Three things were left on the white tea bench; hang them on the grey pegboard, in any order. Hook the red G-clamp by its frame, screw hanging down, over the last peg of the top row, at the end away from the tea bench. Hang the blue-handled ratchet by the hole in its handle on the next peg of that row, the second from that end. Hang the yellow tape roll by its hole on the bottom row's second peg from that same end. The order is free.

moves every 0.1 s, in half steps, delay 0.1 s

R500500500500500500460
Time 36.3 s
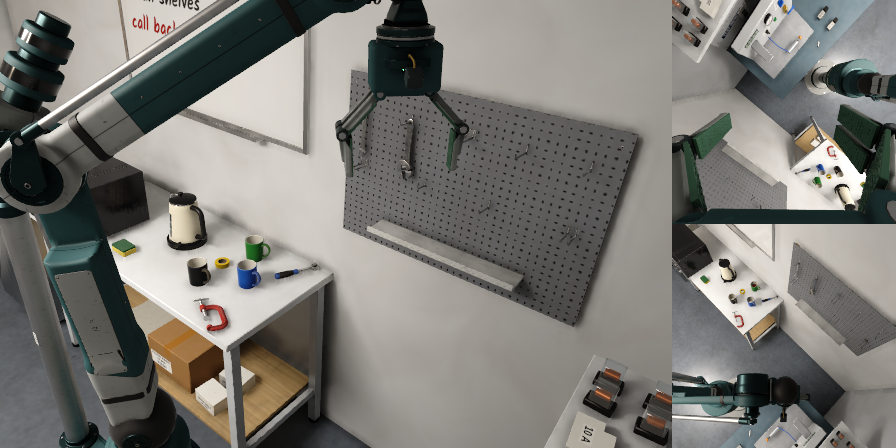C529 R532588460506600495400505495164e389586443

R493506511500500500460
R483518524500498500460
R470530544502498501500
R457540559504498501500
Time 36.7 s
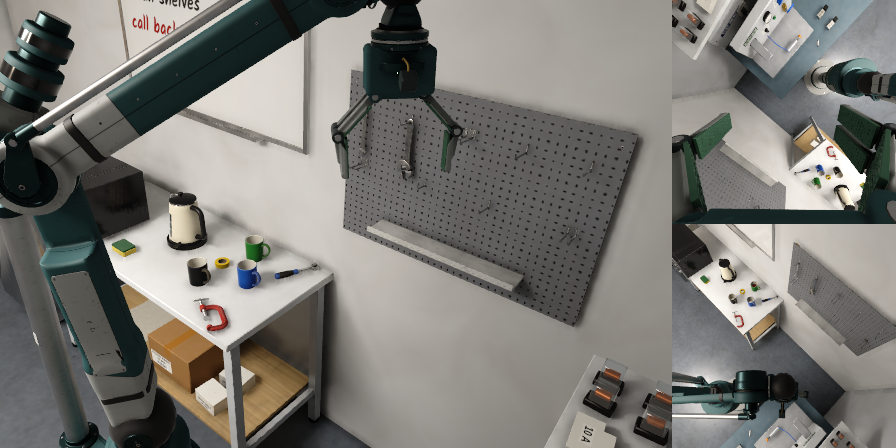C529 R528592465506600494400506494150e384586441

R447552575506496502460
R437564589505496503460
R431572595507496504460
R430574597509494505460
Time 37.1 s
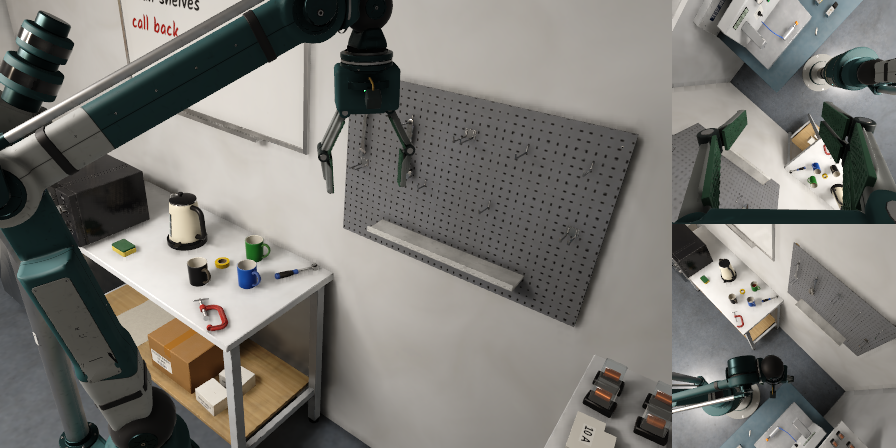C529 R517604481506600495400505492117e376588435

R431574595509494505460
R433576596511494505460
R431578595511494507471
R431578593511494507500
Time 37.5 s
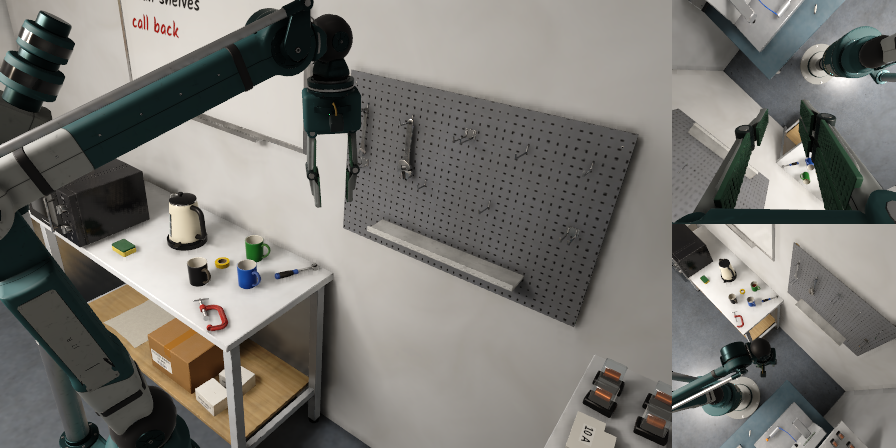C529 R500623505505600498401505488040e368592419

R435580594511494507500
R434580592511494507500
R433580594512494507500
R433582594512494507500
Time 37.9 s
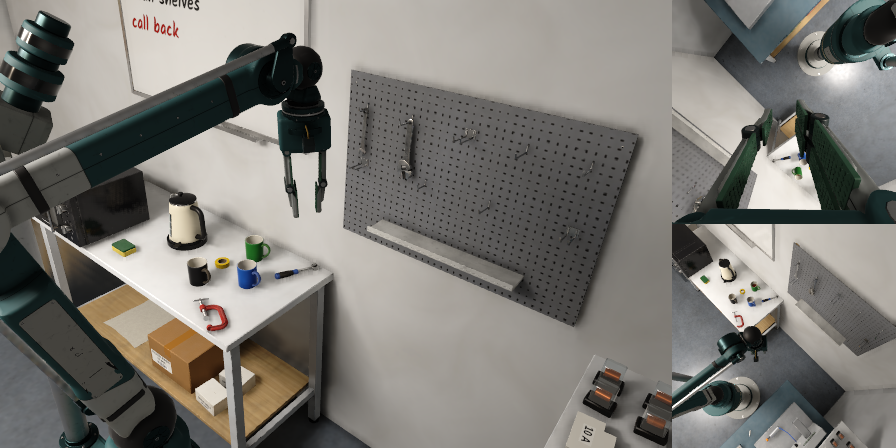C529 R485641526504600502401504484040e372593409

R434584590511494507500
R436584591511494507500
R436584591511494507500
R436586591511492507500
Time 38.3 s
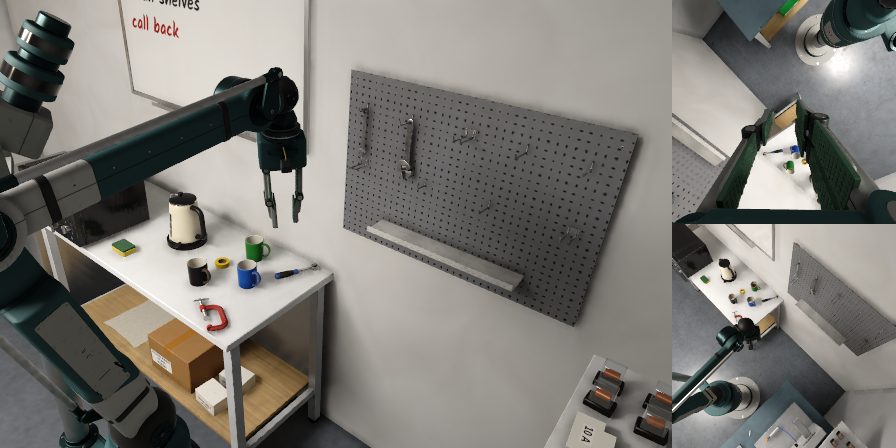C529 R472658543502600506402503480040e378593406

R439588589511492507500
R439588587511494507500
R439588587511494507500
R439590587511494507500
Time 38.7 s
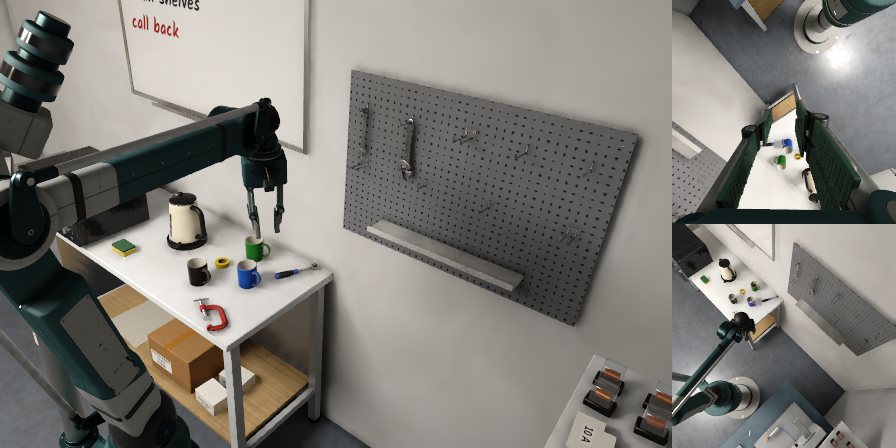C529 R457680565500599511403502475040e391590410

R440592585511492507500
R442592586509492506500
R442594586509494506500
R442596584509494506500
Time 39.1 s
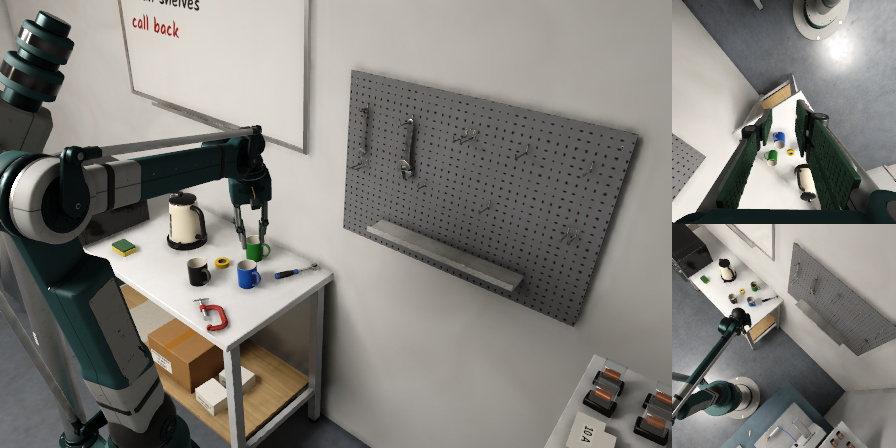C529 R445699582497599514404502471040e398587420

R443596580509494506500
R445598581509494506500
R446600579507494506500
R446602577507494504500
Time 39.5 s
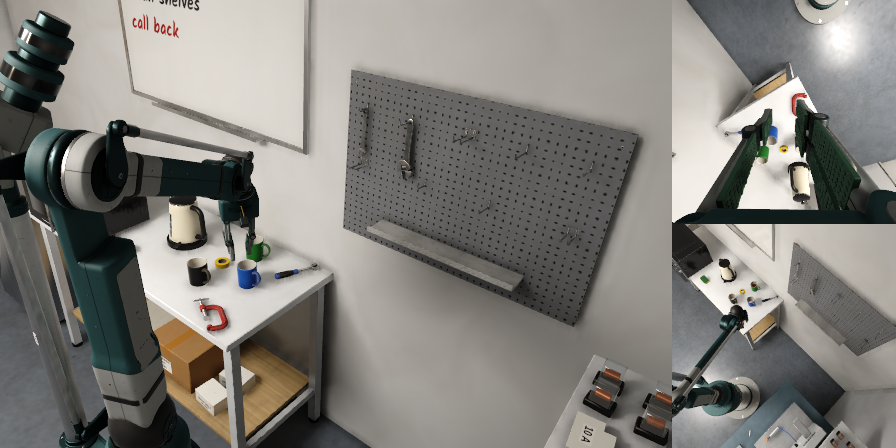C529 R431724601494598518406501466040e406585445

R449604575507494504500
R449606573507494506500
R452608572507494506500
R455610569505494503500
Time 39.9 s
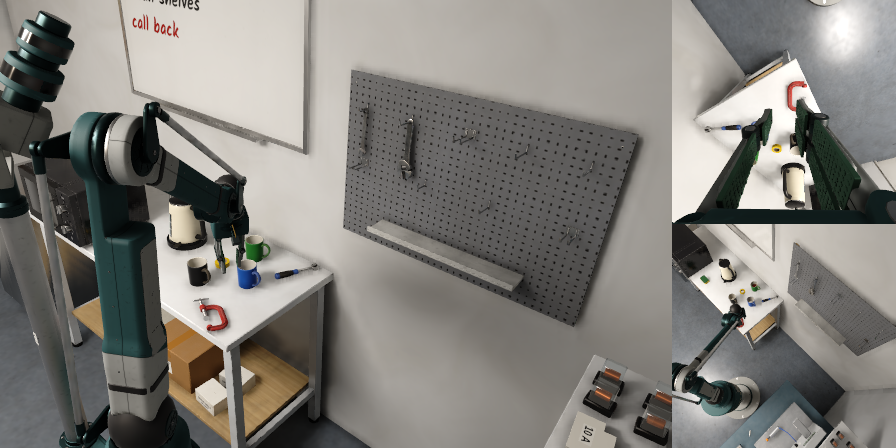C529 R419748617491597522407500462040e410587471

R456612563505494503500
R459614559505494503500
R465612553503496503500
R469614548503496503500
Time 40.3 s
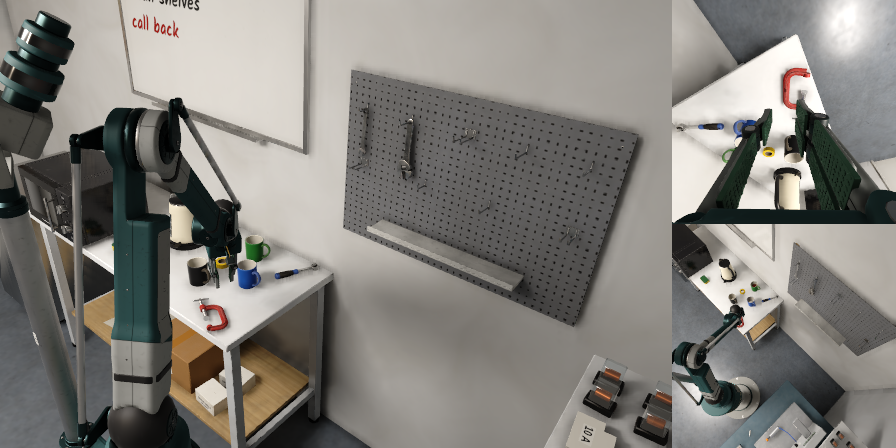C529 R410774630489596525409501459040e410595500

R473612540503496503500
R480600530
R488584522499498502500
R493558511
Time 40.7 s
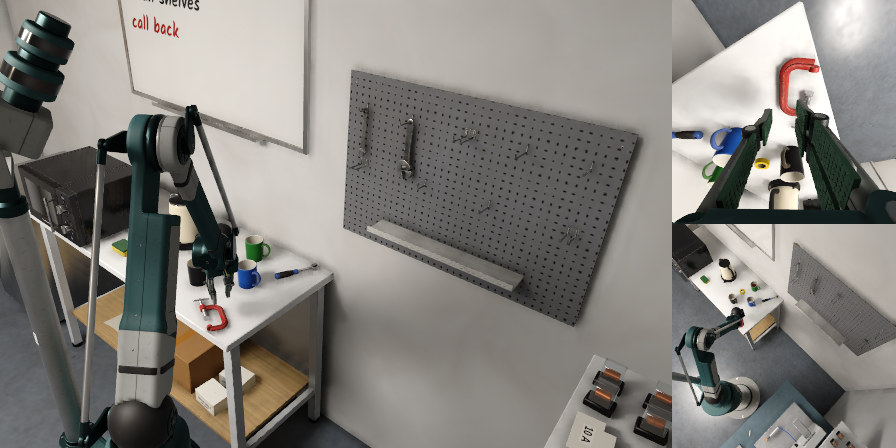C529 R405794637488595527410500457040e410604518

R497534505
R498514501
R499504502
hold
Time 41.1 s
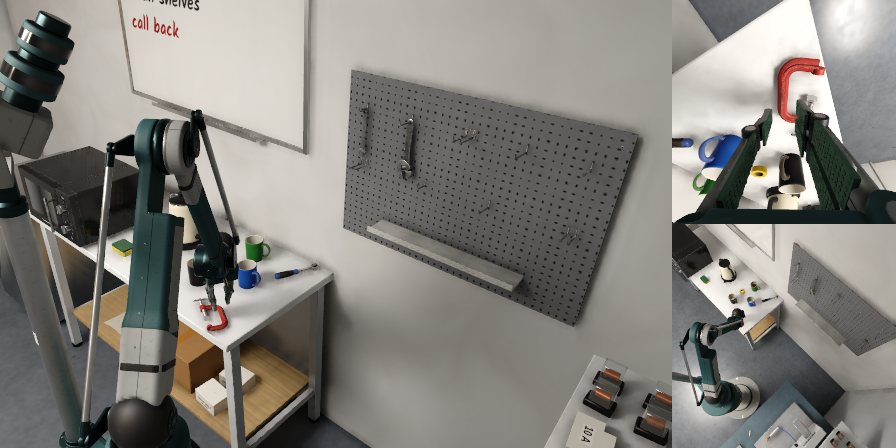C529 R405801638487596527410500457040e410609527

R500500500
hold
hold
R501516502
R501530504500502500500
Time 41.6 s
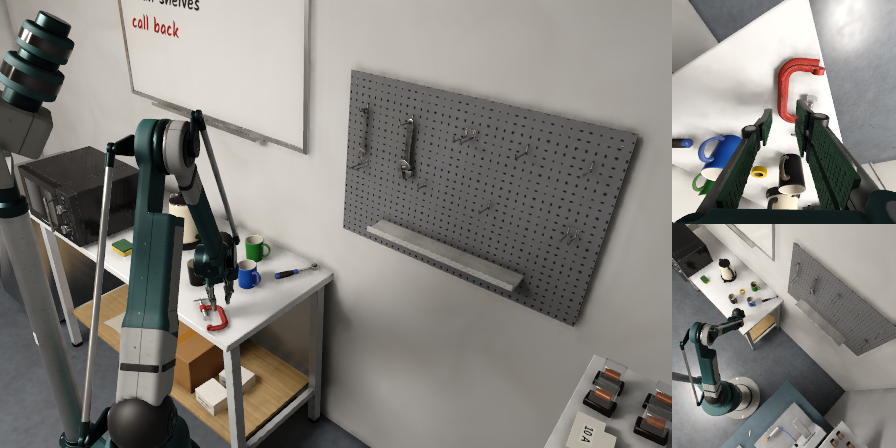C529 R405802638487596526410500457040e410609527

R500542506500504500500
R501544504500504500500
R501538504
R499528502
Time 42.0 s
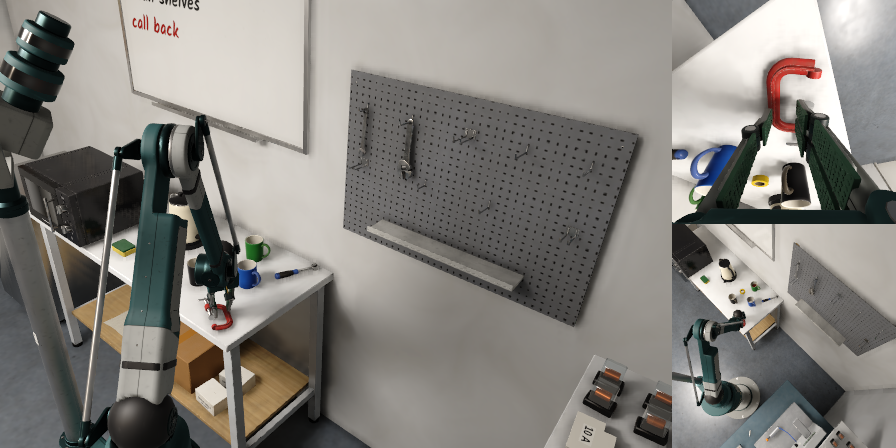C529 R405811639487595527409499459039e411615535

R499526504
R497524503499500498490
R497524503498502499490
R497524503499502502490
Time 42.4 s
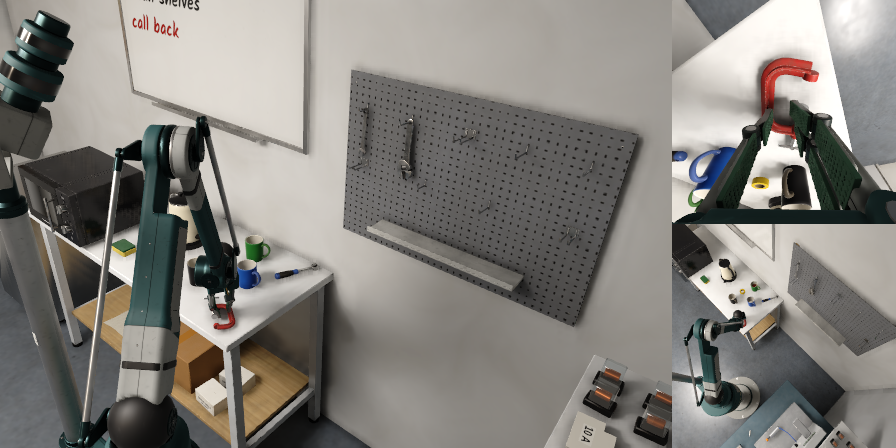C529 R405812639488596527409501459038e410616536

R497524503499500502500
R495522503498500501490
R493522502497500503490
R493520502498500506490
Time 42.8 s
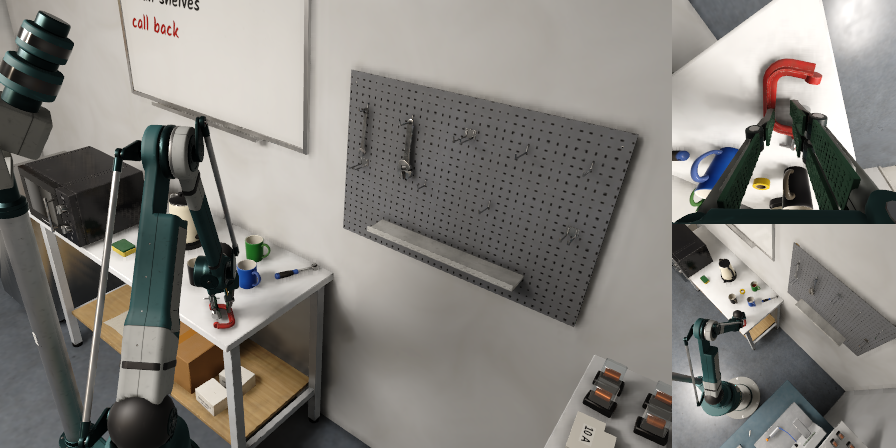C529 R406812640490596527409502459031e410616536

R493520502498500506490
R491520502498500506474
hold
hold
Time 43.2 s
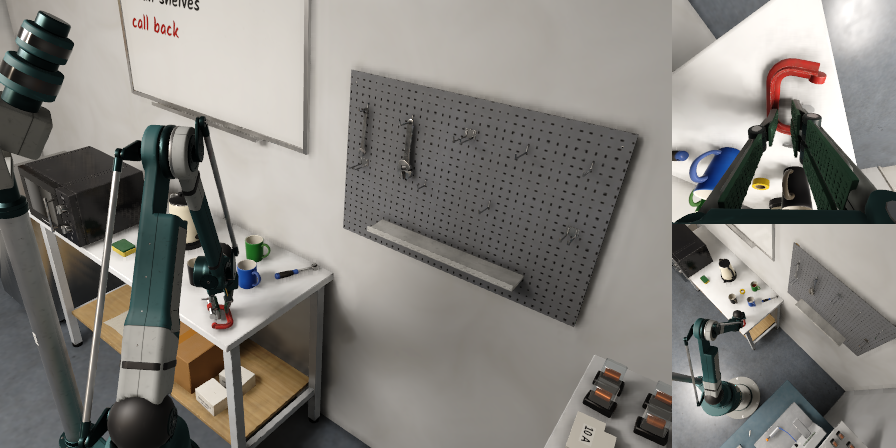C529 R405812640490596528409502459024e410616536

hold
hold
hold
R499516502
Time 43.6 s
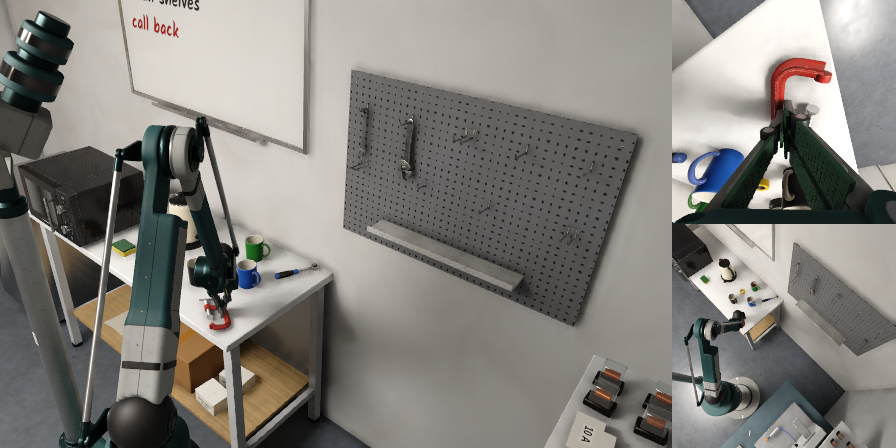C529 R405813640489596527409501459000e410616537

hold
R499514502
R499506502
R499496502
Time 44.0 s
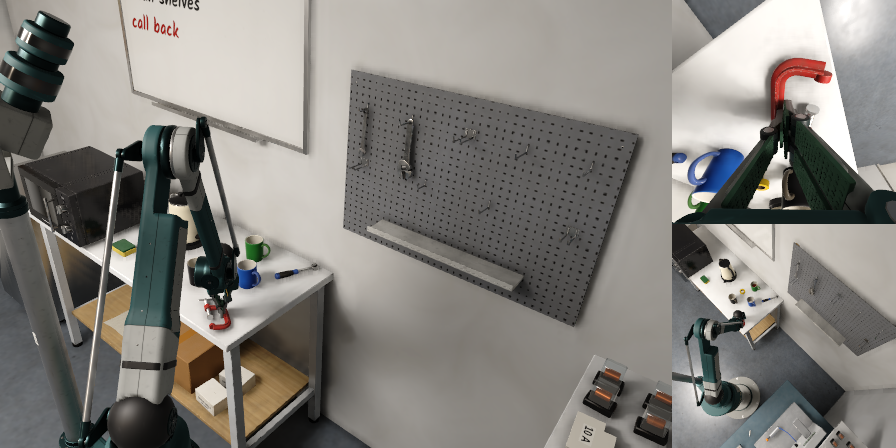C529 R405813640488596527409500459000e410616536

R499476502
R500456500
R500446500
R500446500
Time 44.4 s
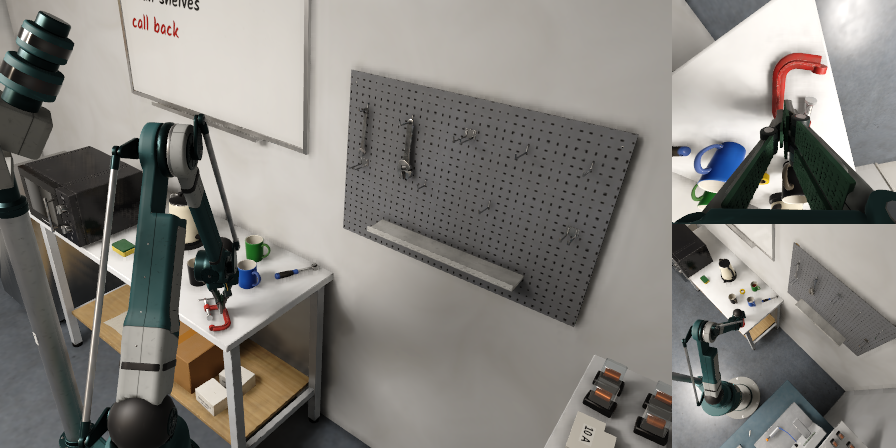C529 R405806640488596527409500459000e410613532

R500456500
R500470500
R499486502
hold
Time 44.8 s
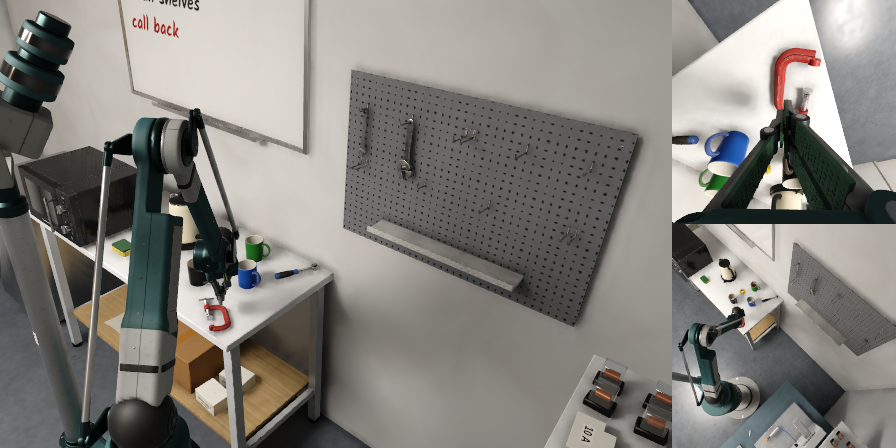C529 R405797640488596526409500459000e410608525

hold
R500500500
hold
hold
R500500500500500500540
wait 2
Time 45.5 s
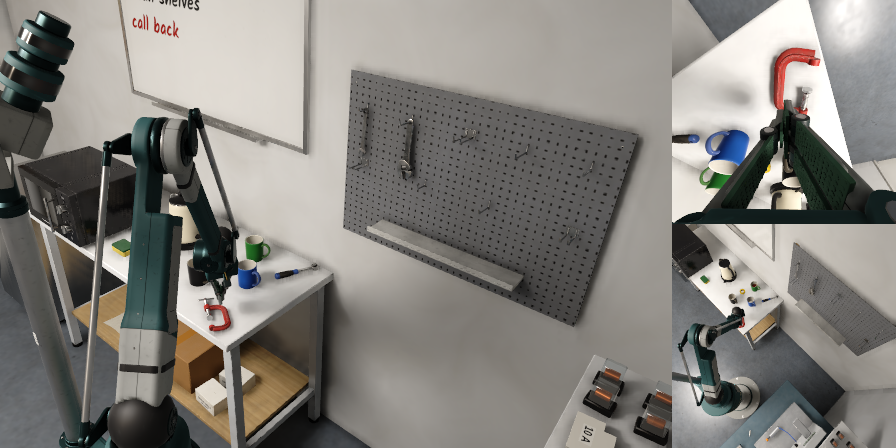C529 R405797640488596527409500459000e410607524

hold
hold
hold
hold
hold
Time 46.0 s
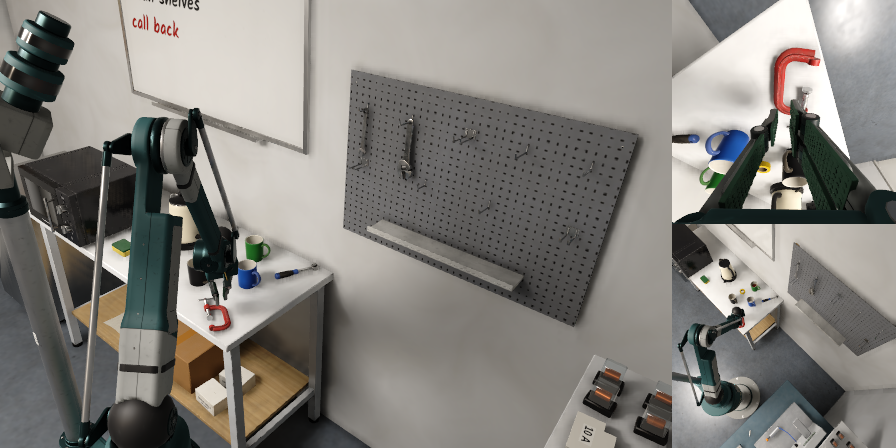C529 R405797640488596527409500459031e410607524

hold
hold
R502502501
R509512496496502499500
R516524494493504496500
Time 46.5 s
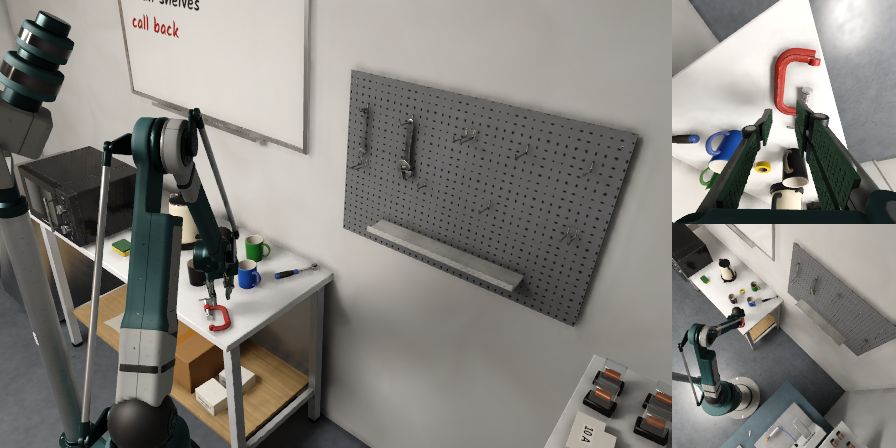C529 R406798639488596526409500460040e410608525

R516536496487506494500
R511546497483508493500
R506550500485506494500
R502546501489504495500
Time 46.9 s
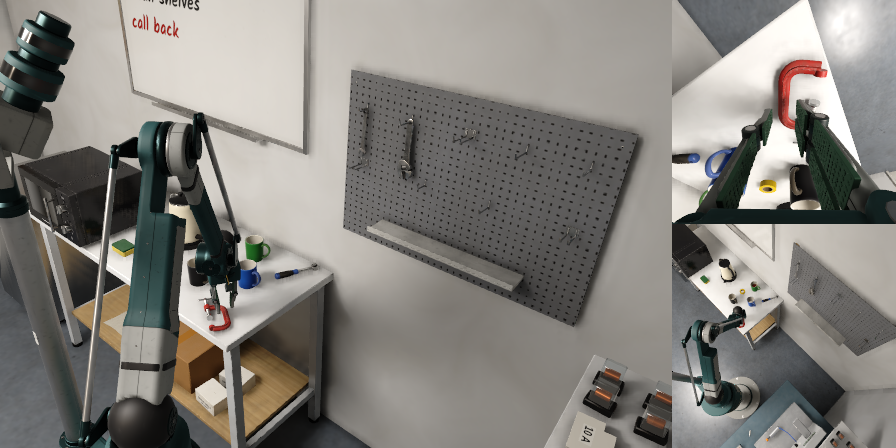C529 R408806639493598518407500464040e410612531

R501538502
R499530502
R500518500
R500510500
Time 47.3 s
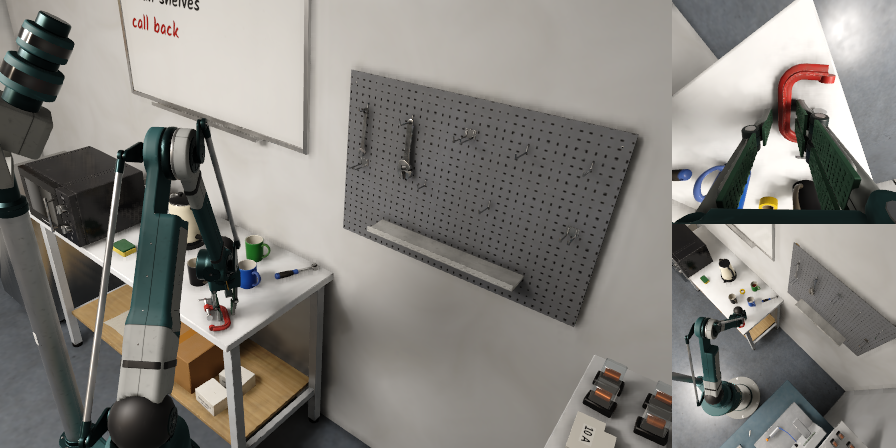C529 R408814639494599515406500465040e410618539

R500504500
hold
R500502500500500500460
hold
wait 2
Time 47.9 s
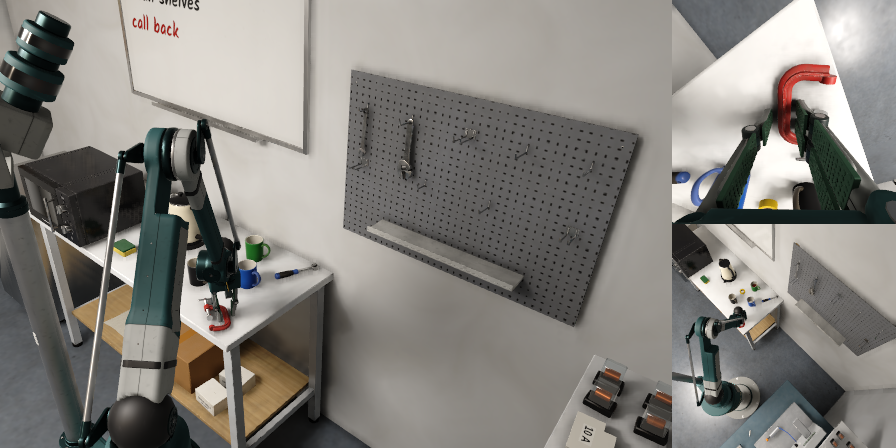C529 R408815639494599515406500465040e410619540

hold
hold
hold
hold
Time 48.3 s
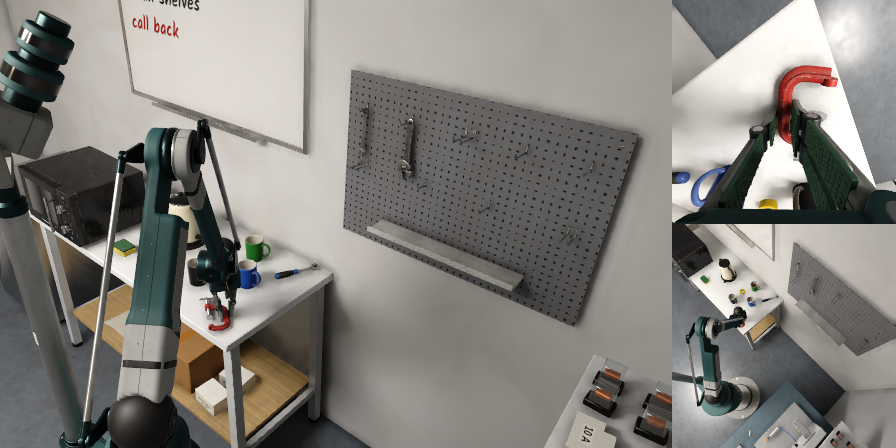C529 R408815639494599515406500465023e410619540

R500498500
R500490500
R500480500
R500464500
R500452500
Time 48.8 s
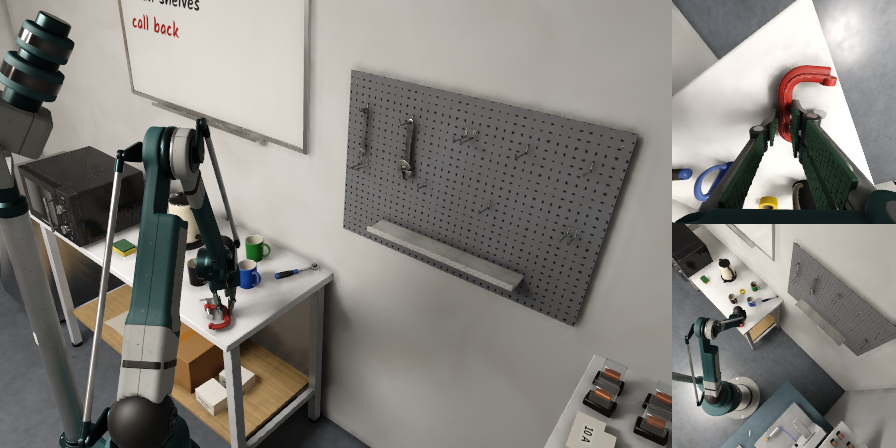C529 R408811639495599515406501466021e409616537

R499444498
R500444500
R500454500
R502468501
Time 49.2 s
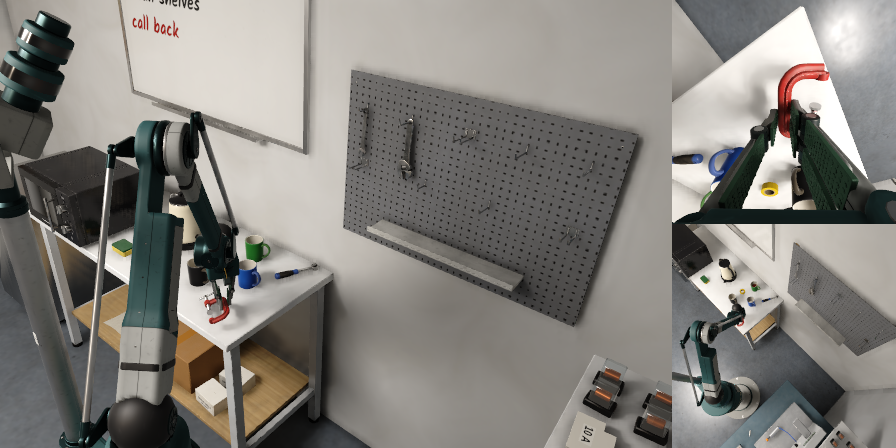C529 R408800639495599514406500465020e409611530

R502482501
hold
hold
R498498499
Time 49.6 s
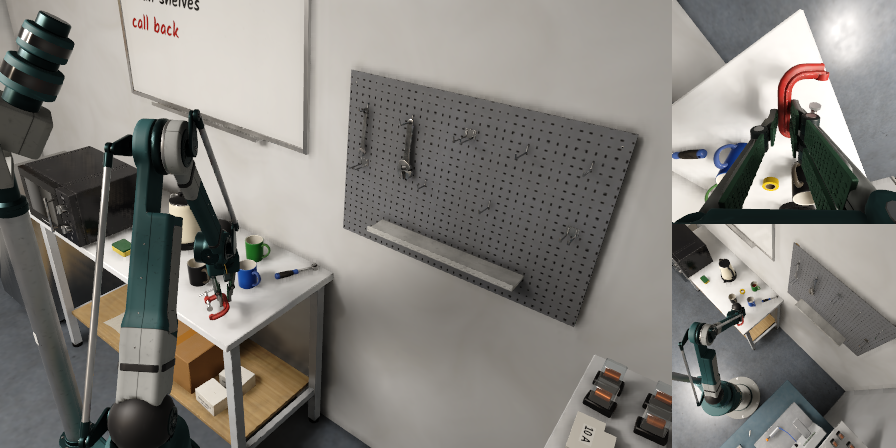C529 R408798639495599515406500465020e409609527

hold
hold
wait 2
R500494500499496496500
R501488498501494488500
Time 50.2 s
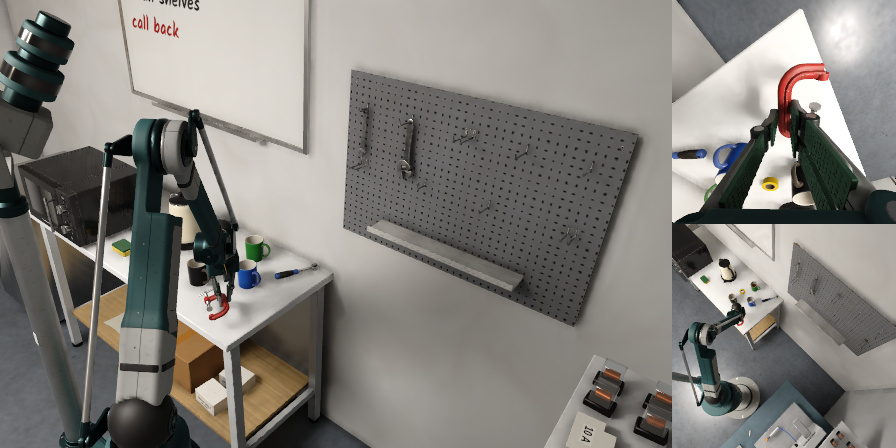C529 R408798639495599515406501465020e409609527

R503478497501490480500
R507468496500488475500
R512458495501486473500
R517446492501484471500
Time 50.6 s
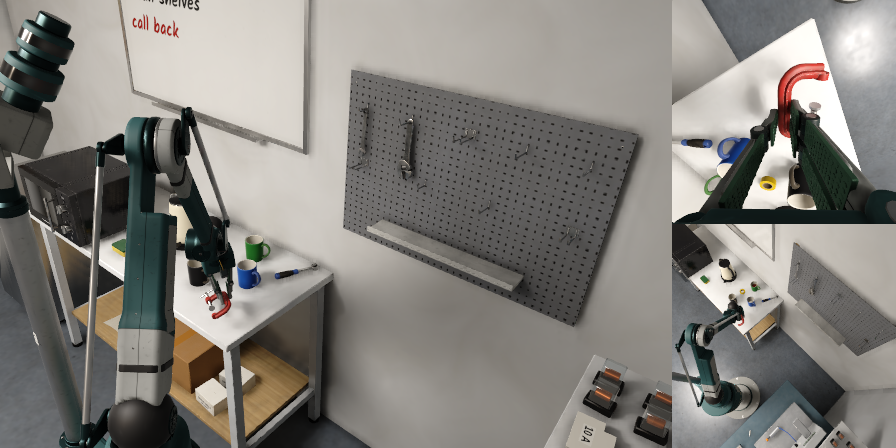C529 R409794639508599515410514458020e405607523

R525432484501484471500
R537420479500484471500
R551408470499482473500
R564402463499482473500
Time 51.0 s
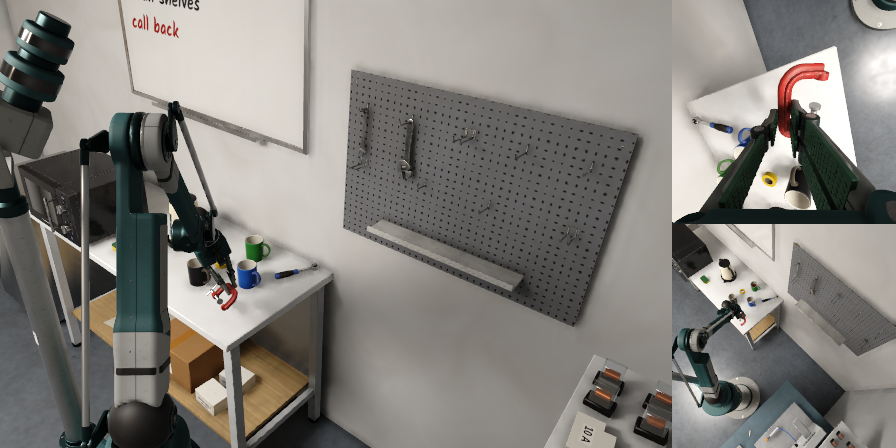C529 R415779636527595517421532447020e402601512

R579394453499482473500
R587392447499482473500
R596394443497480472500
R601398440496480470500
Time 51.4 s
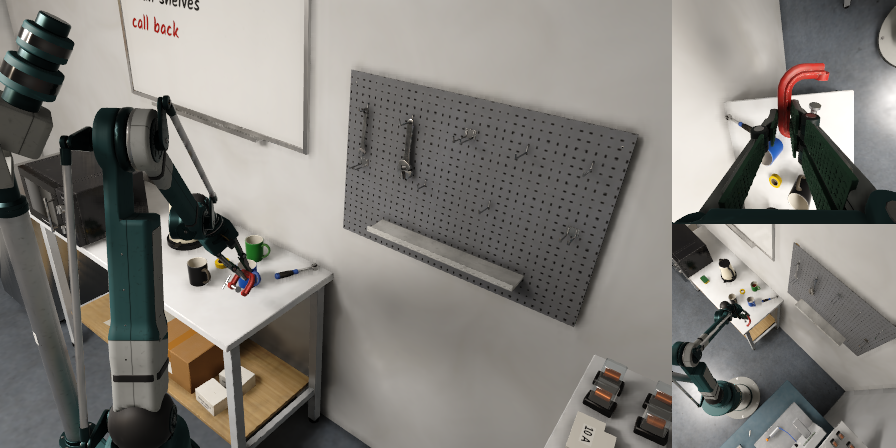C529 R431757626541589521437544436020e405591490

R605402439494480469500
R608404438491480471500
R610408436491482473500
R612412437489482472500
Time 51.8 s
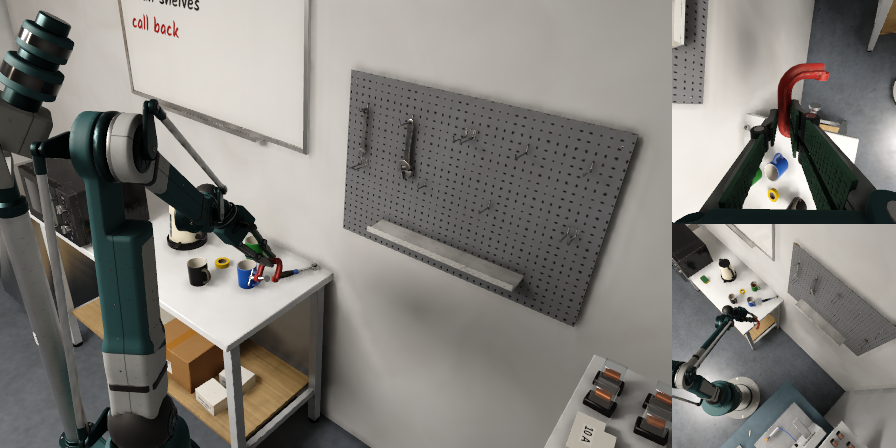C529 R455735613553581525458551425020e407586464

R612414437487482472500
R614414437485484471500
R617416436485484471500
R620420437483486471500
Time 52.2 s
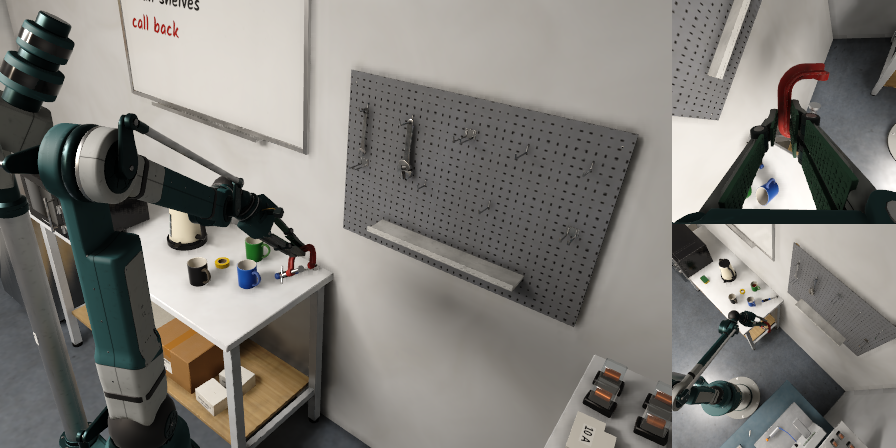C529 R480716599563574526478548415020e406585443

R620422437481488472500
R620422439481488472500
R622424438481490470500
R624426440481490470500
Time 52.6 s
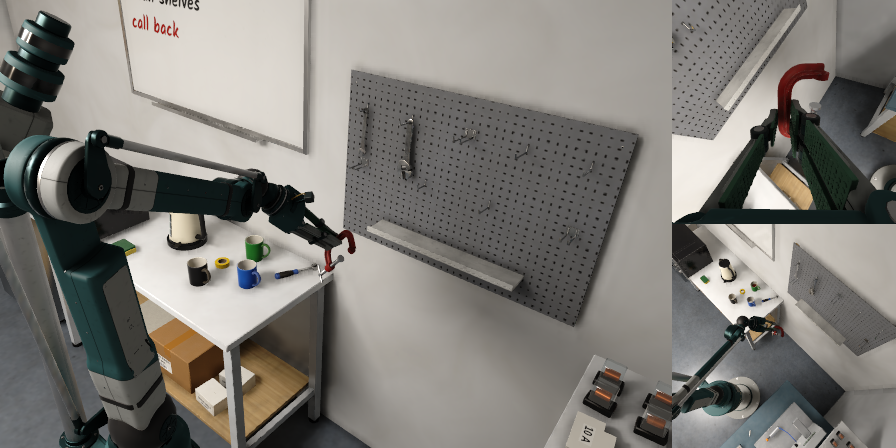C529 R510696584572564525499536407020e399586428

R625426442481492470500
R626428440483492471500
R627428445485492471500
R629430445487492472500
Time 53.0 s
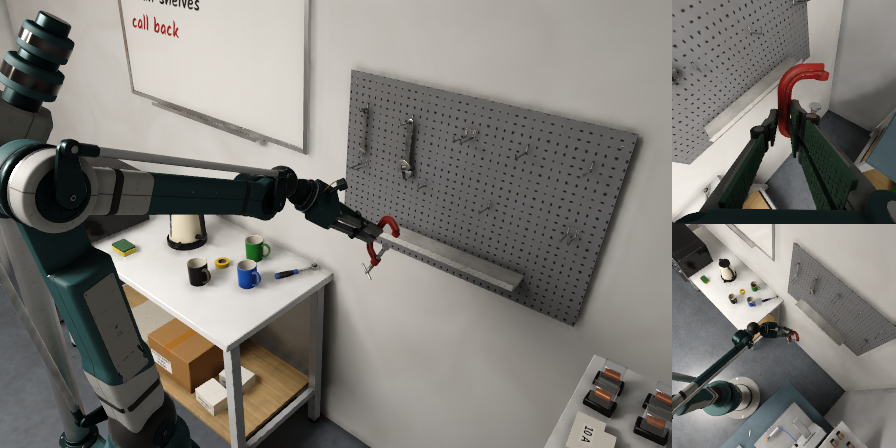C529 R538681572581553524514523404020e394586427

R629432450488494474500
R631434450490494477500
R634436455489494478500
R636436456491494479500
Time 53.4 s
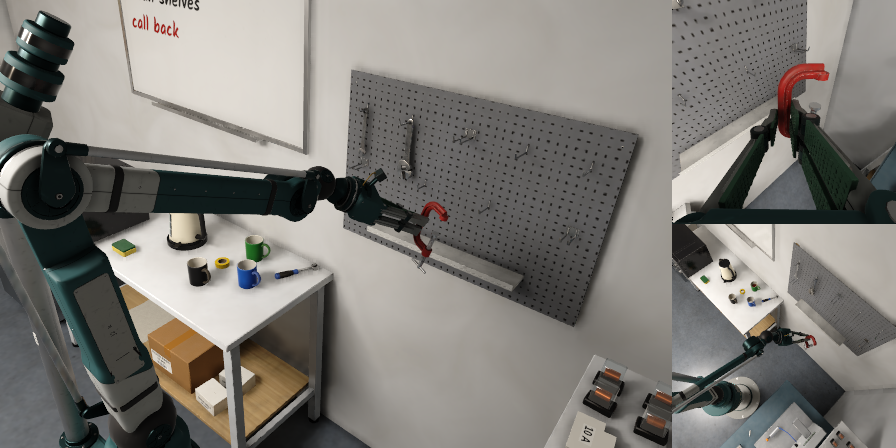C529 R563668562586544526523513403020e393586431

R637440460493494481500
R640442465494494482500
R642444474496496484500
R644446481495498486500
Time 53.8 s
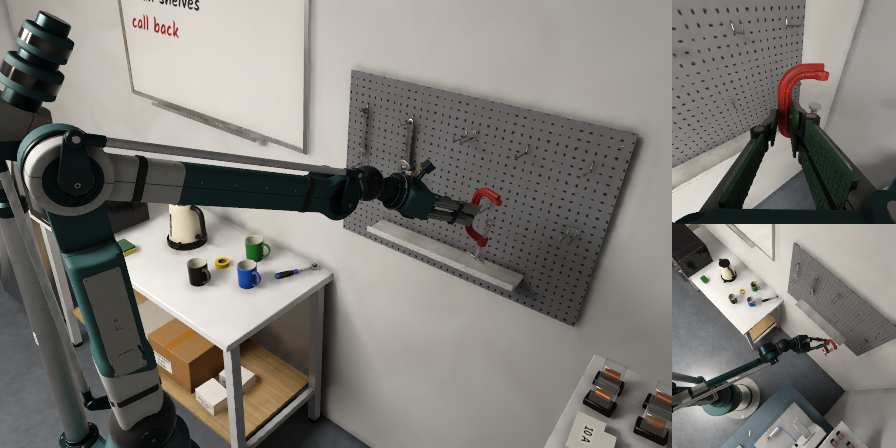C529 R598653553589535531532504405020e404585444

R647450492497498489500
R646454502496498491500
R627464513498498491500
R604474522500500492500
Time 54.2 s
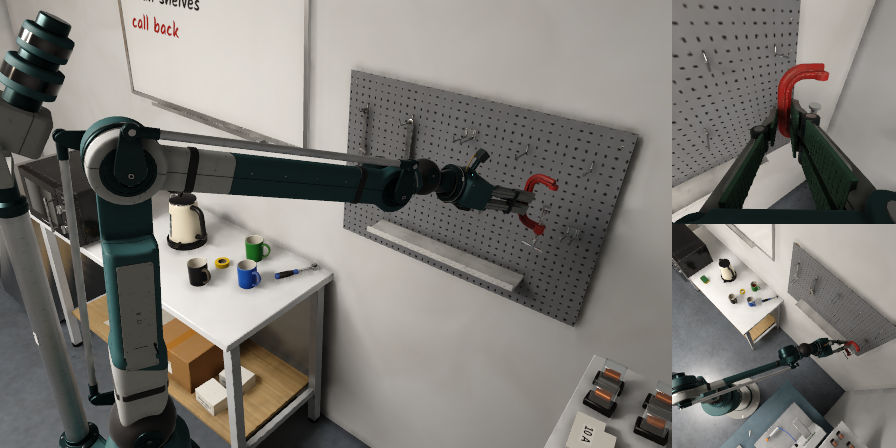C529 R629643553589532533535500406020e425586455

R573484522500500492500
R547492519
R524494511
R511496507
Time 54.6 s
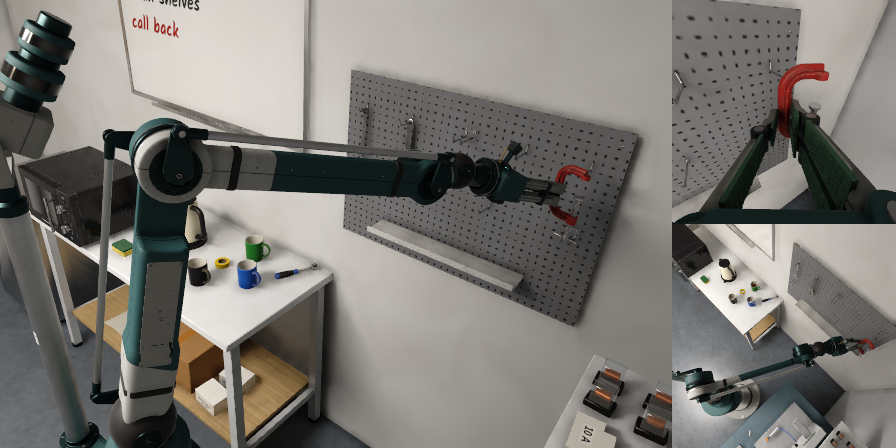C529 R643641557590529533535499406020e434588459

hold
R500498500
hold
hold
hold
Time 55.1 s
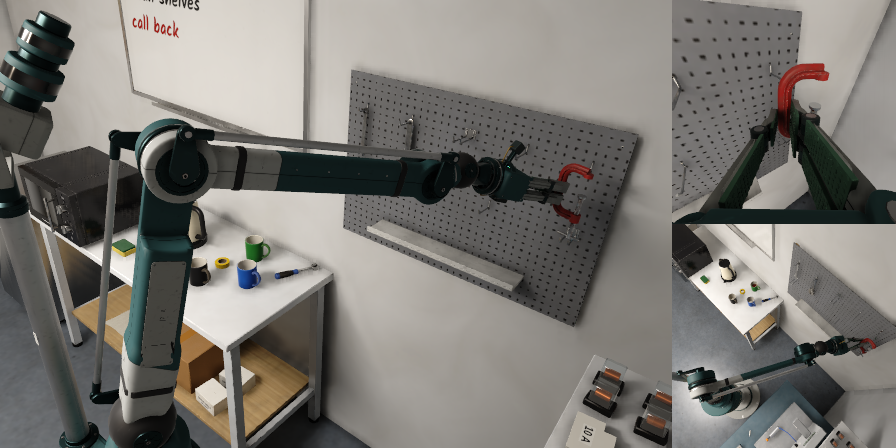C529 R645640558590529533535499406020e436588460

R507498506499500496500
R517500515
R523504523502498494500
R526502526503496495500
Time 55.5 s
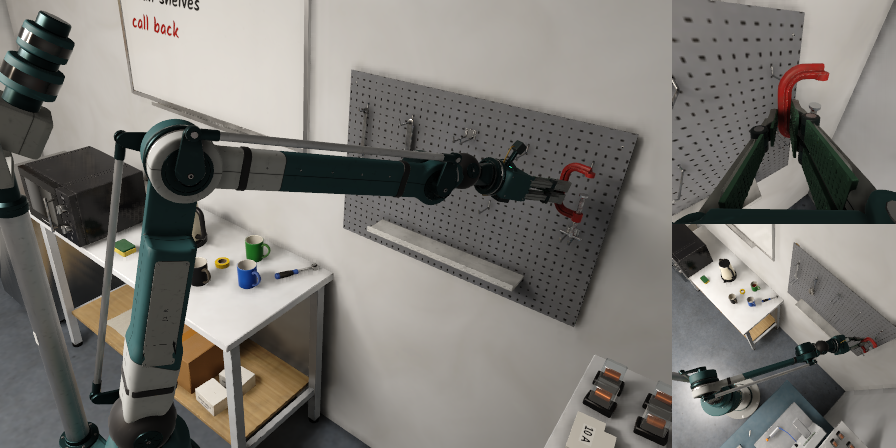C529 R648641561590527534536499407020e439589462

R526500528502498494500
R525498531
R524498533501500498500
R525498531
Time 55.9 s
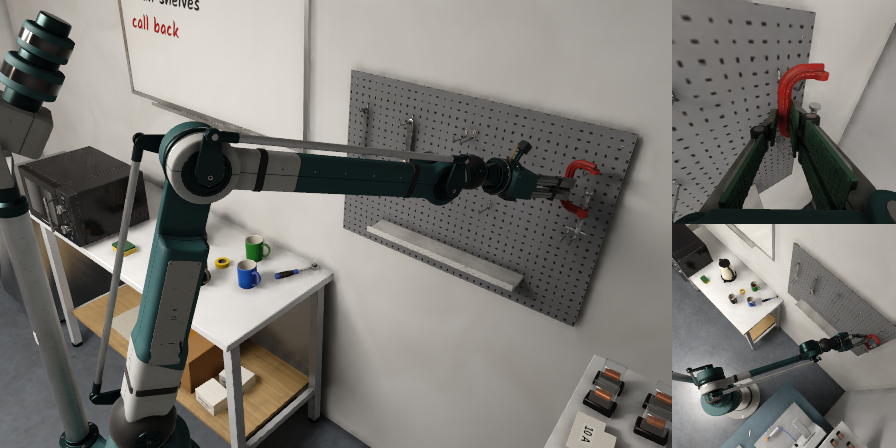C529 R654641568590525535536499407020e446592466

R525500531
R521504530
R517512521
R513520512
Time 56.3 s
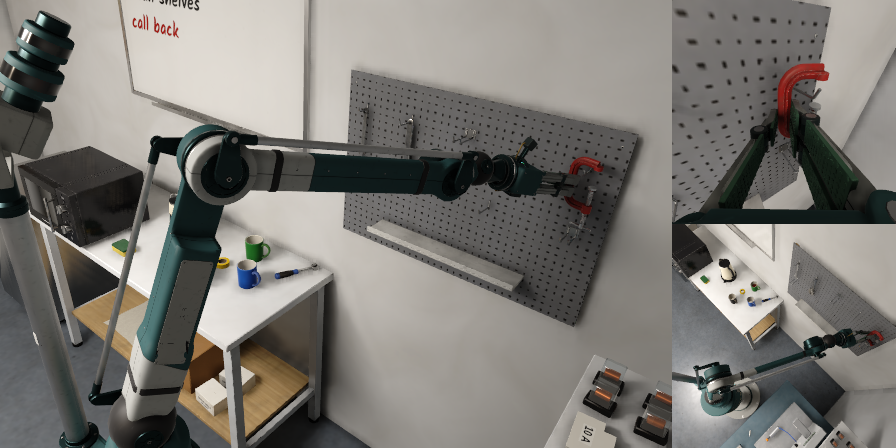C529 R659643575590525535536499407020e452594471

R505518503
R500516500
R499508498
R501504498
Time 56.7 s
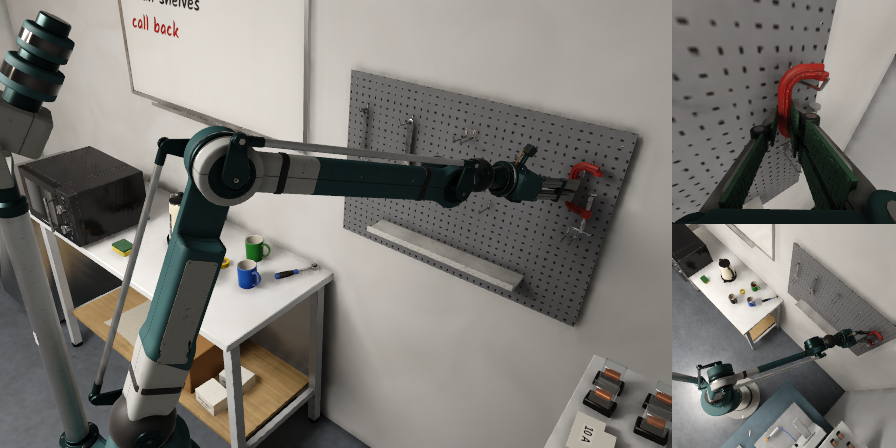C529 R660647575590524535537499407020e454595471

hold
R498498499
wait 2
R500500500500500500523
hold
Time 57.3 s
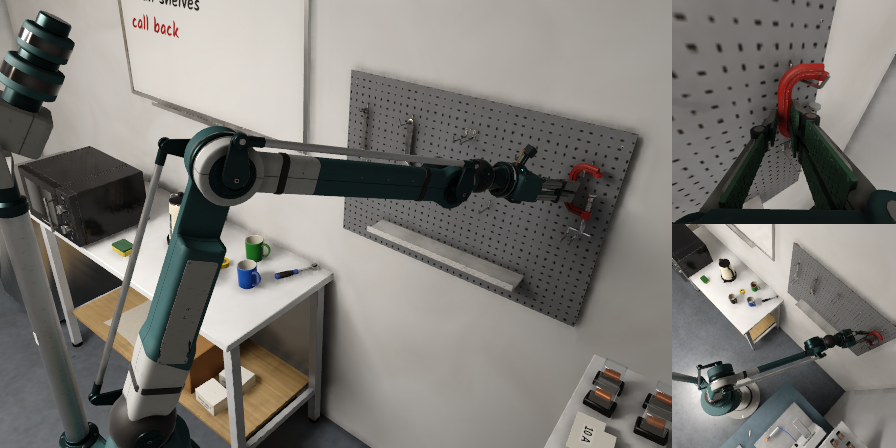C529 R660647575590525535537499407020e454595472

hold
hold
hold
hold
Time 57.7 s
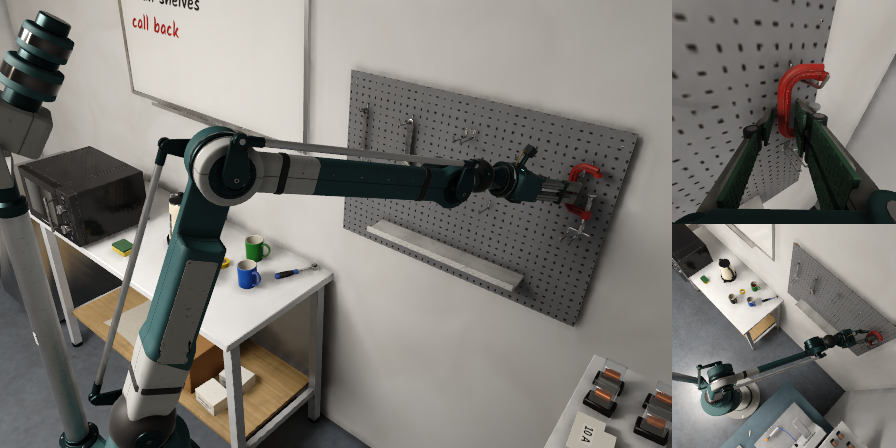C529 R660647575590525535537499407043e454595472

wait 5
R502500501
hold
hold
hold
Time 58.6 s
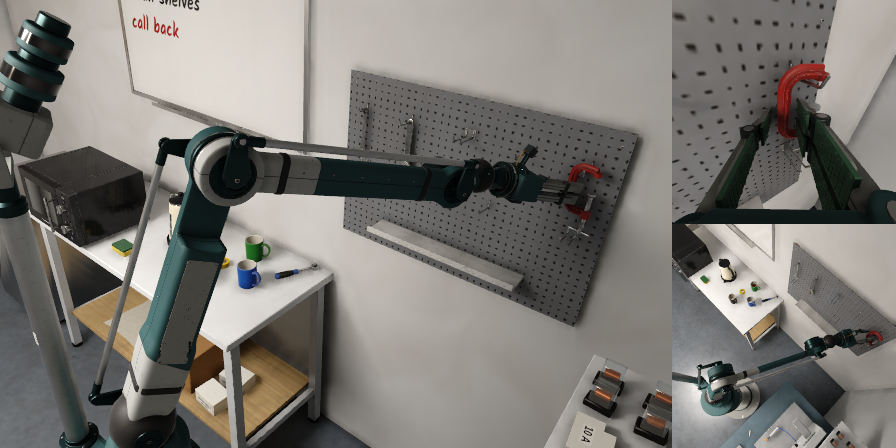C529 R660647575590525535537499407044e454595472

R482500489
R459500477
R431498463
R412502456
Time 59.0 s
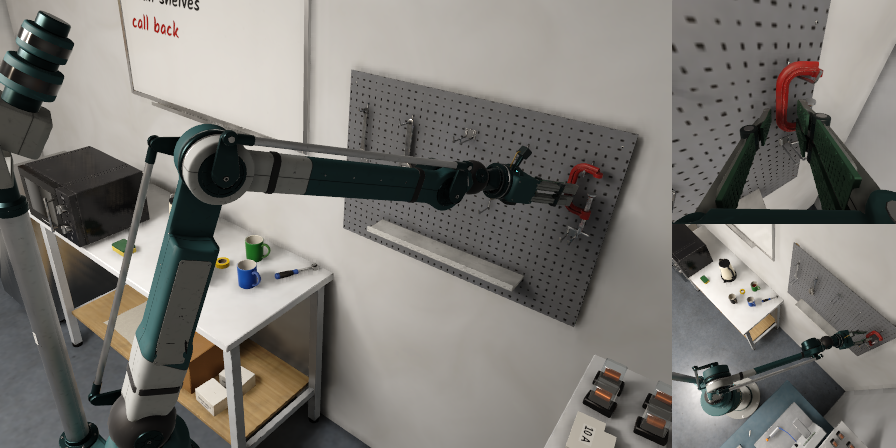C529 R651647570590524535537499407044e446592467

R385508457497498503500
R364516466496496507500
R352526489494494509500
R344536516494494509500
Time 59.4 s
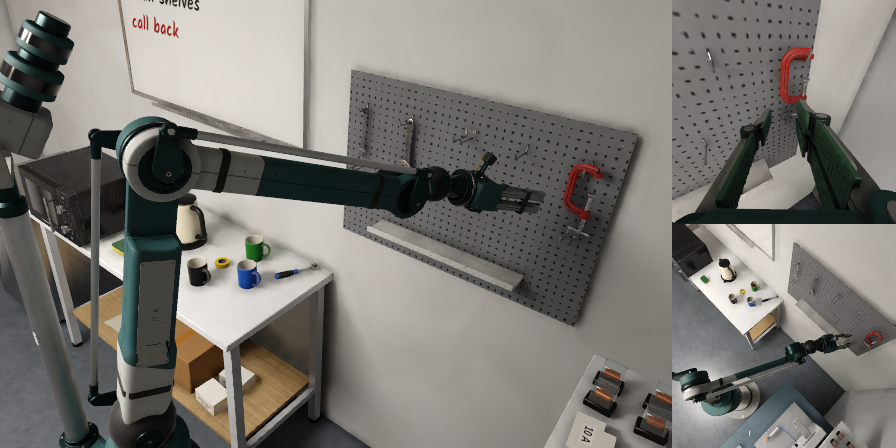C529 R623650563589527537539498408044e423586455

R342542541493494511500
R345546554493494511500
R349550561493494512500
R351550568493492512540
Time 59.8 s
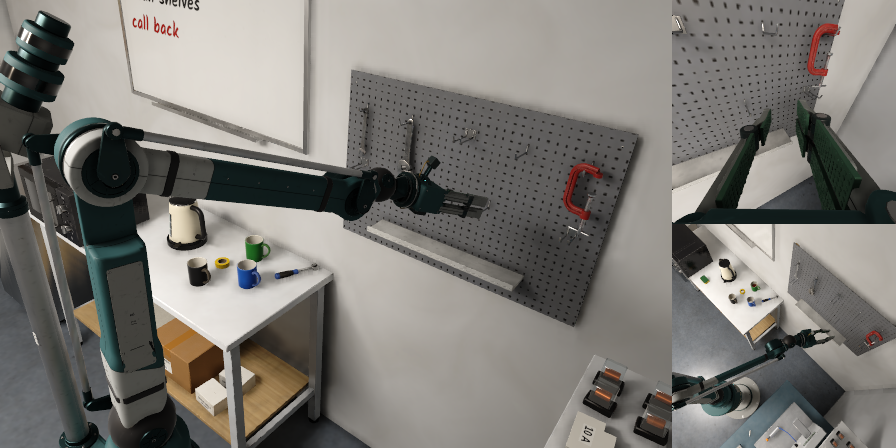C529 R588660573586534539542496409044e407585446

R354552573492490514500
R355556577492490514500
R358556580492490514500
R358556580492490514500
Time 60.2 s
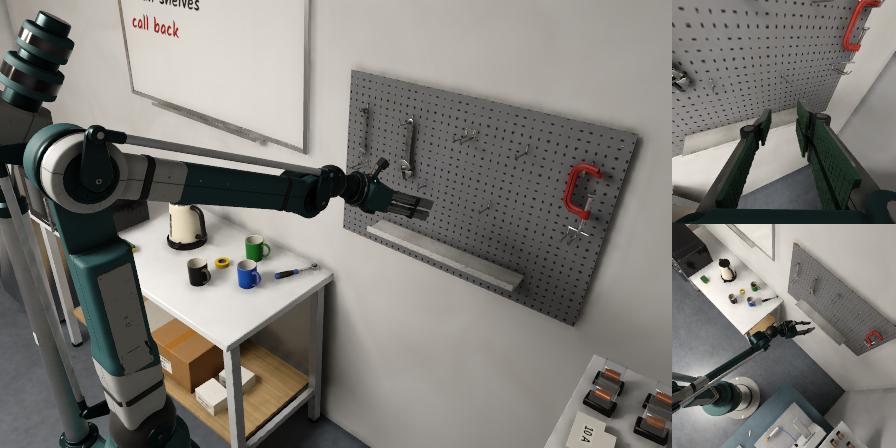C529 R556672589581542540547494412056e402585440

R359558584491490516500
R363560587491488516500
R365562588493488517500
R365562588493488517500
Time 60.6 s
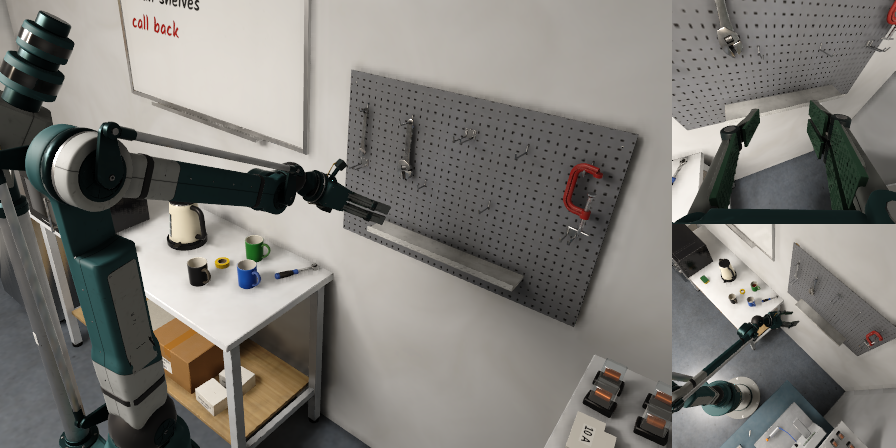C529 R530683605577549542551493414084e404585441

R366564590491488516500
R369564593491488518500
R369566593491488518500
R369568593491488516500
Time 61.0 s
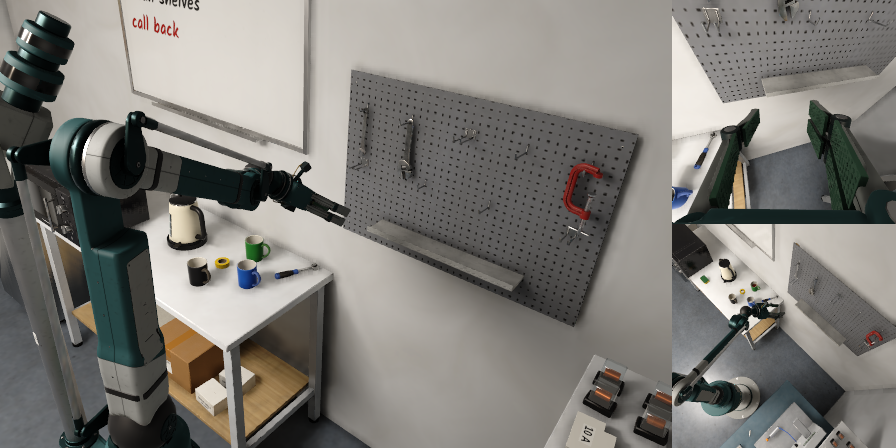C529 R497699626569558543557493418084e409585455

R371568596491488516500
R371570594489488518500
R373572594489488518500
R375574597491490516500
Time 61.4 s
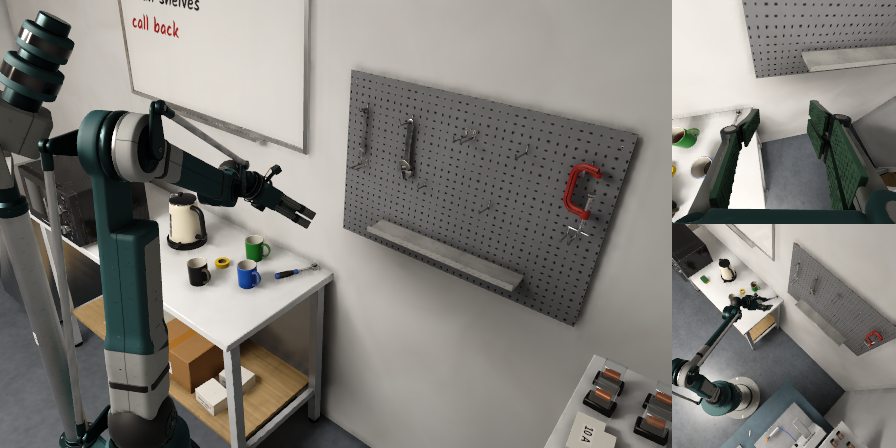C529 R472712644562566543562493422084e410587470

R377574597491490516500
R377576597491488516500
R379580596491488516500
R381582596493490517500
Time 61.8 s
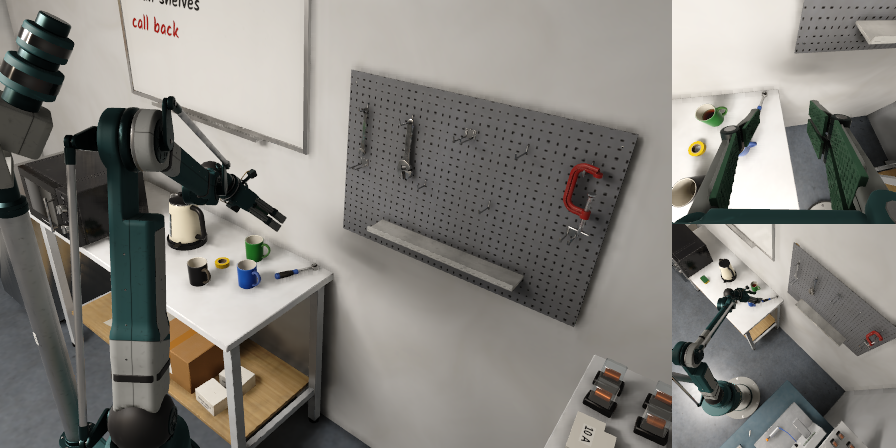C529 R442731667553574542567494426084e405595499

R382584599493490517500
R385588596492490514500
R389592597492490514500
R394596596494490515500
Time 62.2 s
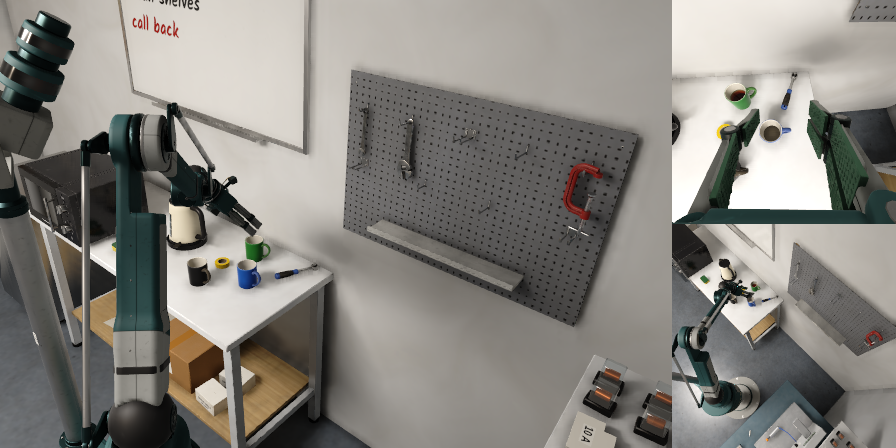C529 R418750688545580540571495430084e398607524

R400600593494492513500
R405604591494492513500
R415608587497492512500
R424614581497492512500
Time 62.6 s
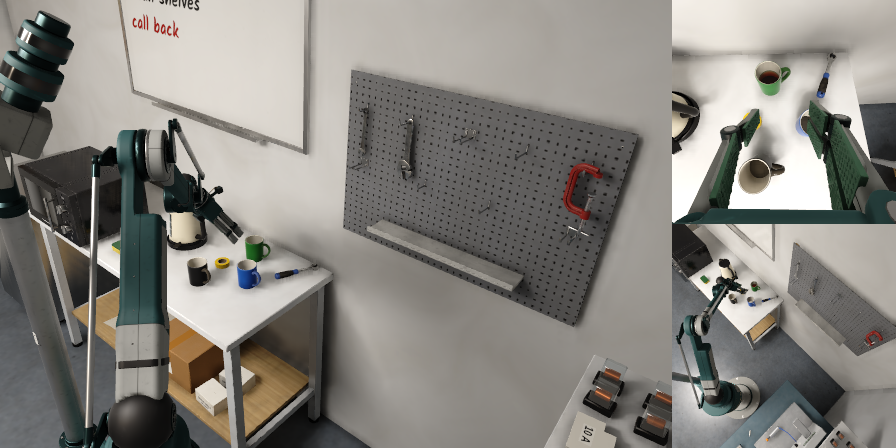C529 R398773708538584539574497433084e390626547

R438614570497492512500
R457610559497494510500
R474590543
R487562525
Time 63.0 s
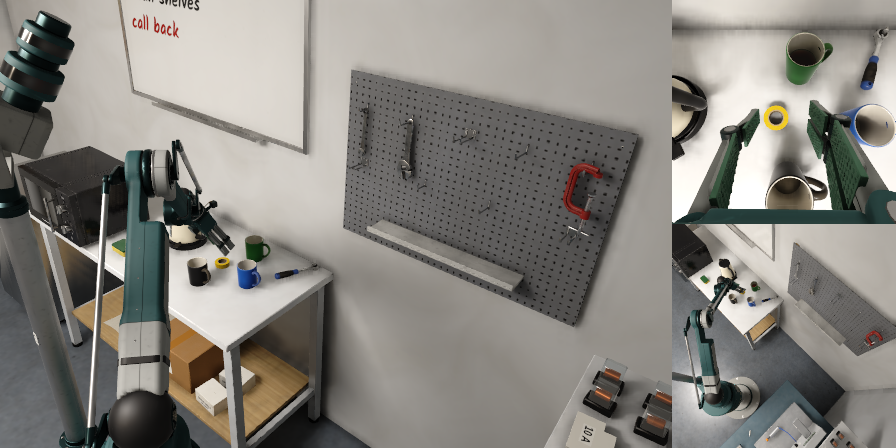C529 R388796721533587537576499436084e386645563

R495536511
R497516503
R498506501499498502500
hold
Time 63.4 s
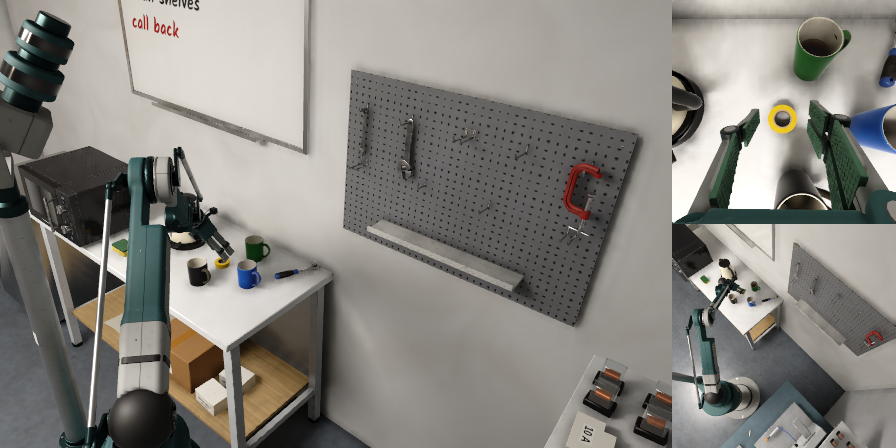C529 R387801722532587538577500436084e386648565

R499500502
hold
hold
hold
R501514502
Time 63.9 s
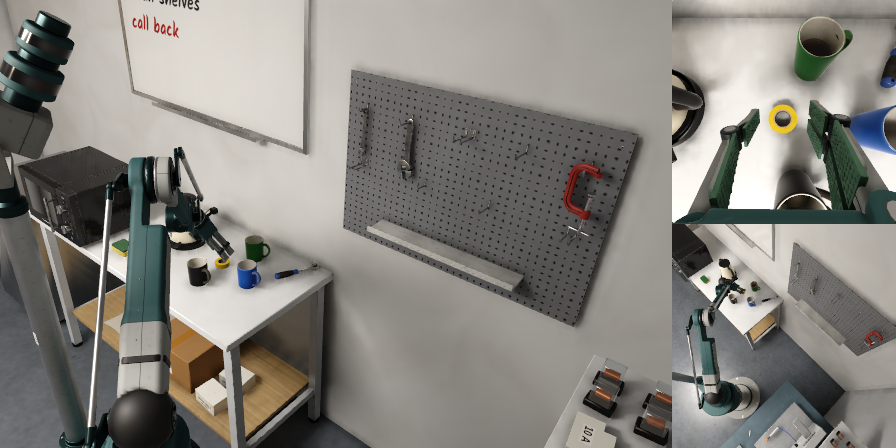C529 R387801723531587538577500436084e386648565

R502528507
R504540509
R504542507
R502536507
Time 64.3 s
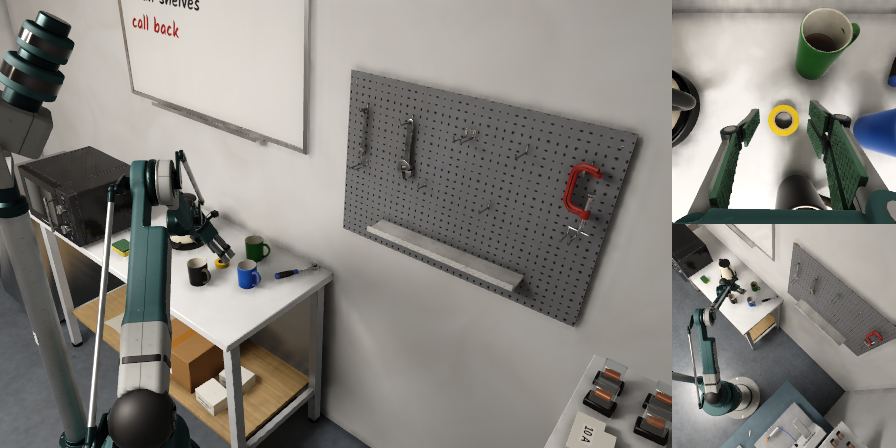C529 R387806724531587538577500436084e386652568

R503526505
R501516502
R501512502
hold
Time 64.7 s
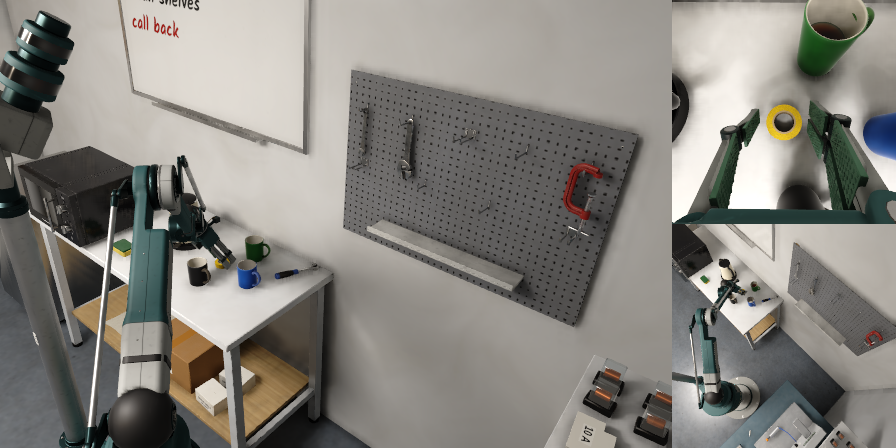C529 R388813725531587538577500436084e386657571

hold
R500500500500500500460
R500500500500500500460
R500500500500500500460
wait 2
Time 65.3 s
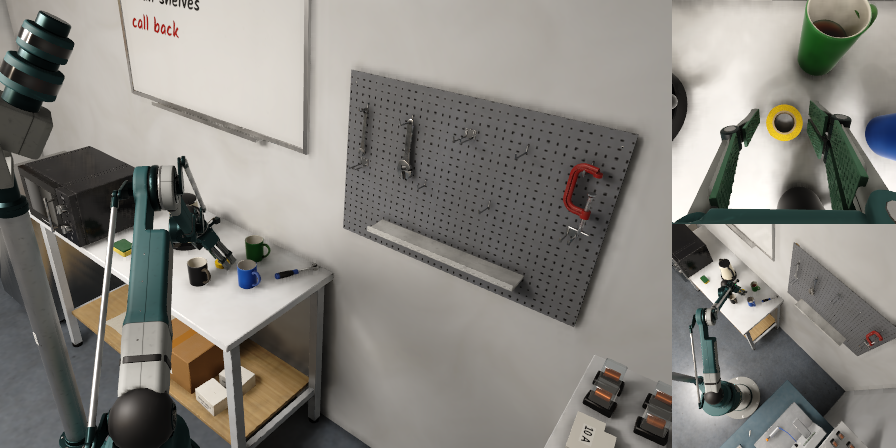C529 R388813725531587538577500436081e386657571

R500502500500500500460
R500502500500500500490
R500502500500500500490
R500500500500500500490
R500494500
R500482500
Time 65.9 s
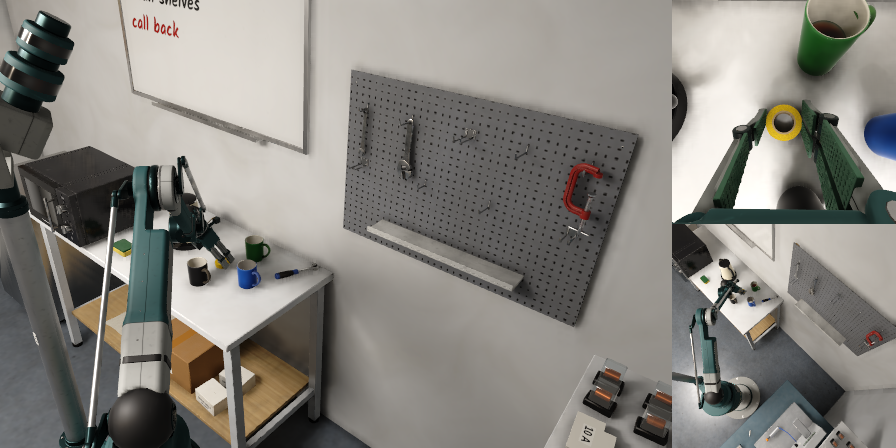C529 R388813725531587538577500436059e386656570

R500466500
R500454500
R500446500
R500446500502500501500
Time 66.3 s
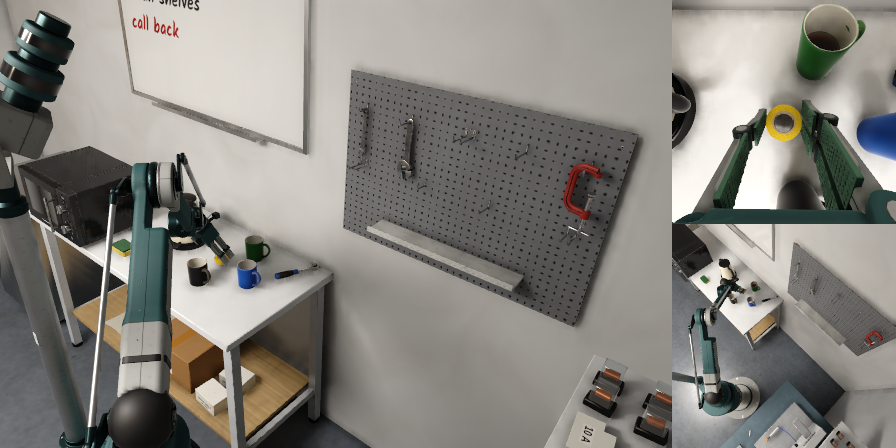C529 R388805725531587537577499436059e386651567

R500456500
R500470500
R500486500
R500496500
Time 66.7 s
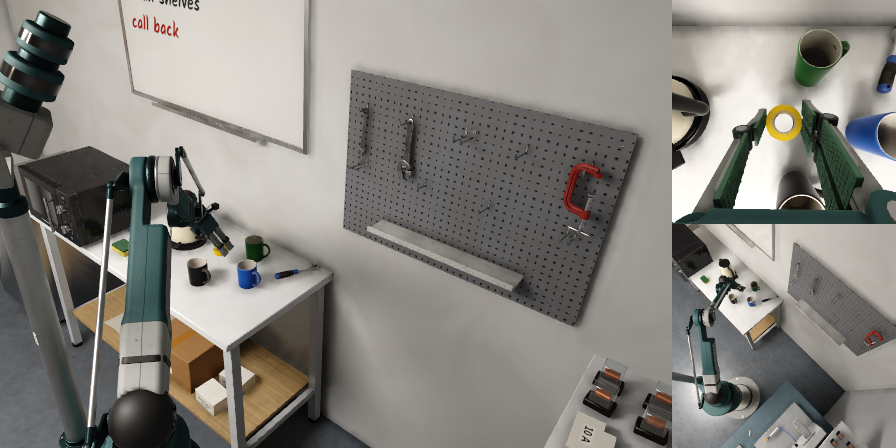C529 R388796725531587538577500436059e387647564

hold
hold
hold
R498480491
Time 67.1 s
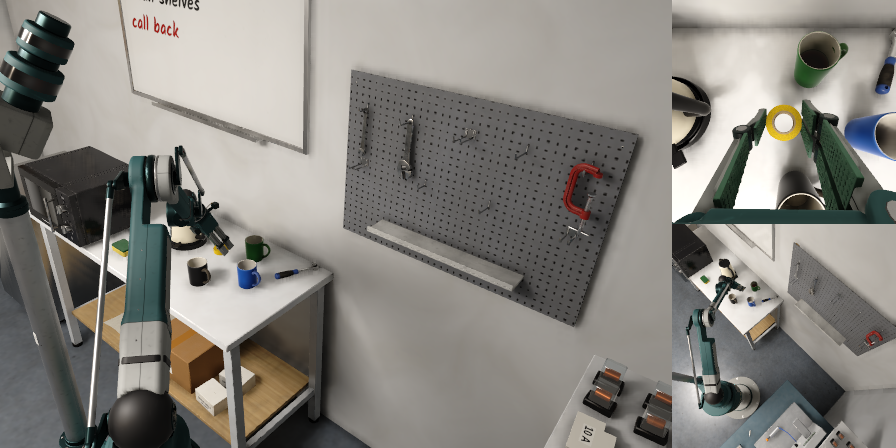C529 R388796725531587538577500436059e387647564

R497460481502502501500
R502438463505506503500
R509426453509512506500
R521414437512516509500
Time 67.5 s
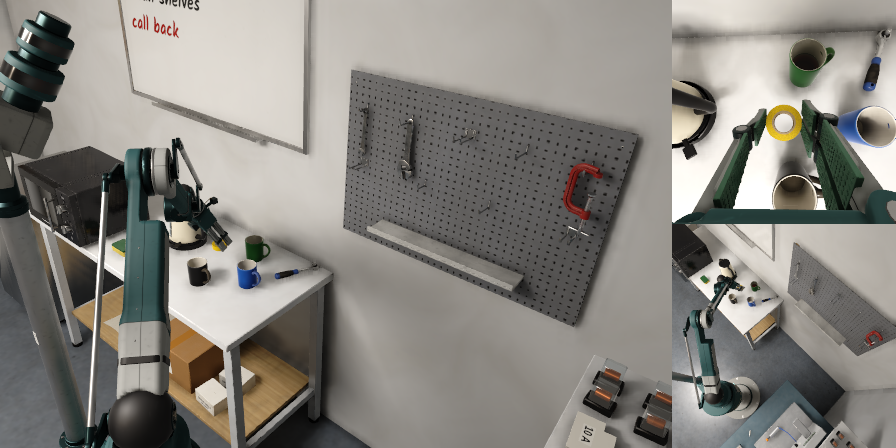C529 R389783717531586540574505433059e388635555

R532410428513520512500
R546410421515522512500
R555412417517522513500
R564420416519524513500
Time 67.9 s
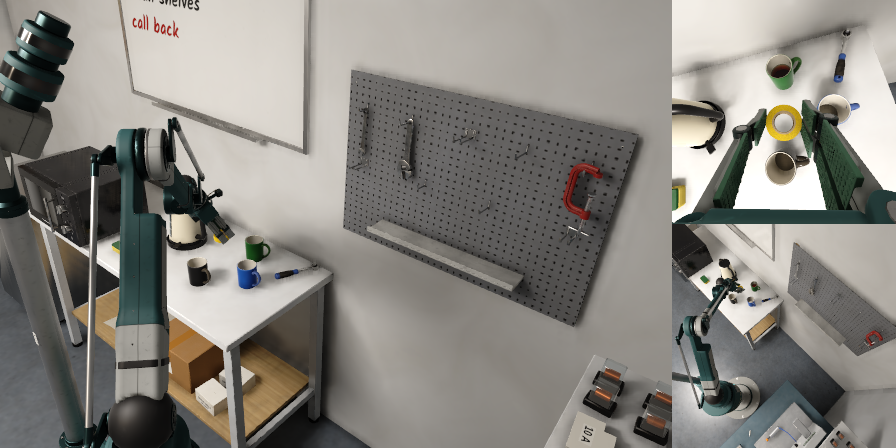C529 R398763700528584546561521424059e394615534

R570424415519526513500
R576430417519528513500
R580432416519528513500
R584436417519528513500
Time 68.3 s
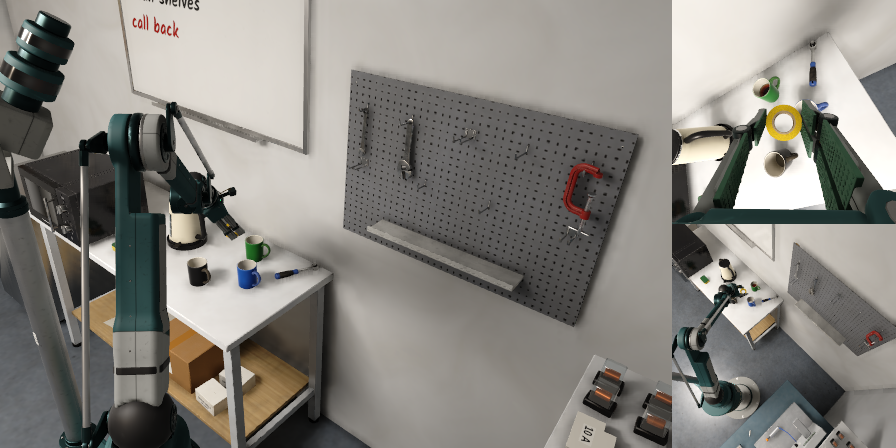C529 R412749684528580552544538419059e400603516

R586440419521530514500
R588444420521530514500
R592446419521530514500
R596446420523532514500
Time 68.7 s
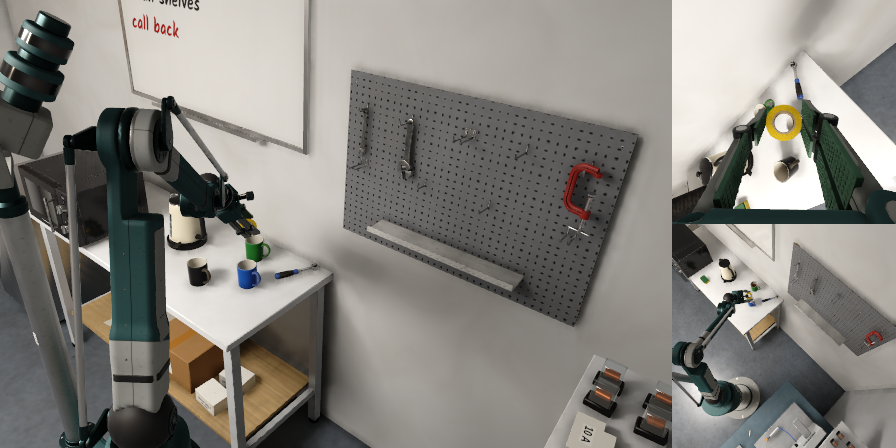C529 R434734663530575559517557420059e408591487

R597448423523532514500
R597450423523532514500
R599452423525534515500
R601454424525534515500
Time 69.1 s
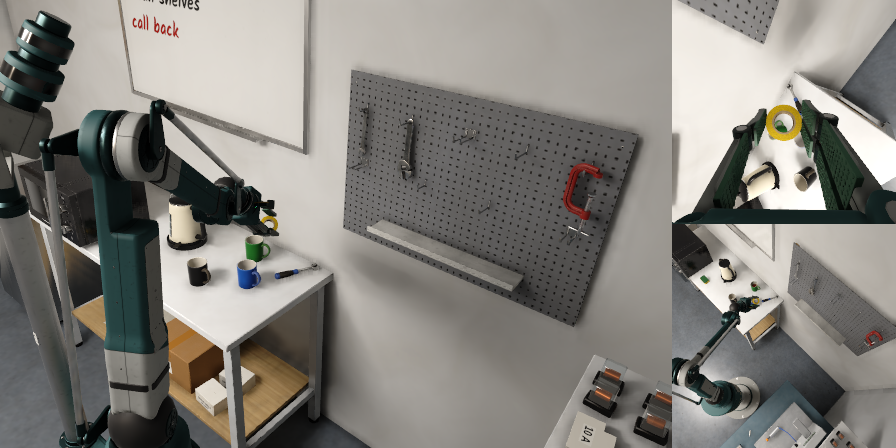C529 R453724648534569564493569428059e409587471

R605456427523534514500
R606458427524534513500
R606458429524534513500
R608458430523534514500
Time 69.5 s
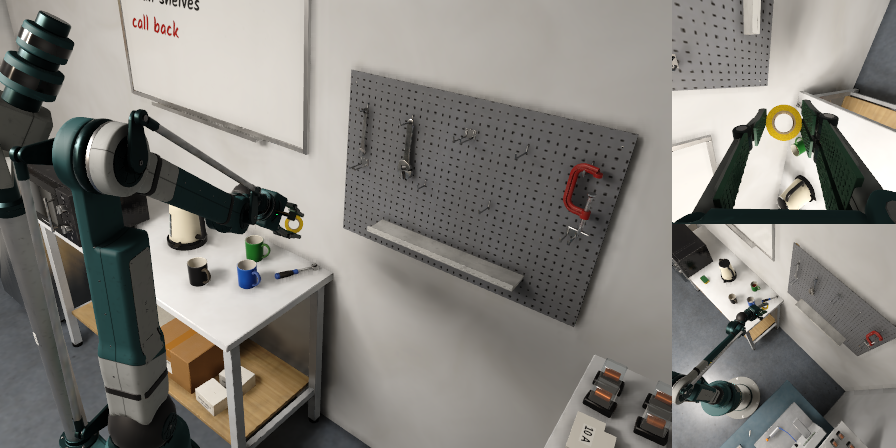C529 R478713629541562567465579449059e408585449

R610460430523534514500
R612462431524536513500
R613462433524536513500
R615462435524534513500
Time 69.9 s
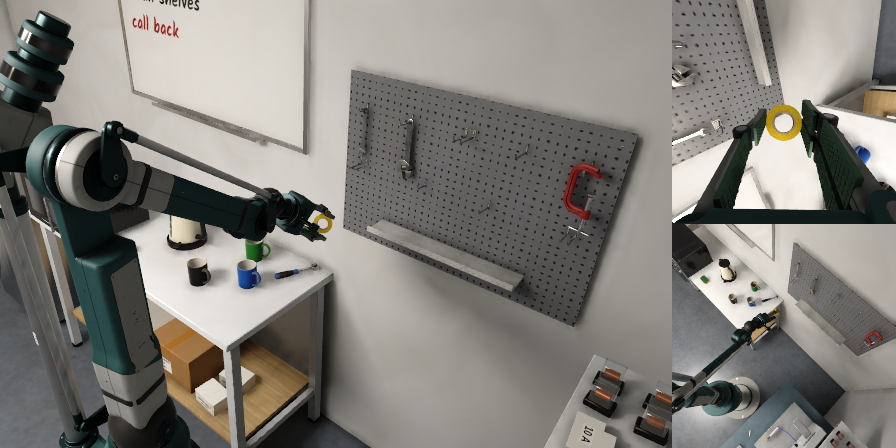C529 R499705616548557567447579471059e405585441

R617464436521532514500
R618466438521532514500
R619466441522534512500
R621466441522534512500
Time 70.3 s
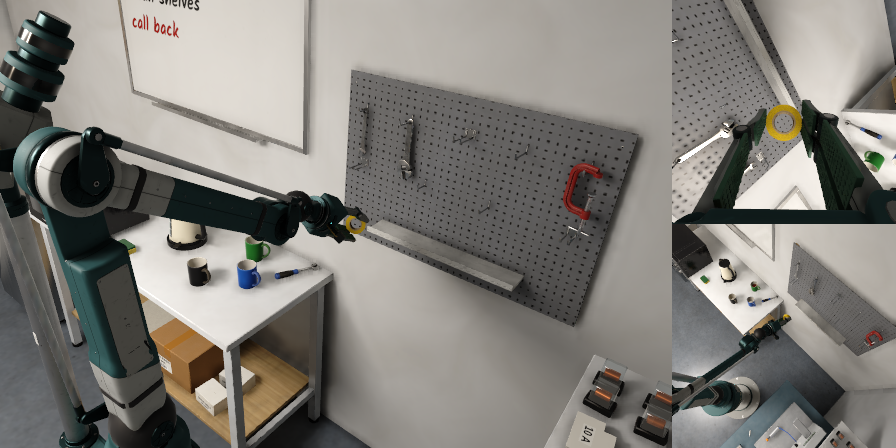C529 R528696600556552564432573501059e401585438

R622468446520532511500
R625470451518530511500
R626470453518530511500
R629470458518528511500
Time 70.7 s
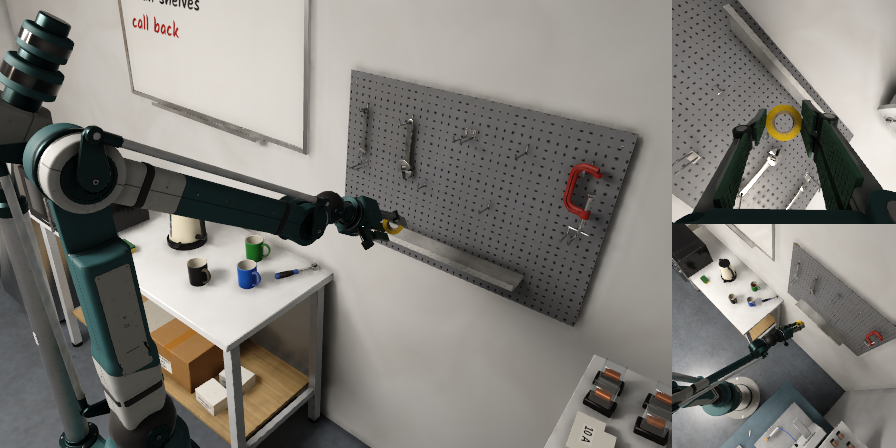C529 R555689589563550560426562526059e404585443

R632472465518526511500
R635474476516526510500
R634476486514524508500
R618480501511520505500
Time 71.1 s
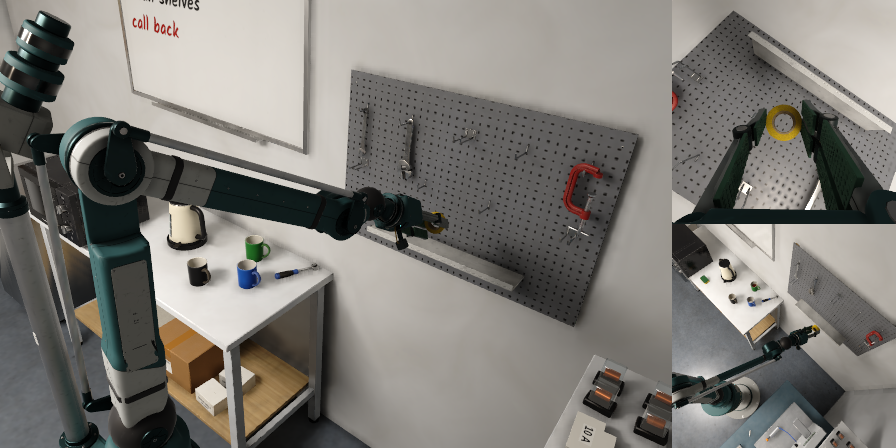C529 R583683583568549555427550546059e415585452

R601484510508514502500
R573490515
R548494515
R524496511
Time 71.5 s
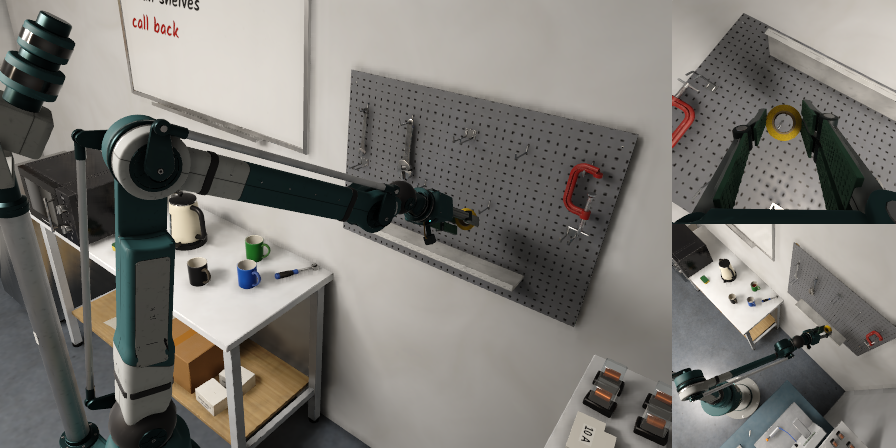C529 R600681586570549552429547551059e425586459

R511500507
hold
hold
hold
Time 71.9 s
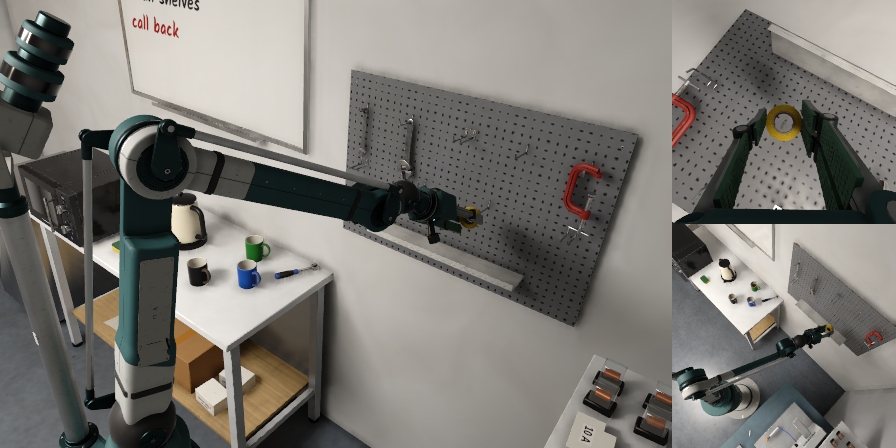C529 R601681586571548552429548552059e427587460

hold
R508502508
R516504517
R520506524
R522504527
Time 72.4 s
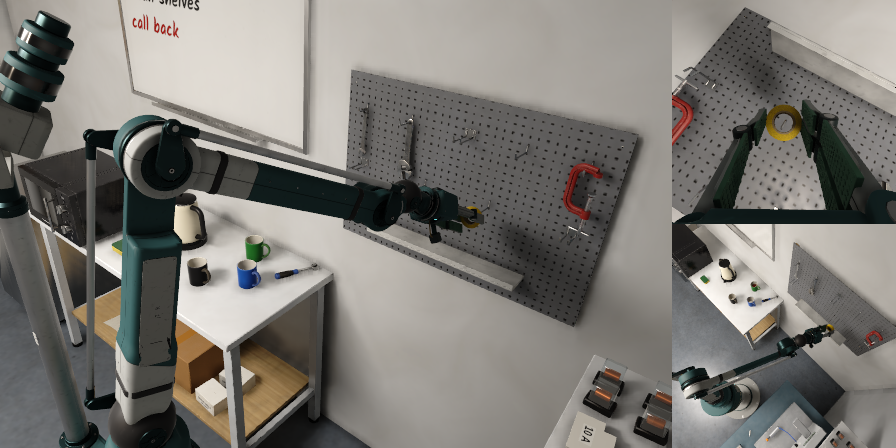C529 R603681589570548552429548552059e430588462

R525502531
R527502532
R525500531
R525500531
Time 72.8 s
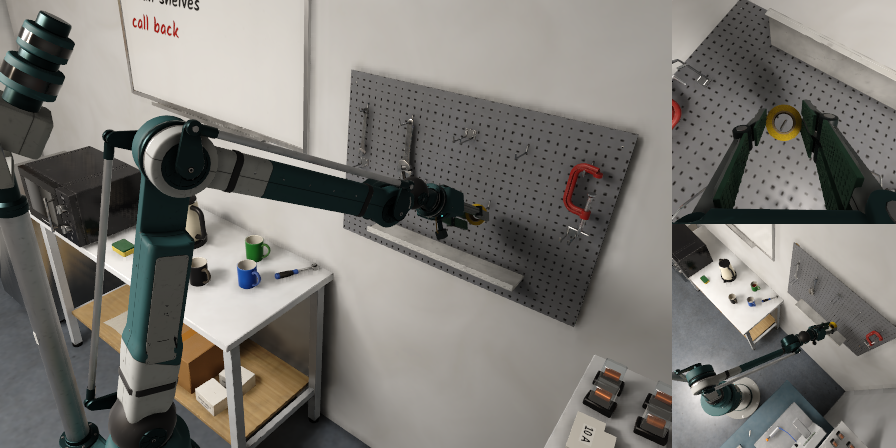C529 R608682595570549552429548552059e435589466

R526502534
R523504531
R517512523
R510520515
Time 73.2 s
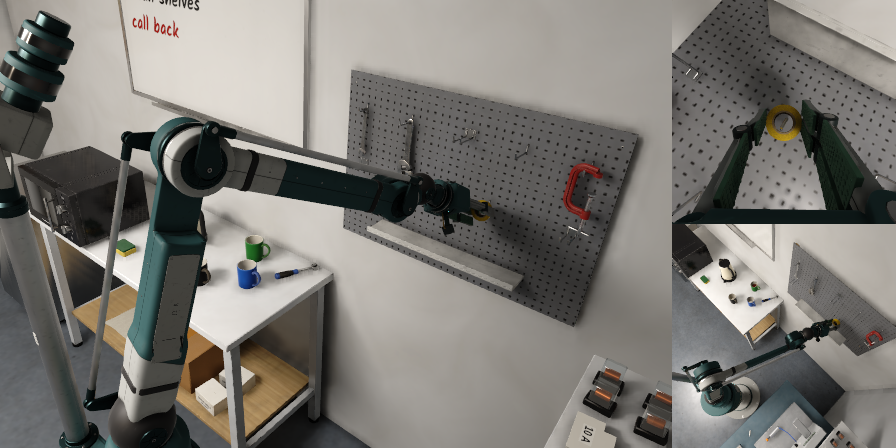C529 R614683603570549552429548552059e442592472

R506520508
R501516502
R499510498
R500506500
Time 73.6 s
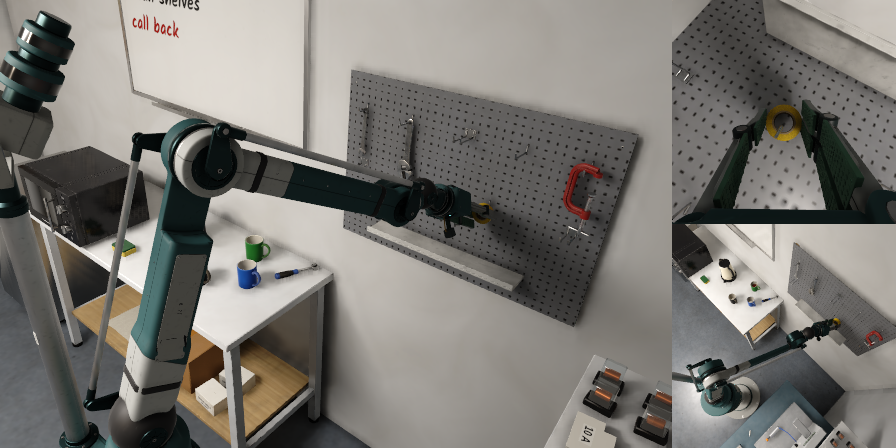C529 R615687604571548552429548552059e444592474

hold
R500500500
hold
hold
R500500500498500499527
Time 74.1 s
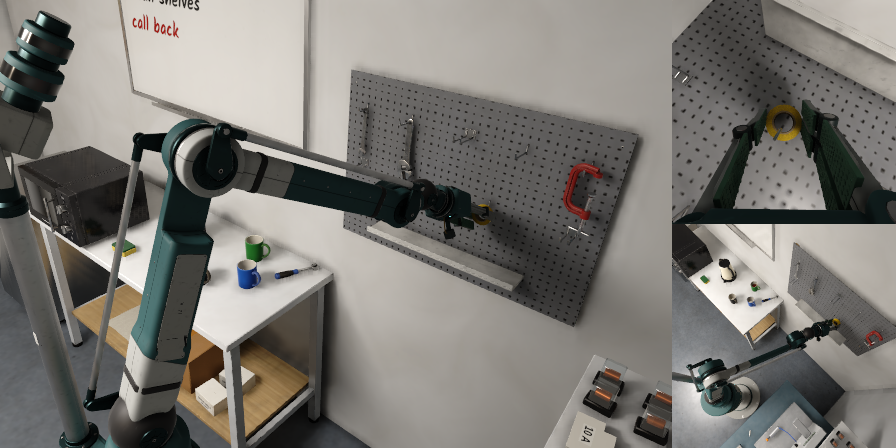C529 R615687604570548552429548552059e444592474

hold
hold
hold
hold
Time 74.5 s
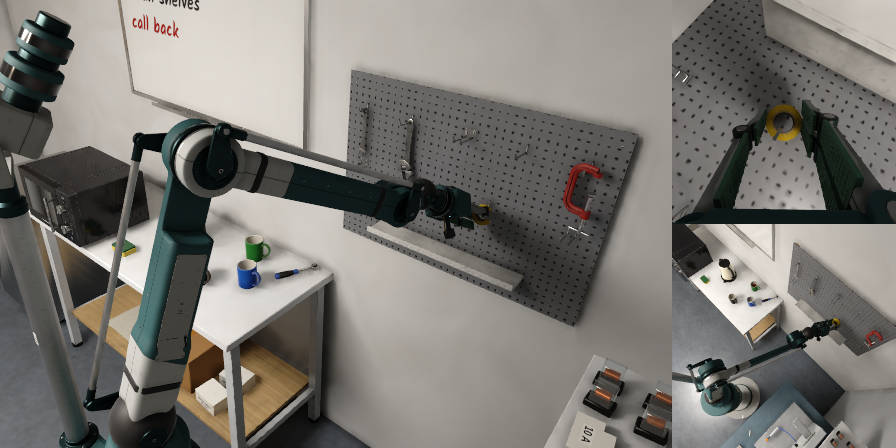C529 R615687604571548552429549551060e444592474

hold
hold
hold
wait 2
R486500484
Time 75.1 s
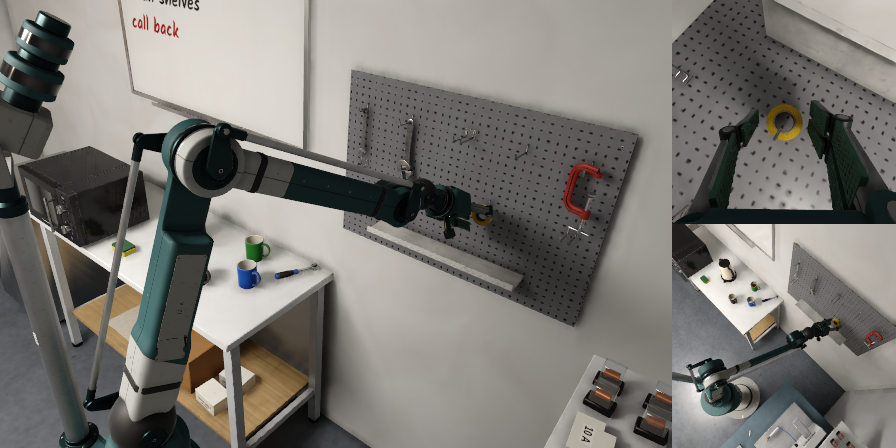C529 R615687604571548552429549551086e444592474

R472500466
R457498445
R446502438
R423504440500502506500
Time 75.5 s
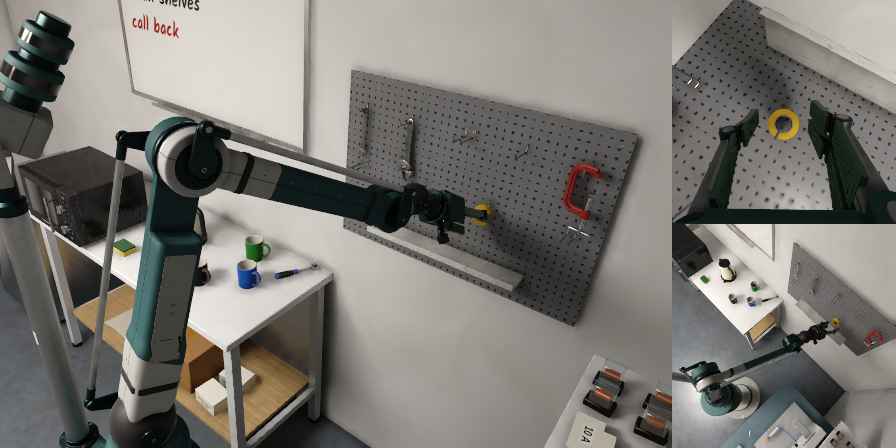C529 R607687594571548552429549551086e435589466

R406508450501504511500
R394516472498504514500
R388522493498504516500
R389526512498504516500
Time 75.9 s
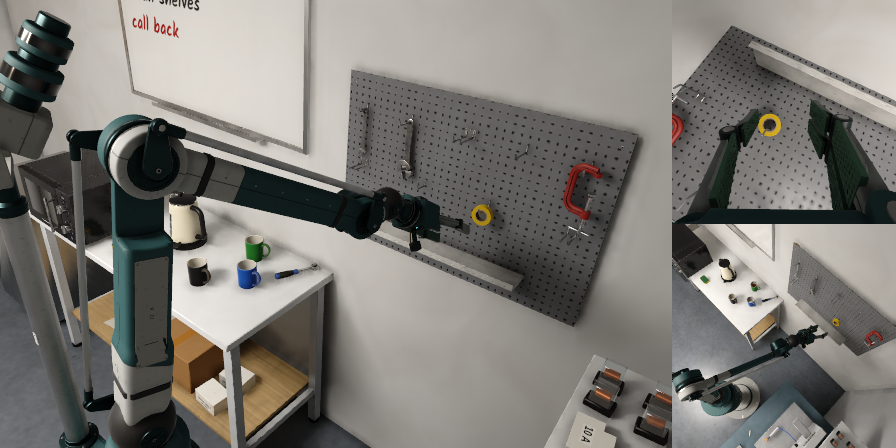C529 R584690587568554550427542554086e420586456

R390532522497504518500
R392534531499504520500
R394536540499504520460
R397538545497504520500
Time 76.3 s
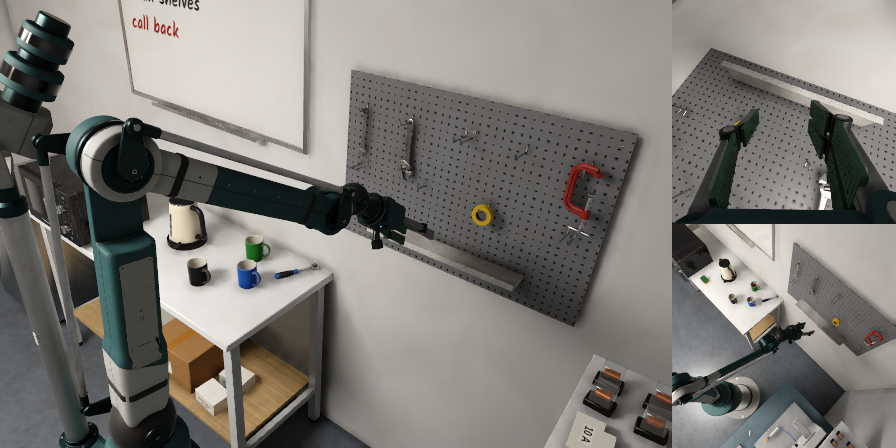C529 R560698593563562547425533557086e413585452

R400542550496506522500
R401544552498506522500
R404544555498504522500
R406544558496504522500
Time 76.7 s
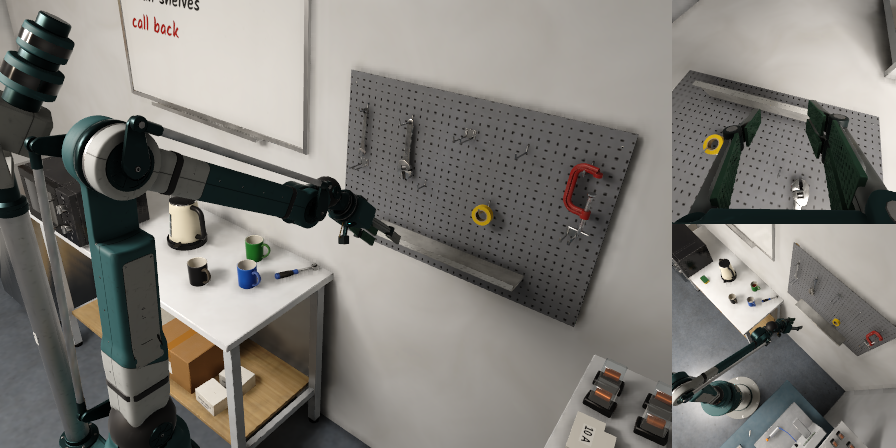C529 R538707604557570543424524561060e412585454

R411546561496506524500
R414550566496506524500
R413550568496506524500
R415550568494506523500
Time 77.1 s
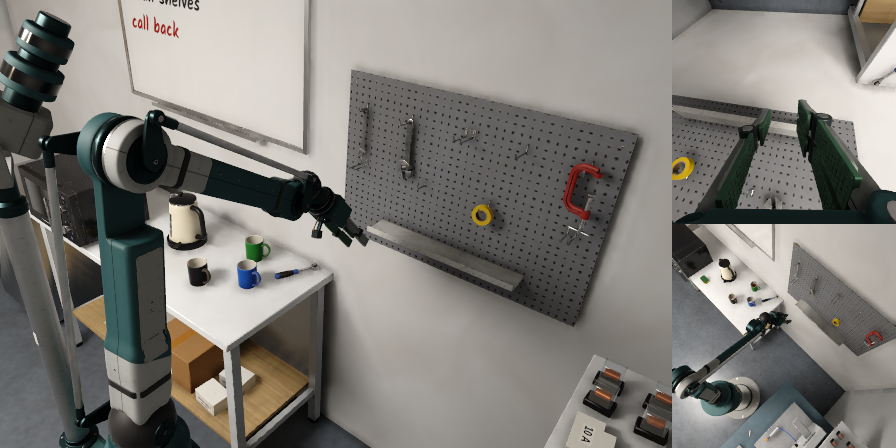C529 R521716615550578538425516564046e415586460

R419552569494506523500
R425554573494508521500
R426556575494508521500
R427558578494508521500
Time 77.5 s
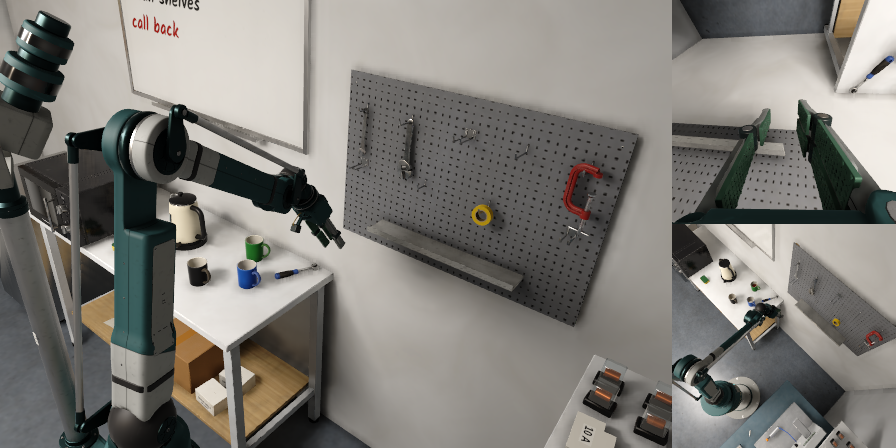C529 R504728631541585532428509569046e419588475

R431558579494508521500
R435560582494508521500
R439562581492508521500
R443562582493508519500
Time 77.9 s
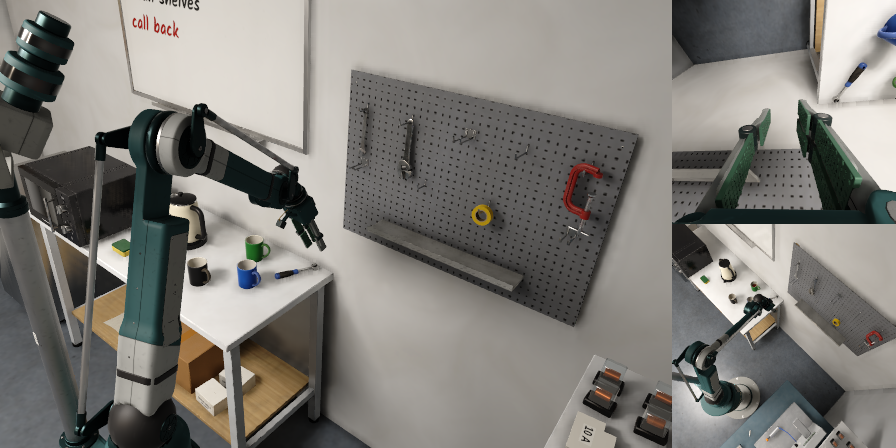C529 R487743650530592524433503575046e423596500

R447564583493508517500
R452568587493508517500
R458570586493510517500
R462572587493510517500
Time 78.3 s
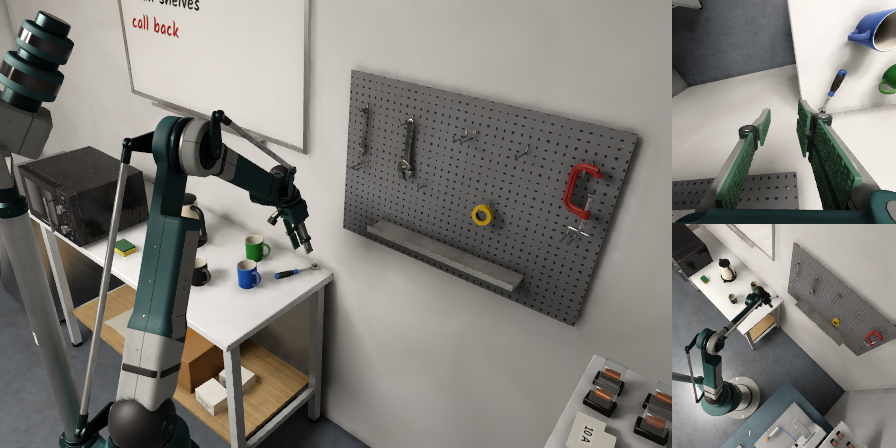C529 R476758668522596516439501579046e426608522

R468572587494508515500
R477574587494508513500
R483576587494508513500
R489576586497508512500
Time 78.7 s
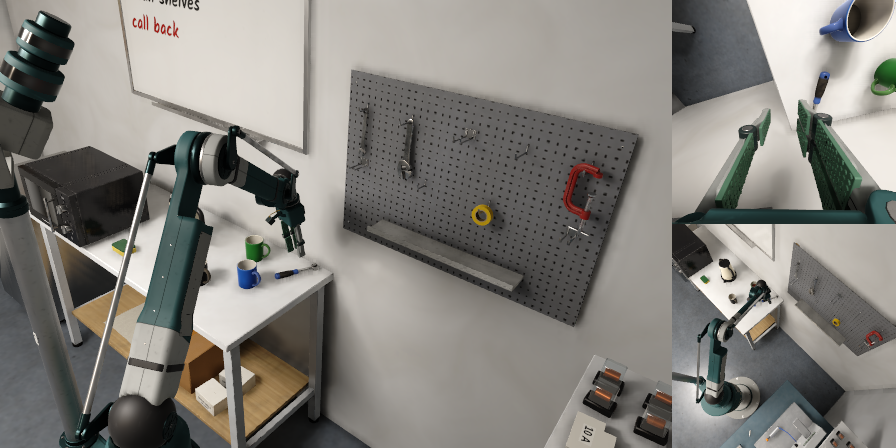C529 R471774687513599508445500584046e429625544

R498578586497508510500
R504578584497506510500
R514576580497506510500
R519568569498506506500
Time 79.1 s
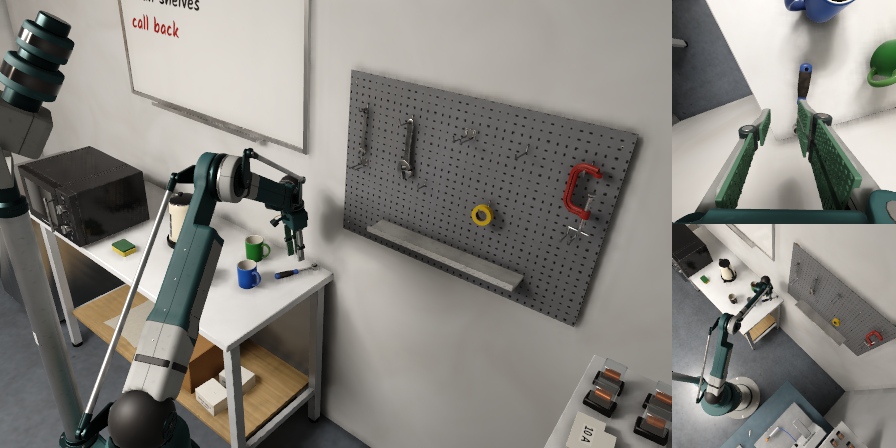C529 R471789704508600504449501586046e433642559

R521560560501504504500
R518544542
R516530527
R507514514
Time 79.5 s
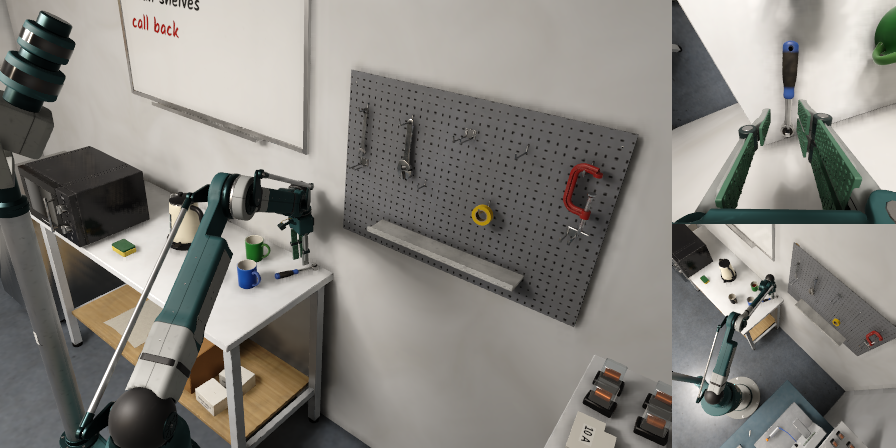C529 R475801715505600502452501588046e437661571

R507506506502500499500
hold
R500500500
hold
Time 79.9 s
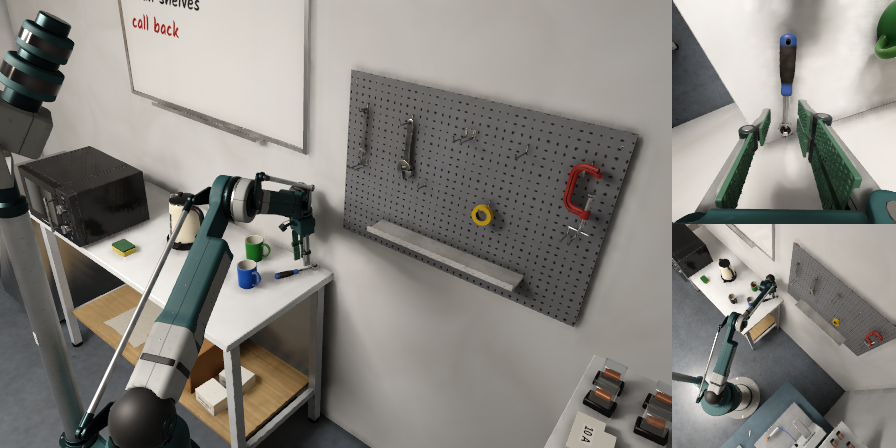C529 R476802716505600503452500588046e437663572

hold
hold
R498514501
R497528503
R497540505
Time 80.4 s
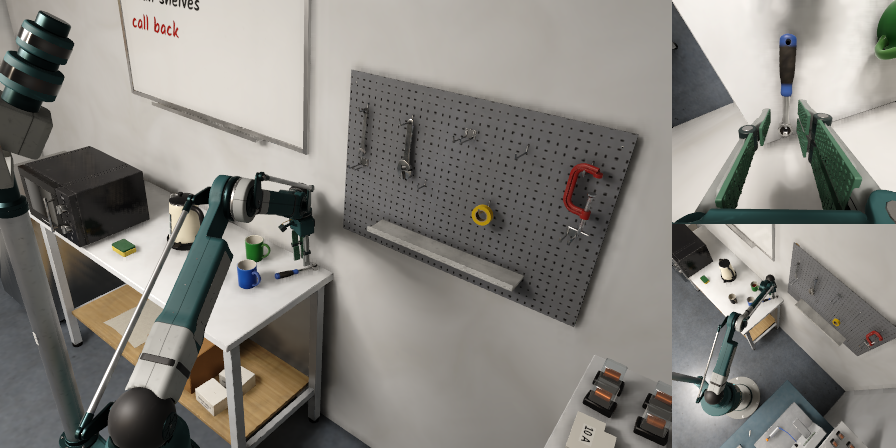C529 R475805716505600503452500588046e437665573

R495542503
R496538501
R498530499
R500520500
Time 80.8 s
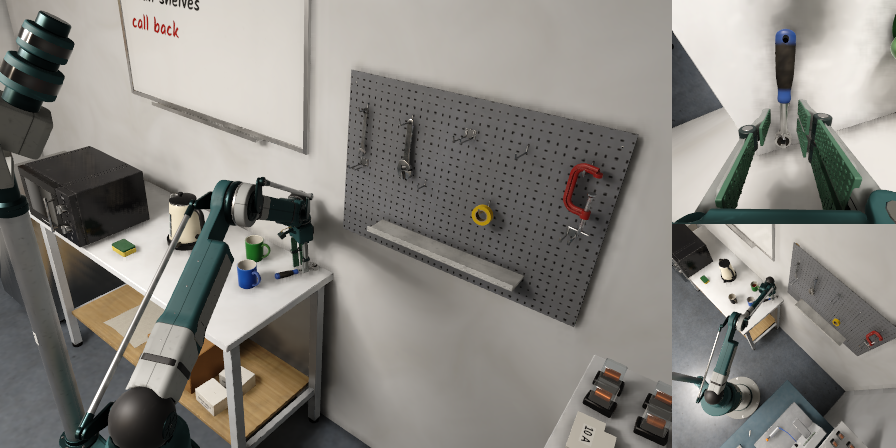C529 R475813717505600503452500588046e438669575

R499510502
R500504500
hold
R500500500500500500460
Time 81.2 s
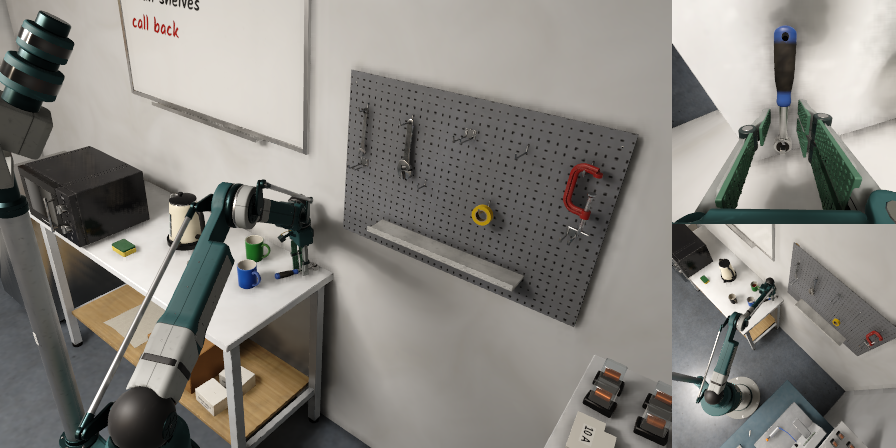C529 R475815717505600503452500588046e438670576

R500498500500500500460
R500500500500500500460
hold
hold
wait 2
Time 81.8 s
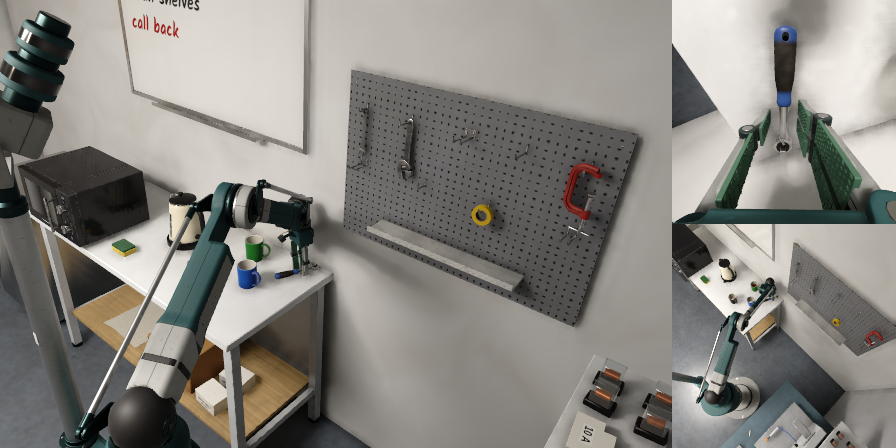C529 R475815717505600503452500588039e438670576

R500500500500500500470
hold
hold
R500498500
R500490500
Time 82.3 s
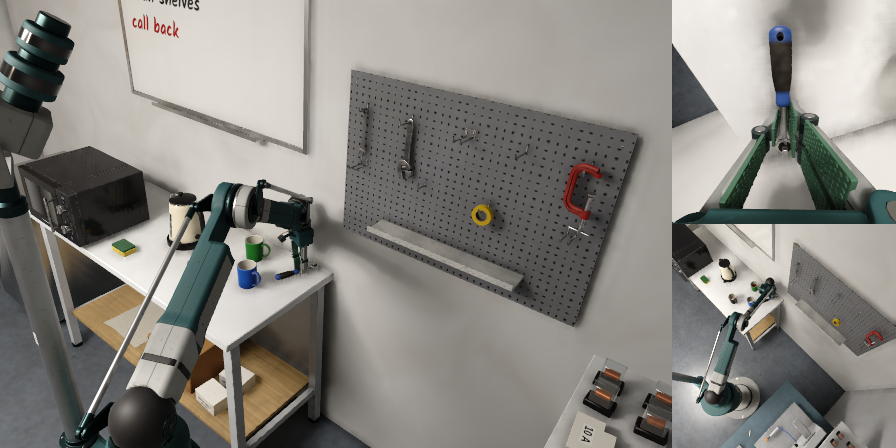C529 R475815717505600503452500588017e438670576

R500478500
R500464500
R500452500
R500444500
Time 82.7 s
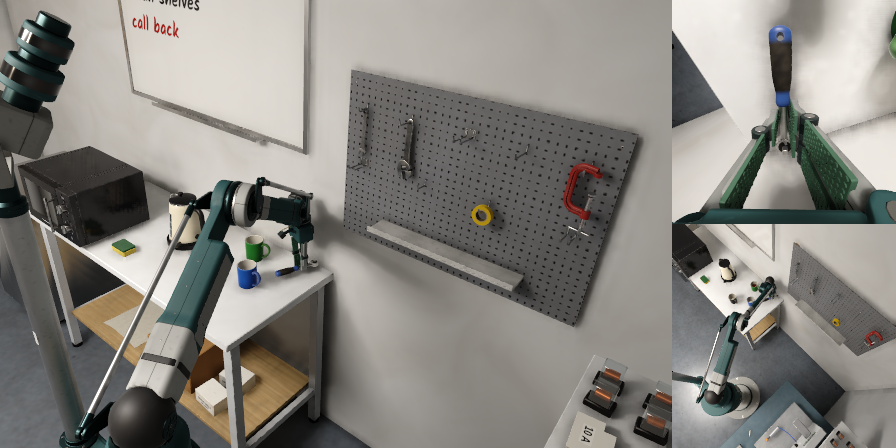C529 R475808717505600503452500588017e437667574

R500446500
R500456500
R500470500
R500484500
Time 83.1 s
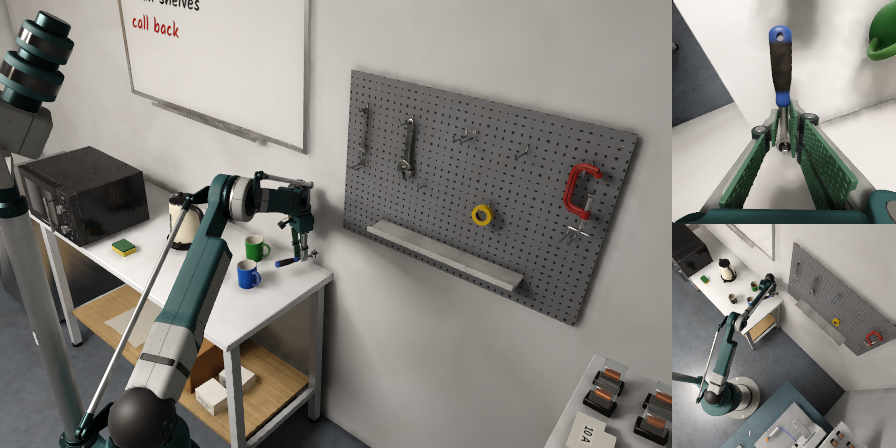C529 R475799717505600503452500588017e437662572

hold
hold
R500498500
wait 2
R492484485
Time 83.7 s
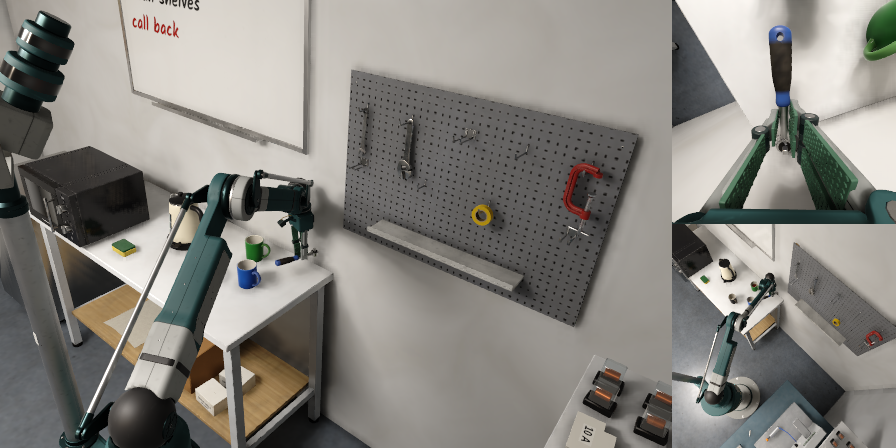C529 R475798717505600503452500588017e437661571

R484470469500502500500
R476452450502510501500
R475442439501518502500
R475424425501522504500
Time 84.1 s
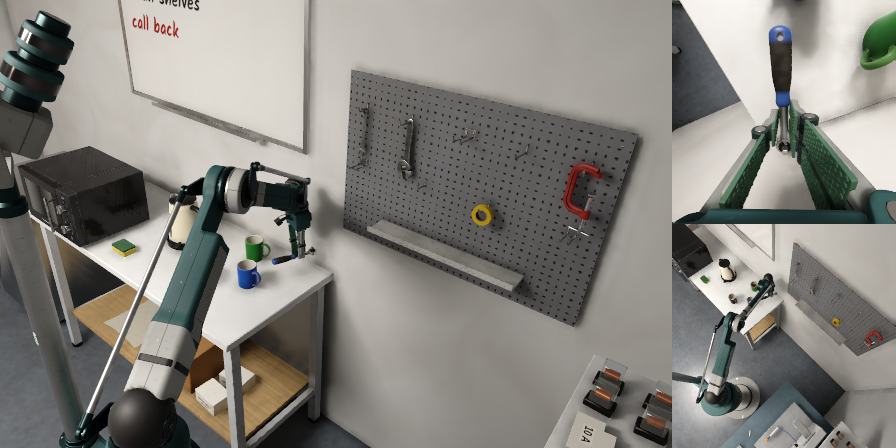C529 R472792711505600504455499589017e435651566

R479416418501526504500
R486410411503530505500
R493408409502532507500
R502408407500534506500
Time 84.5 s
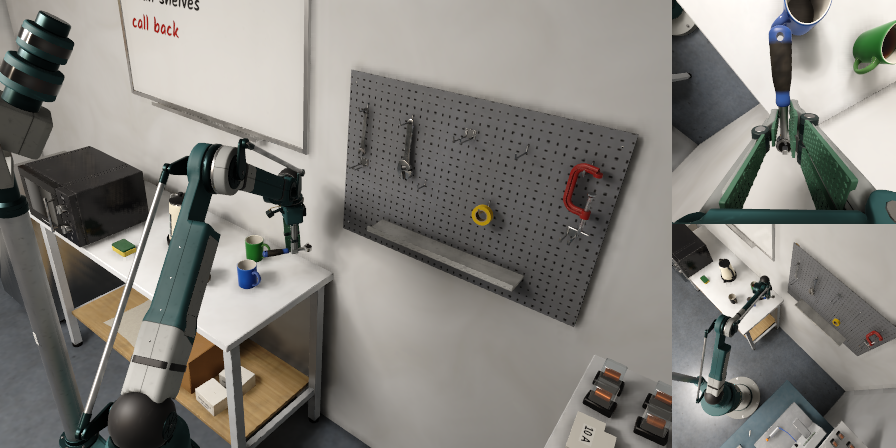C529 R467774693504600507473494596017e431629548

R510408409501536504500
R520406410503536505500
R526406412502538507500
R530408413502538507500
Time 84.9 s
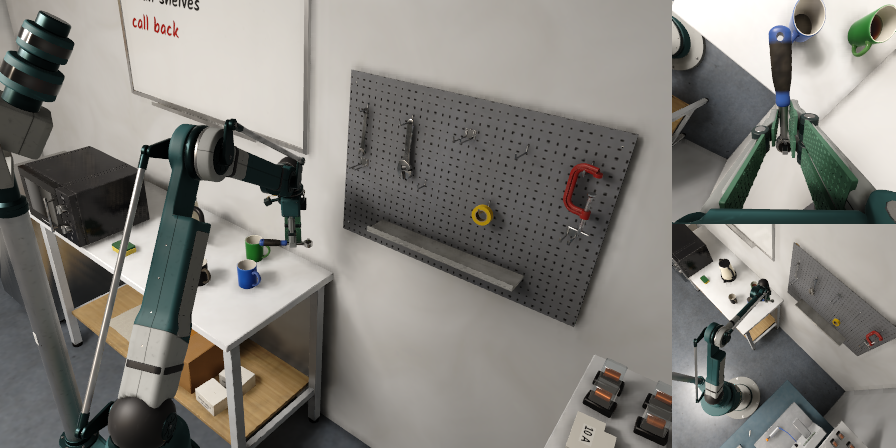C529 R469754673503599510500490600017e429611526

R535412414503538505500
R542410414505540503500
R545412417505542505500
R547412417505542505500
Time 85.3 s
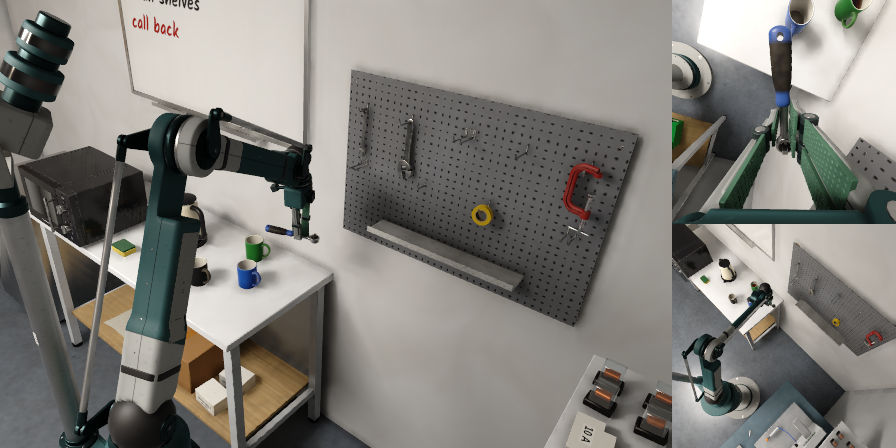C529 R478731651501599514535486593017e426596498

R553414419503540503500
R557416420503540503500
R560416423505542503500
R564418424505542503500
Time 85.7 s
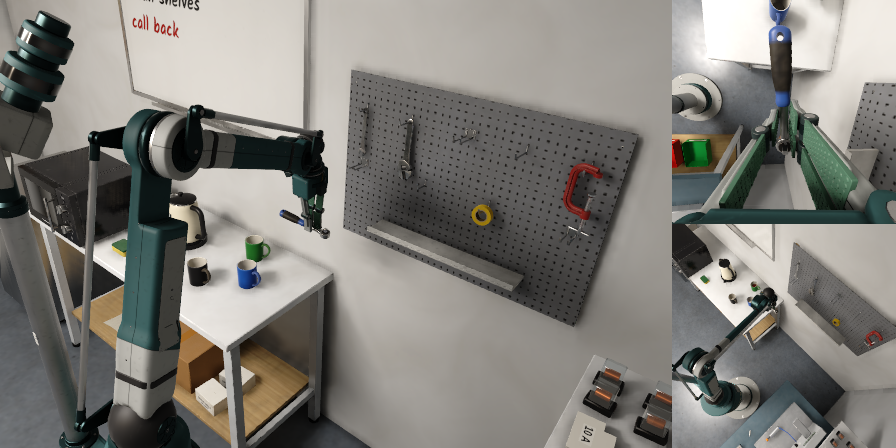C529 R490712633502598518563485577017e422589478

R566418424505542503500
R569420427505544503500
R571420428503544503500
R575422429503542503500
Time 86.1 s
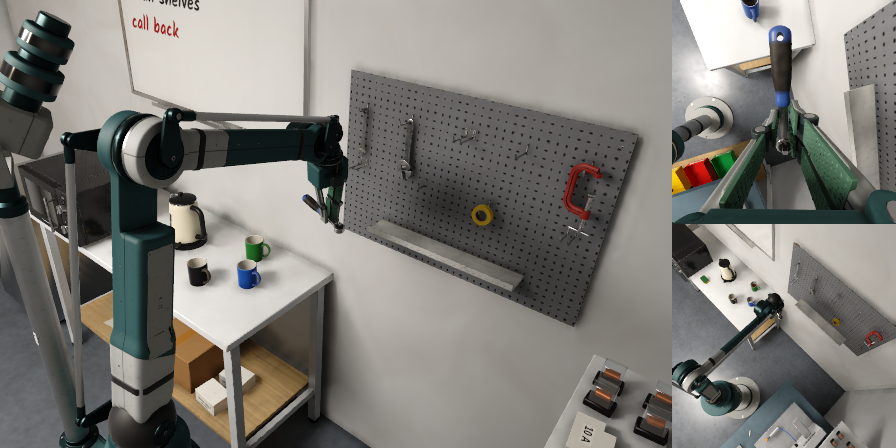C529 R505693616504598522585485551017e418586464

R579422430505542503500
R580424432506542502500
R582426433504542501500
R585426436504542501500
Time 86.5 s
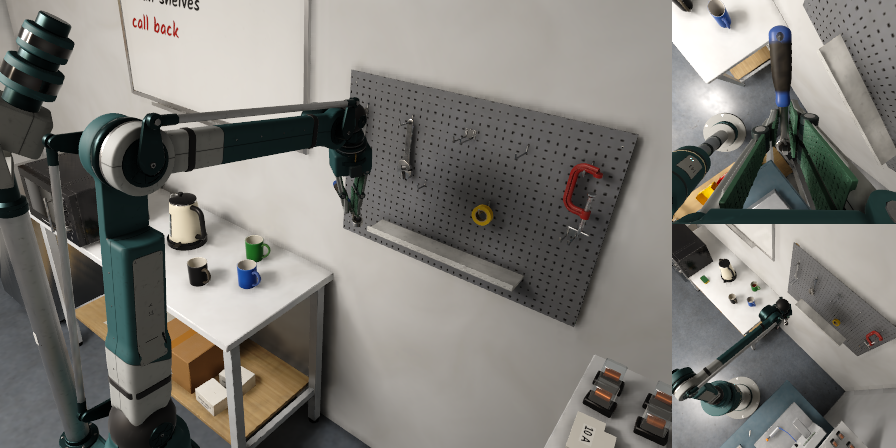C529 R520678602506597524596488525017e416585458

R589426437504540501500
R591428439504540501500
R592432442504540501500
R596434443504538501500
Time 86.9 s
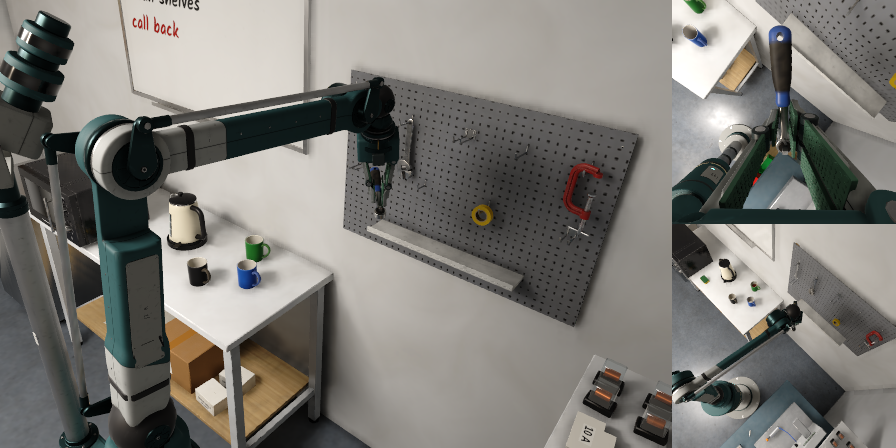C529 R541660586511596525599492489017e417585455

R598434443504538501500
R601436446504536501500
R605438449504536501500
R609442455504534499500
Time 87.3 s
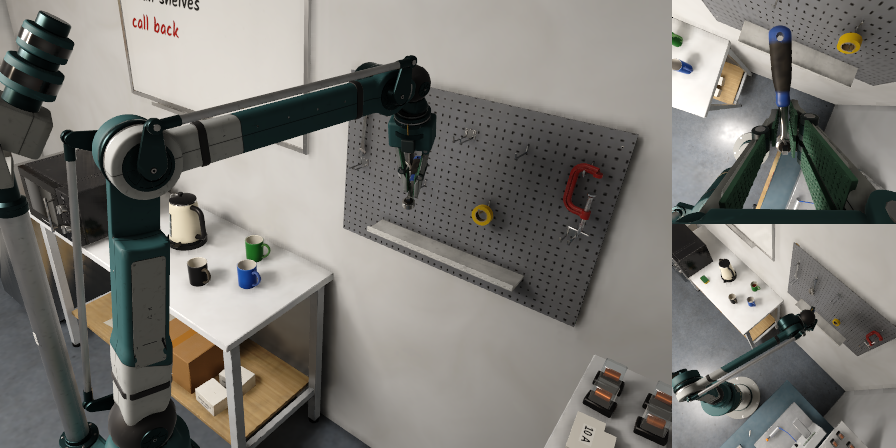C529 R563645574514596525592496462017e425586459

R612446460504532499500
R617450465504532499500
R619456472504530499500
R610470484502522499500
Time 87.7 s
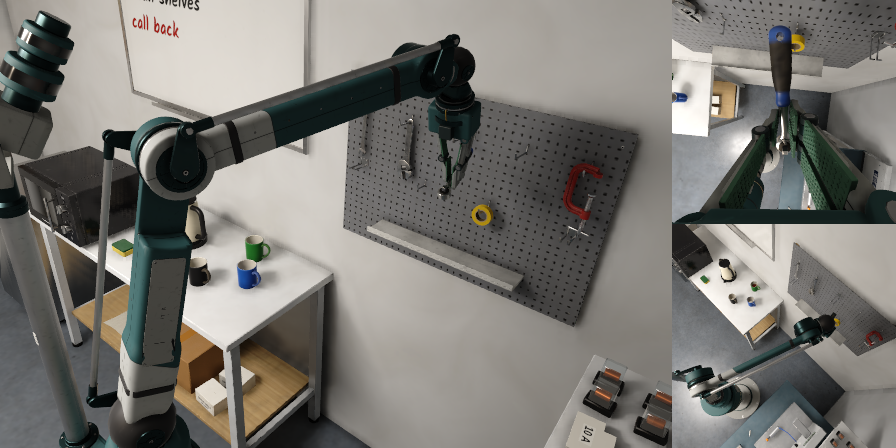C529 R588633565517595524580501440017e441590466

R597484495501512496500
R573494505502506494500
R547500509
R523502506
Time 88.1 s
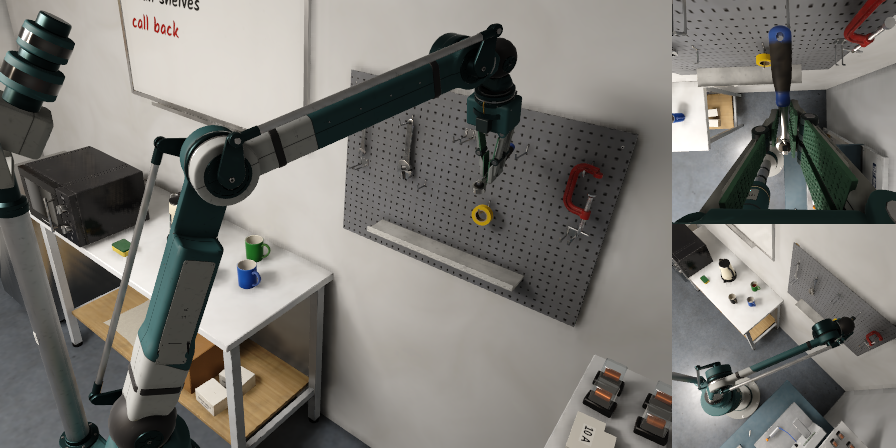C529 R606630564519595524575502434017e455595471

R509502505
hold
R501500502
hold
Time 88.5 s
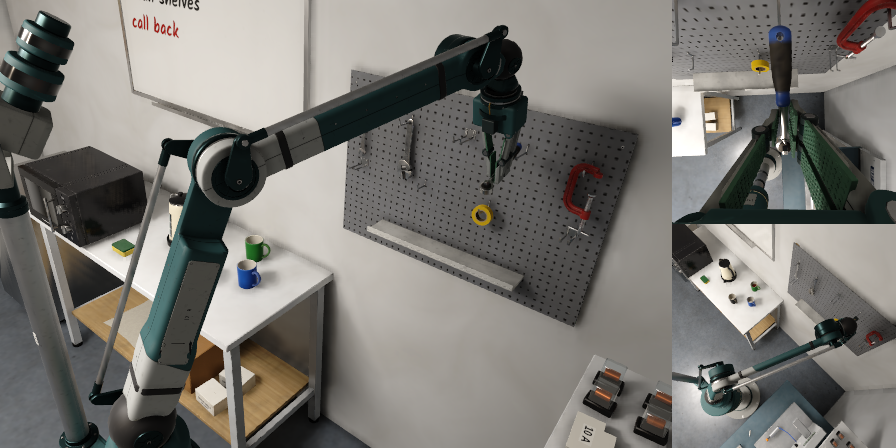C529 R608630564520595524575501434017e455595472

hold
hold
R503506505
R508512510
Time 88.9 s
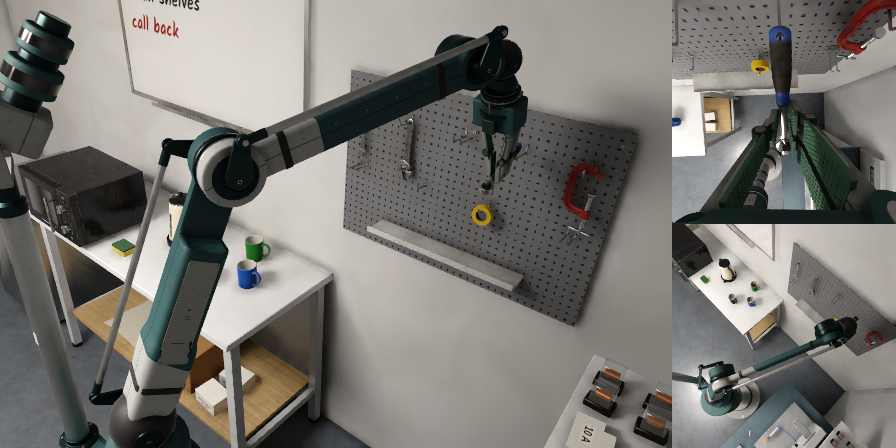C529 R608630565520595524575501434017e455595472

R508514510499498502500
R505510505
R502508501500500500500
R501508502
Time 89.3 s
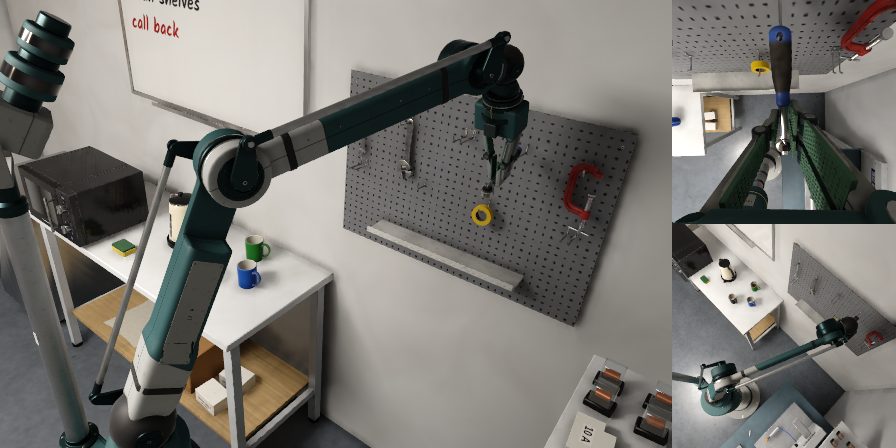C529 R610633566519595524575501434017e457596473

R501508502
R503510503
R503512503
R503514505
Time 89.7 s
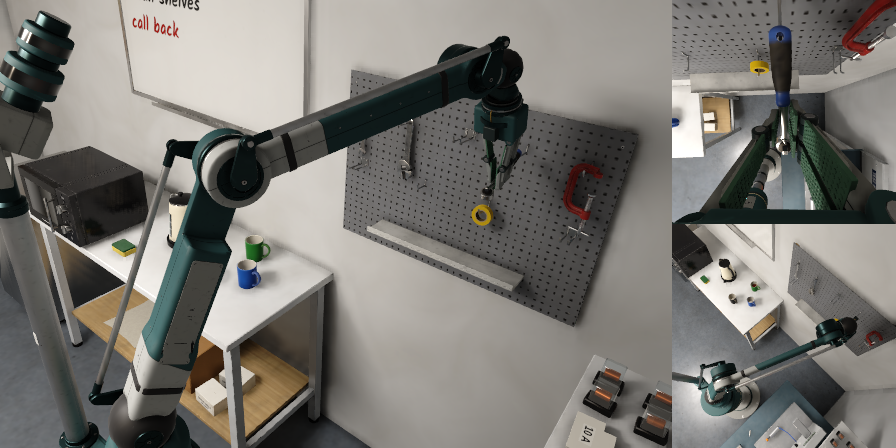C529 R610636567520595524575501434017e457596473

R503512505
R501508502
R502504501
R500502500
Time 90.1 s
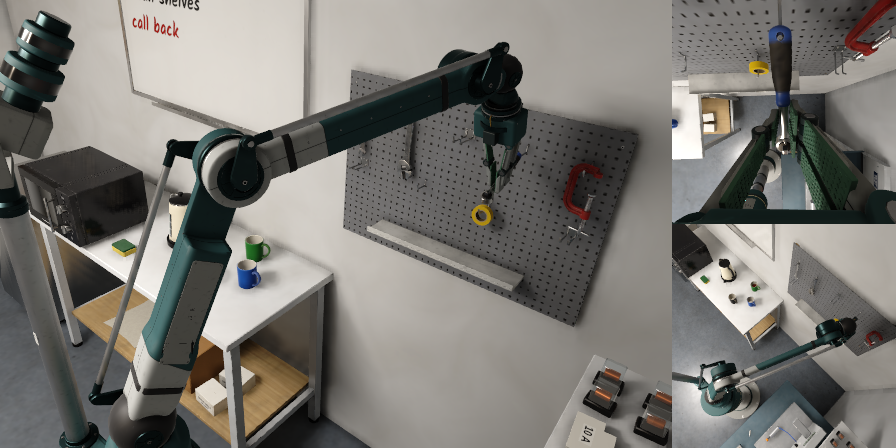C529 R611638568520595524575501434017e457596473

hold
hold
hold
R503508503
R505516505500500500500
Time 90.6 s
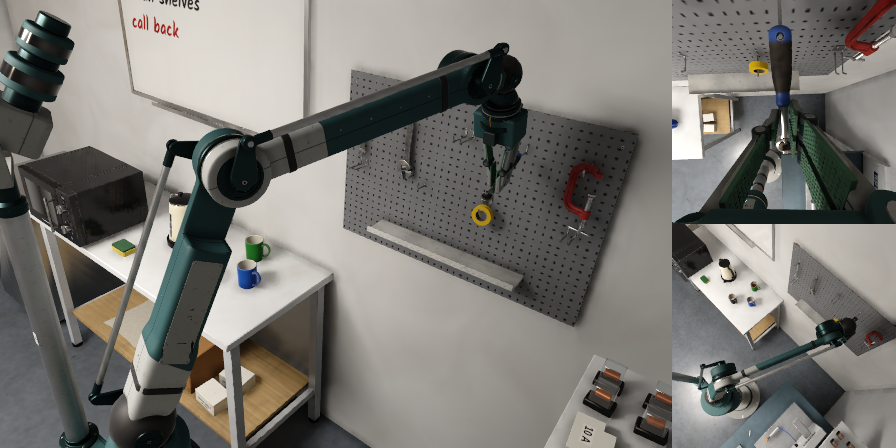C529 R611639568520595524575501434018e457596473

R508524508510500492500
R508528510519500484500
R508530510524500480500
R510530515526500480500
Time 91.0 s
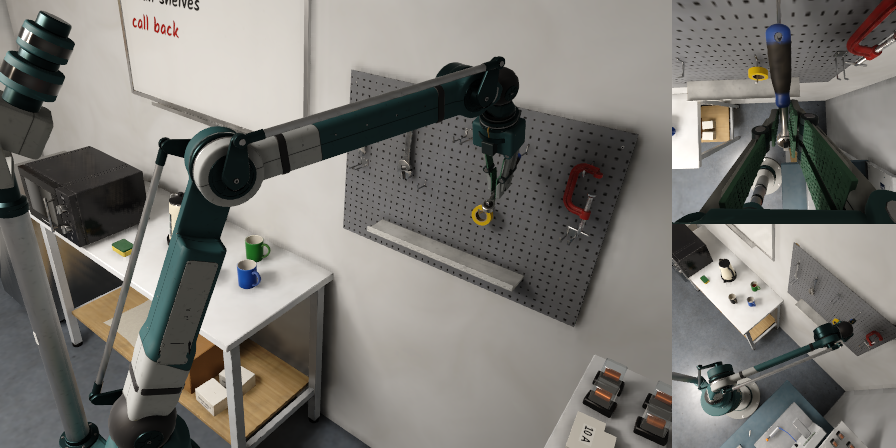C529 R613644570526592531575501434017e452594470

R510528515526498480500
R510526515526498480500
R512526518521500483500
R519530524519502484500
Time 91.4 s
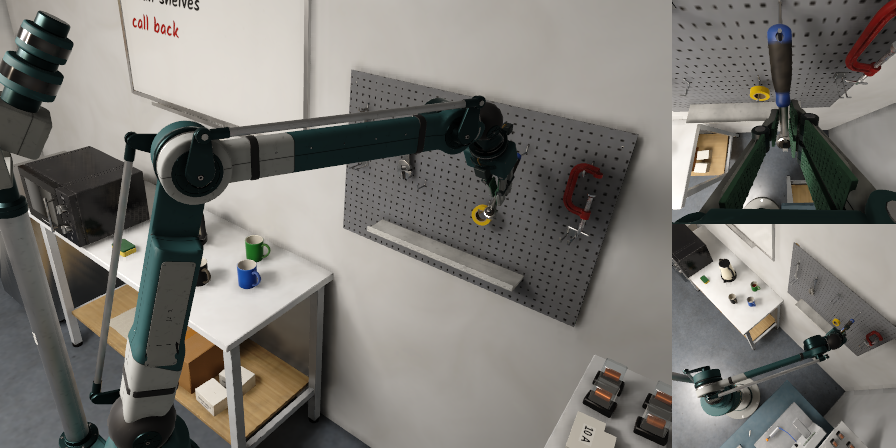C529 R615650573541575552576503435018e439589461

R522530527519502484500
R519526524519502484500
R521526528518500486500
R521524530520500487500
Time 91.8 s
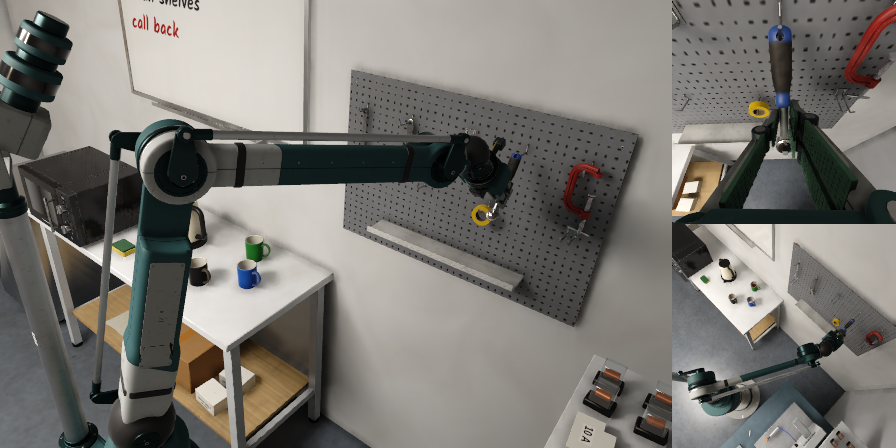C529 R618655577551559563576503435018e436588460

R519520528518500486500
R522516527519500484500
R521514528521498483500
R522512527521498483500
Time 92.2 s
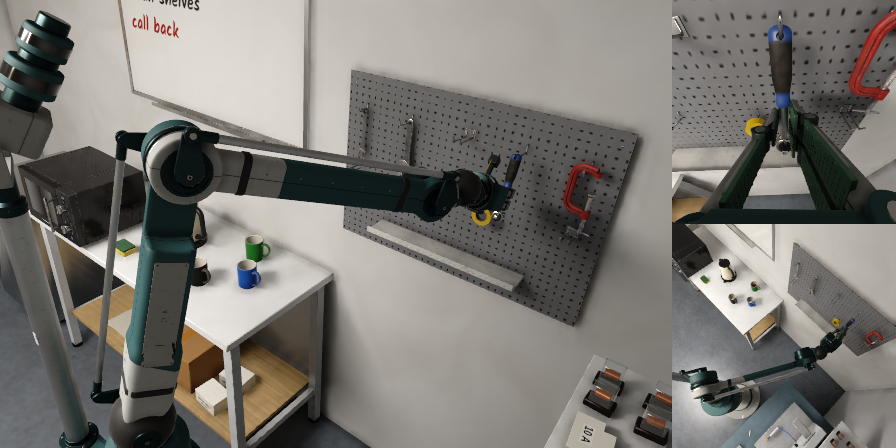C529 R623659584558536573577505436017e441590462

R522510527524500481500
R521506528523500483500
R515504521513500489500
R510502511
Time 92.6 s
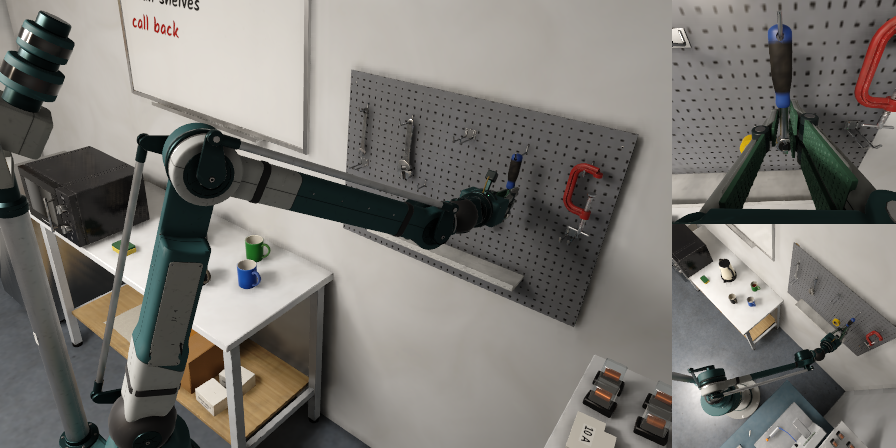C529 R628661589562516577577506437017e447592465

R506502510497500503500
R509502513
R510502511498500501500
R506502508
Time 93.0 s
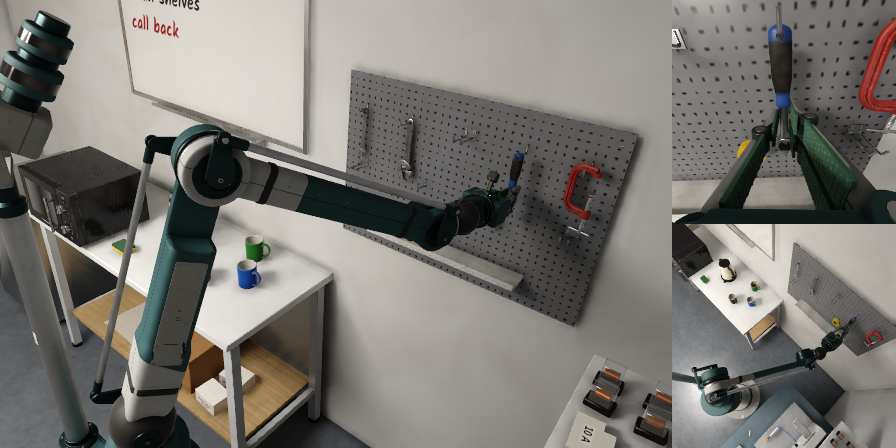C529 R630661592562516577577506437017e449593467

R503502505
hold
hold
hold
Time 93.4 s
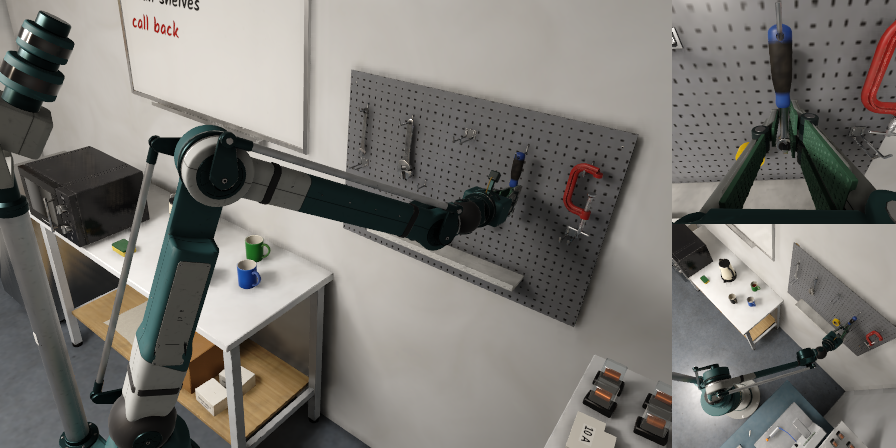C529 R630661593562516577577505437017e450593467

hold
hold
R501502502500500500532
R501502502
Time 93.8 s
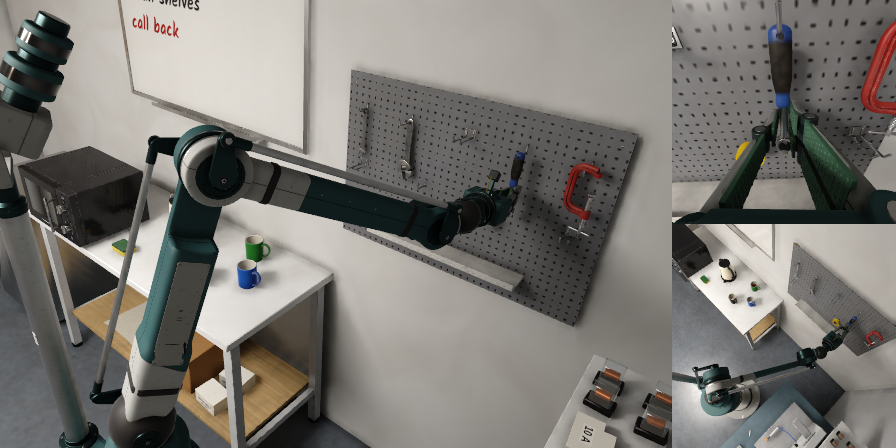C529 R630661593562516577577505437017e450593467

hold
hold
hold
hold
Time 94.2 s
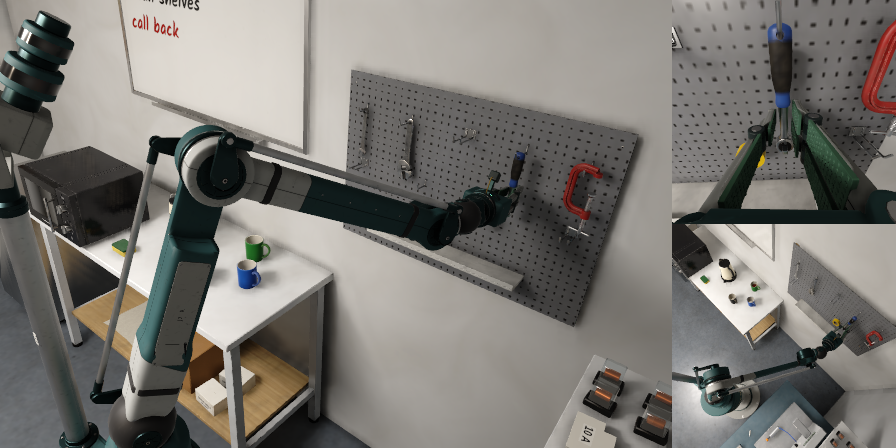C529 R631662593562516577578506437046e450593467

R497498497
R490500485
R477500471
R464500455
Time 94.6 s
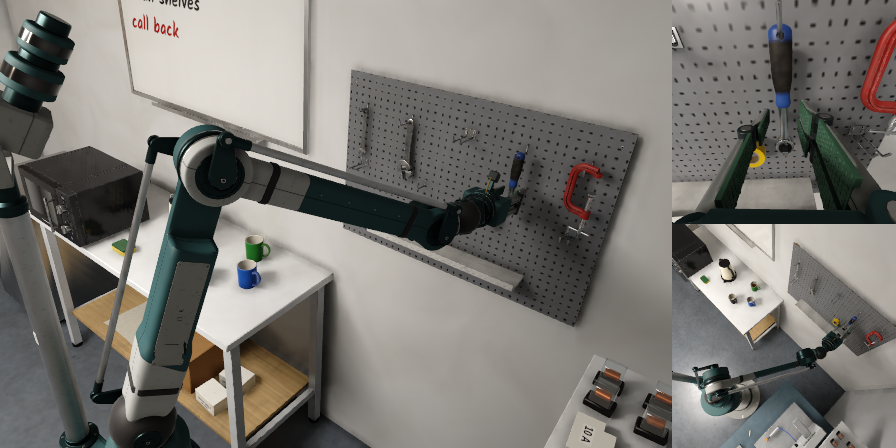C529 R629662591562516577577506437050e448592465

R457500445
R449500435
R446500430
R446498432
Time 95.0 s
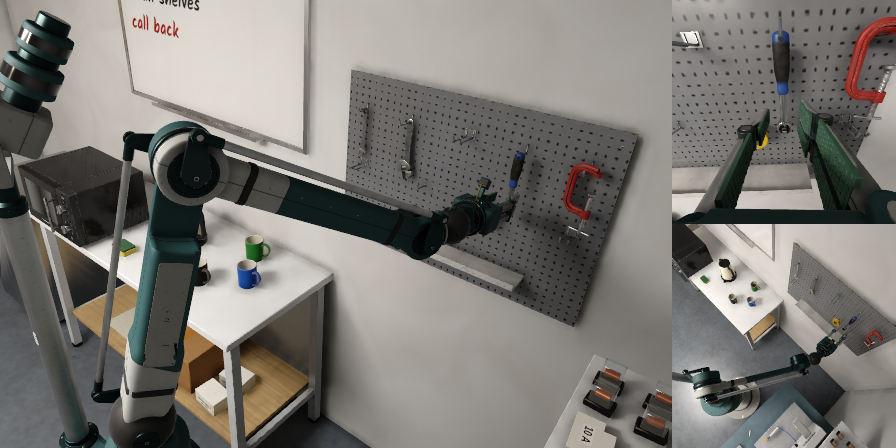C529 R619662578562516577577505437050e436588458

R453500438
R463502453
R472500464
R485500479
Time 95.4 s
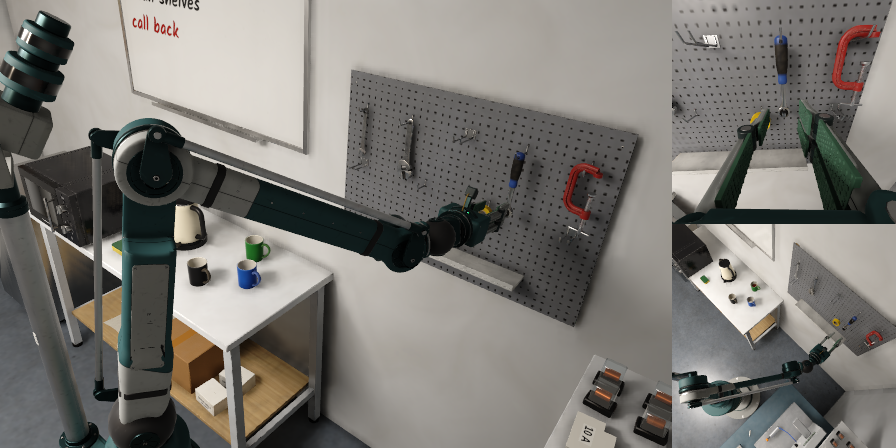C529 R609662565562516577577505437050e425586453

R496500493
hold
R500500500
hold
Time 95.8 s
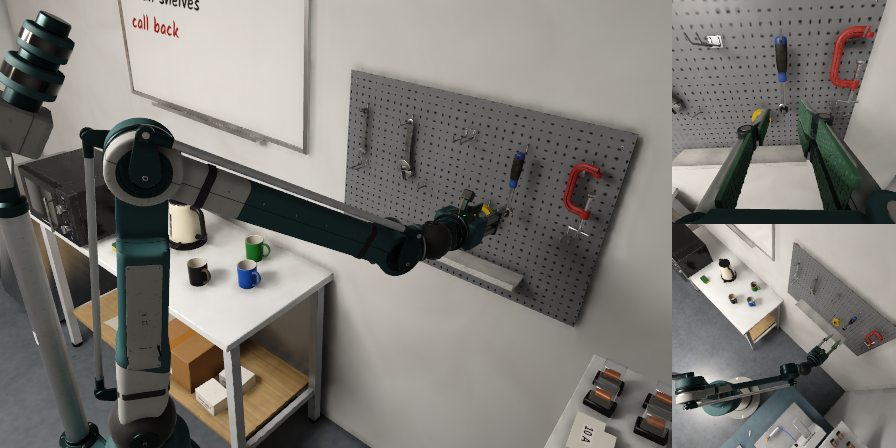C529 R608662564562516577577505437050e425586452

R500500500
hold
hold
hold
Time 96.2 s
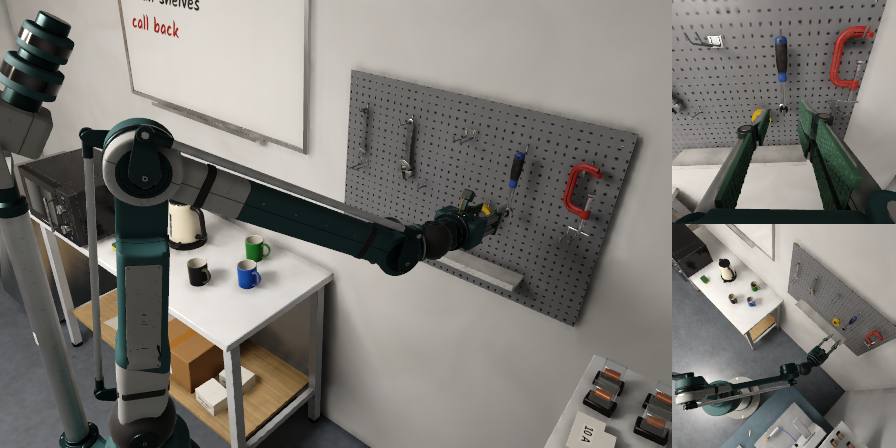C529 R607662563562516577578505437050e425586452

hold
hold
hold
hold
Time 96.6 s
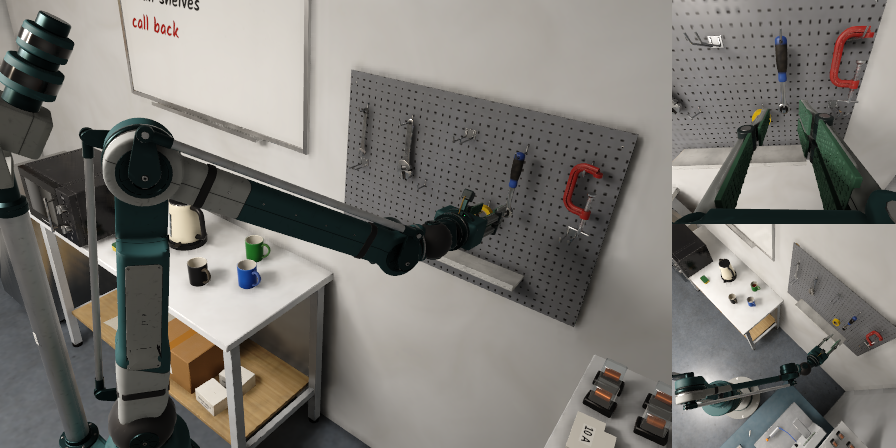C529 R608662563562516577578505437050e425586452

done
